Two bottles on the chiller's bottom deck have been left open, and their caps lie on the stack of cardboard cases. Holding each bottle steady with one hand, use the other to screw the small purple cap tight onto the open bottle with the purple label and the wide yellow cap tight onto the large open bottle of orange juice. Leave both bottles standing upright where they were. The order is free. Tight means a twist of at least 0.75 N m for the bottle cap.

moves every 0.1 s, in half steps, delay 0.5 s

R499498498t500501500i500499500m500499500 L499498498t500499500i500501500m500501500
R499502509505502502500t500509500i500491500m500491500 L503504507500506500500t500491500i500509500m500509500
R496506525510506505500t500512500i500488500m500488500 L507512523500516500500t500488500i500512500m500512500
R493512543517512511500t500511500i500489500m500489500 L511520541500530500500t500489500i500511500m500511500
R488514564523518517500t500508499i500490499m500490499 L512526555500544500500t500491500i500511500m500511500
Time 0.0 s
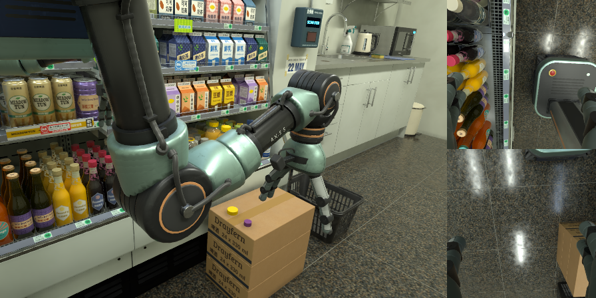C521 R542581384500600500434500575126t500425646i512574647m488574647e485548334 L425574469500600500566500425126t500575645i512426647m488426647e349526446

R484512583533524524500t500507500i500491500m500491500 L515532563502554499500t500493500i500511500m500511500
R479510593535530530500t500506500i500496500m500496500 L515530563502558499500t500494500i500511500m500511500
R478502596535534536500i500500499m500500499 L514530561502562499500t500494500i500511500m500511500
R477492598537538542500t500502501i500494500m500494500 L514530559502564499500t500494500i500511500m500511500
R479482593535540547500t500499500i500498500m500498500 L515530556500564500500t500493500i500511500m500511500
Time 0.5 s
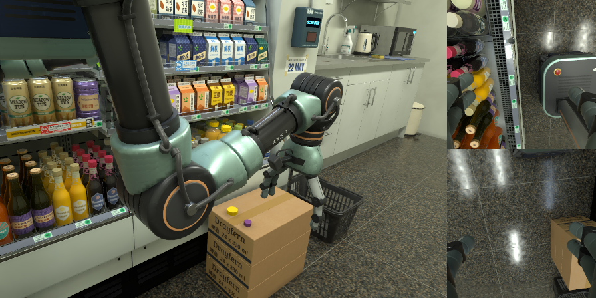C521 R540583391494599509439489579107t500437646i512561647m488561647e486547335 L426577476500600499553500415108t500563646i512438647m488438647e353528446

R480476589532542552500t500501499 L515528558500566500500t500492500i500511500m500511500
R486468582529540553500t500511500i500492501m500492501 L519530561502566499500t500491500i500510500m500510500
R490464576525540555500t500502500i500501500m500501500 L518532564502564499500t500491500i500505500m500505500
R496458570522538558500t500506500i500495500m500495500 L520536571502558499500t500491500i500504500m500504500
R503456565520538559500t500496499i500504499m500504499 L522542581502552499500t500491500
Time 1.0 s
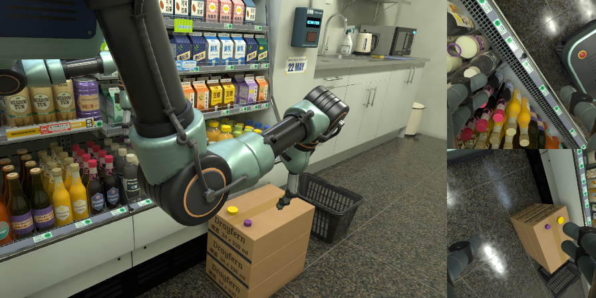C521 R534584417473586543474450583093t500444646i512553646m488553646e491546340 L430586492500600500501500400082t500553646i512455647m488455647e363533448

R511454558518536559500 L518540583502538499500t500498499i500504499m500504499
R516454549516534560500 L509534576t500489498i500511498m500511498
R522454543514532561500t500499500 L499522560t500497499i500502499m500502499
R527454539513530563500 L491510540t500488498i500507499m500507499
R532456535510530562500 L489502521t500502501i500495501m500495501
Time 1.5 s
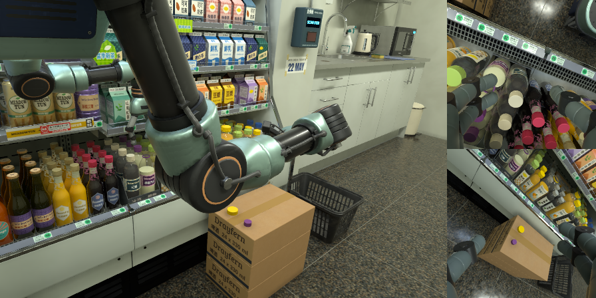C521 R531574439458555572533435569084t500449646i512550647m488550647e496543344 L435596511500600499447499415059t500541646i512465647m488465647e377536453

R536460529510528562500
R534466522510522554500 Lt500505501
R530474517508518544500
R523482511505512530500
R512490504503508518500
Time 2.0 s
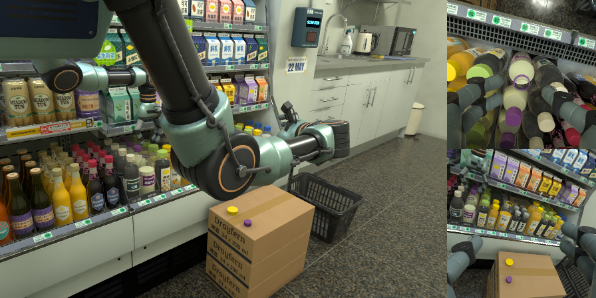C521 R537562453461520590582463544090t500446645i512553646m488553646e500541347 L436603527500600499437500422042t500530644i512472646m488472646e392533462

R506494500501504508500
hold
hold
R499498496500500500500
hold
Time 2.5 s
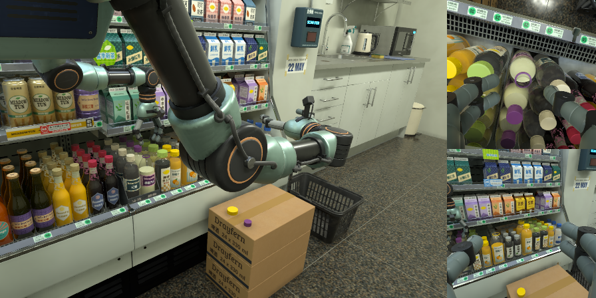C521 R546555459472501596596498528090t500446645i512553646m488553646e503539350 L436603528500600500438500422051t500535645i512467647m488467647e392532462

R499498498 L499496498
L499494496
R499498498
hold
hold
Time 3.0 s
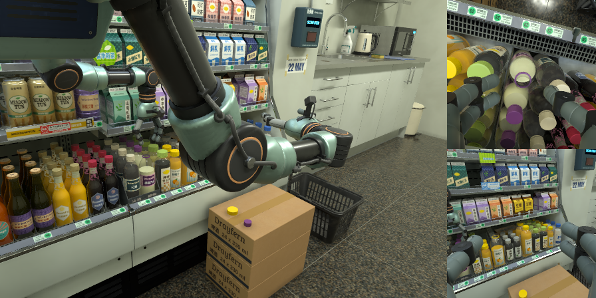C521 R546554459473500596596500527090t500446645i512553646m488553646e503539350 L436603528500600500438500422051t500535645i512467647m488467647e392532462

L491514504t500495500i500505500m500505500
L484530508
L484544508t500495500i500505500m500505500
L491546505t500495500i500505500m500505500
L494542500t500495500i500505500m500505500
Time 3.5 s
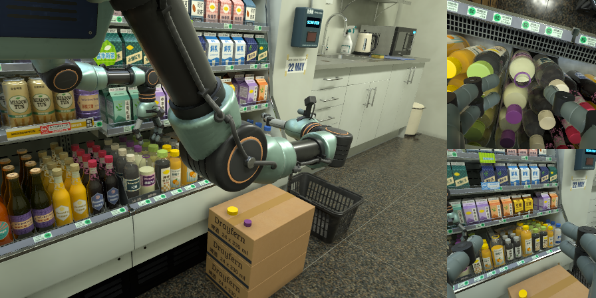C521 R546554459473500596596500527090t500446645i512553646m488553646e503539350 L436603527500600500438500422051t500535645i512467647m488467647e391532462

L497530499t500495500i500505500m500505500
L499522498t500495500i500505500m500505500
L499518498t500495500i500505500m500505500
L499510498t500495500i500505500m500505500
Lt500495500i500505500m500505500
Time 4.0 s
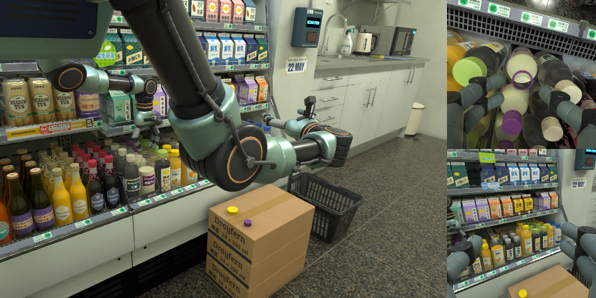C521 R546554459473500596596500527090t500446645i512553646m488553646e503539350 L433613529500600499438500422039t500529645i512473647m488473647e394532463

Lt500495500i500505500m500505500
Lt500500499i500505500m500505500
Lt500501500i500505500m500505500
Li500500499m500505500
Li500499500m500505500
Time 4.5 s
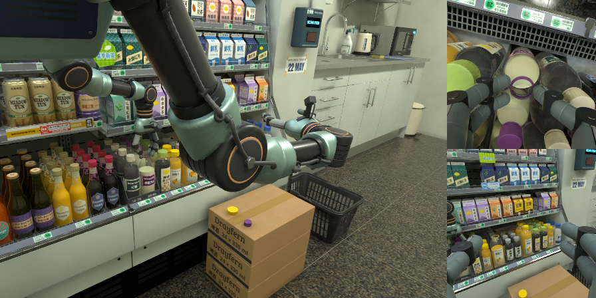C521 R546554459473500596596500527090t500446645i512553646m488553646e503539350 L432618530500600500438500422024t500521645i512480647m488480647e398531463

Lm500505500
Lt500496499i500503500m500503499
Lt500488496i500509497m500507496
L499496496t500486495i500510497m500508496
L499482496t500486495i500509497m500510496
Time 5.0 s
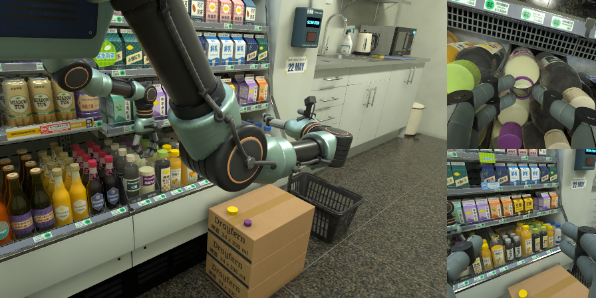C521 R546554459473500596596500527090t500446645i512553646m488553646e503539350 L432618530500600500438500422019t500521646i512484646m488487647e398531463

L499464498t500485494i500511496m500512495
L500442500t500483493i500513495m500514494
L499424498t500481491i500515493m500516492
L499422498t500478489i500517492m500518491
L501432497t500476488i500519492m500519491
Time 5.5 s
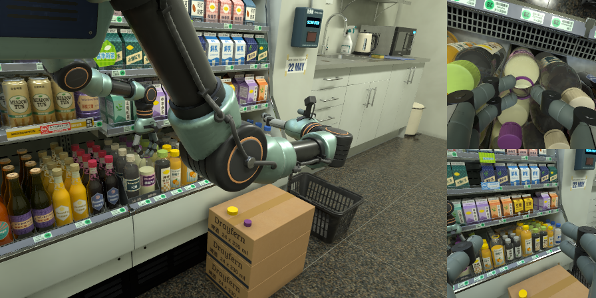C521 R546554459473500596596500527090t500446645i512553646m488553646e503539350 L432618529500600500438500422015t500519645i512486646m488488646e397532463

L501446497i500518492
L499462498
L499478498
hold
hold
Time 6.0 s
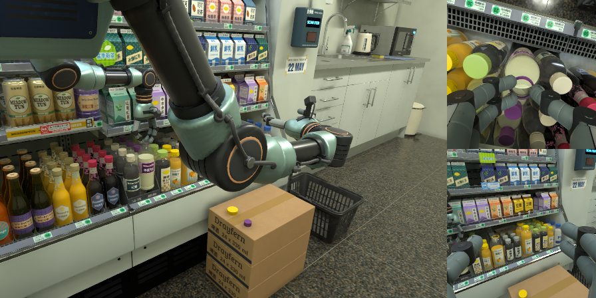C521 R546554459473500596596500527090t500446645i512553646m488553646e503539350 L432603530500600500438500422014t500518645i512486646m488488646e390532463

hold
L512494481
L529494464
L545494445
L556494434
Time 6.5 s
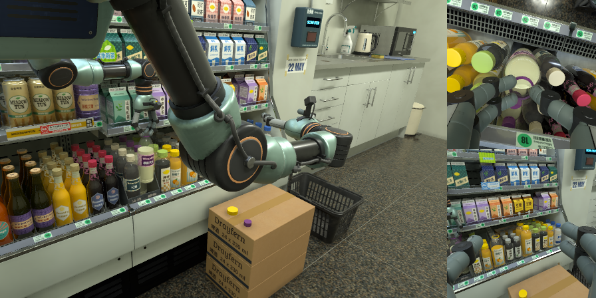C521 R546554459473500596596500527090t500446645i512553646m488553646e503539350 L432597530500600500438500422013t500518645i512486646m488488646e387531464

L561490434
L563482445500502500500
L574466453500506500500
L590448456500510500500
L603436457500514500500
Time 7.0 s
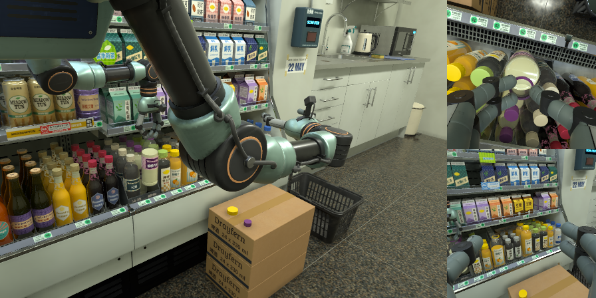C521 R546554459473500596596500527090t500446645i512553646m488553646e503539350 L440597521500600500438500422013t500518645i512486646m488488646e389533460

L614428455500516500500
L611426459500518500500
L611422459500520500500
L608422457500520500500
L610420457500520500500
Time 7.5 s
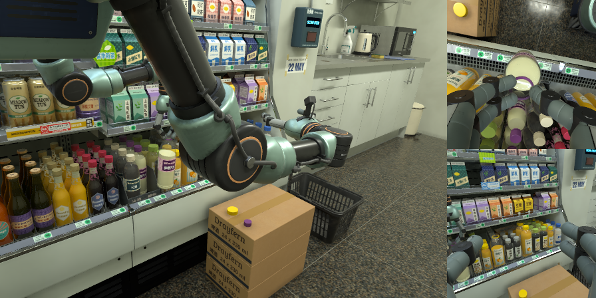C521 R546554459473500596596500527090t500446645i512553646m488553646e503539350 L460589508500600500433500425013t500518645i512486646m488488646e402539452

L605420456500520500500
L607416454500522500500
L602416453500520500500
L600414452499520498500
L596414449499518498500
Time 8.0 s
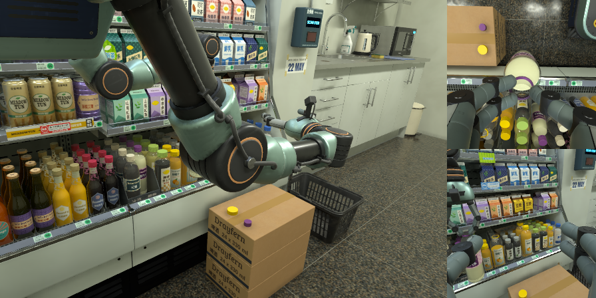C521 R546554459473500596596500527090t500446645i512553646m488553646e503539350 L490570497500600500422500438013t500518645i512486646m488488646e430533447

L592412449499516498500
L584416451502514499500
R496496501 L575422455502512499500
R493496515 L557436464499508498500t500477489i500519491m500520490
R487496535 L540450475
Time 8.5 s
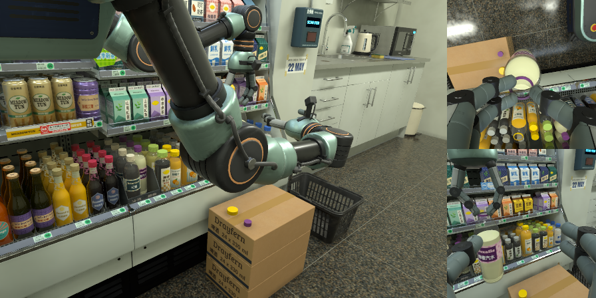C521 R546554459473500596596500527090t500446645i512553646m488553646e503539350 L518549486500600500411500454013t500518645i512486646m488488646e453516443

R482498556 L522466485
R477498570 L511478489
R476496577 L502488495
R478496572
R481496558 L495494498
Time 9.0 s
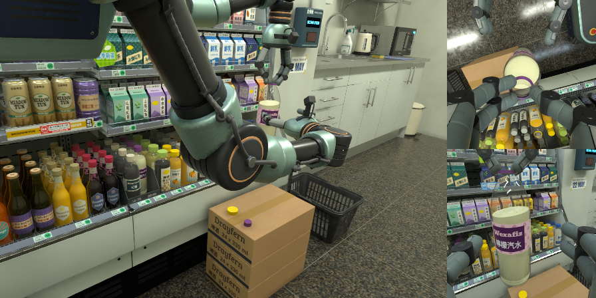C521 R546554461473500596596500527090t500446645i512553646m488553646e503539351 L539531474500600500407500463013t500518645i512486646m488488646e467491441

R484496542
R488496530
R491496522
R495496510
R496496501
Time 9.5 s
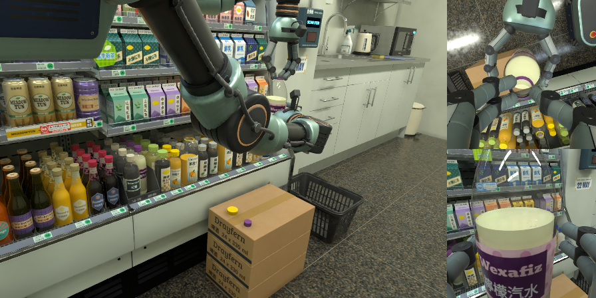C521 R540554480473500596596500527090t500446645i512553646m488553646e505530365 L542528473500600500407500463013t500518645i512486646m488488646e469482442

hold
hold
hold
hold
hold
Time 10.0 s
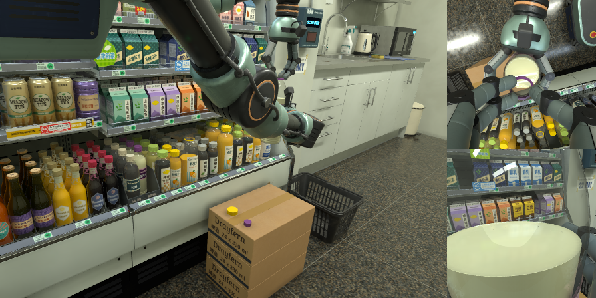C521 R539555487473500596596500527090t500446645i512553646m488553646e508522373 L542528473500600500407500463013t500518645i512486646m488489646e469482442

L492494496
L490494497
hold
hold
Rt500502500i500495500m500495500
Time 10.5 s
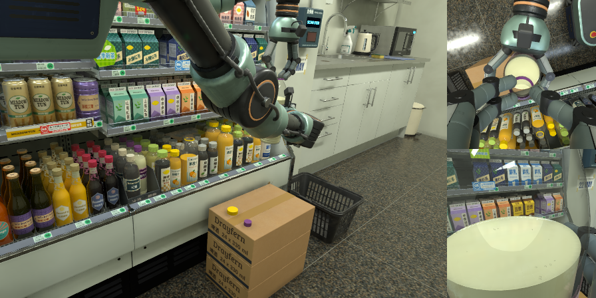C521 R539555487473500596596500527090t500446645i512553646m488553646e508522373 L542528473500600500407500463013t500518645i512486646m488489646e469482442

Ri500482500m500482500
Rt500500501i500487502m500487502
Rt500499500i500481499m500481499
Ri500482497m500482497
Rt500510500i500482497m500482497
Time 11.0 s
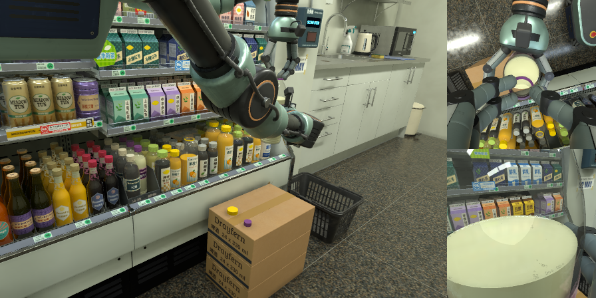C521 R539555487474500596596500526090t500446645i512553646m488553646e508522373 L541528473500600500407500463013t500518645i512486646m488489646e469484442

Rt500526499i500482496m500482496 L494494496501500502500
Rt500527498i500483494m500483494
Rt500526496i500483494m500483494
Rt500522494i500484493m500484493
Rt500512497i500485492m500485492
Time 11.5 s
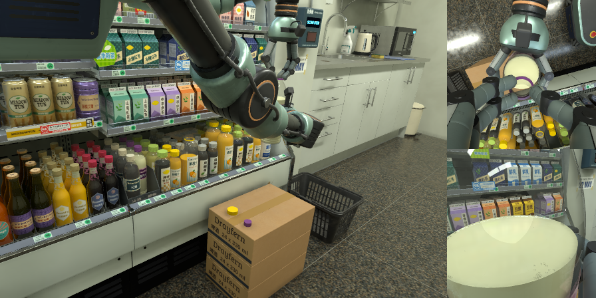C521 R539555487474500596596500526065t500446646i512529645m488529645e508522373 L541528473500600500407500463013t500518645i512486646m488489646e469484442

Rt500496502i500485491m500485491
Rt500477505i500486490m500486490
Rt500472504i500487489m500487489
Rt500471502i500487489m500487489
Rt500475498i500488488m500488488
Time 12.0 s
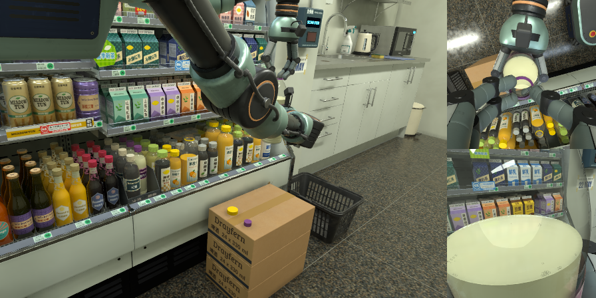C521 R539555487474500596596500526006t500482641i512505638m488505638e508522373 L541528473500600500407500463013t500518645i512486646m488489646e469483441

Rt500492499i500489488m500489488
hold
Ri500491488m500491488
Ri500491487m500491487 L495498498t500487495i500511496m500511496
Lt500499500i500501500m500501500
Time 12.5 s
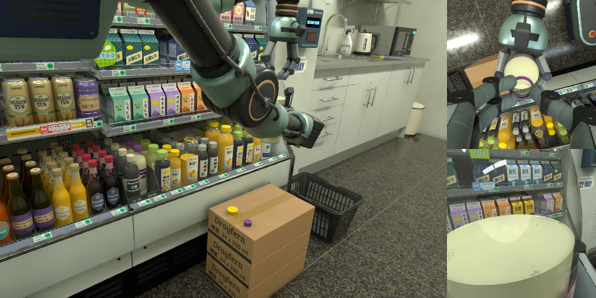C521 R539555486473500596596501527019t500451646i512487624m488488624e508522373 L541528473499600500407499463013t500518645i512487646m488489646e469483441

Lt500501500i500499500m500499500
Lt500502500i500497500m500497500
Lt500502500i500496500m500496500
Lt500506499i500491500m500489500
Lt500513499i500486500m500484500
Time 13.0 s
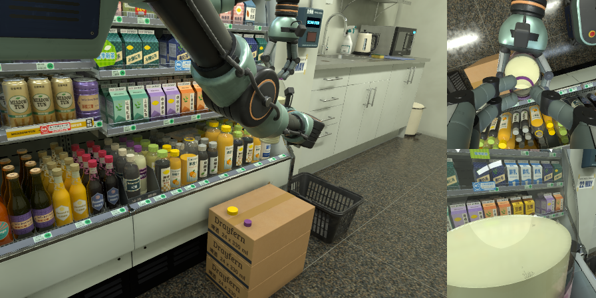C521 R539555486473500596596501527022t500444644i512483619m488483619e508522373 L541528473499600500407499463014t500519645i512487646m488489646e469483441

L495498498t500513499
Lt500506500
Lt500499500
hold
hold
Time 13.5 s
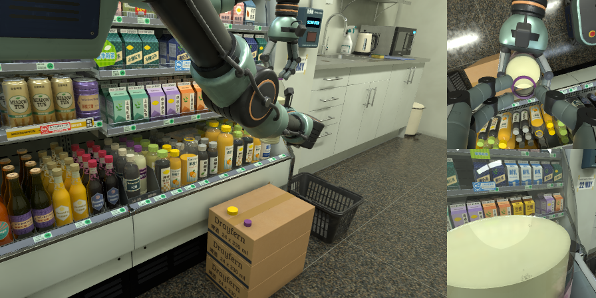C521 R539555486473500596596500527022t500444644i512483618m488483619e508522373 L541528473499600500407499463027t500525645i512480646m488482646e469483441

L495490498
L495476498
L495464498
L494466496
L494474496
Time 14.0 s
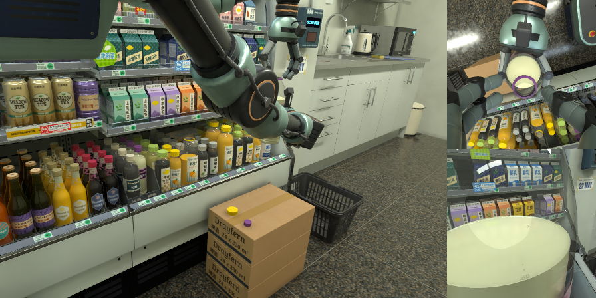C521 R539555486473499596596500527022t500444644i512483618m488483619e508522373 L541528473499600500407499463044t500532645i512470646m488471646e469483442

hold
hold
L495498498
L495496498
R497496497 L495498498
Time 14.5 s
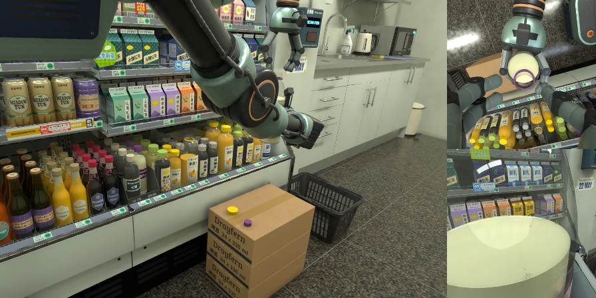C521 R539555486473499596596500527022t500444644i512483618m488483619e508522373 L541521473499600500407499463044t500531645i512470646m488470646e469480442

R497500497e503502503 L495502498
R497506497e503508503 L495510498e499510503
R497514499e503516503 L495516498e499518503
R497520499e503520503 L495522498e501522502
R497526499e503526503 L495528498e501526502
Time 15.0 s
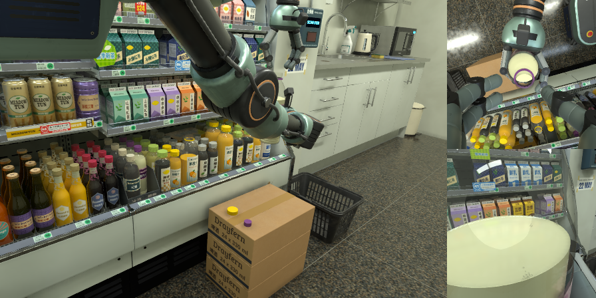C521 R539555486473499596596500527022t500444644i512483618m488483619e508522373 L541521473499600500407499463044t500531645i512470646m488470646e470479442

R497532497e503534503 L494536496e501534502
R497540497e506534504 L494542496e501538502
R499544498e511528507 L497546497e499540503
R499550498e517524511 L497552497e499544503
R499546498e511530507 L495550498e499544503
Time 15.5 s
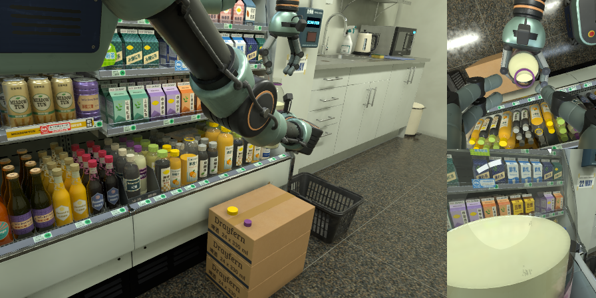C521 R539559486473499596596500527022t500444644i512483618m488483619e508526373 L541525473500600500407500463044t500531645i512470646m488470646e469483442

R497540499e506536504 L495544498e499540503
R497540497e503536503 L495542498e499540503
R497538497e503536503 L495540498e499538503
R497536497e500542500 L495538498e499536503
R497534499e503538501 L495536498e499534503
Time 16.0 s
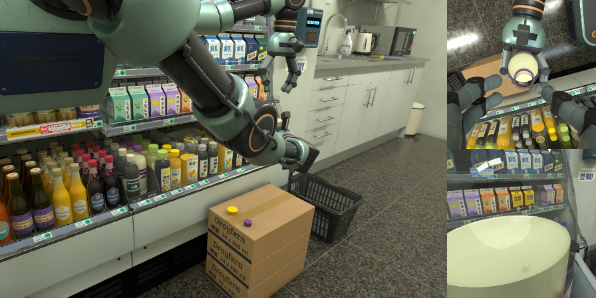C521 R539573486473499596596500527022t500444644i512483618m488483619e509536374 L541539473499600500407499463044t500531645i512470646m488470646e469495442

R497538499e506534504 L495538498e499536503
R497540499e506534504 L495542498e499538503
R499538498e503540501 L497540499e499538503
R499538498e503542501 L497540499e499538503
R497540497e503540501 L495542498e499540503
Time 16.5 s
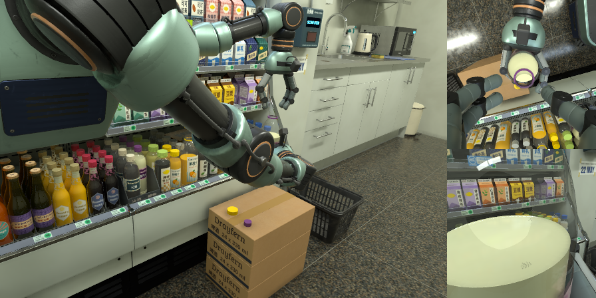C521 R539584486473499596596500527022t500444644i512483618m488483619e510547374 L541550473500600500407499463044t500531645i512470646m488470646e469507442

R497538497e503540501 L495542498e499540503
R497538499e503536503 L497542497e501538502
R497538499e503540501 L497540497e501538502
R497540499e503540503 L497542497e501540502
R497538497e500544500 L495540498e499540503
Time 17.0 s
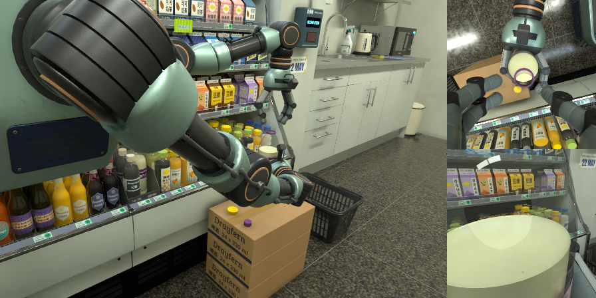C521 R539596486473499596596500527022t500444644i512483618m488483619e510559374 L541562473500600500407500463044t500531645i512470646m488470646e469518442

R499536498e500540500 L495538498e499538503
R499538498e503538503 L495540498e499540503
R497542499e506536504 L497544497e499540503
R497542499e505536502 L497544499e499540503
R497540499e503538503 L497544499e499542503
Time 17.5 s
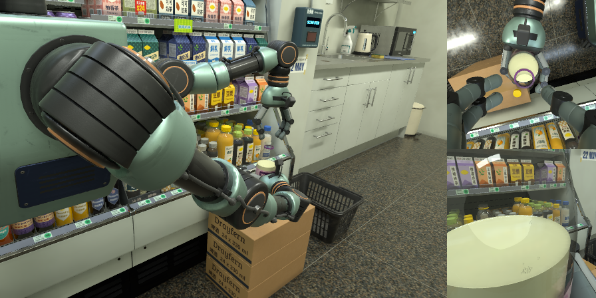C521 R538608486473499596596500527022t500444644i512483618m488483619e510570374 L541574473500600500407500463044t500531645i512470646m488470646e469530442

R497538499e500544500 L495540498e499540503
R499536498e499544498 L495538498e501540502
R499542496e503540501 L497542497e501542502
R499540498e503538503 L497544499e499540503
R497542499e503540501 L497544499e499542503
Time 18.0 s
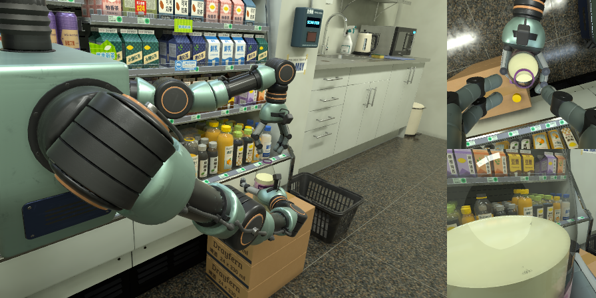C521 R539620486473499596596500527022t500444644i512483618m488483619e510582374 L541586473500600500407500463044t500531645i512470646m488470646e469542442

R497540499e501542502 L496542500e499542503
R497540499e501542502 L495542498e501542502
R499538498e503542501 L497542497e501542502
R499538498e503540501 L497540499e501538502
R497540499e503542501 L497542497e501540502
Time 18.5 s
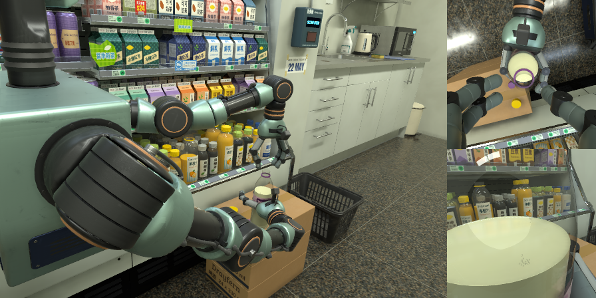C521 R539632486473499596596500527022t500444644i512483618m488483619e510594374 L541598473500600500407500463044t500531645i512470646m488470646e469554442

R497538499e501542502 L497540499e501540502
R497536499e499544498 L497538497e501538502
R499532498e494552496 L497534499e501536502
R499524498e494548496 L497526499e501530502
R497518499e497532499 L496518500e499522503
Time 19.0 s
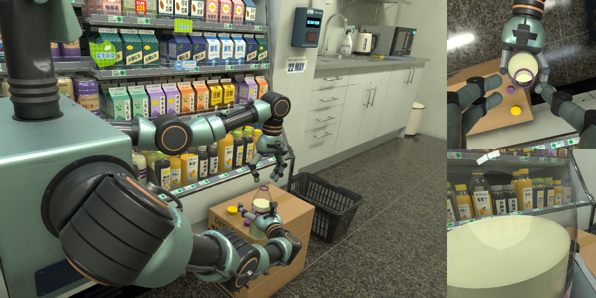C521 R539644486473499596596500527022t500444644i512483618m488483619e510606374 L541610473500600500407500463044t500531645i512470646m488470646e469566442

R497510499e501514502 L496512500e499514503
R497504499e503504501 L497506499
hold
hold
L495500498
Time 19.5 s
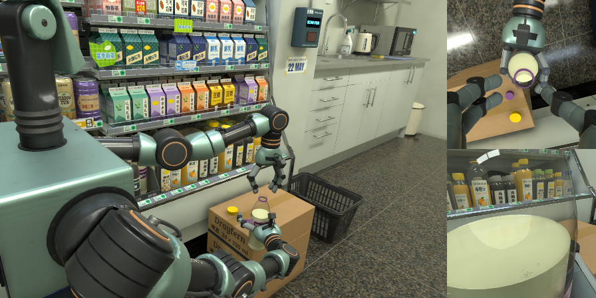C521 R539653486473499596596500527022t500444644i512483618m488483619e508620373 L541619473500600500407500463044t500531645i512470646m488470646e470577442

hold
hold
R499500498 L497500497
R499512498e503510501 L497512499e500514500
R499528498e503532501 L497530499e501532502
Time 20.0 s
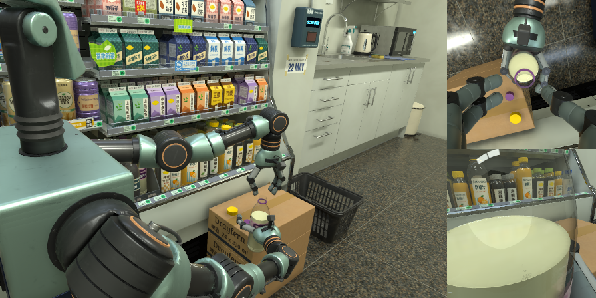C521 R538654486473499596596500527022t500444644i512483618m488483619e508622373 L541620473499600500407499463044t500531645i512470646m488470646e470578442

R500544500e503540503 L497546499e499544503
R500550500e509532507 L497552499e498548501
R499552498e512528508 L497554499e498550501
R499546498e508532505 L497548499e500546500
R498538501e503540501 L497540497e501542502
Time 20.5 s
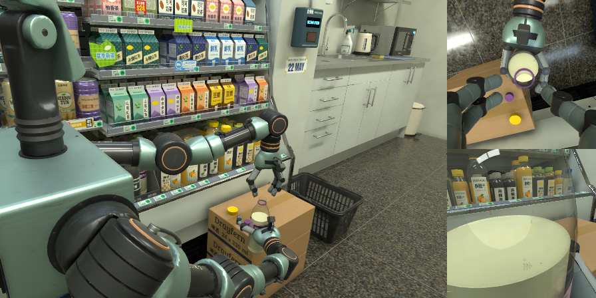C521 R538657486473499596596500527022t500444644i512483618m488483619e509623373 L541623473500600500407500463044t500531645i512470646m488470646e470580442

R498530501e495550498 L497532497e501538502
R497520499e489550493 L497520499e501526502
R499506498
hold
hold
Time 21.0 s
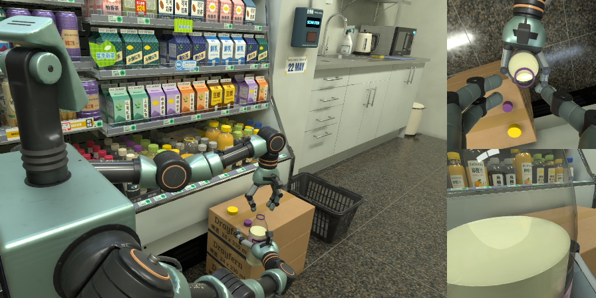C521 R539671486473499596596500527022t500444644i512483618m488483619e510633374 L541637473500600500407500463044t500531645i512470646m488470646e469593442

hold
hold
L492494514501490497500t500505500i500495500m500495500
L489490532502476495500
L484488549504458492500
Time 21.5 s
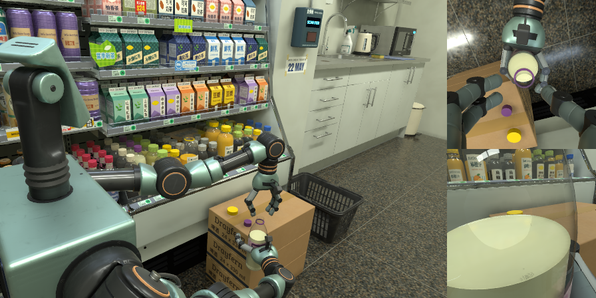C521 R538674486473499596596500527022t500444644i512483618m488483619e508642373 L541640473499600500407499463044t500531645i512470646m488470646e470598442

L481488558504444492500
L480494567502430489500
L481502569503422486500
L480516567501418485500
L481524563500416483500
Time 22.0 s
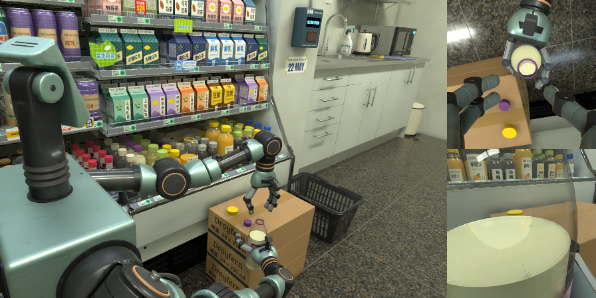C521 R538675486473499596596500527022t500444644i512483618m488483619e508642373 L540639477502600501412502452051t500535645i512467646m488467646e469599444

L482538556497414482500
L485548544496418482500
L487558535495422481500
L489564528495424481500
L492564518493434481500
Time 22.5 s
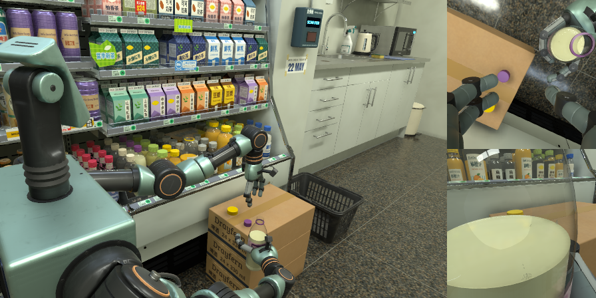C521 R538675486473499596596500527022t500444644i512483618m488483619e508642373 L536641496511599507463510408053t500536645i512466646m488466646e464604451

L493554511494450485500
L496542506496464489500
L497526503498478494500
L497512499
hold
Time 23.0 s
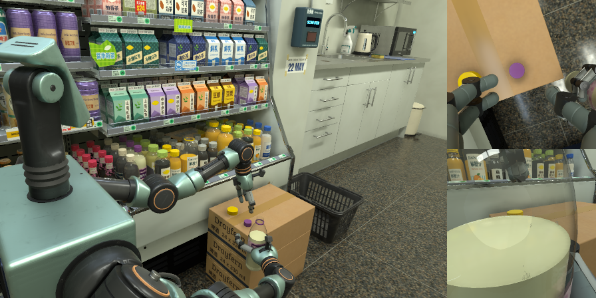C521 R538675486473499596596500527022t500444644i512483618m488483619e508642373 L533656506520597514536506407053t500536645i512466646m488466646e458617454

hold
hold
hold
hold
L502498499
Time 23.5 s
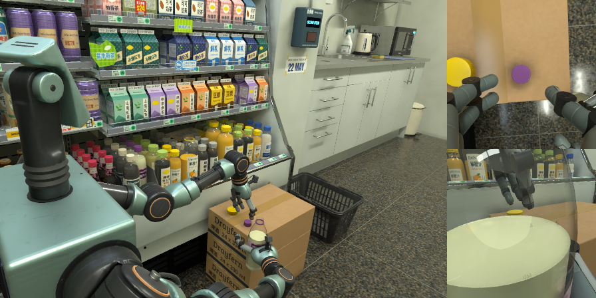C521 R538675486473499596596500527022t500444644i512483618m488483619e508642373 L532665508523596516557500418053t500536645i512466646m488466646e455624453

hold
L502496499
hold
hold
L505508507t500497500i500504500m500504500
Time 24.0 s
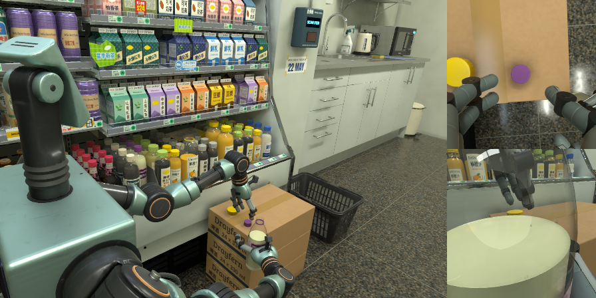C521 R538675486473499596596500527022t500444644i512483618m488483619e508642373 L532665508523596516557500418053t500536645i512466646m488466646e455624452

L512520515t500496500
L512530515501498497500i500505500m500505500
L507534508t500496500i500504500m500504500
L501530504t500500501i500500501m500500501
L500522500500500500500t500493499i500505499m500505499
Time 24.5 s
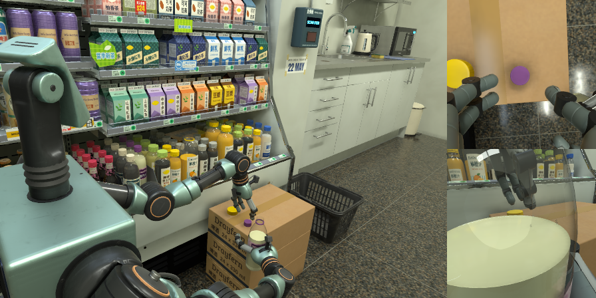C521 R538675486473499596596500527022t500444644i512483618m488483619e508642373 L533665508523596516557500418053t500536645i512466646m488466646e456624453

L499518498t500498500i500502500m500501500
L497514499t500492499i500507499m500507499
L497508499t500501500i500499500m500500501
Lt500501501i500499501
Lm500497501
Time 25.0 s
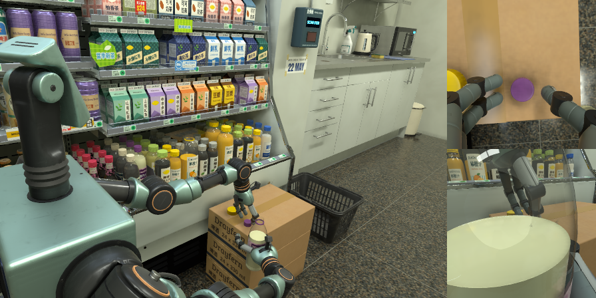C521 R538675486473499596596500527022t500444644i512483618m488483619e508642373 L535673511523596516557500418045t500532645i512470647m488470647e457619455

hold
Lm500497500
L497500497
L494502496m500497501
Lm500497501
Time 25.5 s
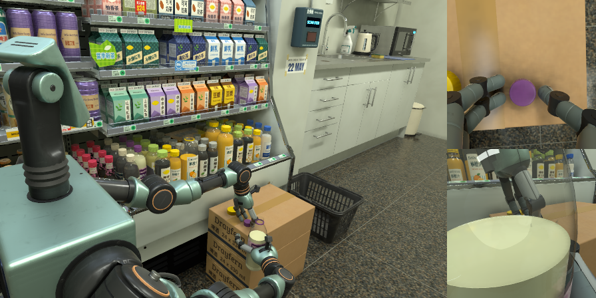C521 R538675486473499596596500527022t500444644i512483618m488483619e508642373 L535676511523596516557500418038t500528645i512473646m488474646e457619455

hold
L497502497
hold
Lt500495500i500505500m500503501
Li500506500m500504500
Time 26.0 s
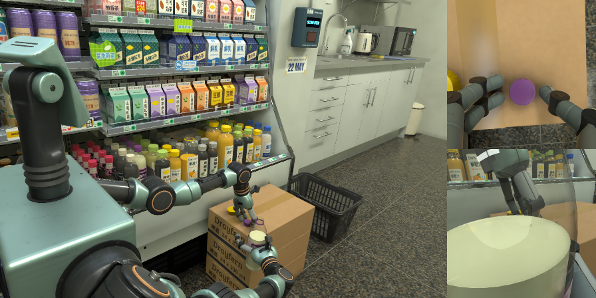C521 R538675486473499596596500527022t500444644i512483618m488483619e508642373 L535676511523596516557500418040t500529646i512472647m488473646e457620455

Lt500494500i500506500m500505500
Lt500494500i500506500m500506500
Lt500494500i500506500
Lt500494500i500506500m500506500
Lt500500499i500501500m500506500
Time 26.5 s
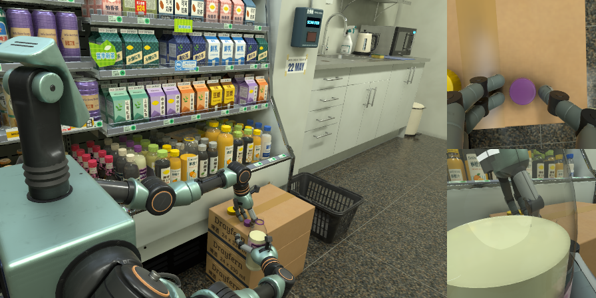C521 R538675486473499596596500527022t500444644i512483618m488483619e509642373 L535676511523596516557500418036t500527646i512474647m488473647e456620455

Li500501499m500506499
Lm500506500
Lm500506500
hold
Lt500496499i500504499m500504499
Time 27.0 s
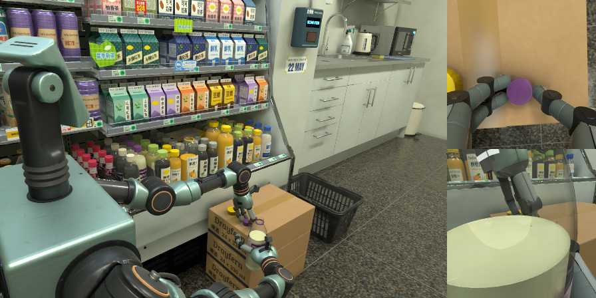C521 R538675486473499596596500527022t500444644i512483618m488483619e508642373 L535676511523596517557501418025t500520646i512480648m488477647e456620455

Lt500486495i500512496m500511495
Lt500476490i500519493m500519492
Lt500475489i500520492m500520492
Li500520492m500520492
Lt500476489
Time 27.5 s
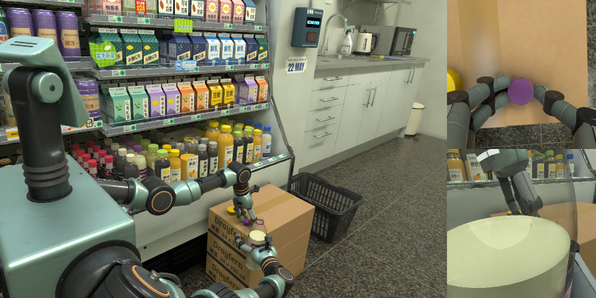C521 R538675486473499596596500527022t500444644i512483618m488483619e508642373 L535676511523596517557501418025t500522645i512480647m488480648e456620455

hold
hold
L498484494
L498464494500502500500
L498442494502512499500t500479490i500518493m500518493
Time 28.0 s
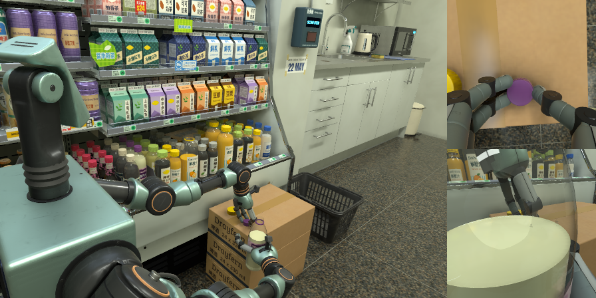C521 R538675486473499596596500527022t500444644i512483618m488483619e509642373 L535676511523596516557500418021t500520645i512482646m488482646e456620455

L497432493502522499500t500484493i500514495m500514495
L498432488503530501500
L497436486503534501500
L497440482503536501500
L497446482501536504500
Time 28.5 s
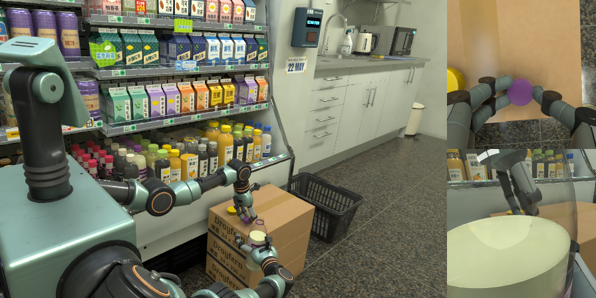C521 R538675486473499596596500527022t500444644i512483618m488483619e508642373 L535672510523596516556500417021t500519644i512482646m488482646e456621454

L499450479501536504500
L498450477501536502500
L498454473503536501500
L501456468503536503500
L502460465501536504500
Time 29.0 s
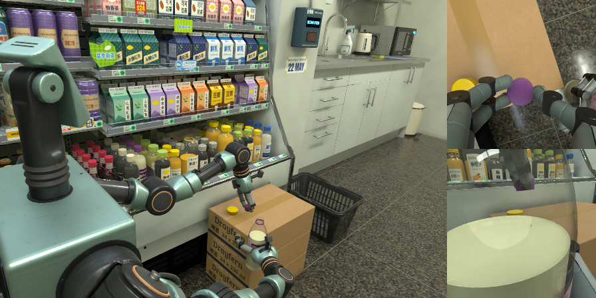C521 R538675486473499596596500527022t500444644i512483618m488483619e508642373 L534656507526596511530503405021t500520644i512482646m488482646e457620455

L502462461501536504500
L504466454501534504500
L506472447501532504500
L505478445501530502500
L504486449501524502500
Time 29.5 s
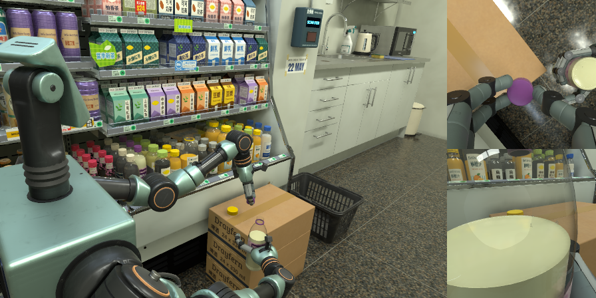C521 R538675486473499596596500527022t500444644i512483618m488483619e508642373 L535644500526596504497505400021t500520644i512482646m488482646e458617454

L504494458501514502500
L503496469
L501496485
hold
hold
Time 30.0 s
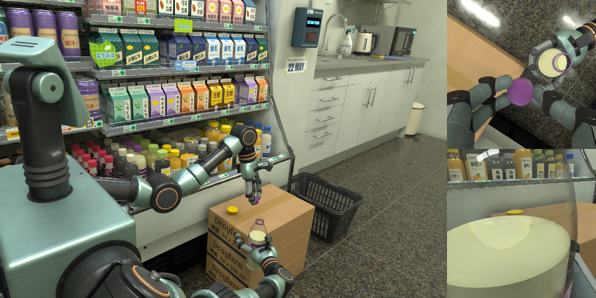C521 R538675486473499596596500527022t500444644i512483618m488483619e508642373 L536637487524597498467506406021t500520644i512482646m488482646e462615450

L504500482
L508498465
L511498455
L510500458
L507506467
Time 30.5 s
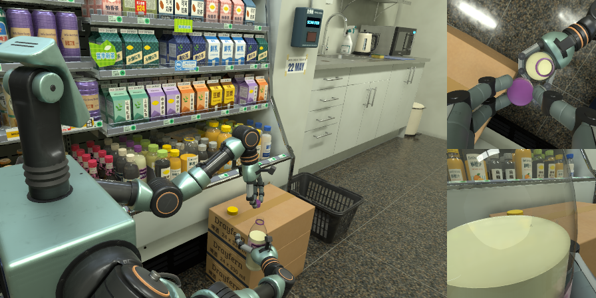C521 R538675486473499596596500527022t500444644i512483618m488483619e508642373 L537637482523597497464506407021t500520644i512482646m488482646e463616446

L504510477
L502516489
L500520496
L499522498
L497520499
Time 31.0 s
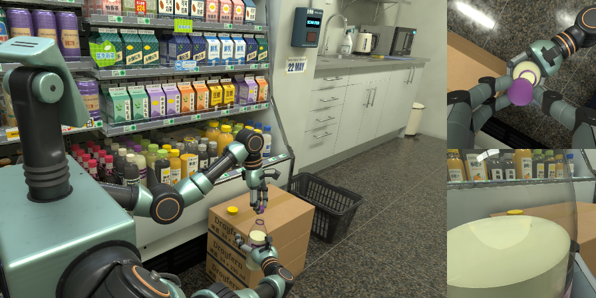C521 R538675486473499596596500527022t500444644i512483618m488483619e508642373 L539637473523597497464506407021t500520644i512482646m488482646e465618441

L497520499
L497522499t500480492i500516494m500516495
L497518499t500477490i500517493m500517494
L497514499498504501500t500475489i500518493m500518494
L496514500498516501500
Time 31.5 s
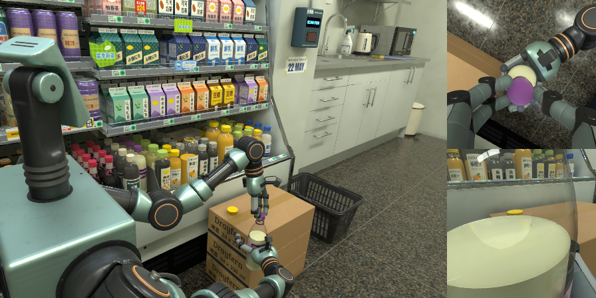C521 R538675486473500596596500527022t500444644i512483618m488483619e508642373 L540642471523597497464506407021t500520644i512482646m488482646e465621438

L496514501499528503500
L496514501499536503500
L496514500499540503500
L496506501498538501500
L496504500498538501500i500520492m500520492
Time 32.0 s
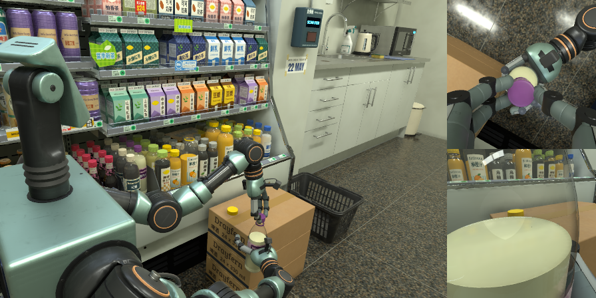C521 R538675486473498596596501527021t500444644i512483618m488482618e509642373 L541644471524597497461507408020t500520645i512483645m488483645e464622437

L496504500500538500500
L497502499500538500500
L497502499498538501500
L498502501498540501500
L497504499500538500500
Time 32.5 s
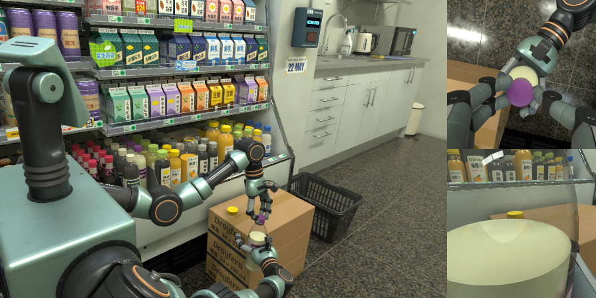C521 R538675486474498596596499526021t500444644i512482618m488482618e508642373 L540645471521597489434506425020t500519644i512482646m488482646e464620441

L497502499500538500500
L497502499500538500500
L497502499500536500500
L497502499498522501500
L497502499498510501500
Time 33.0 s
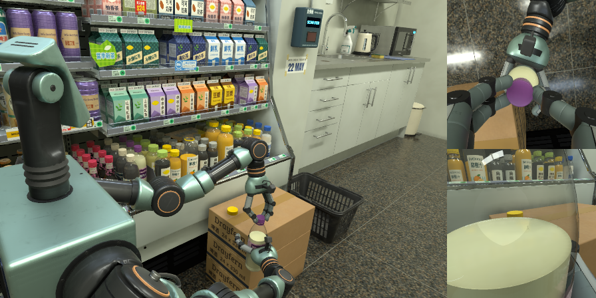C521 R538675486474498597597499526021t500444644i512482618m488482618e508642373 L540646471516597483412506453020t500519644i512482646m488482646e465614445

hold
hold
Lt500482492i500515494m500515495
Lt500494498i500505499m500505499
Lt500501500i500499500m500499500
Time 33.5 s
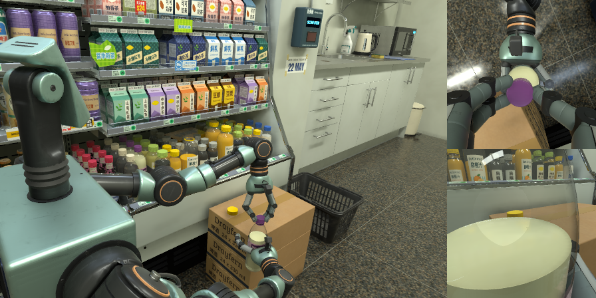C521 R538675486474498596597500526021t500444644i512482618m488482618e508642373 L540646471510597479403505478020t500519644i512482646m488482646e466607447

Lt500502500i500498500m500498500
Lt500503500i500497500m500497500
Lt500504500i500496499m500496500
Lt500509501i500490500m500492500
Lt500507501i500492500m500492500
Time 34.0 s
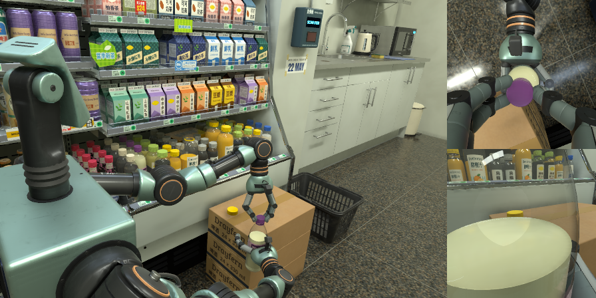C521 R538675486474498596596500526021t500444644i512482618m488482618e508642373 L540646472510597479403505478022t500520644i512482647m488481646e466606447

Lm500493500
Li500498500m500498500
L497496499
hold
L497496499500498500500
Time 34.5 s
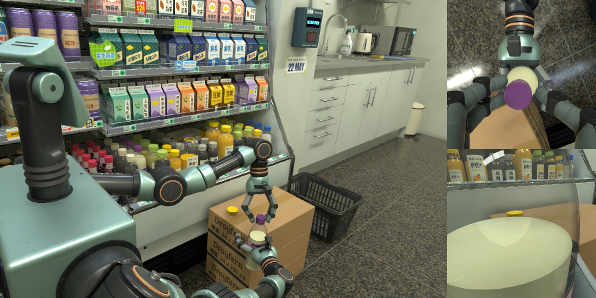C521 R538674486474499596596500526021t500444644i512482618m488482618e508642373 L540646471510597479402505478035t500527645i512474646m488474646e466607447

L497496499501486502500
L497498499500470506500
L499498496500450513500
L499496498502432516500
L501496497503418518500
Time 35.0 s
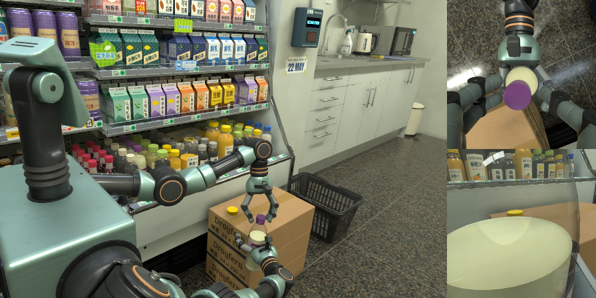C521 R538675486473499596596500527021t500444644i512482618m488482618e508642373 L540646471510597479403505478042t500529645i512471647m488470646e466607447

L500496496503410518500
L499496496503406518500
L499496498504402516500
L499498498506402515500
L499498496507404512500
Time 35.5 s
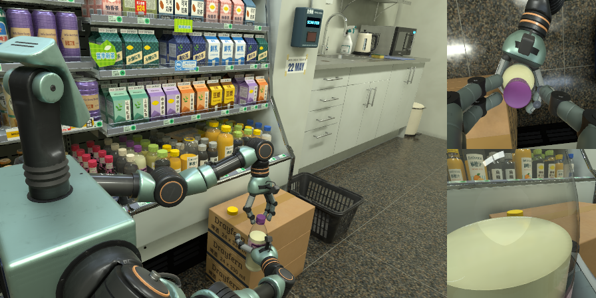C521 R538675486473499596596500527021t500444644i512482618m488482618e508642373 L540646472508598483420496440042t500529645i512471647m488470646e466607446

L499496498508406510500
L499496498507408508500
L499496498507426506500
L499496496506440504500
L499498498503460503500
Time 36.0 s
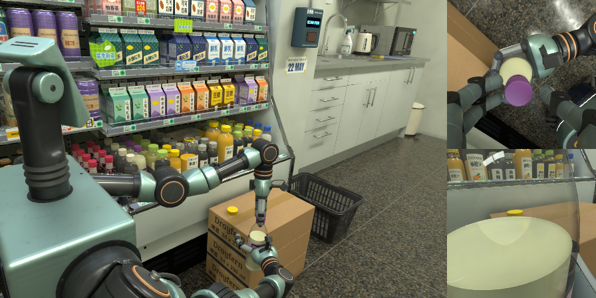C521 R538675486473499596596500527021t500444644i512482618m488482618e508642373 L541646471504600492496492400042t500529645i512471647m488470646e468605443

L499498498503478501500
L497498499502490499500
hold
hold
hold
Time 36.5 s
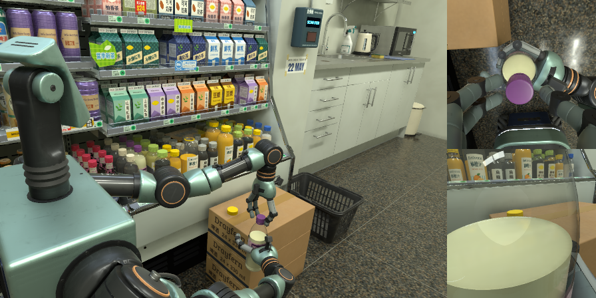C521 R538675486473499596596500527021t500444644i512482618m488482618e508642373 L541646471500600499561499421042t500529645i512471647m488470646e469604441

hold
hold
L496498500
hold
hold
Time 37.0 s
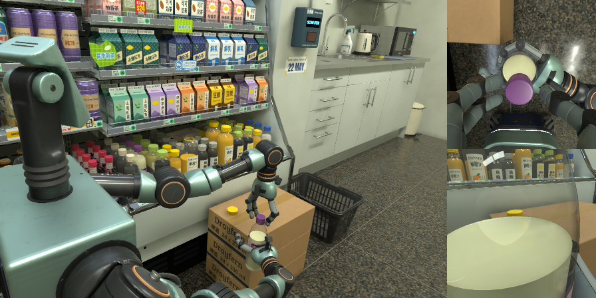C521 R538675486473499596596500527021t500444644i512482618m488482618e508642373 L541646471500600500566500425042t500529645i512471647m488470646e469604440

hold
L497496503
L498496505
hold
hold
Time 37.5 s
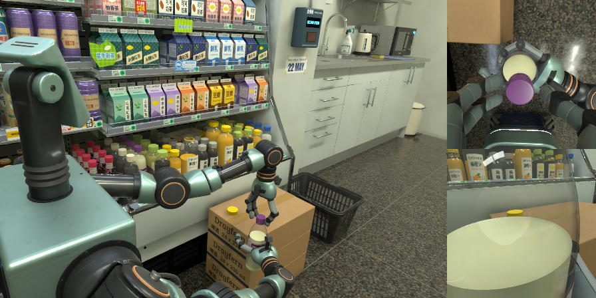C521 R538675486473499596596500527021t500444644i512482618m488482618e508642373 L541646471500600500566500425042t500529645i512471647m488470646e469605440

hold
Lt500496500i500505500m500504500
hold
Lt500496500i500505500m500504500
Lt500496500i500505500m500504500
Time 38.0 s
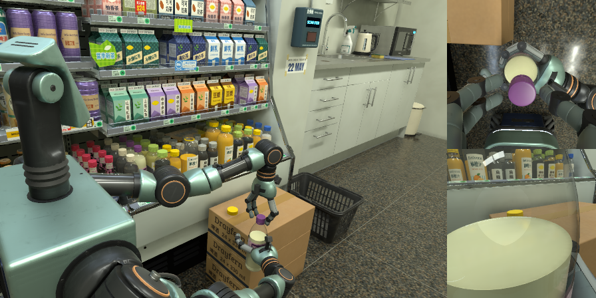C521 R538675486473499596596500527021t500444644i512482618m488482618e508642373 L541646472500600500566500425042t500529645i512471647m488470646e469604441

Lt500496500i500505500m500504500
Lt500496500i500505500m500504500
Lt500496500i500505500m500504500
Lt500501500i500505500m500504500
Li500501500m500504500
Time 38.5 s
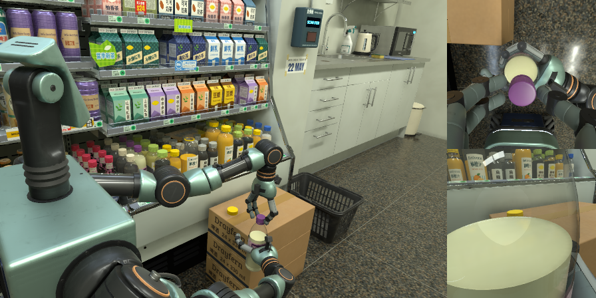C521 R538675486473499596596500527021t500444644i512482618m488482618e508642373 L541646472500600500566500425034t500526645i512476647m488474646e469604441

Lm500504501
Li500499500m500504501
Lm500505500
Lt500499500i500501500m500501500
L497498499t500491497i500507497m500506497
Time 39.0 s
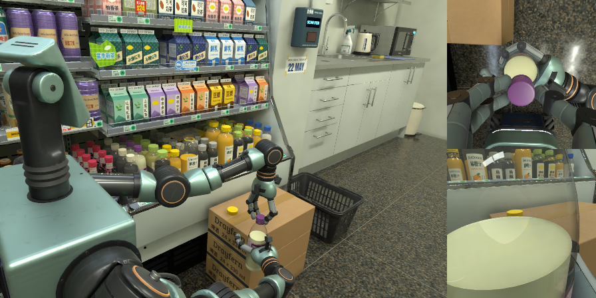C521 R538675486474499596596500526021t500444644i512482618m488482618e508642373 L541646472500600500566500425026t500523646i512481647m488480646e469604441

Lt500486495i500511496m500509496
Lt500487496
Lt500486495i500510497m500510496
Lt500484494i500512496m500512495
Lt500483494i500513496m500513495
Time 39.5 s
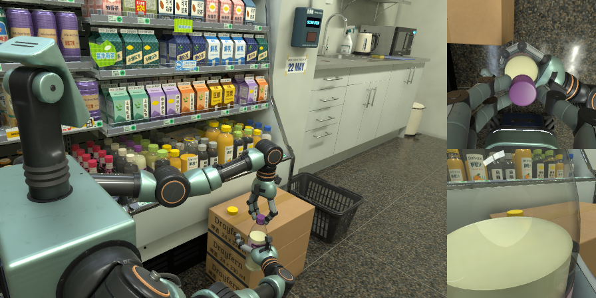C521 R538675486473499596596500527021t500444644i512482618m488482618e509642373 L541646472500600500566500425026t500524646i512481647m488483647e469604441

hold
Li500513495
L497496499500524500500
L497498499500566500500
L497498499500596500500
L497498499500608500500
L497496499500610500500
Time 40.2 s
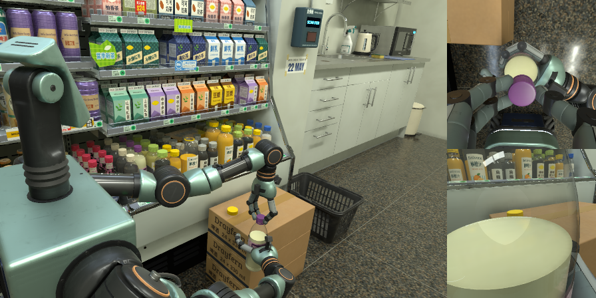C521 R538675486473499596596500527021t500444644i512482618m488482618e509642373 L541646472500600500566500425021t500522645i512483646m488484646e469604441

L497498499500608500500
L497498499500610500500
L497498499500608500500
L497496499500610500500
L497496499500608500500
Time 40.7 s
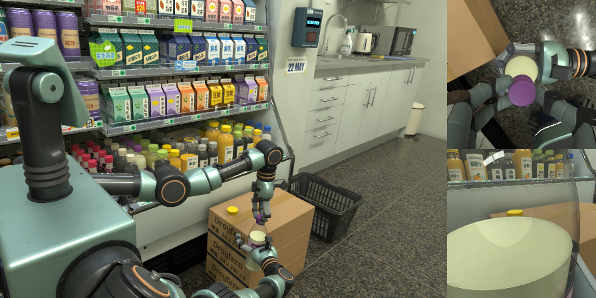C521 R538675486474499596596500526021t500444644i512482618m488482618e508642373 L541646472500600500511500401021t500522645i512483646m488484646e469603441

L499498498500608500500
L499498498499610498500
L497498499499612498500
L497498499500610500500
L497498499502610499500
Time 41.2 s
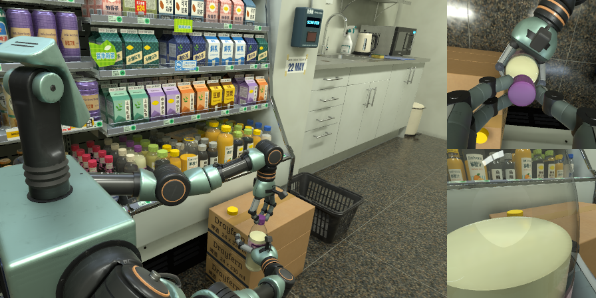C521 R538675486474499596596500526021t500444644i512482618m488482618e508642373 L541646472500600500422500437021t500522645i512483646m488484646e469603441

L499496496500608500500
L497498497500608500500
L497496499499608498500
L497498497499586498500
L497496499500544500500
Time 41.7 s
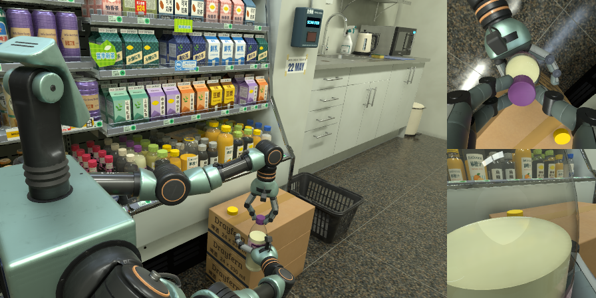C521 R538675486474499596596500526021t500444644i512482618m488482618e508642373 L541647472500600500405500531021t500521645i512483646m488484646e469602442

Lt500482493i500515495m500514495
L497496499t500479491i500517493m500515494
Lt500477490i500519492m500517493
Lt500488496i500510497m500509497
Lt500501500i500500501m500499500
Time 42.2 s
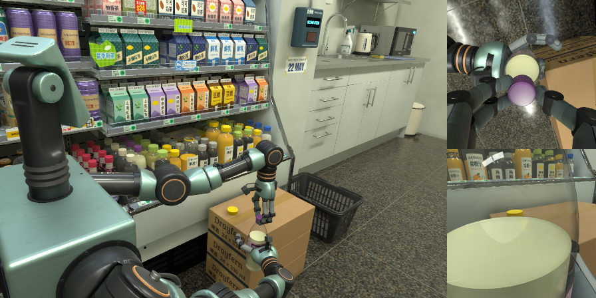C521 R539675486474500596596500526021t500444644i512482618m488482618e508642373 L541647472500600500469500595021t500521645i512483646m488484646e469603441

Lt500502500i500498500m500498500
Lt500503500i500497500m500497500
Lt500503500i500497499m500497500
Lt500508500i500491500m500489500
Lt500516500i500483500m500480500
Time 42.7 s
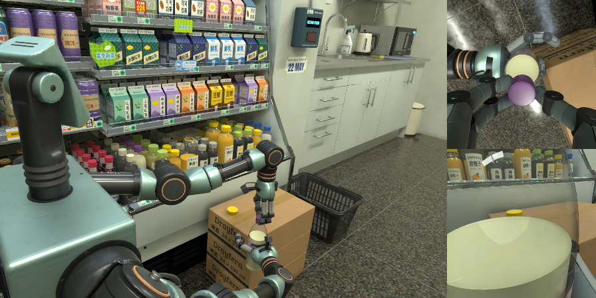C521 R539675486474500597597500526021t500444644i512482618m488482618e508642373 L541647472500600500473500596021t500521645i512483646m488485646e469602441

Lt500516500i500481500m500480500
Lt500511500i500486500
hold
hold
hold
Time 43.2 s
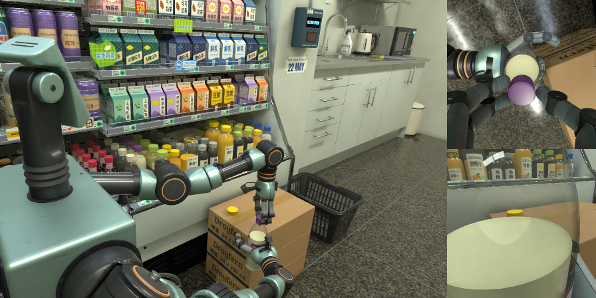C521 R538675486474499596596500526021t500444644i512482618m488482618e508642373 L541646472500600500473500596031t500527645i512478646m488479647e469602441

L496498500500482500500
L494498502500450500500
L491498504502428499500
L491496504502420499500
L490496502500420500500
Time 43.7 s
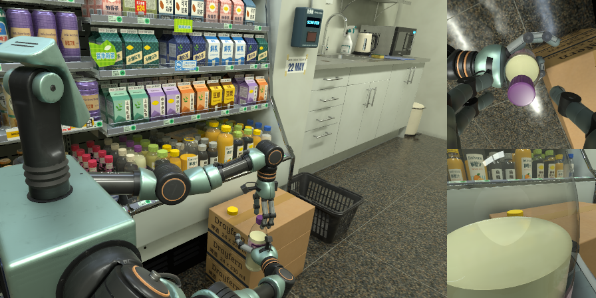C521 R538675486473499596596500527021t500444644i512482618m488482618e508642373 L541646472500600500473500596065t500542645i512460647m488460647e469602441

L487496500500420500500
L488498496500418500500
L489498493500418500500
L488498492500418500500
L489498489500416500500
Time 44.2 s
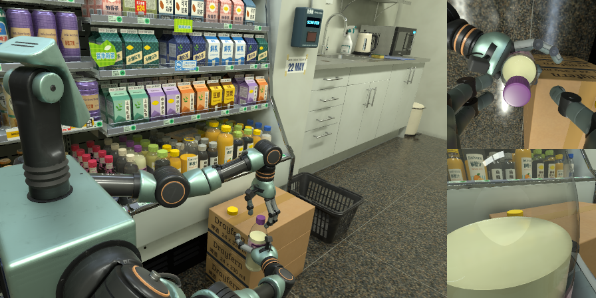C521 R538675486473499596596500527021t500444644i512482618m488482618e508642373 L540646473500600500428500570065t500542645i512460647m488460647e469604441

L490498491500438500500
L492496495500470500500
L492498496500492500500
hold
hold
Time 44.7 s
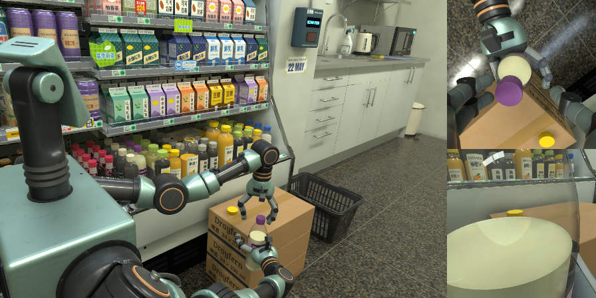C521 R538675486473499596596500527021t500444644i512482618m488482618e508642373 L537646472500600500400500501065t500542645i512460647m488460647e468609440

hold
Lt500496502i500501501m500501501
Lt500477505i500508505m500508505
Lt500454503i500519508m500519508
Lt500436492i500526508m500526508
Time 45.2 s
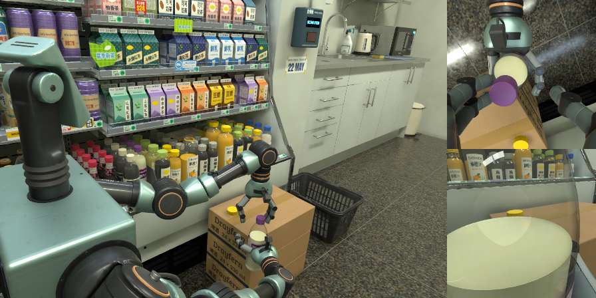C521 R538675486473499596596500527021t500444644i512482618m488482618e508642373 L536647471500600500402500480065t500542645i512460647m488460647e468612439

Lt500436479i500527504m500527504
Lt500457481
Lt500455473m500527498
Lt500457475i500531498m500531498
Lt500454471i500536497m500534497
L497498499t500452466m500540496
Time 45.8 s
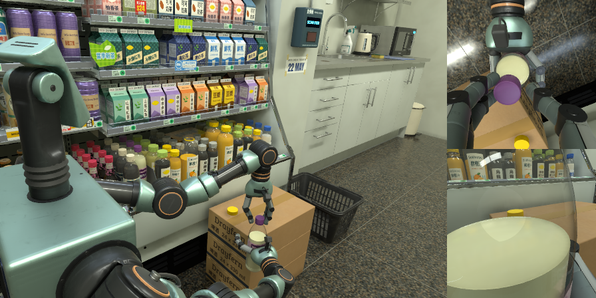C521 R538675486474499596596500526021t500444644i512482618m488482618e508642373 L537646471500600500402500480022t500506651i512467655m488467655e468612439

L499488496t500452465i500548495m500546495
L499484496500510500500t500449461i500551493m500550493
L498488501500530500500i500555492m500553492
L500494504500546500500t500448460i500557490m500556490
L500494506499550498500t500448459i500560488m500558488
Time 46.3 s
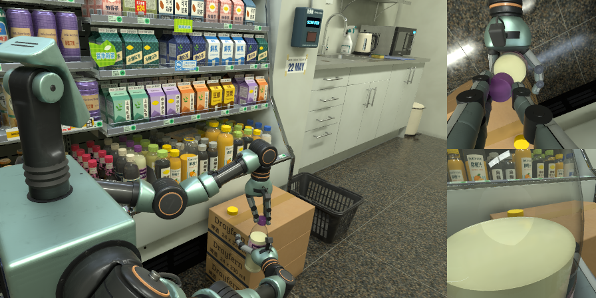C521 R539675486473499596596502527021t500444644i512483618m488482618e509641373 L536646471500600500402500481021t500495651i512456657m488457657e468612439

L500494504499552498500t500446457i500562486m500560486
L500492504501554497500t500446458i500564484m500562484
L500492504501544497500t500443454i500566482m500564482
Lt500443454i500567480m500565481
L497494499500508500500t500441453m500564480
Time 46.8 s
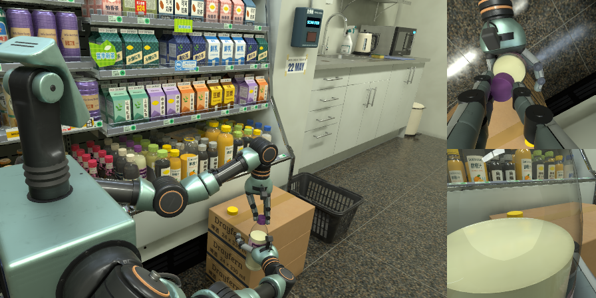C521 R539674486473499596596500527021t500444644i512482617m488482618e509642373 L536644471499600500400499499020t500496651i512459657m488460658e468611439

Li500565479
Lt500438450i500565478m500563479
L497492499498516501500t500438452m500564478
L499492503498538501500t500437448
L500492504500542500500t500437449
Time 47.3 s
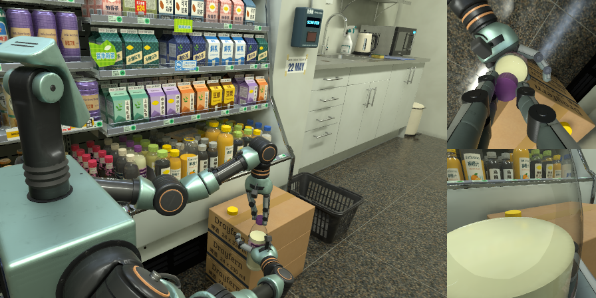C521 R539675487475500597597500525020t500444644i512481615m488481616e507643373 L536644473500600500406500534019t500501653i512465658m488466658e468610440

L499494503500526500500t500437448
L497494499500512500500
Lt500436447
Lt500436449
L497494499500514500500t500435446
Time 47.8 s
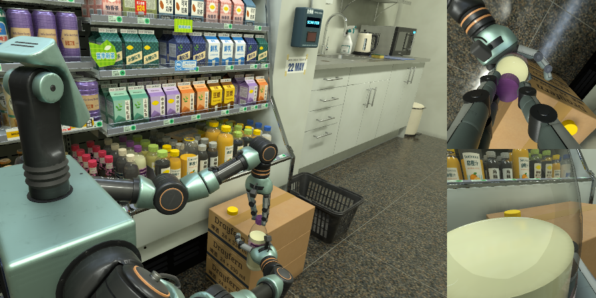C521 R539675487476500597597499524020t500444644i512481615m488481616e507643372 L537644473500600500410500544019t500503653i512467658m488467658e468609441

L498494501500528500500t500436448
L499494503500530500500
hold
Lt500435447
Lt500436449
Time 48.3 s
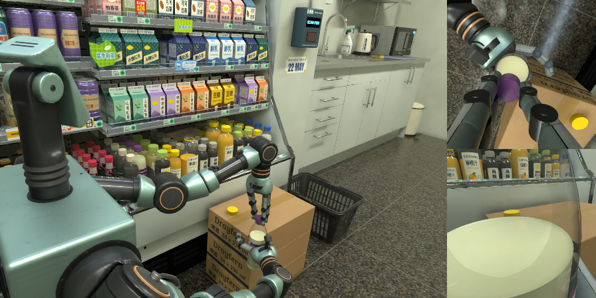C521 R539675487477500597597499523020t500445644i512481615m488481615e507644372 L537644474500600500414500552019t500504653i512468658m488468658e468609441

Lt500435446
Lt500464483i500516499m500516499
Lt500488496i500501499m500500499
Lt500522503i500485498m500479497
Lt500557499i500467491m500468492
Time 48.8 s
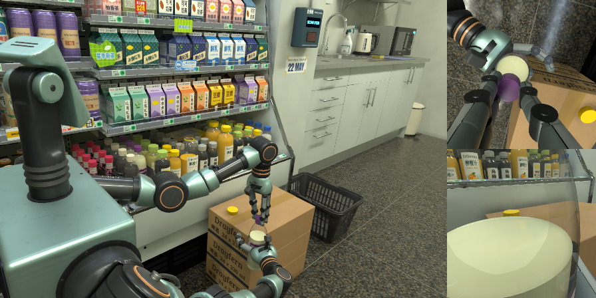C521 R539675487477500597597500523019t500445644i512481615m488481615e507644372 L537644474500600500421500562019t500504653i512468658m488469658e468608442

Lt500566494i500470492m500465490
hold
L497498499500502500500t500529491i500485494m500486494
hold
hold
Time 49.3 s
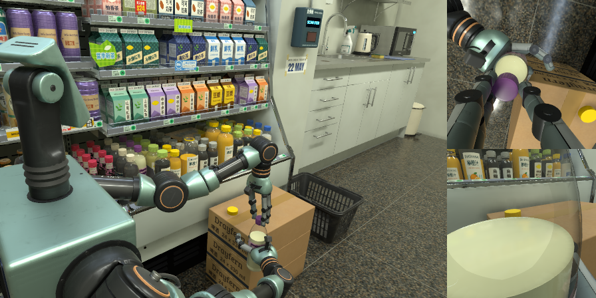C521 R539675486475500597597500525019t500445644i512480614m488481615e507643372 L537644474500600500422500563034t500510655i512460657m488458657e468608442

L502500495500482500500t500498498i500502498m500504499
L507504491500460500500t500496499i500504499
L510506488500444500500
L510508488500438500500t500496500i500504500m500504500
L510508488500444500500t500496500i500505500m500505500
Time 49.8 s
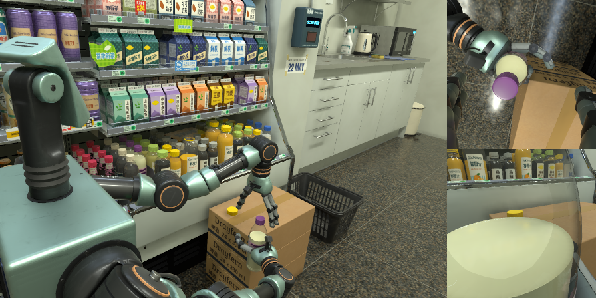C521 R538675486474499596596500526019t500445644i512480614m488481615e508642373 L537644474500600500424500564126t500573647i512428648m488427647e468608442

L507504491500460500500i500505500m500505500
L502500495500480500500t500497500i500505500m500505500
Lt500497500i500505500m500504500
Li500505500m500505500
Lt500497500i500505500m500505500
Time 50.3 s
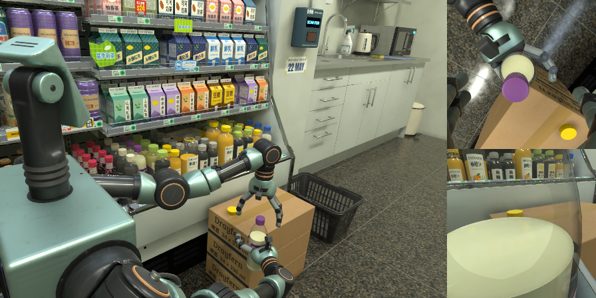C521 R538675486473499596596500527019t500445644i512480614m488481615e508642373 L540646472500600500404500528119t500569646i512433647m488433647e469606441

Lt500497500i500505500m500505500
R497494499 L497494499t500496500i500505500m500505500
R497488499e501492502 L497490499t500496500i500505500m500505500e500494500
R500480500e503480503 L497482499t500496500i500505500m500505500e500486500
R500472500e503472503 L497476499t500497500i500505500m500505500e500476500
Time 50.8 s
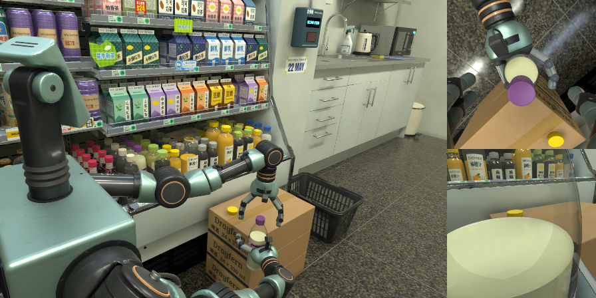C521 R538675486473499596596500527019t500445644i512480614m488481615e508642373 L541646471500600500401500515106t500564646i512441647m488441647e469604441

R499468498e503468501 L497468499t500496500i500505500m500505500e500468500
R499460498e501460502 L497462499t500496500i500505500m500505500e500462500
R497454499e500460500 L497456499t500496500i500505500m500505500e500458500
R497448499e497464497 L497450499t500496500i500505500m500505500e501454502
R497446499e495466498 L497446499t500496500i500505500m500505500e501452502
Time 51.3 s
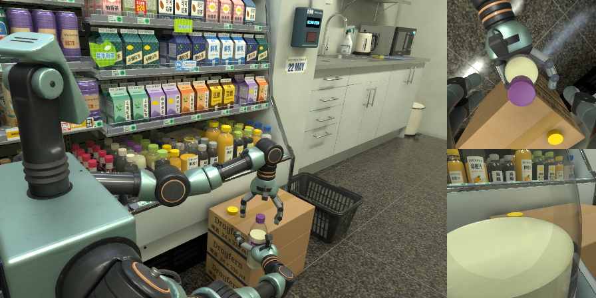C521 R538672486473499596596500527019t500445644i512480614m488481615e508641373 L541644471500600500401500515093t500558646i512448647m488448647e469603441

R499450498e500460500 L497452499t500495500i500505500m500505500e501454502
R499454498e501458502 L497456497t500495500i500505500m500505500e501456502
R500454500e503458501 L497458499t500495500i500505500m500505500e500458500
R498456501e503456503 L497458499t500496500i500505500m500505500e500458500
R497456499e503456501 L497458499t500496500i500505500m500505500e501458502
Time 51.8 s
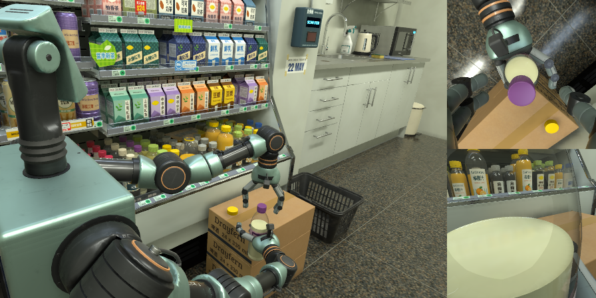C521 R538661486473499596596500527019t500445644i512480614m488481615e508632372 L541633471500600500401500515081t500553646i512455647m488455647e469593441

R499458498e503454503 L497458499t500496500i500505500m500505500e500456500
R499454498e503456501 L497456499t500496500i500505500m500505500e501456502
R497456499e503458501 L497458499t500495500i500505500m500505500e501458502
R497456499e503456503 L497458499t500495500i500505500m500505500e500458500
R497458499e503452503 L497458499t500495500i500505500m500505500e500458500
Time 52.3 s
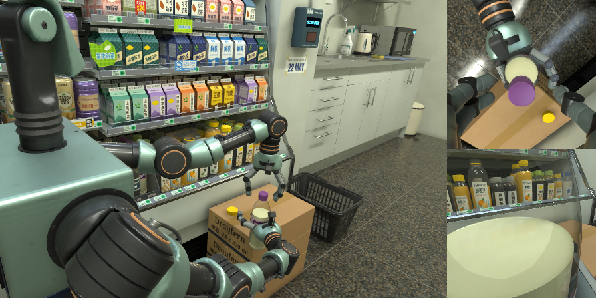C521 R538650486473499596596500527019t500445644i512480614m488481615e507622372 L541622471500600500401500515068t500546646i512462647m488461647e469582441

R499454498e503456501 L497456497t500495500i500505500m500505500e501456502
R500452500e503456501 L497456497t500495500i500505500m500505500e501456502
R499454498e503456501 L497458499t500495500i500505500m500505500e501458502
R497456499e503454503 L497458499t500495500i500505500m500505500e501456502
R497456499e503454503 L496458500t500494500i500505500m500505500e501456502
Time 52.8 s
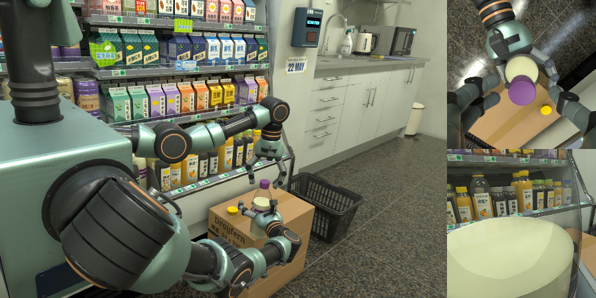C521 R538639486473499596596500527019t500445644i512480614m488481615e507611372 L541611471500600500401500515054t500540646i512468647m488468647e469571441

R497456499e503452503 L497458499t500494500i500505500m500505500e501456502
R499452498e503454501 L497454499t500494500i500505500m500505500e501454502
R499452498e503456501 L497454497t500494500i500505500m500505500e501456502
R499454498e503454503 L497456497t500494500i500505500m500505500e501456502
R497458499e503452503 L497458497t500494500i500505500m500505500e501456502
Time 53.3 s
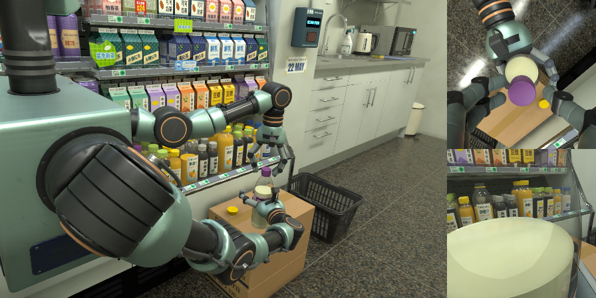C521 R538629486473499596596500527019t500445644i512480614m488481615e507601372 L541600471500600500401500515040t500533646i512475647m488475647e469560441

R497456499e503454503 L496458500t500494500i500501500m500505500e501456502
R498454501e503452503 L496456500t500497499i500502499m500501499e501456502
R497454499e503456503 L496456500t500488496i500509497m500508497e501456502
R499454498e503454503 L497458499t500479490i500518493m500516493e501456502
R499454498e503454503 L497458497t500473487i500522491m500521491e501454502
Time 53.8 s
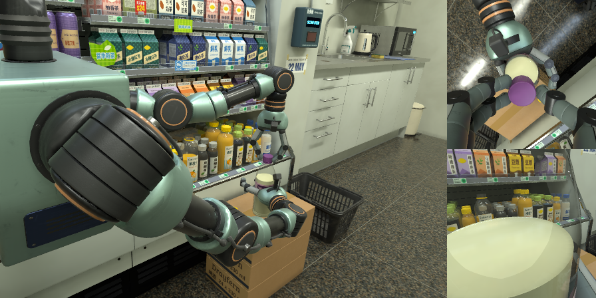C521 R538617486473499596596500527019t500445644i512480614m488481615e507589372 L541589471500600500401500515026t500524646i512481647m488482647e469549441

R497456499e503456503 L497458497i500519492e501456502
R497456497e503456501 L496456500i500517493m500523490e501456502
R497454497e503454501 L496456500i500515494e499454503
R499456496e504454500 L496456500e501452502
R499454496e503456501 L497456499e501452502
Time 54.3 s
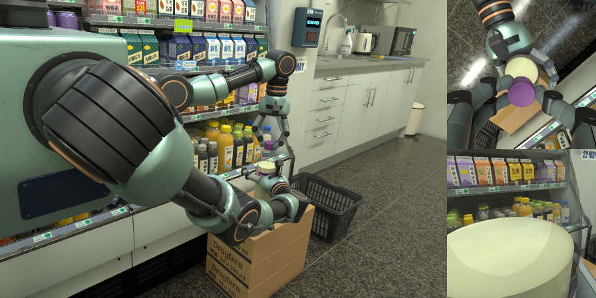C521 R539606486473499596596500527019t500445644i512480614m488481615e507578372 L541578471500600500401500515020t500521645i512484646m488482647e469538441

R499454496e503456501 L497456499e501452502
R497454497e503454501 L497456499e501452502
R497458497e505454502 L496458500e501456502
R497460497e506452504 L496462500e499458503
R497466497e511446507 L496466500e499460503
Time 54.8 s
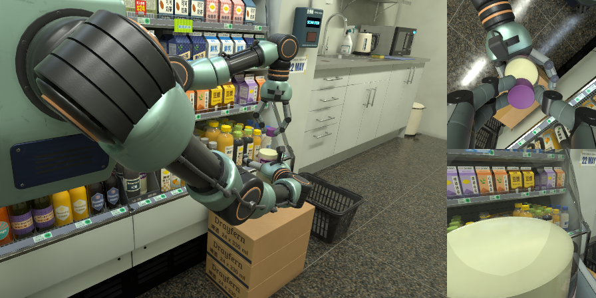C521 R539596487474500596596501526019t500445644i512480614m488481615e507567372 L541567471500600500401500515019t500520645i512486646m488482647e469528440

R498474494e510456505 L495476498e499468503
R498480494e505474502 L497482499e501478502
hold
hold
hold
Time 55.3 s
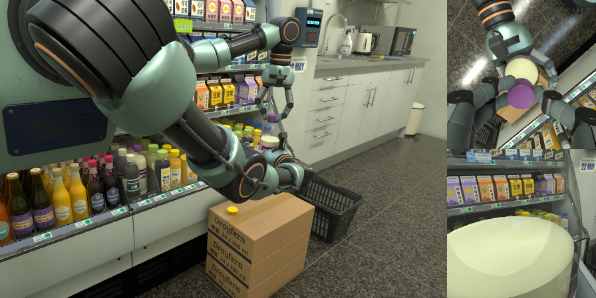C521 R539585487473500596596501527019t500445644i512480614m488481615e507556372 L541557471500600500401500515019t500520645i512486646m488482647e469517440

hold
Rt500499500i500500501m500500501
Rt500498501i500508510m500508510
Rt500501502i500511512m500511512
Rt500505502i500512511m500512511
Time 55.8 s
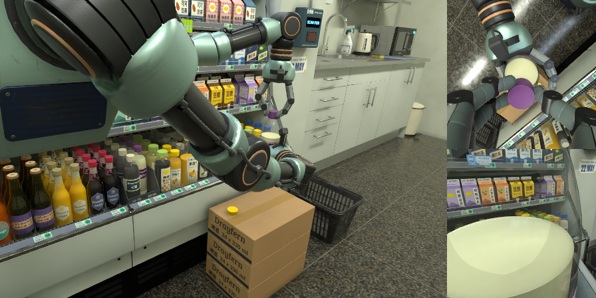C521 R539583486473500596596501527019t500445644i512480614m488481615e508550373 L541555471499600499401500515019t500520645i512486646m488482647e469513440

Rt500507502i500513510m500513510
Rt500503502i500514510m500514510
Rt500498502i500515509m500515509 Lt500476489i500514494m500524489
Rt500492500i500515508m500515508
Rt500485498i500516507m500516507
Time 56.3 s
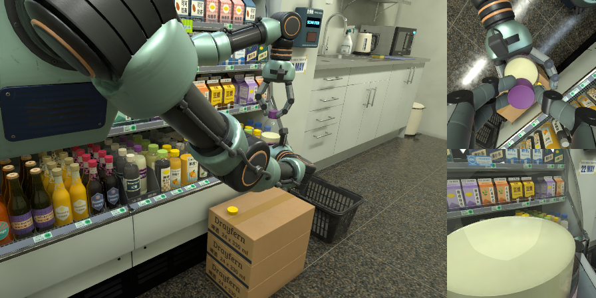C521 R539583486473500596596500527028t500443645i512489625m488489625e508551373 L541555471500600500401500515019t500520645i512486646m488482647e469513441

Rt500478494i500517506m500517506
Rt500478491i500517505m500517505
Rt500485494i500518504m500518504
Rt500496500i500518503m500518503
Rt500510507i500518502m500518502
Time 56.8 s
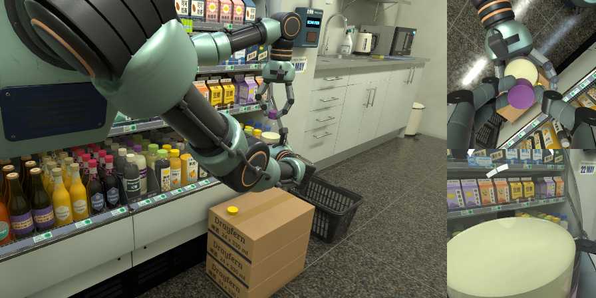C521 R539583486474500596596500526049t500443647i512509638m488509638e508551373 L541555471500600500401500515019t500520645i512486646m488482647e469513441

R500496487t500533505i500521501m500520501
R505496468t500526503i500523501m500524501
R512496442t500511500i500520501m500521501
R517494419t500493499i500514500m500514500
R519496409t500489499 L490498502
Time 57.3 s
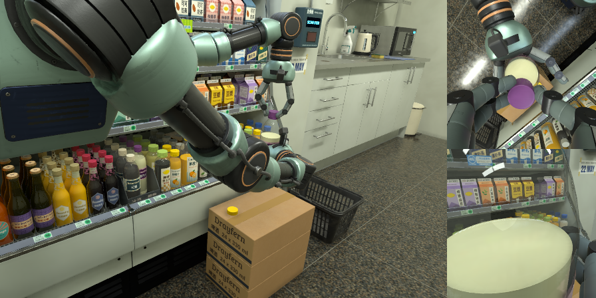C521 R539583486473500596596500527098t500420641i512535645m488535646e508551373 L541555471500600500401500515019t500520645i512486646m488482647e469513441

R521496413 L478506510
R516496428 L463520522500498500500
R512496446 L451534535500494500500
R505496468 L440544550500488500500
L430554563499482498500
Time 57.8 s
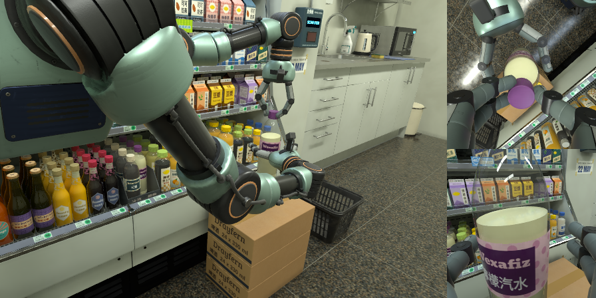C521 R542583473474501596596500526105t500441646i512562647m488563647e504560363 L541555471500600500401500515019t500520645i512486646m488482647e469513441

L420562573499476498500i500513495m500525488
L417566574500474500500
L415562570500472500500
L408562569500470500500
L404556564500470500500
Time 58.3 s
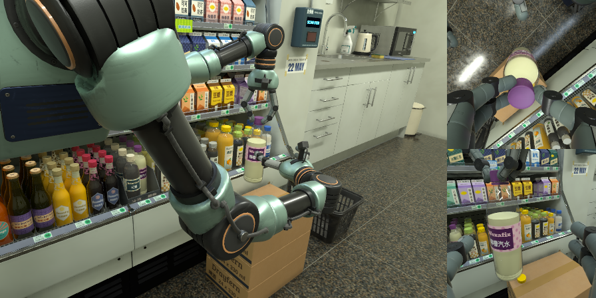C521 R546583458474500596596500526111t500435645i512564647m488564647e503567350 L530564480500600499400500509019t500520645i512486645m488482647e464526442

R499498498 L396554560498468501500
L392546549497470499500
L384540539499470498500
L379530530500472500500
L372522522498474501500
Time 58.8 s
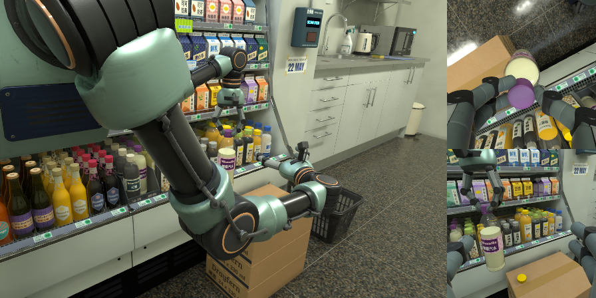C521 R546583459473500596596500527111t500435645i512564647m488564647e503567350 L507582500501600499401501483019t500520645i512486646m488482647e449544451

L373512513498476501500
L374506506498478501500
L389498505498484501500
L408494506
L433492510
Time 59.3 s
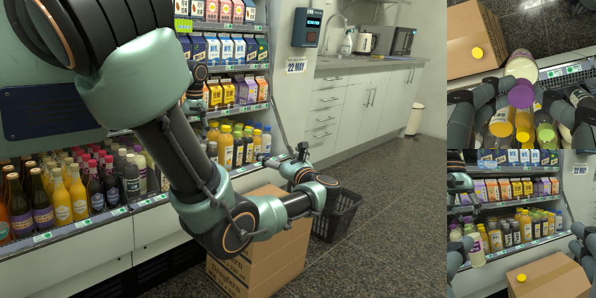C521 R546583459473500596596500527111t500435645i512564647m488564647e503567350 L477594511502600498410501457019t500520645i512486646m488482647e424557458

L457492512
L479492508
L493494503
L497494499
hold
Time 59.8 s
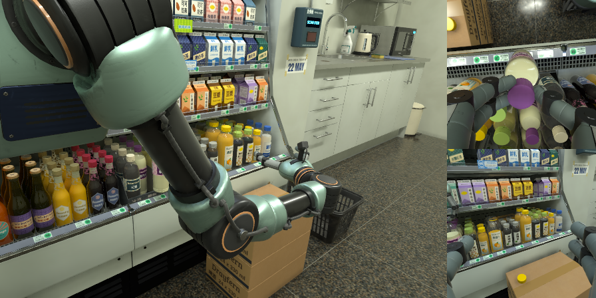C521 R546583459473500596596500527111t500435645i512564647m488564647e503567350 L448596514502600497416500445019t500520645i512486646m488482647e393560463

hold
hold
R499496496
R498494494 L501494497
L503494497
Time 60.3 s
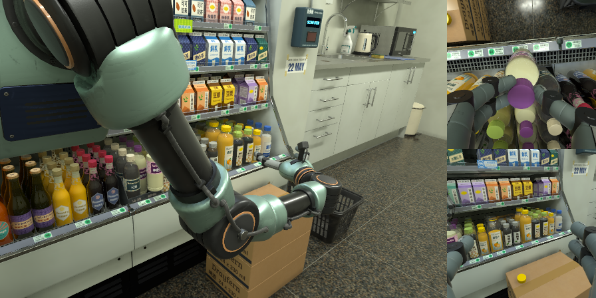C521 R546583459473500596596500527111t500435645i512564647m488564647e503567350 L444596516502600497416500445019t500520645i512486646m488482647e386558465

Lm500526487
hold
hold
L487494511
L475494524502500499500
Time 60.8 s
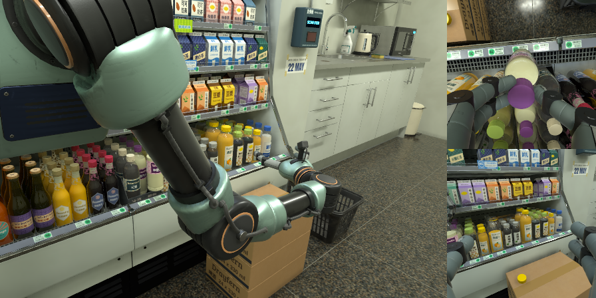C521 R546582458473500596596500527111t500435645i512564647m488564647e503567350 L444596516502600497416500445019t500520645i512486646m488482647e386558465

L465494537
L460496541503500501500
L462496542
L470498533
L480508520
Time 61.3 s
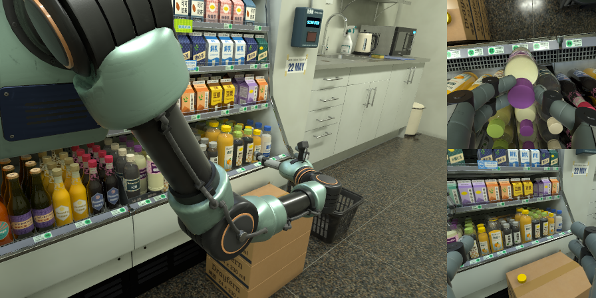C521 R546582458473500596596500527111t500435645i512564647m488564647e503567350 L443596517502600497416500445019t500520645i512486646m488482647e386558465

L487522511
L494540502
L497550499
L499554496
L501550497
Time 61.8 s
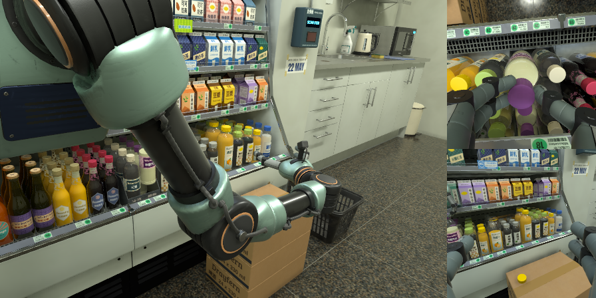C521 R546582458473500596596500527111t500435645i512564647m488564647e503567350 L434597528502600498416501445019t500520645i512486646m488482646e381552470

L501540497
L499528498
L499520498
L499514496
L501504497
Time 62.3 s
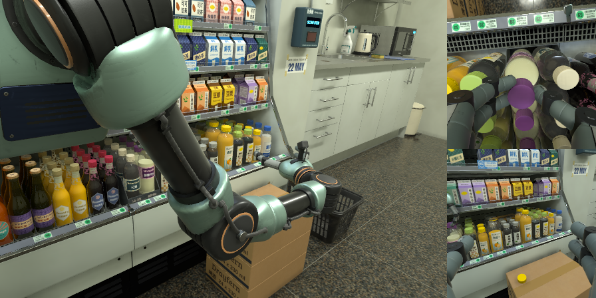C521 R546582458473500596596500527111t500435645i512564647m488564647e503567350 L432610529502600498416500445019t500520645i512486646m488482646e382555467

hold
hold
hold
L499504496t500488496i500506498m500514495
Lt500499500i500500501m500501500
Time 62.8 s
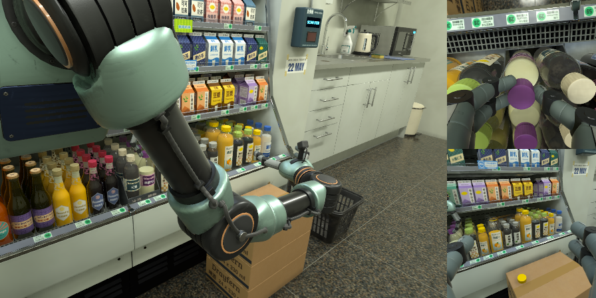C521 R546582458473500596596500527111t500435645i512564647m488564647e503567350 L432617529502600498416501445019t500520645i512486646m488482646e384557465

Lt500501500i500498500m500499500
Lt500502500i500497500m500497500
Lt500503500i500496500m500497500
Lt500508500i500488500m500492500
Lt500513500i500483501m500486500
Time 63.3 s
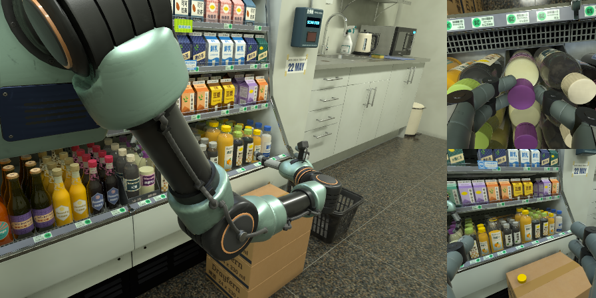C521 R546582458473500596596500527111t500435645i512564647m488564647e503567350 L433617529502600499416501445020t500521645i512486646m488482646e384557465

Lt500509500m500489500
hold
Li500497500m500498500
hold
hold
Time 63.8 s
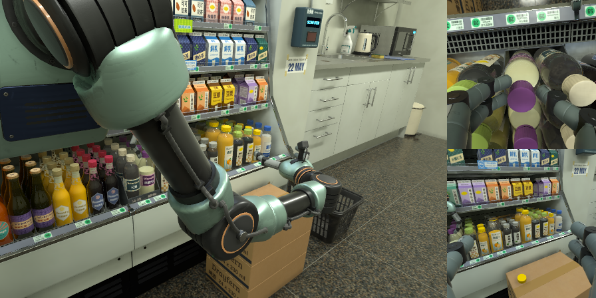C521 R546582458473500596596500527111t500435645i512564647m488564647e503567350 L433618529502600498416501445033t500527645i512479646m488476647e384557465

L499488498
L501474497
L502460495
L504450494
L504450494
L500460496
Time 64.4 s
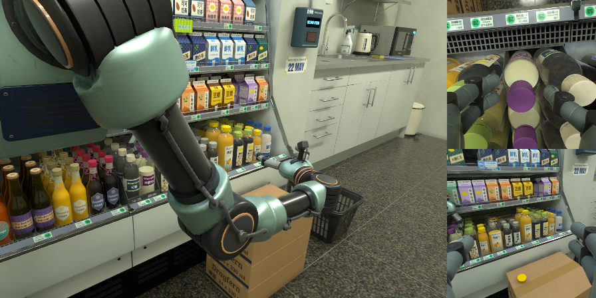C521 R546582458473500596596500527111t500435645i512564647m488564647e503567350 L433618529502600498416501445050t500534645i512467647m488467647e384557465

L500476496
hold
hold
hold
L503478501t500508500i500491500m500492500
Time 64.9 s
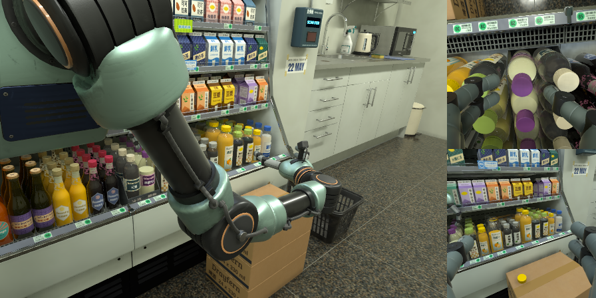C521 R546582458473500596596500527111t500435645i512564647m488564647e503567350 L433607528502600499416501445050t500534645i512467647m488467647e382555467

L509458507
L526446522506506500500
L543442535511516500500
L561442548518528502500
L569448558523536504500
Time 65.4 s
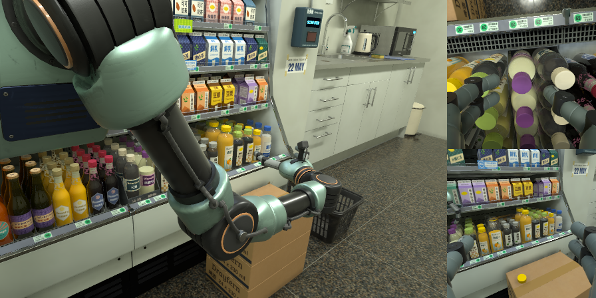C521 R546582458473500596596500527111t500435645i512564647m488564647e503567350 L433605528502600498416501445050t500534645i512467647m488467647e382555468

L574452562527540505500
L574452562531544508500
L572450561529542510500
L571446559528540511500
L561452550522530509500
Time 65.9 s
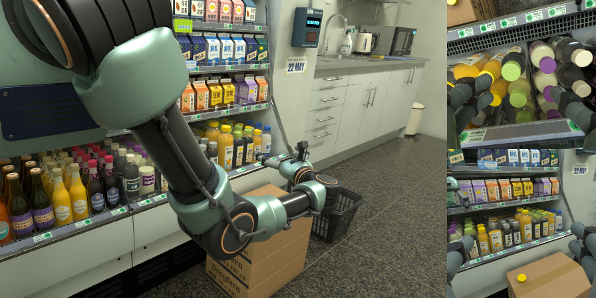C521 R546582458473500596596500527111t500435645i512564647m488564647e503567350 L444591537502600507409505458066t500542645i512459647m488459647e392552472

L550462541515522507500
L537472531510512505500
L524482519
L509492507
hold
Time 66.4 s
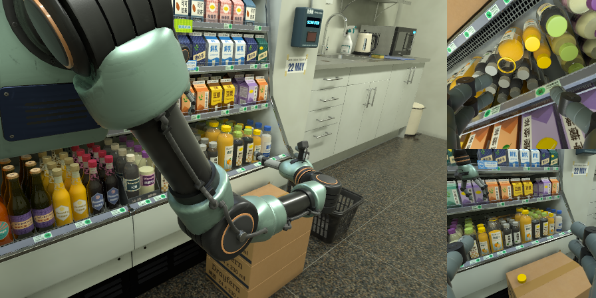C521 R546582458474500596596500526111t500435645i512564647m488564647e503567350 L463579555501595530400502495066t500542645i512459647m488459647e415545475

hold
hold
R499500498
R499508498e503506503 L499506498e503506501
R499520498e503522501 L499520498e503520501
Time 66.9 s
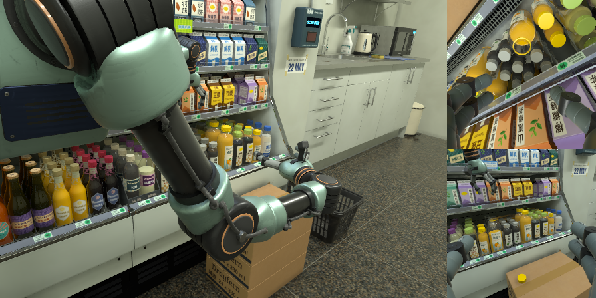C521 R546582458473500596596500527111t500435645i512564647m488564647e503567350 L470574561501593536400500503066t500542645i512459647m488459647e425537476

R499536498e503536501 L499536498e503536501
R499548498e503540503 L501546497e502542499
R499550498e503540503 L501550497e502544499
R499544498e503540503 L499544498e502540499
R499542498e503540503 L499542496e502540499
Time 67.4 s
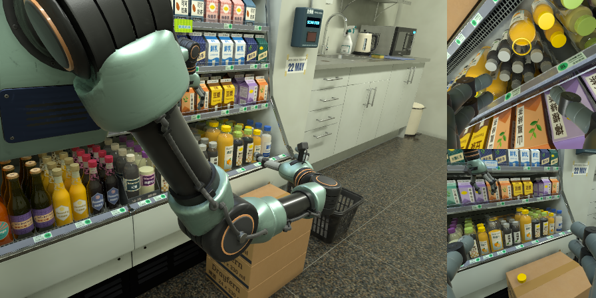C521 R546584458473500596596500527111t500435645i512564647m488564647e503568350 L470575561501593536400500503066t500542645i512459647m488459647e425537476

R499540498e503540503 L499540496e503540501
R499538498e503540501 L499538498e503540501
R499530498e500542500 L499528498e503536503
R499518498e500534500 L499516498e503526503
hold
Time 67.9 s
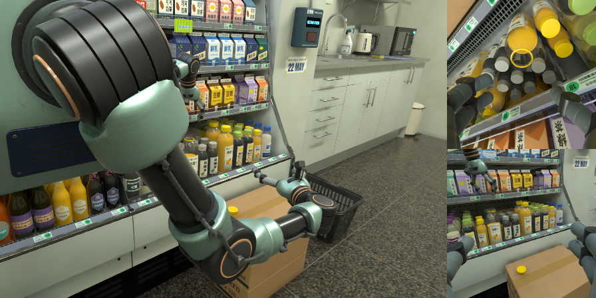C521 R546597458473500596596500527111t500435645i512564647m488564647e503579350 L470588561501593536400500503066t500542645i512459647m488459647e425549476

hold
hold
hold
L498502501t500499500i500501500m500501500
L498512511t500495500i500505500m500505500
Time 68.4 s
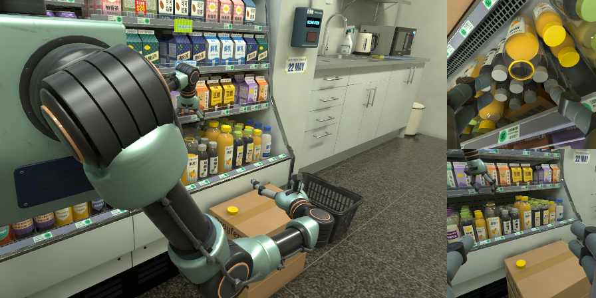C521 R546605458473500596596500527111t500435645i512564647m488564647e503590350 L470597561501593536400500503066t500542645i512459647m488459647e425559476

L500524523
L500540523t500495500i500505500m500505500
L500548517t500495500i500505500m500505500
L500542506t500495500i500505500m500505500
L500532500t500495500i500505500m500505500
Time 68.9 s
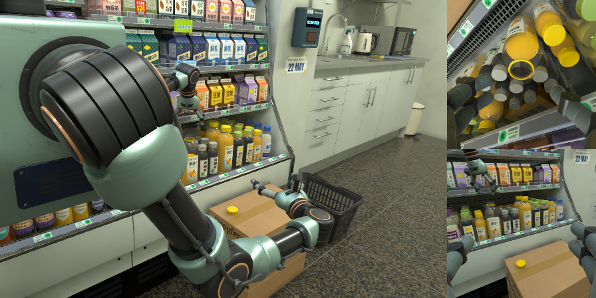C521 R546605458473500596596500527111t500435645i512564647m488564647e503590350 L470597562501593536400500503066t500542645i512459647m488459647e425559476

L499524498t500495500i500505500m500505500
L499518498t500495500i500505500m500505500
L499510498t500495500i500505500m500505500
Lt500495500i500505500m500505500
Lt500495500i500505500m500505500
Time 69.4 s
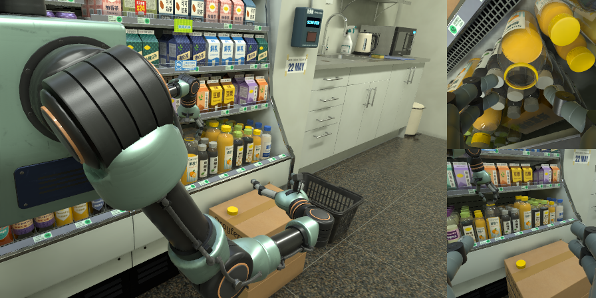C521 R546605458473500596596500527111t500435645i512564647m488564647e503590350 L470608566501593536400500503051t500534646i512466647m488467647e427554478

Lt500499500i500505500m500505500
Li500505500m500505500
Lt500501500i500501500m500506500
Lt500498500i500501500m500501500
Lt500488497i500507498m500506498
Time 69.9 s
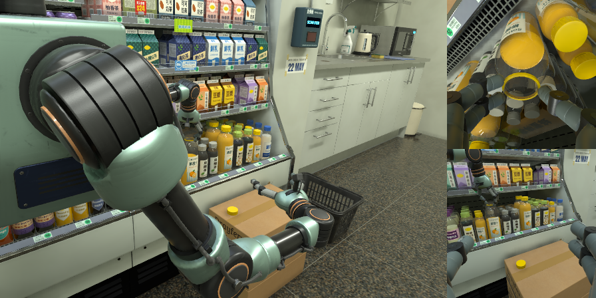C521 R546605458473500596596500527111t500435645i512564647m488564647e503590350 L470612567501593536400500503037t500528646i512473647m488474647e428554478

Lt500478492i500515495m500513495
Lt500472488i500522492m500520492
L497494497m500520492
L497482497i500523492m500520492
L499464498
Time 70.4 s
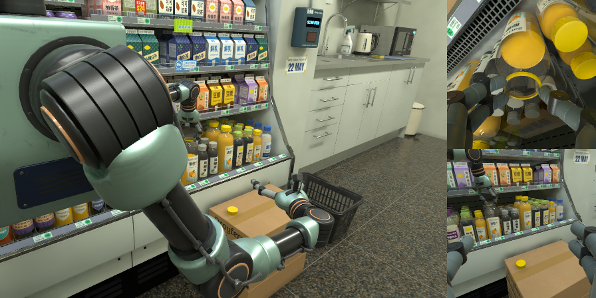C521 R546605458473500596596500527111t500435645i512564647m488564647e503590350 L470612567501593536400500503034t500528646i512476647m488478647e428554478

L499438498
L501420497
L500416496
L500420496
L499438496
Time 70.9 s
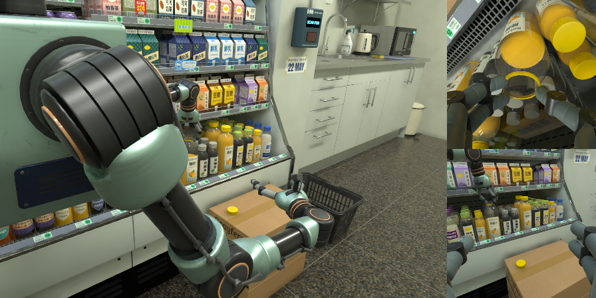C521 R546605459473500596596500527111t500435645i512564647m488564647e503590350 L470611567501594535400500503030t500525645i512477647m488479646e428555478

L498460494
L499476496
L499486496
hold
hold
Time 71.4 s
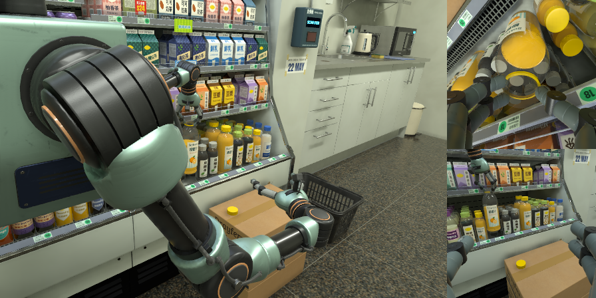C521 R546605458473500596596500527111t500435645i512564647m488564647e503590350 L470594567501593536400500503030t500525645i512477647m488479646e427552479

hold
hold
hold
L500490494
hold
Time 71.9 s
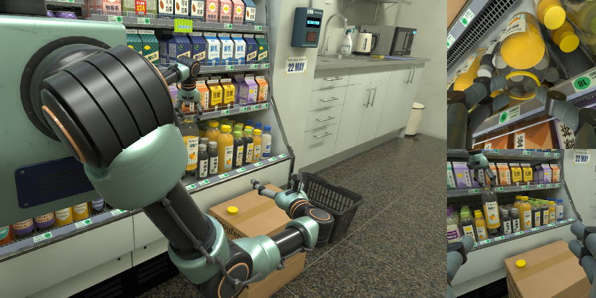C521 R546605458473500596596500527111t500435645i512564647m488564647e503590350 L470591567501593536400500503030t500525645i512477647m488479646e427551480

hold
hold
R502488489500496500500 L513490482
R506480481500494500500 L527490464
R506482483 L544490445
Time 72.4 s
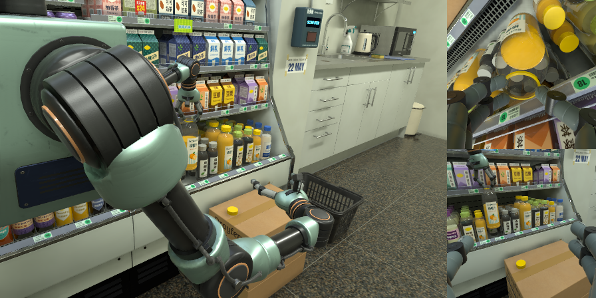C521 R546605458473500596596500527111t500435645i512564647m488564647e503590350 L470591567501593536400500503030t500525645i512477647m488479646e427551480

R501492491500498500500 L553492435
R499496496 L553490431500504500500
L551486432500508500500
L554480427500522500500
L556476417500536500500
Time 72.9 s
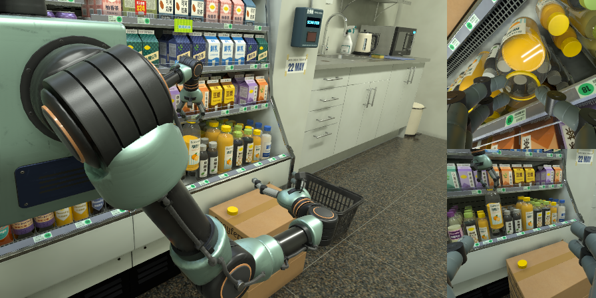C521 R547603456471501596596500529111t500435645i512564647m488564647e504590349 L474590562501593536400500503030t500525645i512477647m488479646e428553478

L556476415500546500500
L553476418500552500500
L549478424500552500500
L549478426500554500500
L547480431500554500500
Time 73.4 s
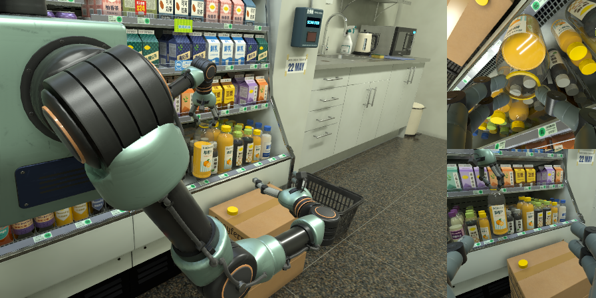C521 R547602456470501596596500530111t500435645i512564647m488564647e504590348 L489589544505593535401500514030t500525645i512477647m488479646e435561469

L545478432500554500500
L544480434499552498500
L542480435499552498500
L542480435500552500500
L546478434500554500500
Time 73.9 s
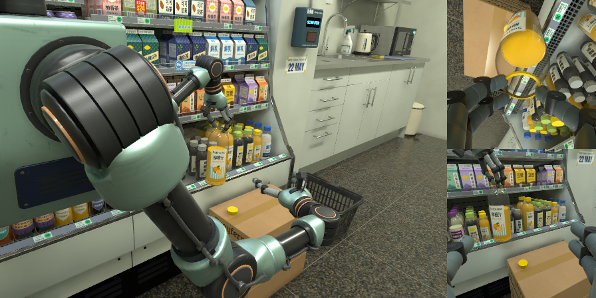C521 R547602456470501596596500530111t500435645i512564647m488564647e504590348 L504584524520593529419499558030t500524645i512477647m488479646e440568460

L548480433500552500500
L548478429500554500500
L549478426500552500500t500475490i500524491
L552476423499552498500
L554476422499548498500
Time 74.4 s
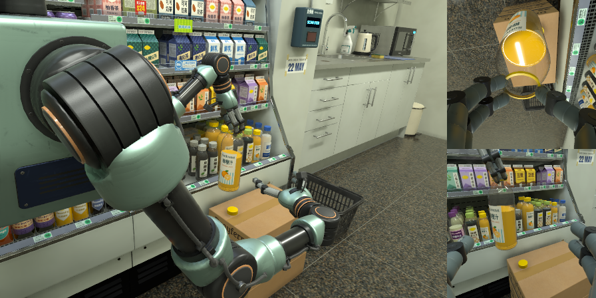C521 R547602456470501596596500530111t500435645i512564647m488564647e504590348 L516581507532593516456500590030t500524645i512477647m488479646e445568453

R498498501 L551478425500542500500
R493498515 L544480434500530500500
R487496533 L535482446499518498500
R480496555 L522486466
R475496571 L510490481
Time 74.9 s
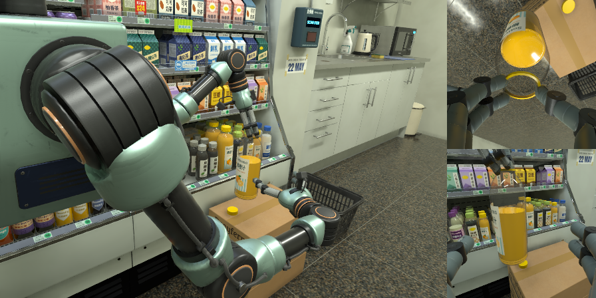C521 R547602456470501596596500530111t500435645i512564647m488564647e504590348 L530577487536593499503500600030t500525645i512477647m488479646e454563447

R475496576 L502490493
R475496571
R479496557500500500500
R484496542
R488496530
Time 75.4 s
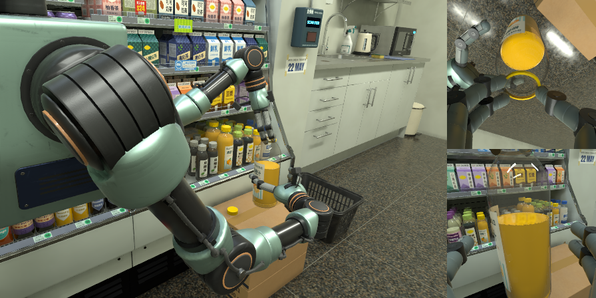C521 R544602465470500595595500530111t500435645i512564647m488564647e504588354 L541574473535593492522500598030t500525645i512477647m488479646e461557440

R491496521
R493496511
hold
hold
hold
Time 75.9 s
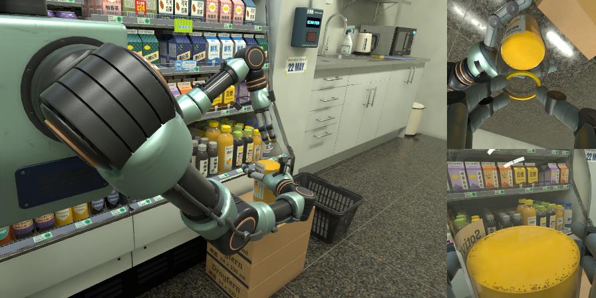C521 R539602481470500595595500530111t500435645i512564647m488564647e505579367 L541574473535593492522500598030t500525645i512477647m488479646e461557440

hold
hold
R497496499 L497494499
hold
hold
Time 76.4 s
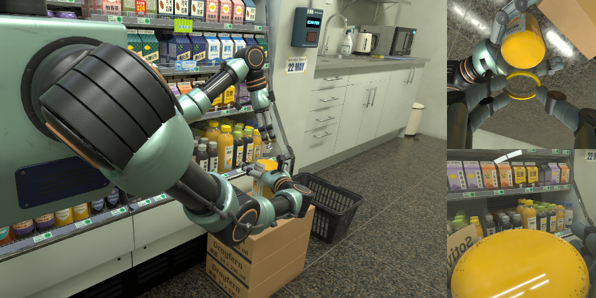C521 R538602483470500595595500530111t500435645i512564647m488564647e506577370 L541574473535593492522500598030t500525645i512477647m488479646e461557440

hold
Rt500514502i500487502m500487502
Rt500524504i500481503m500481503
Rt500524503i500481502m500481502
Rt500527500i500481501m500493499
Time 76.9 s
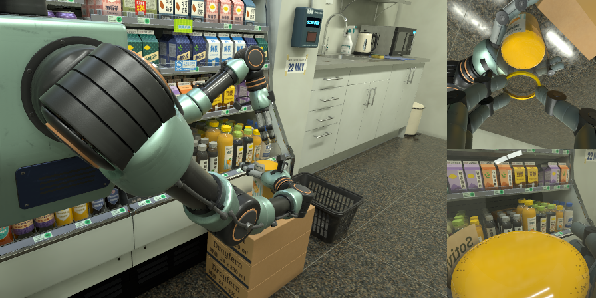C521 R538602484470500595595501530111t500435645i512564647m488564647e506577370 L541574473535593492522500598030t500525645i512477647m488479646e461557440

Rt500529495i500481499m500481499
Rt500530492i500481498m500481499
Rt500529490i500481498m500481499 L495492498500500500500
Rt500527487i500482496m500481497
Rt500526487i500482496m500482497
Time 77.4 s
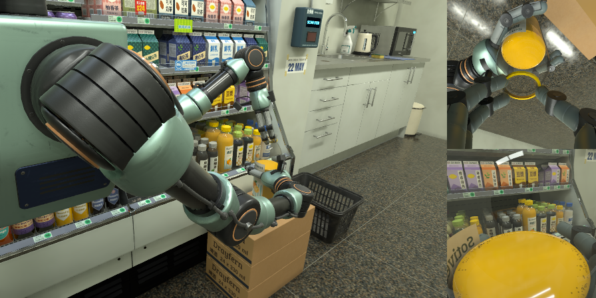C521 R538602484470500595595500530074t500456649i512547649m488548649e506577370 L541574473535593492522500598030t500525645i512477647m488479646e461557440

Rt500526486i500482495m500482496
Rt500526486i500483495m500482495 L497494499
Ri500483494m500483495
Ri500483493m500483494 L497496499t500481493i500518493m500515495
Rt500526486i500484493m500483493 Lt500493498i500506498m500505498
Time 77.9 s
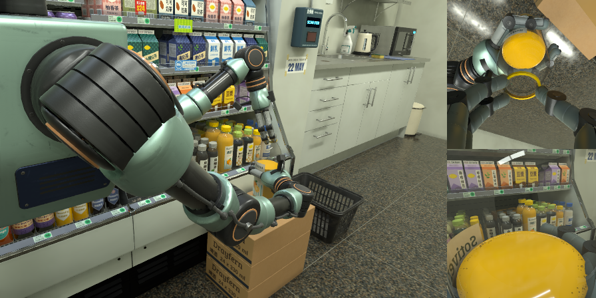C521 R538602484470500595595500530034t500478643i512528646m488530647e506577370 L541574473535593492522500598029t500525645i512478647m488479646e461557440

R497494497 Lt500501500i500499500m500499500
Lt500502500i500498500m500498500
Lt500503500i500497500m500497500
Lt500504500i500497500m500497500
Lt500512500i500487499m500486500
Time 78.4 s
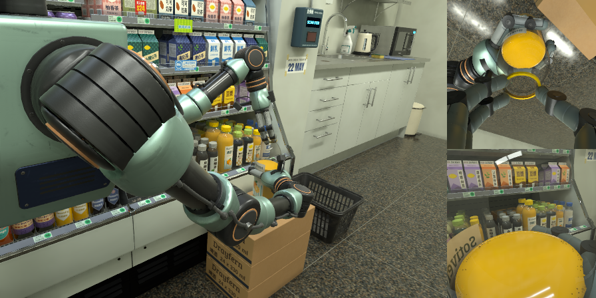C521 R538603484470500595595500530025t500478642i512518641m488520642e506577370 L541575473535593492522500598030t500525645i512477647m488479646e461557440

Li500487499m500486500
Li500490499m500489500
Li500496500
Lm500499500
hold
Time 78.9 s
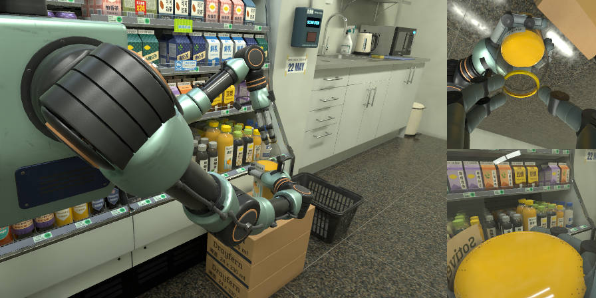C521 R538603483470500595595501530023t500478642i512517640m488518640e506577370 L541574473535593492522500598039t500529645i512473647m488474647e461557440

L497496497
L495484498i500501500
L493468498
L492454501
L492452501
L491460499
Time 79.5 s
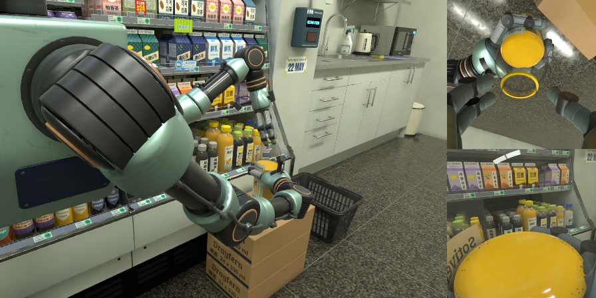C521 R538603483470499595595501530023t500478642i512517640m488518640e506577370 L541574473535593492522500598060t500539645i512461647m488462647e461557440

L493470498
L495484498
L497492499
hold
hold
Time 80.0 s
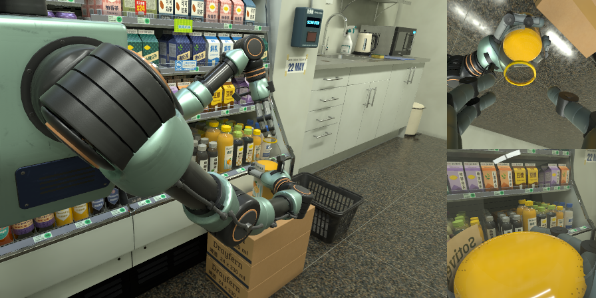C521 R538602483470499595595501530023t500478642i512517640m488518640e506577370 L540566473535593492522500598060t500539645i512462647m488462647e462554441

hold
R499500498 L497502497
R499508498e503508503 L497510497e501510502
R499516498e503522501 L499518498e501518502
R497524499e501532502 L499528498e501528504
R498530501e503532503 L497534499e501534502
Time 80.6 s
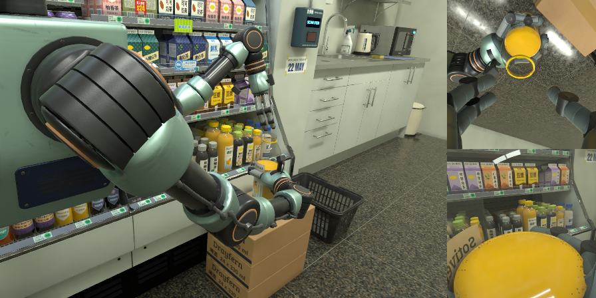C521 R538602483470499595595501530023t500478642i512517640m488518640e506577370 L539563473535593492522500598060t500539645i512462647m488462647e463552442

R497542499e506534504 L497544497e500542500
R499546498e509530507 L497548499e498544501
R499542498e508532505 L497544499e498542501
R500534500e503536503 L497538499e501538502
R497536499e503538503 L497538497e501538502
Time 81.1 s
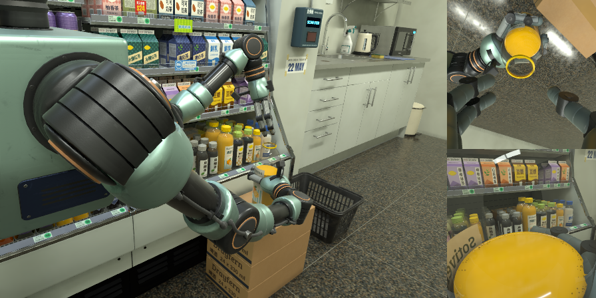C521 R538608483470499595595500530023t500478642i512517640m488518640e506581370 L539568473535593492522500598060t500539645i512462647m488462647e463556442

R497536499e503538503 L499538496e501538502
R497536499e503538503 L499538498e501538502
R500532500e503538501 L497536499e501536504
R497536499e503538503 L497540499e501540502
R497536499e503538503 L497538499e501538502
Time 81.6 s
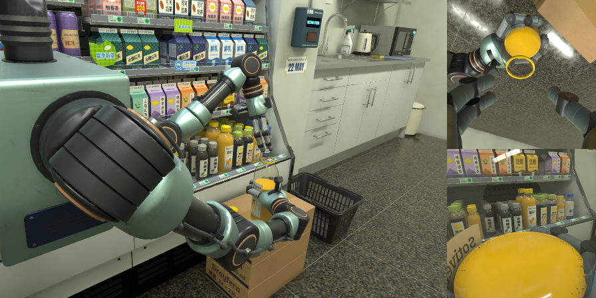C521 R538620483470499595595500530023t500478642i512517640m488518640e507591370 L539581473535593492522500598060t500539645i512462647m488462647e462568442

R499534498e503536501 L497536499e501536502
R499534498e503538501 L497534499e501538502
R500534500e503540501 L497536499e501538502
R498536501e503540501 L497538499e501540502
R498538501e503538503 L499542498e501540502
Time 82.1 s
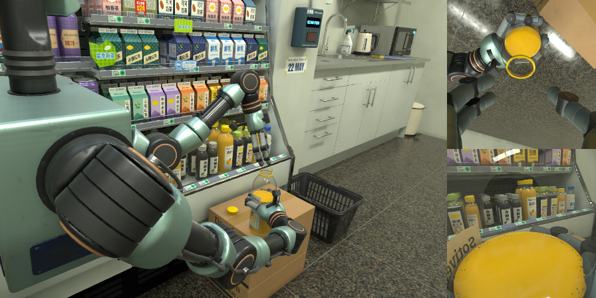C521 R538632483470499595595501530023t500478642i512517640m488518640e507602371 L539592473535593492522500598060t500539645i512462647m488462647e462579442

R499536498e503540501 L499538498e501538502
R499536498e503540501 L497538497e501540502
R499536498e503538501 L497538499e501540502
R499536498e503536503 L497540499e501540502
R500532500e501538502 L499536498e501538502
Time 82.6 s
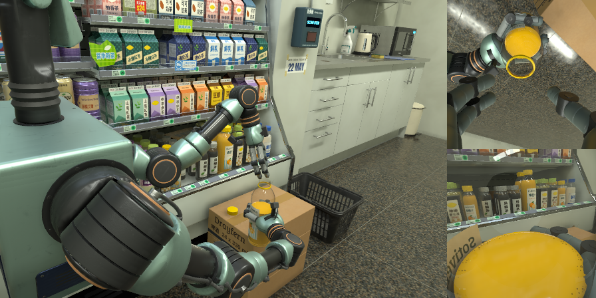C521 R538642483470499595595501530023t500478642i512517640m488518640e507613371 L539603473535593492522500598060t500539645i512462647m488462647e462590442

R500534500e501540502 L499536498e501538502
R497536499e501542502 L497538499e501540502
R497536499e501540502 L497538499e501540502
R498536501e503536503 L497538499e501538502
R500536500e503538503 L499538498e501538502
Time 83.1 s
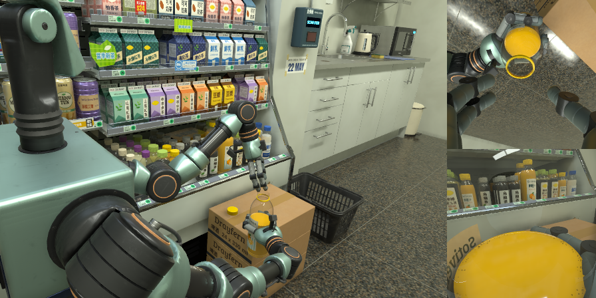C521 R538654483470499595595501530023t500478642i512517640m488518640e507624371 L539614473535593492522500598060t500539645i512462647m488462647e462601442

R500532500e500542500 L499534498e501538502
R499526498e495548498 L497530499e503536503
R499518498e495538498 L497520499e501526504
R500508500e500518500 L497510499e501514502
hold
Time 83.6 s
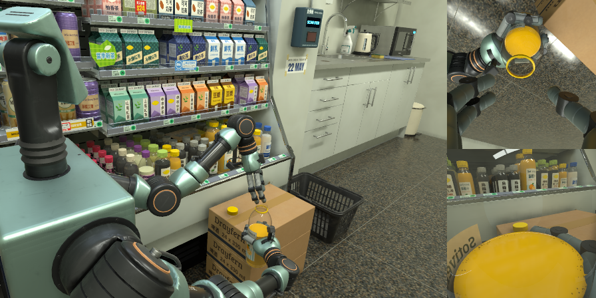C521 R538665483470499595595501530023t500478642i512517640m488518640e507635371 L539625473535593492522500598060t500539645i512462647m488462647e462612442

hold
hold
hold
L500500511496486501500t500505500i500495500m500495500
L501498525493472503500
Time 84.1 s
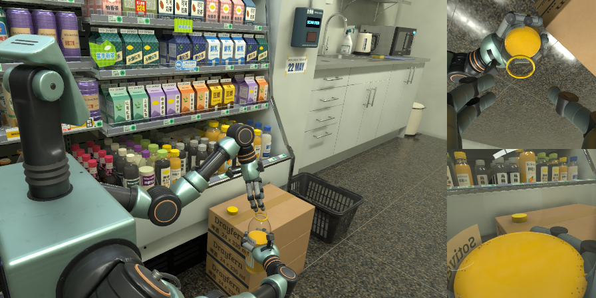C521 R538671483470499595595501530023t500478642i512517640m488518640e506645370 L539631473535593492522500598060t500539645i512462647m488462647e463620442

L500498540487454505500
L497500548483438506500
L492504552479424506500
L490508553477414507500
L485510552474408505500
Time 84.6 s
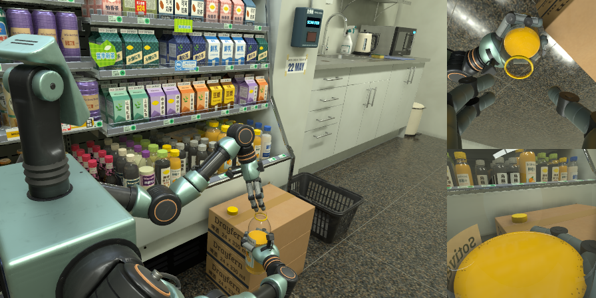C521 R538671483470499595595501530023t500478642i512517640m488518640e507645370 L539631475535593492515502599064t500541645i512460647m488460647e463620443

L483512547476410505500
L482514543478408504500
L481514539477408502500
L479516536477410502500
L479518536478408500500
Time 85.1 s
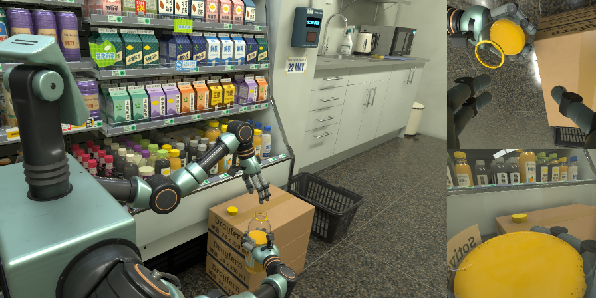C521 R538671483470499595595501530023t500478642i512517640m488518640e507645370 L538633489532595497452519586069t500544645i512457647m488458647e461616450

L479518536480408499500
L478520534480406497500
L478522532480406497500
L479522529480410497500
L477522530481408494500
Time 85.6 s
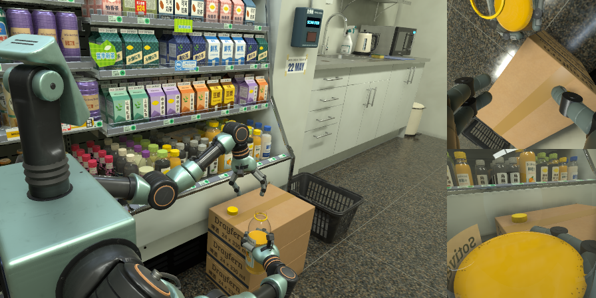C521 R538671483470499595595501530023t500478642i512517640m488518640e507645370 L533638500529596503406529517069t500544645i512457647m488458647e458615455

L478524532483408494500
L480526531482408492500
L480528531482408492500
L478530532483408489500
L478532534485408489500
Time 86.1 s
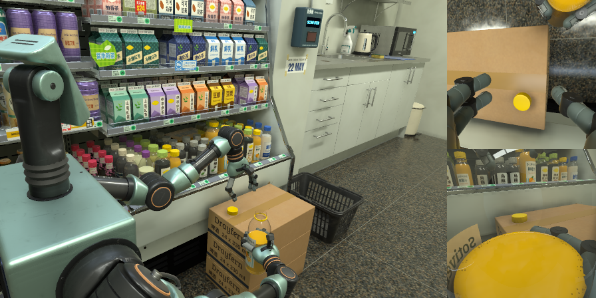C521 R538671483470499595595501530023t500478642i512517640m488518640e507645370 L527644509527596509428526435069t500544645i512457647m488458647e455618458

L479534536485410489500
L479536536485414489500
L483532530489430489500
L486528525492446490500
L490518519495464493500
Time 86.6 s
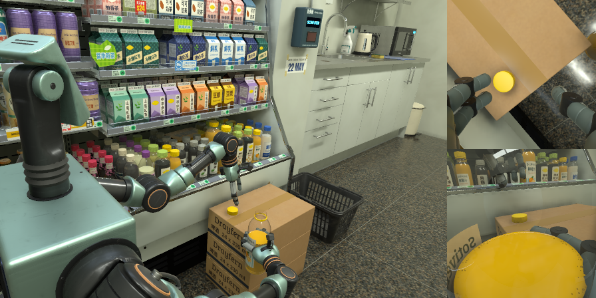C521 R538671483470499595595501530023t500478642i512517640m488518640e507645370 L522652518524596515504515401069t500544645i512457647m488458647e451621460

L493510511497478497500
L497502503499490498500
hold
L499496498
hold
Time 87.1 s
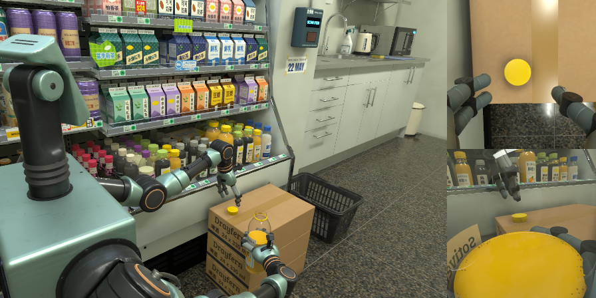C521 R538671483470499595595501530023t500478642i512517640m488518640e507645370 L517662527522596519564501423069t500544645i512457647m488458647e448623463

L502498499t500495500i500504500m500504500
L508510505i500505500m500505500
L517524511t500495500i500505500
L514536510t500499500i500501500m500501500
L511540507t500492499i500506499m500506499
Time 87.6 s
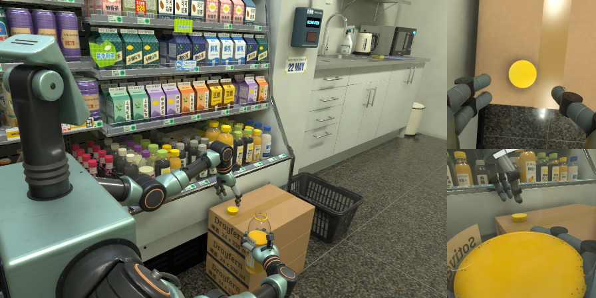C521 R538671483470499595595501530023t500478642i512517640m488518640e507645370 L517663528521596520569500427069t500544645i512457647m488458647e448623463

L503534503t500498500i500502500m500502500
L500526500t500492499i500507499m500506499
L499520498t500502501i500500501m500500501
L499516496i500499500m500499500
hold
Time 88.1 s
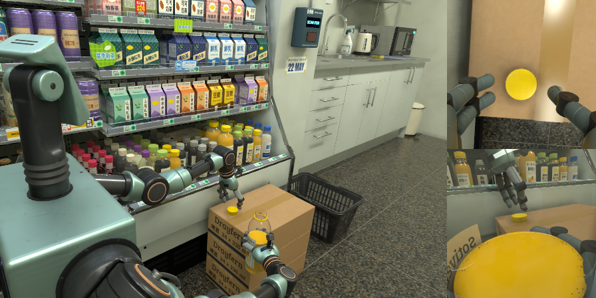C521 R538671483470499595595501530023t500478642i512517640m488518640e507645370 L520669530521596520569500427060t500539645i512462647m488462647e449618464

L497500497m500499500
hold
hold
L497498499t500495500i500505500m500505500
hold
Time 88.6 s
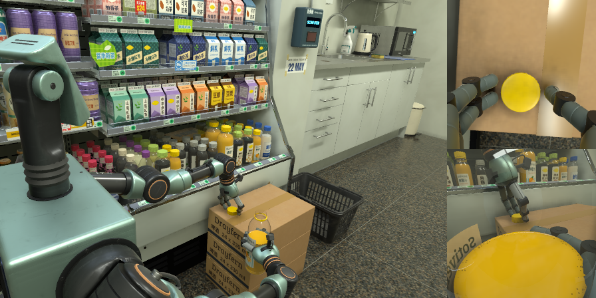C521 R538671483470499595595501530023t500478642i512517640m488518640e507645370 L521676531521596520569500427054t500536646i512465647m488465646e450616465

Lt500495499
Lt500495500i500505500m500505500
Lt500495500i500505500
Lt500495500m500505500
Lt500495500i500505500m500505500
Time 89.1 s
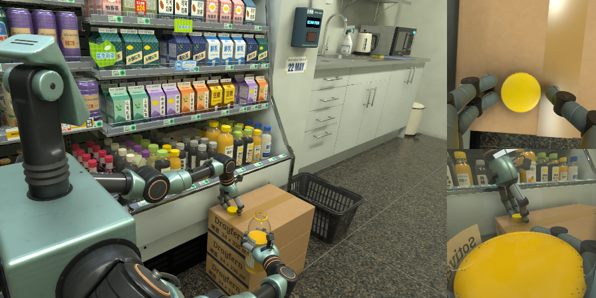C521 R538671483470499595595501530023t500478642i512517640m488518640e507645370 L521676531521596520569500427052t500535646i512466646m488466646e450616465

Lt500500499i500499500
Lt500499500i500501500m500501500
Lt500489497i500508498m500508498
Lt500478493i500516496m500515496
Lt500472489i500521493m500521494
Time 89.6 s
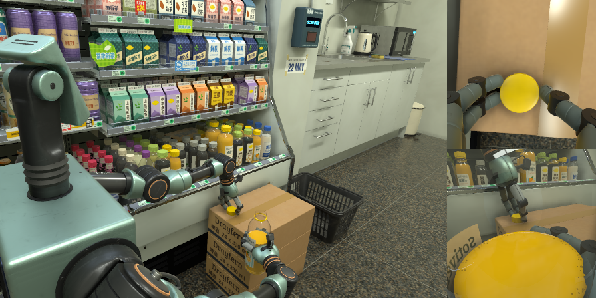C521 R538671483470499595595501530023t500478642i512517640m488518640e507645370 L521676531521596520569500427041t500528646i512471647m488469646e450616465

Lt500474489
Li500522493m500522494
Lt500478492i500520495m500520495
Lt500475490i500522493m500522494
hold
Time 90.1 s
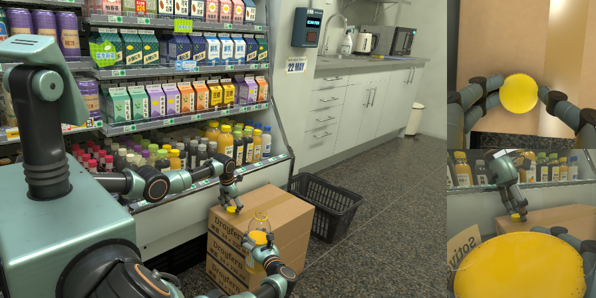C521 R538671483470499595595501530023t500478642i512517640m488518640e507645370 L521676531521596520569500427037t500526645i512472646m488471646e450616465

L499488496
L500470494
L503448484500506500500t500481493i500517495m500518495
L506434470500516500500t500483495i500516496m500516497
L511430460501526502500
L512430453503534501500t500481494m500517496
L513436450501536502500t500482494i500515496m500516496
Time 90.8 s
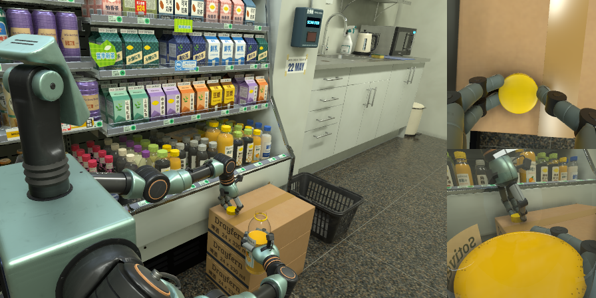C521 R538671483470499595595501530023t500478642i512517640m488518640e507645370 L521676531521596520569500427036t500525645i512473646m488471646e450616465

L515442448501536502500t500480493i500516496
L516444451501536502500t500481494i500515496m500515496
L513450450501536502500
L514450452499536503500
L515452449499538503500
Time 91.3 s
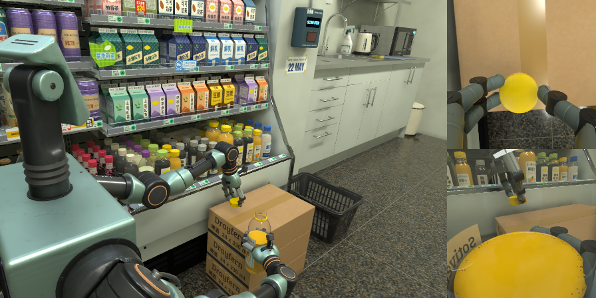C521 R538671483470499595595501530023t500478642i512517640m488518640e507645370 L523661523524596517555501417037t500526645i512473646m488471647e451620462

L517454449501536502500
L518454444501536502500
L518458440499536503500
L520460435499534503500
L520466435501530502500
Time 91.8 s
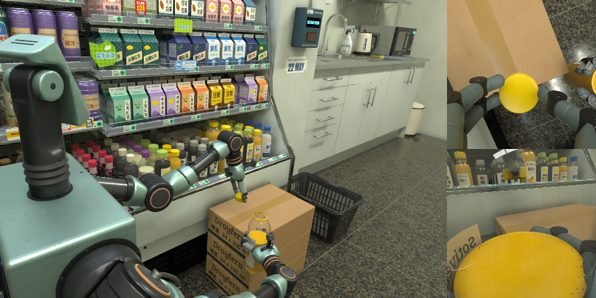C521 R538671483470499595595501530023t500478642i512517640m488518640e507645370 L528647510526596509525502403037t500526645i512473646m488471647e454619458

L518474440501524502500
L515482449498516501500
L510488464
L503492480500502500500
L501496491
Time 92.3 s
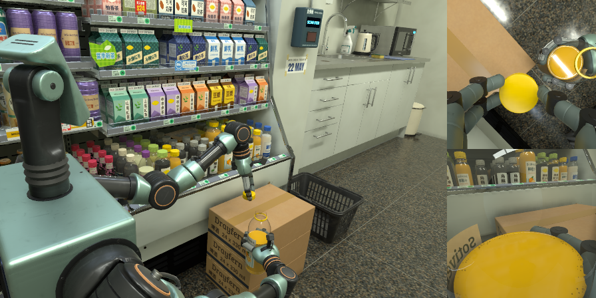C521 R538671483470499595595501530023t500478642i512517640m488518640e507645370 L533636495526597500491502400037t500526645i512473646m488471647e460614453

hold
hold
hold
L503498486
L508498469
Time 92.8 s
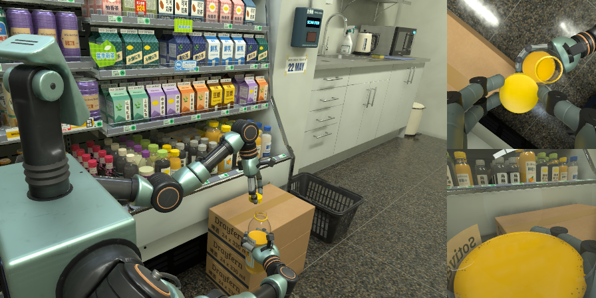C521 R538671483470499595595501530023t500478642i512517640m488518640e507645370 L537632483524597496479502402037t500526645i512473646m488471646e463613448

L511498460
L512498457
L511500462
L508502469
L506508481
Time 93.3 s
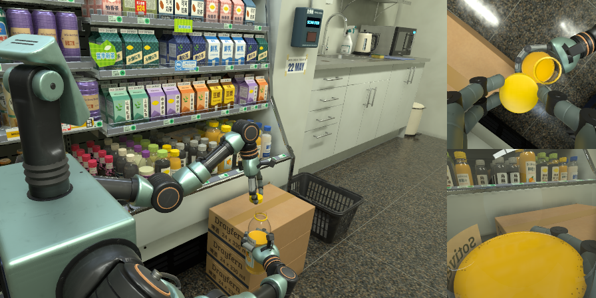C521 R538671483470499595595501530023t500478642i512517640m488518640e507645370 L537632483524597496479502402037t500526645i512473646m488471647e463613447

L502516489
L500518496
L499518498
L497516499
L497518499
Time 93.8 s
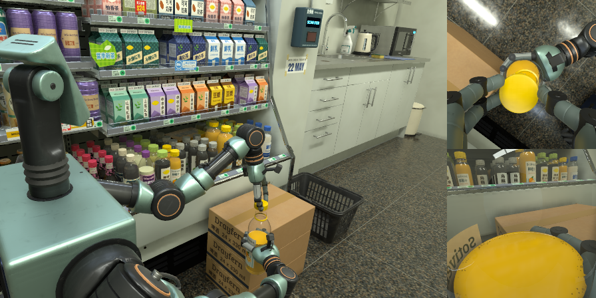C521 R538671483470499595595501530023t500478642i512517640m488518640e507645370 L540633473524597497479502402037t500526645i512473646m488471647e466615441

L497516499
L497514499
Lt500480493i500516496m500516496
L499506498500502500500t500478492i500518495m500518495
L497504499500516500500t500475490i500519494m500520494
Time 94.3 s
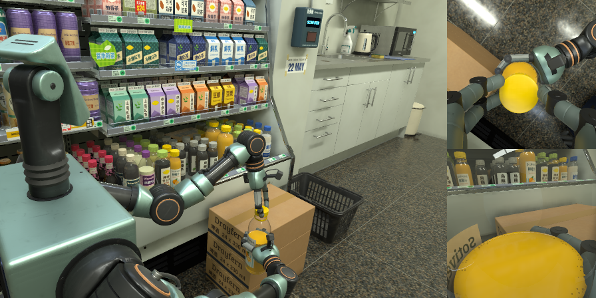C521 R538671483470499595595501530023t500478642i512517640m488518640e507645370 L541638472524597496479502402037t500526645i512473646m488471647e465618439

R498490501 L497506499498530501500t500474490i500520494m500521494
L496506501499536503500
L496506501501538502500t500474489
L496504501500538500500
L497506499498538501500
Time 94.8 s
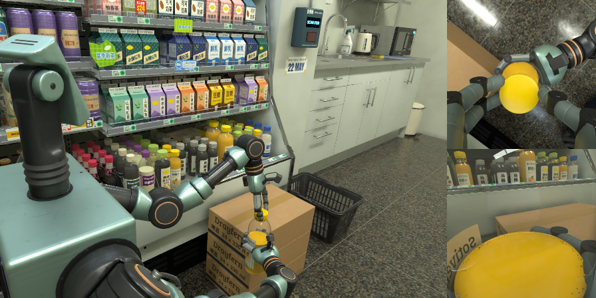C521 R538672483470499595595501530023t500478642i512517640m488518640e507645370 L541641472525597497478502402036t500526645i512474646m488472646e465620438

L498506501498540501500
L498506501500538500500
L496506501500538500500
L496506501500538500500
L496506501498540501500
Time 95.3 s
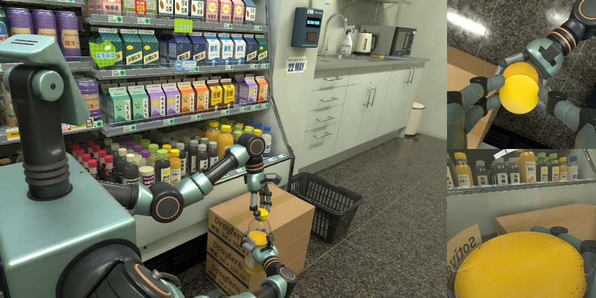C521 R538672483470499595595502530023t500478642i512517640m488518640e507645370 L541641472523597490450503414036t500526645i512474646m488472646e465617442

L497506499499540503500
L497506499501538502500
L496506500500534500500
L496506501500522500500
hold
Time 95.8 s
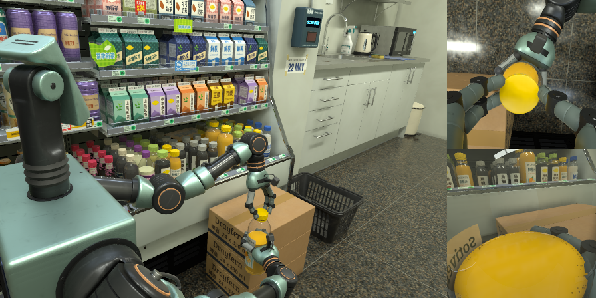C521 R538672483470499595595502530023t500478642i512517640m488518640e507645370 L541641472518597483423503436036t500526645i512474646m488472646e465612445

hold
Lt500480493i500515496m500515496
Lt500493498i500505499m500505499
Lt500501500i500499500m500499500
Lt500502500i500498500m500498500
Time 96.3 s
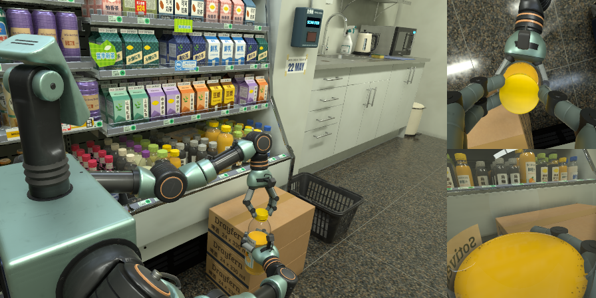C521 R538672483470498595595502530023t500478642i512517640m488518640e507645370 L541641472512597478408503462036t500526645i512474646m488472646e466604448

Lt500502500i500496500m500496500
Lt500503500i500496500m500495500
L497498499500502500500t500509500i500492500m500491500
Lt500511500i500493500m500495500
L497496499500500500500t500507500
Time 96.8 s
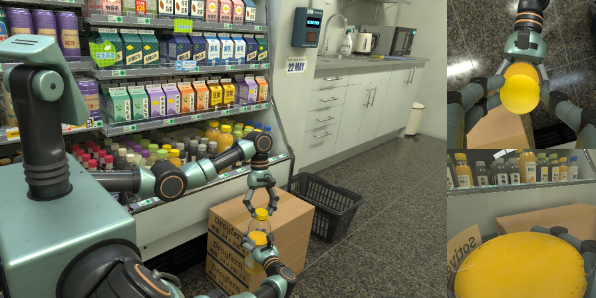C521 R538671483470498595595502530023t500478642i512517640m488518640e507645370 L541641472512597478407503462038t500528645i512473646m488472646e466604448

L497496497t500502500m500499500
hold
Lm500499501
L497496499500498500500
L497496499500484504500
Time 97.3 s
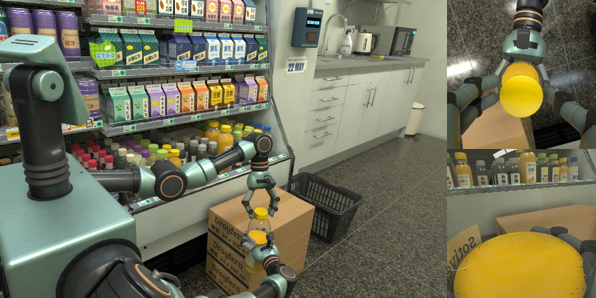C521 R538671483470499595595501530023t500478642i512517640m488518640e506645370 L541642472511597478407502463054t500536645i512466646m488464646e466603448

L497498499501468508500
L499498498500446513500
L499496498500428517500
L499494498501412521500
L499496498501402521500
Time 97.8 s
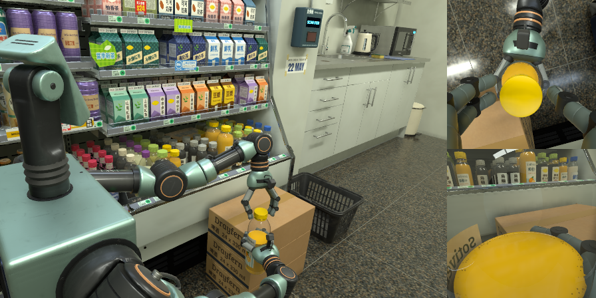C521 R538671483470499595595501530023t500478642i512517640m488518640e506645370 L541642472511597478407502462058t500538645i512464646m488463646e466603448

L499498498503400518500
L499498498504400518500
L499496498506398517500
L499496498506400515500
L499496498506398511500
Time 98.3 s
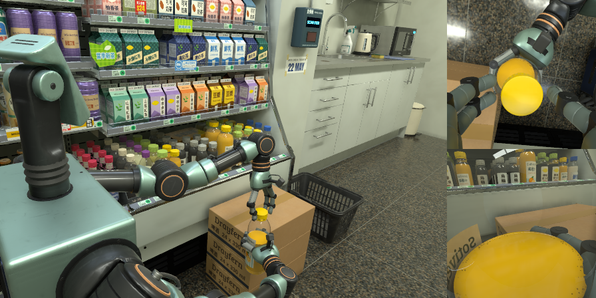C521 R538671483470499595595501530023t500478642i512517640m488518640e506645370 L541642472508598483441491420058t500538645i512464646m488462647e467602447

L499496498508402510500
L497498499507420508500
L497496499506438504500
L497496499504458500500
L497496497503476501500
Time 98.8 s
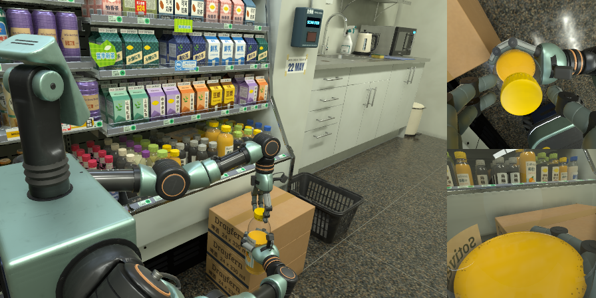C521 R538671483470499595595501530023t500478642i512517640m488518640e506645370 L541642472503600492529492405058t500538645i512464646m488462647e468600444

L497498497503490501500
hold
L497496499
hold
hold
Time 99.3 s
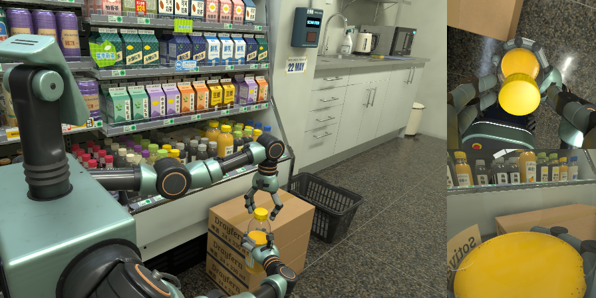C521 R538671483470499595595501530023t500478642i512517640m488518640e506645370 L542641473500600499582499443058t500538645i512464646m488462647e469598442

L493498498
hold
L492498496
L495496498
hold
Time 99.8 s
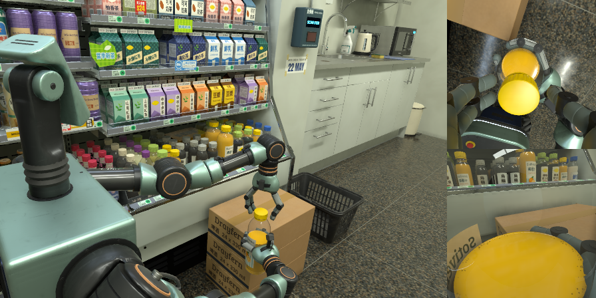C521 R538671483470499595595501530023t500478642i512517640m488518640e506645370 L542641473500600500585501447058t500538645i512464646m488462647e470598442

hold
Lt500495501i500505501m500505500
hold
Lt500495500i500505500m500505500
Lt500494500i500505500m500505500
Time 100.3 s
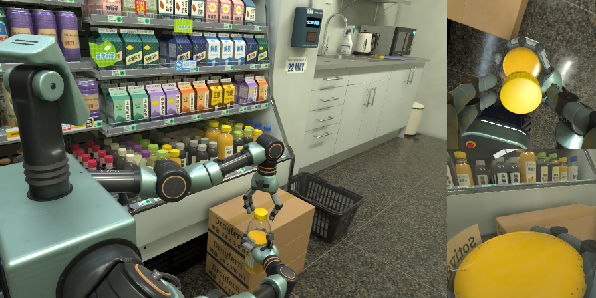C521 R538671483470499595595501530023t500478642i512517640m488518640e506645370 L541641473500600500585500447058t500538645i512464646m488463647e469600442

Lt500494500i500506500m500505500
Lt500495500i500505500m500505500
Lt500494500i500505500m500505500
Lt500500499i500505500m500506500
Lt500495498i500504499m500504499
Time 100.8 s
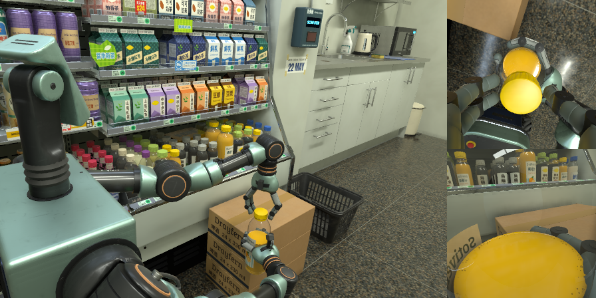C521 R538671483470499595595501530023t500478642i512517640m488518640e506645370 L541641473500600500585500447050t500534646i512468647m488467647e469600442

Lt500484495i500511497m500511497
Lt500474491i500517494m500517494
Lt500471489i500520493m500520493
Li500520493m500521493
hold
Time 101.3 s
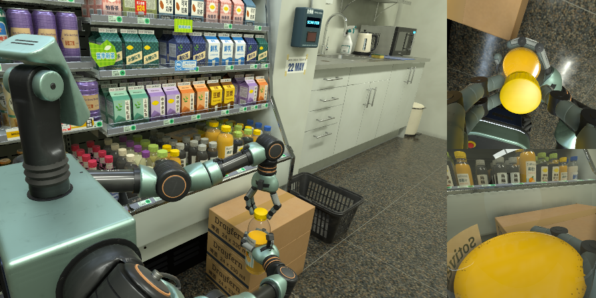C521 R538671483470499595595500530023t500478642i512517640m488518640e506645370 L541641473500600500585500447040t500529646i512473647m488472647e469600442

hold
L497496497500542500500
L497498497500586500500
L497498497500604500500
L497498497500608500500
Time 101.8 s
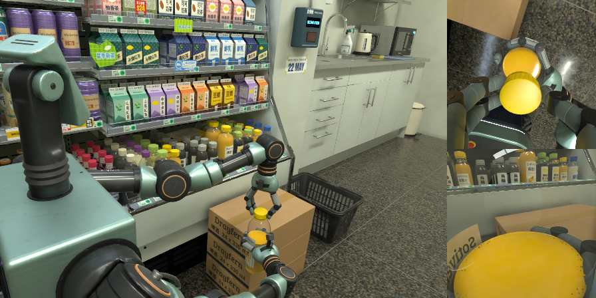C521 R538671483470499595595500530023t500478642i512517640m488518640e506645370 L541641473500600500585500447036t500527645i512475646m488473646e469600442

L497496497500606500500
L495496498498606501500
L495496498497606499500
L495496498499606498500
L494498496500606500500
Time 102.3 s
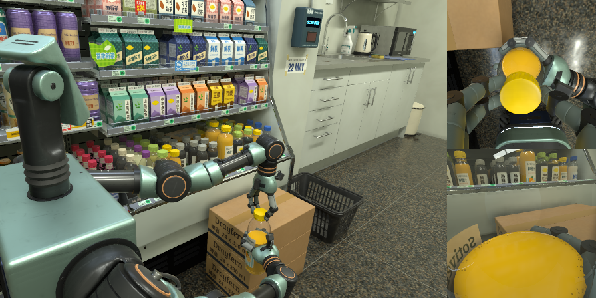C521 R538671483470499596596500530023t500478642i512517640m488518640e506645370 L541642472500600500550501413036t500527645i512475646m488473646e469600442

L494498496498608501500
L493496498498608501500
L494496500500606500500
L494498500501606502500
L496496500501606502500
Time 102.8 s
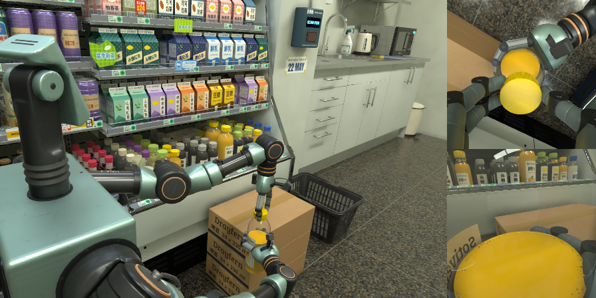C521 R538671483471500596596500529023t500478642i512517640m488518640e506645370 L541642472500600500457501410036t500527645i512475646m488473646e469602441

L496496500499608503500
L494496500498606501500
L494496500500604500500
L496498500500606500500
L498498501501608502500
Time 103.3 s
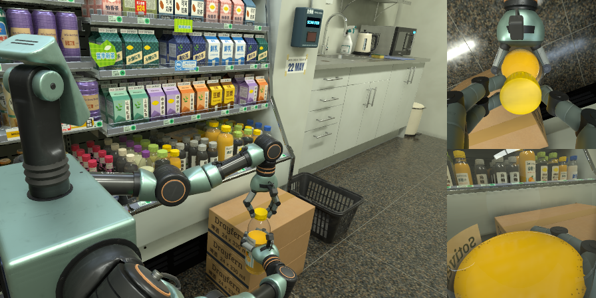C521 R538671484471500596596501529023t500478642i512517640m488518640e506645370 L540642472501600500401501485036t500527645i512475646m488473646e469603441

L498496501503600501500
L496496500502564499500
L497496497500528500500
hold
hold
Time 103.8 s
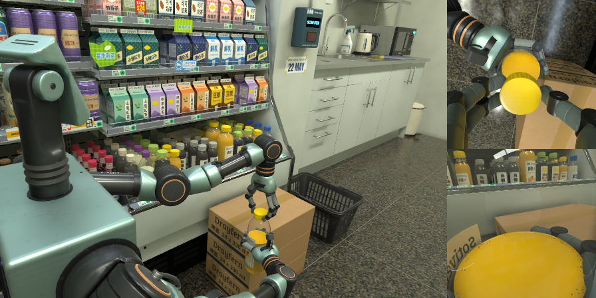C521 R538671484471500596596500529023t500478642i512517640m488518640e506645370 L540642472500600499432501573036t500527645i512475646m488474646e469603441

L497496499502518499500
L497496499500528500500
L499496498500524500500
hold
hold
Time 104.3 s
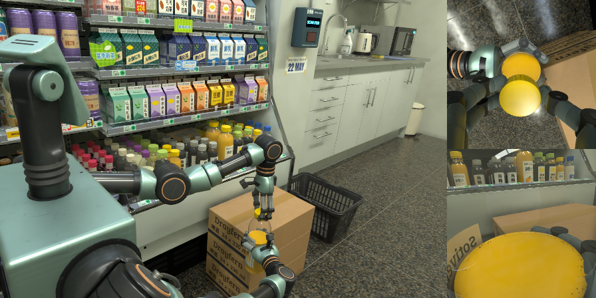C521 R538671484473499596596501527023t500478642i512517640m488518640e505646370 L540642473500600500472500596035t500527645i512476646m488473646e469602442

hold
Lt500486496i500509497m500512497
Lt500501500i500501500m500501500
Lt500502500i500499500m500499500
Lt500503500i500497500m500498500
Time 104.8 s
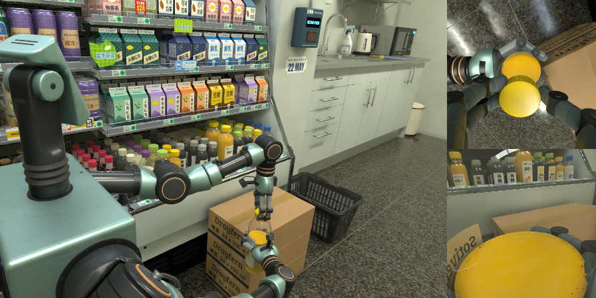C521 R538671484473499596596502527023t500478642i512518640m488518640e505646370 L540642473499600500482500598035t500526645i512477646m488472646e469602442

Lt500502500i500497500m500496500
Lt500507500i500491500m500492500
Lt500508500i500488500m500492500
Lm500495500
Li500495500
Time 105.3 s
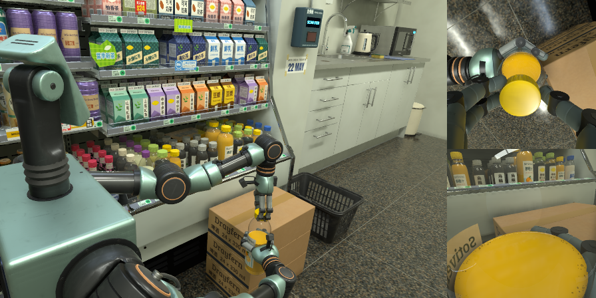C521 R538671484472499596596502528023t500478642i512517640m488518640e506646370 L540642473500600500483500599039t500529645i512475646m488471647e469602442

Li500499500
Li500501500
hold
hold
L496498500498508494500
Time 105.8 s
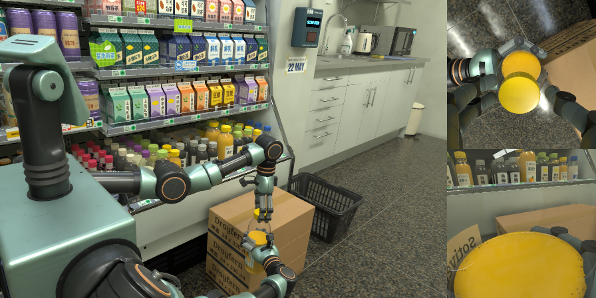C521 R538671483470499595595501530023t500478642i512517640m488518640e506645370 L540642473500600500485500599056t500537645i512464646m488463647e469601442

L496498500496518489500
L496496500495526481500
L495496498495534476500
L495498498496542472500
L496498500495544470500
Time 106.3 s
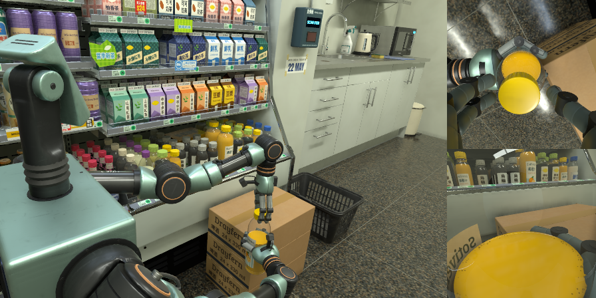C521 R538671483470499595595501530023t500478642i512517640m488518640e506645370 L540642473500600500485500599058t500538645i512463646m488463647e469601442

L496496501498540473500
L497496499500532477500
L497496499500522483500
L497498499500514489500
hold
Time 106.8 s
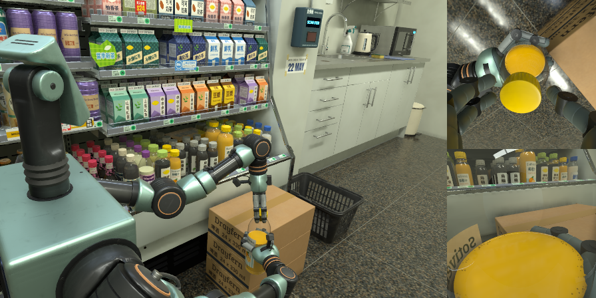C521 R538671483470499595595501530023t500478642i512517640m488518640e506645370 L540642472517598494512504599058t500538645i512463646m488463647e466615441

hold
hold
Lt500495500i500505500m500505500
hold
Lt500495500i500505500m500505500
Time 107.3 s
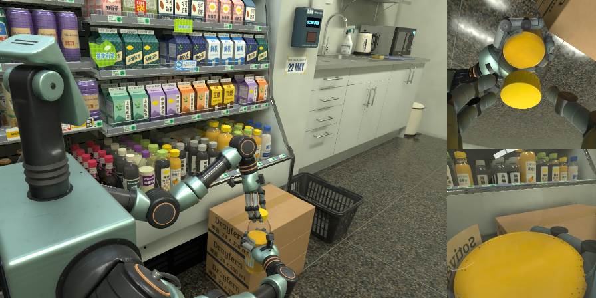C521 R538671483470499595595501530023t500478642i512517640m488518640e506645370 L540642473532594486538500592058t500538645i512463646m488463647e461623442

Lt500495500i500505500m500505500
Lt500495500i500505500m500505500
Lt500495500i500505500m500505500
Lt500495500i500505500m500505500
Lt500501500i500505500m500505500
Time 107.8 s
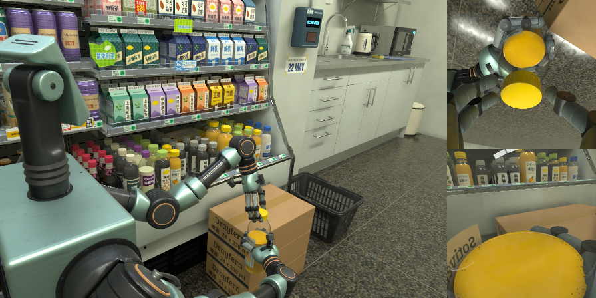C521 R538671483470499595595501530023t500478642i512517640m488518640e506645370 L540642473532594486538500592052t500535645i512466646m488466647e461623442

L497498499t500499500i500501500m500501500
Lt500489497i500507498m500508498
Lt500478493i500513496m500514496
Lt500471489i500520494m500521493
hold
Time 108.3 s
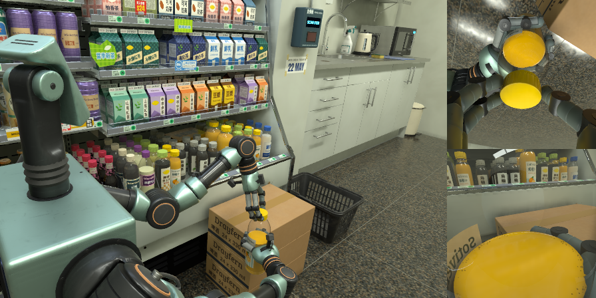C521 R538671483470499595595500530023t500478642i512517640m488518640e506645370 L540642473532594486538500592041t500529646i512472647m488472647e461623442

Li500520494m500522493
hold
hold
R500492500 L499494498
R500482500e503484503 L499484498e499488503
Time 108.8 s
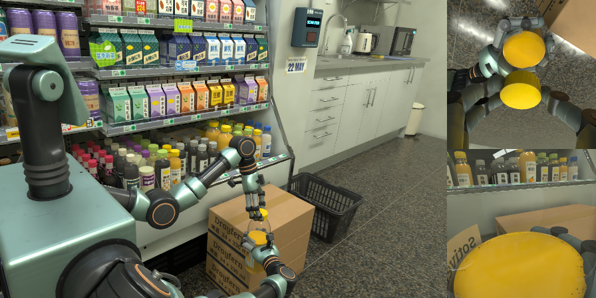C521 R538671483470499595596500530023t500478642i512517640m488518640e506645370 L540642473532594486538500592037t500527645i512474646m488473647e461623442

R499468498e503468503 L497470499e499474503
R499454498e503456501 L497456499e499460503
R499446498e500456500 L497448499e501454502
R500440500e498458501 L497442499e501450504
R497446499e501458502 L497448499e501454504
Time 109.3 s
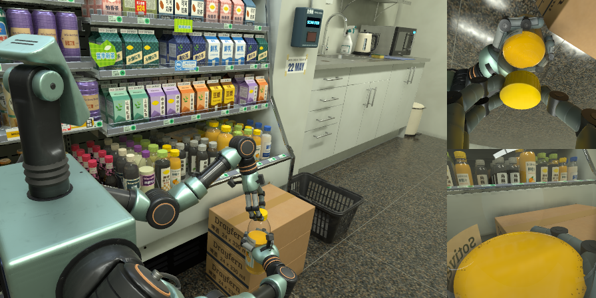C521 R538671483471499596596500529023t500478642i512517640m488518640e506645370 L540642473532594486538500592036t500527645i512474646m488474647e461623443

R497454499e503456501 L497456499e499458503
R500454500e505452502 L499456498e499458503
R500456500e506452504 L499458498e498460501
R499456498e505454502 L497458499e498460501
R499452498e503454501 L497454497e499458503
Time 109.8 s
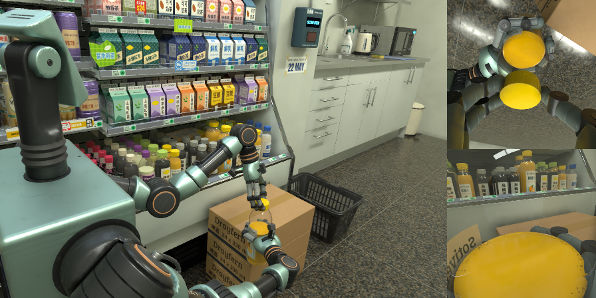C521 R538660483471499596596500529023t500478642i512517640m488518640e506636370 L540631473533594486538500592036t500527645i512474646m488474647e462613443

R499452498e503454503 L497454497e499458503
R497454499e505454502 L497456499e499458503
R497456499e505454502 L497456499e499458503
R500452500e506452504 L499454498e499456503
R500460500e508452505 L499462498e498462501
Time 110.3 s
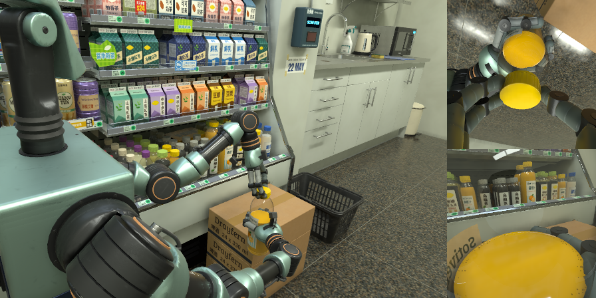C521 R538649483470499596596500530023t500478642i512517640m488518640e506626370 L540620473532594486538500592036t500527645i512474646m488474647e462602443

R499472498e511452507 L497474499e496470501
L497488499
hold
hold
hold
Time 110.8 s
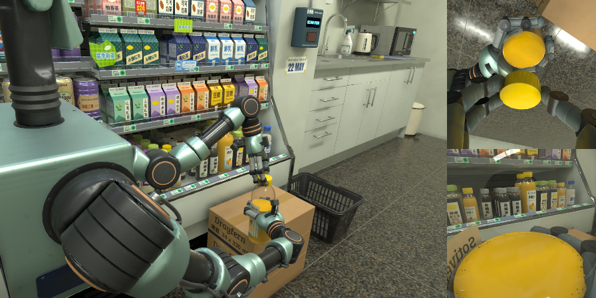C521 R538638483470499596596500530023t500478642i512517640m488518640e505614369 L540609473532594486538500592036t500527645i512474646m488474647e462591443

hold
Rt500502498i500508499m500508499
Rt500477502i500512501m500513501
Rt500477502i500517504m500517504
Rt500477501i500517503m500517503
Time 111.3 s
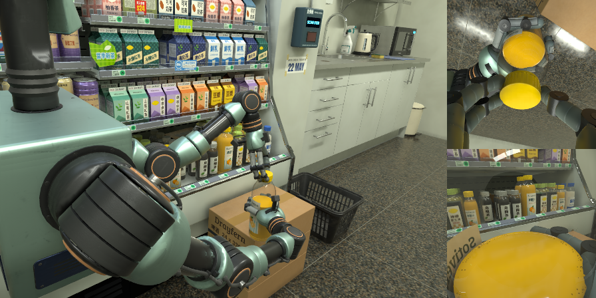C521 R538635483471499596596500529023t500478642i512517640m488518640e506609370 L540606473532594486538500592036t500527645i512474646m488474647e461587442

R497498499t500477498i500518502m500518502
Rt500481498i500518501m500517500
Rt500492501i500516499m500516499
Rt500502503i500513500m500513500
Rt500505504i500509500m500511500 L497490499
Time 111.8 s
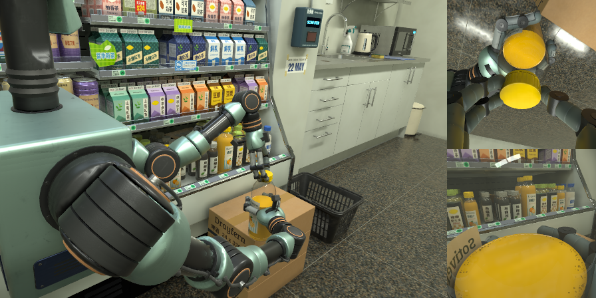C521 R538635483470499596596500530049t500462643i512527641m488529641e506609370 L540606473532594486538500592036t500527645i512474646m488474647e461587442

Rt500502503i500504502m500505502
Rt500502503i500503502
Rt500500502
R500496494t500499499i500500503m500498503
R504496477t500489498i500506502m500506503
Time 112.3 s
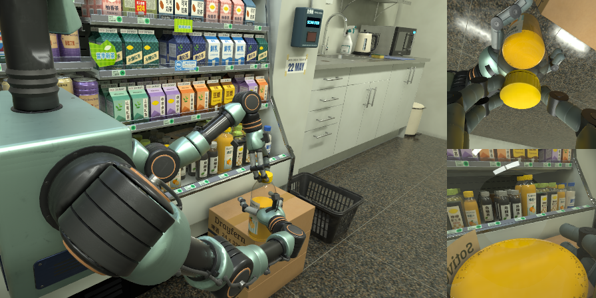C521 R538635484470500595595500530094t500441644i512552643m488553643e506609370 L540606473532594486538500592036t500527645i512474646m488474647e461587442

R510496458t500488497m500506502
R517496432t500492498i500505500
R523496414t500498500m500501500 L496492501
R526496409 L490490512
R523496419t500501501 L481486529499498498500
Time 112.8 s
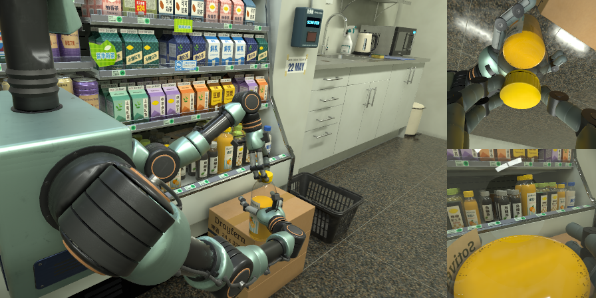C521 R538635483470500595595500530097t500444647i512558645m488559645e506609370 L540606473532594486538500592036t500527645i512474646m488474647e461587442

R515496439 L471480547499486498500
R511496460 L462474559501474497500
R505496479 L455468568502462499500
L454468571500452500500
L457468567499448498500
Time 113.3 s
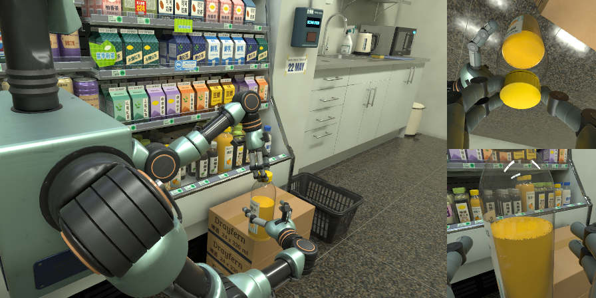C521 R544635465471501596596500529113t500434645i512564646m488564647e504619356 L539606474532594486538500592036t500527645i512474646m488474647e461587443

R497498499 L458470565499446498500
L459472560500446500500
L462472557500448500500
L460474553500448500500
L460476553500446500500
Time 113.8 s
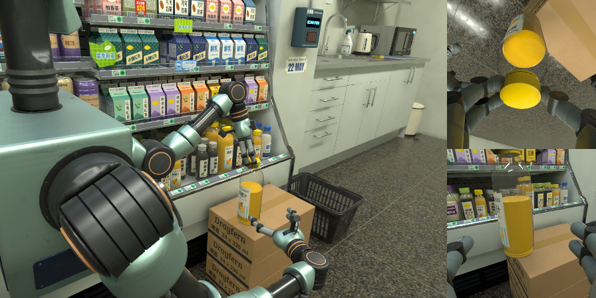C521 R547634456470500595595501530112t500435646i512564646m488564647e504622349 L530601490536593495513500599036t500527645i512474646m488474647e456588451

L458478554500446500500
L459478551500448500500
L459480551500446500500
L458480552500446500500
L454482554500446500500
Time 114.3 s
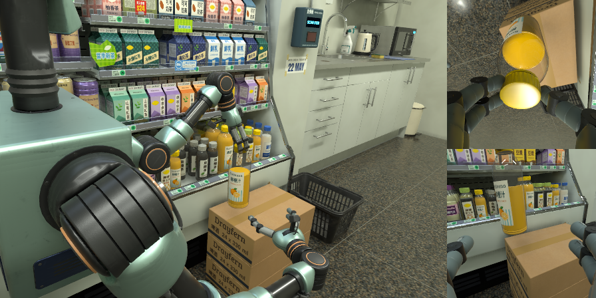C521 R547635456470500595595500530112t500435646i512564646m488564647e504622349 L520595507534593512464501593036t500527645i512474646m488474647e451588458

L452482554500446500500
L451482557500446500500
L448484560500448500500
L444486566500448500500
L440488567500452500500
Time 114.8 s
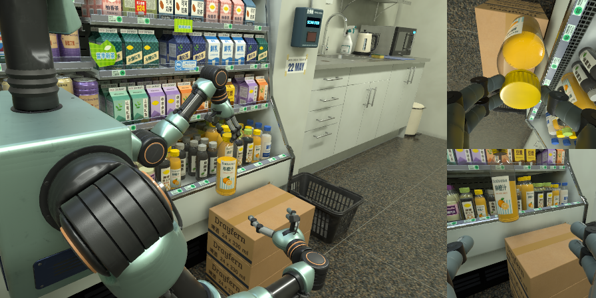C521 R546635456470500595595500530112t500435646i512564646m488564647e504622349 L509592522524593526424502565036t500527645i512474646m488474647e448585464

L437488566500464500500
L441492560500480500500
L453492545502492499500
L468492529502498499500
L483492513
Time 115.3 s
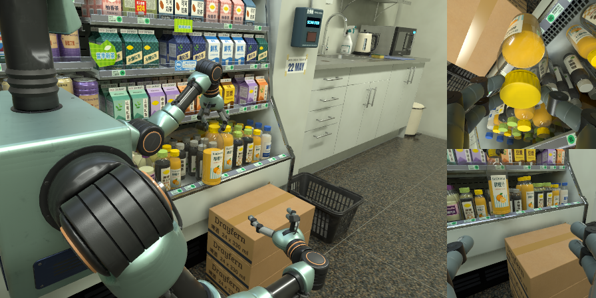C521 R546635456470500595595500530112t500435646i512564646m488564647e504622349 L495590538509594533402502521036t500527645i512474646m488474647e444579471

hold
L499492496
hold
hold
hold
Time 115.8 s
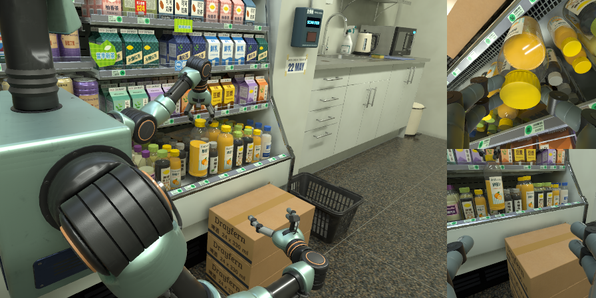C521 R546635456470500595595500530112t500435646i512564646m488564647e504622349 L482589553503594534400502503036t500527645i512474646m488474647e437573478

L499490496
hold
L500490494
hold
hold
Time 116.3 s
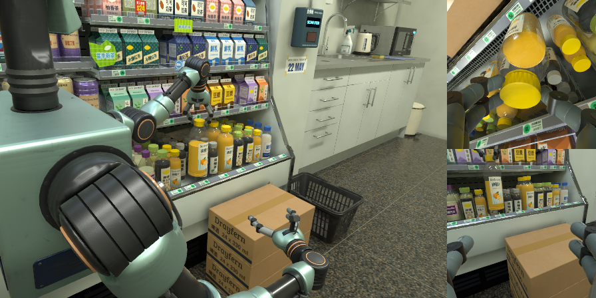C521 R546635456470500595595500530112t500435646i512564646m488564647e504622349 L481590554503594534400502503036t500527645i512474646m488474647e437573478

hold
L486492509
L475492524
L465490537t500474490i500521493m500522492
L462492540
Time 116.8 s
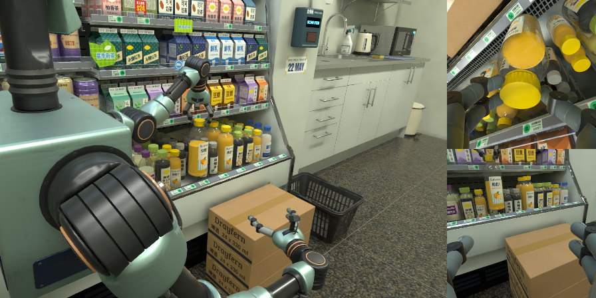C521 R546635456470500595595500530112t500435646i512564646m488564647e504622349 L481589553503594534400502503036t500527645i512474646m488474647e437573478

L463492537
L469496531
L477504519
L486518509
L494536500
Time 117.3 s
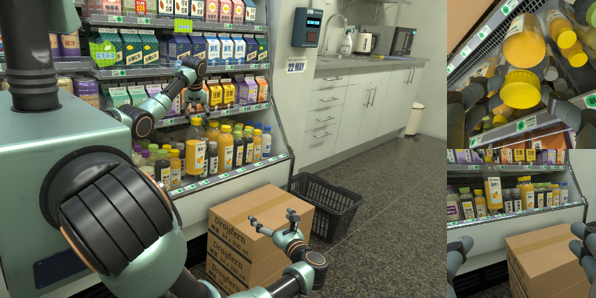C521 R546635456470500595595500530112t500435646i512564646m488564647e504622349 L477589558503594534400502503036t500527645i512474646m488474647e435571481

L497546499
L499550496
L500546496
L500534496
L499524496
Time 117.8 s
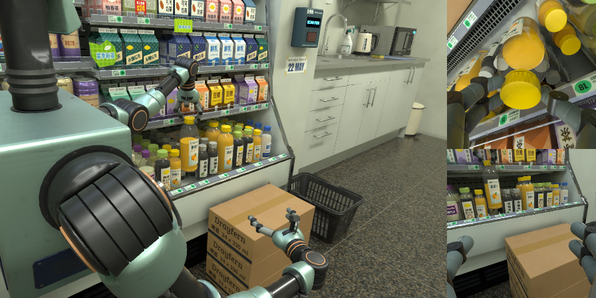C521 R546635456470500595595500530112t500435646i512564646m488564647e504622349 L470592566503594534400502503036t500527645i512474646m488474647e430568484

L498516494
L499512496
hold
L500494496
hold
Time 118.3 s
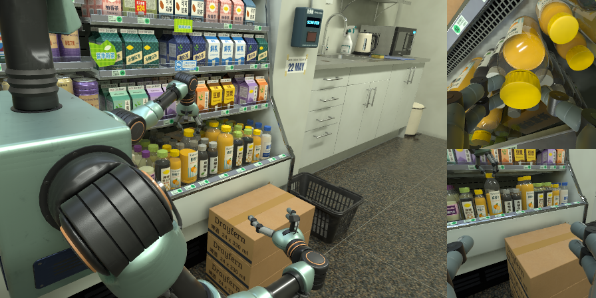C521 R546635456470500595595500530112t500435646i512564646m488564647e504622349 L470606567503594534400502503036t500527645i512474646m488474647e428576482

hold
L499498496t500480494i500516495m500516495
Lt500493499i500505499m500506499
Lt500501500i500499500m500499500
Lt500502500i500498500m500498500
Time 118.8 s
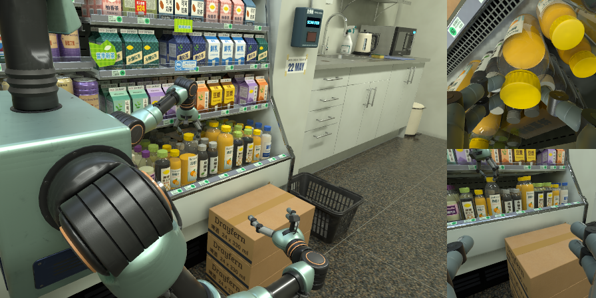C521 R546635456470500595595500530112t500435646i512564646m488564647e504622349 L470610567503594534400502503036t500527645i512474646m488474647e428578482

Lt500503499i500497500m500497500
Lt500503500i500496500m500496500
Lt500512500i500488500m500487500
Lt500513500i500488500
Lt500509500m500491500
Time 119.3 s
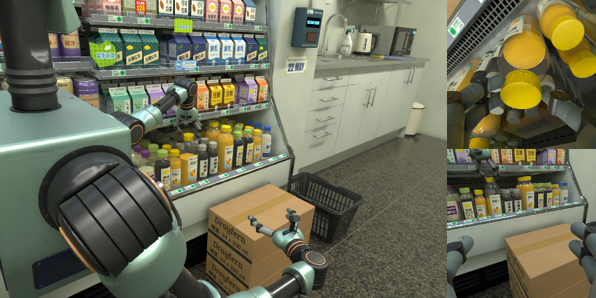C521 R546635456470500595595500530112t500435646i512564646m488564647e504622349 L470610567503594534400502503039t500529646i512474646m488473647e428578482

Lt500503500
Lt500499500
hold
L500494496
L505480490
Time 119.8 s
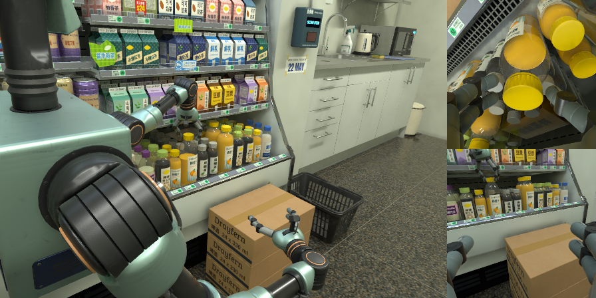C521 R546635456470500595595500530112t500435646i512564646m488564647e504622349 L470610567503594534400502503059t500540646i512464646m488463647e428578482

L513464482
L522450474
L529446464
L536454454
L544470447
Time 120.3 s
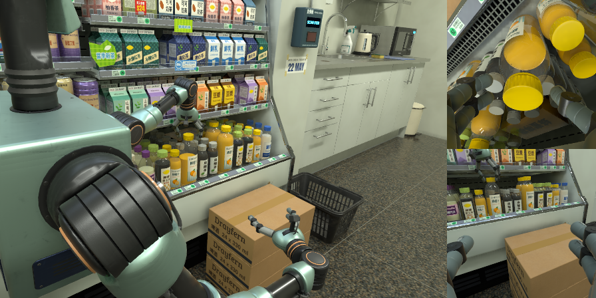C521 R546635456470500595595500530112t500435646i512564646m488564647e504622349 L470610566503594534400502503066t500542645i512460646m488459647e428578482

L553486437
L559494429
L557498430
L550498439
L538498454
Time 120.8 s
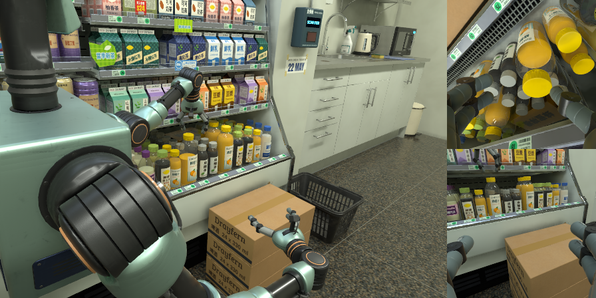C521 R546635456470500595595500530112t500435646i512564646m488564647e504622349 L476599559503594535400502503066t500542645i512459646m488459647e432577480

L525498469
L513498482
hold
hold
hold
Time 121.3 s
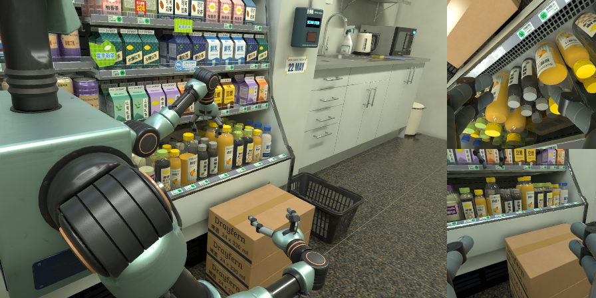C521 R546635456470500595595500530112t500435646i512564646m488564647e504622349 L491598542503594535400502503066t500542645i512459646m488459647e442582471

hold
L498498501
hold
L498498501
hold
hold
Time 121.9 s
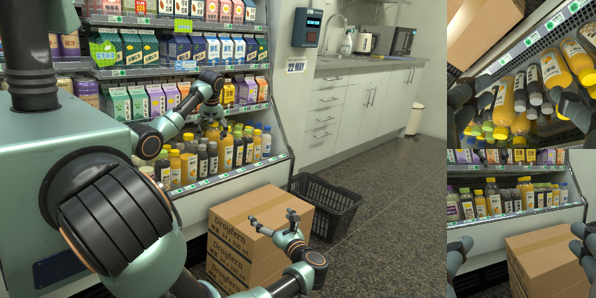C521 R546635456470500595595500530112t500435646i512564646m488564647e504622349 L495598538503594534400502503066t500542645i512459646m488459647e444582469

L499498498
hold
hold
hold
hold
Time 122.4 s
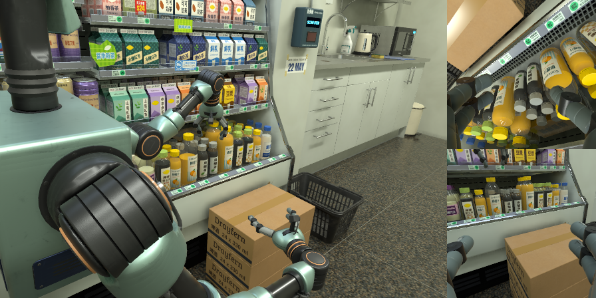C521 R546635456470500595595500530112t500435646i512564646m488564647e504622349 L495598539503594534400502503066t500542645i512459646m488459647e444582469

hold
hold
hold
hold
hold
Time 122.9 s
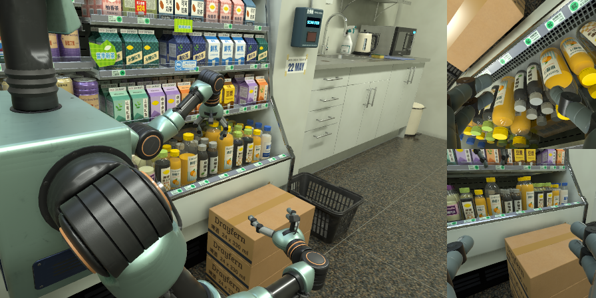C521 R546635456470500595595500530112t500435646i512564646m488564647e504622349 L495598539503594534400502503066t500542645i512459646m488459647e444582469

done
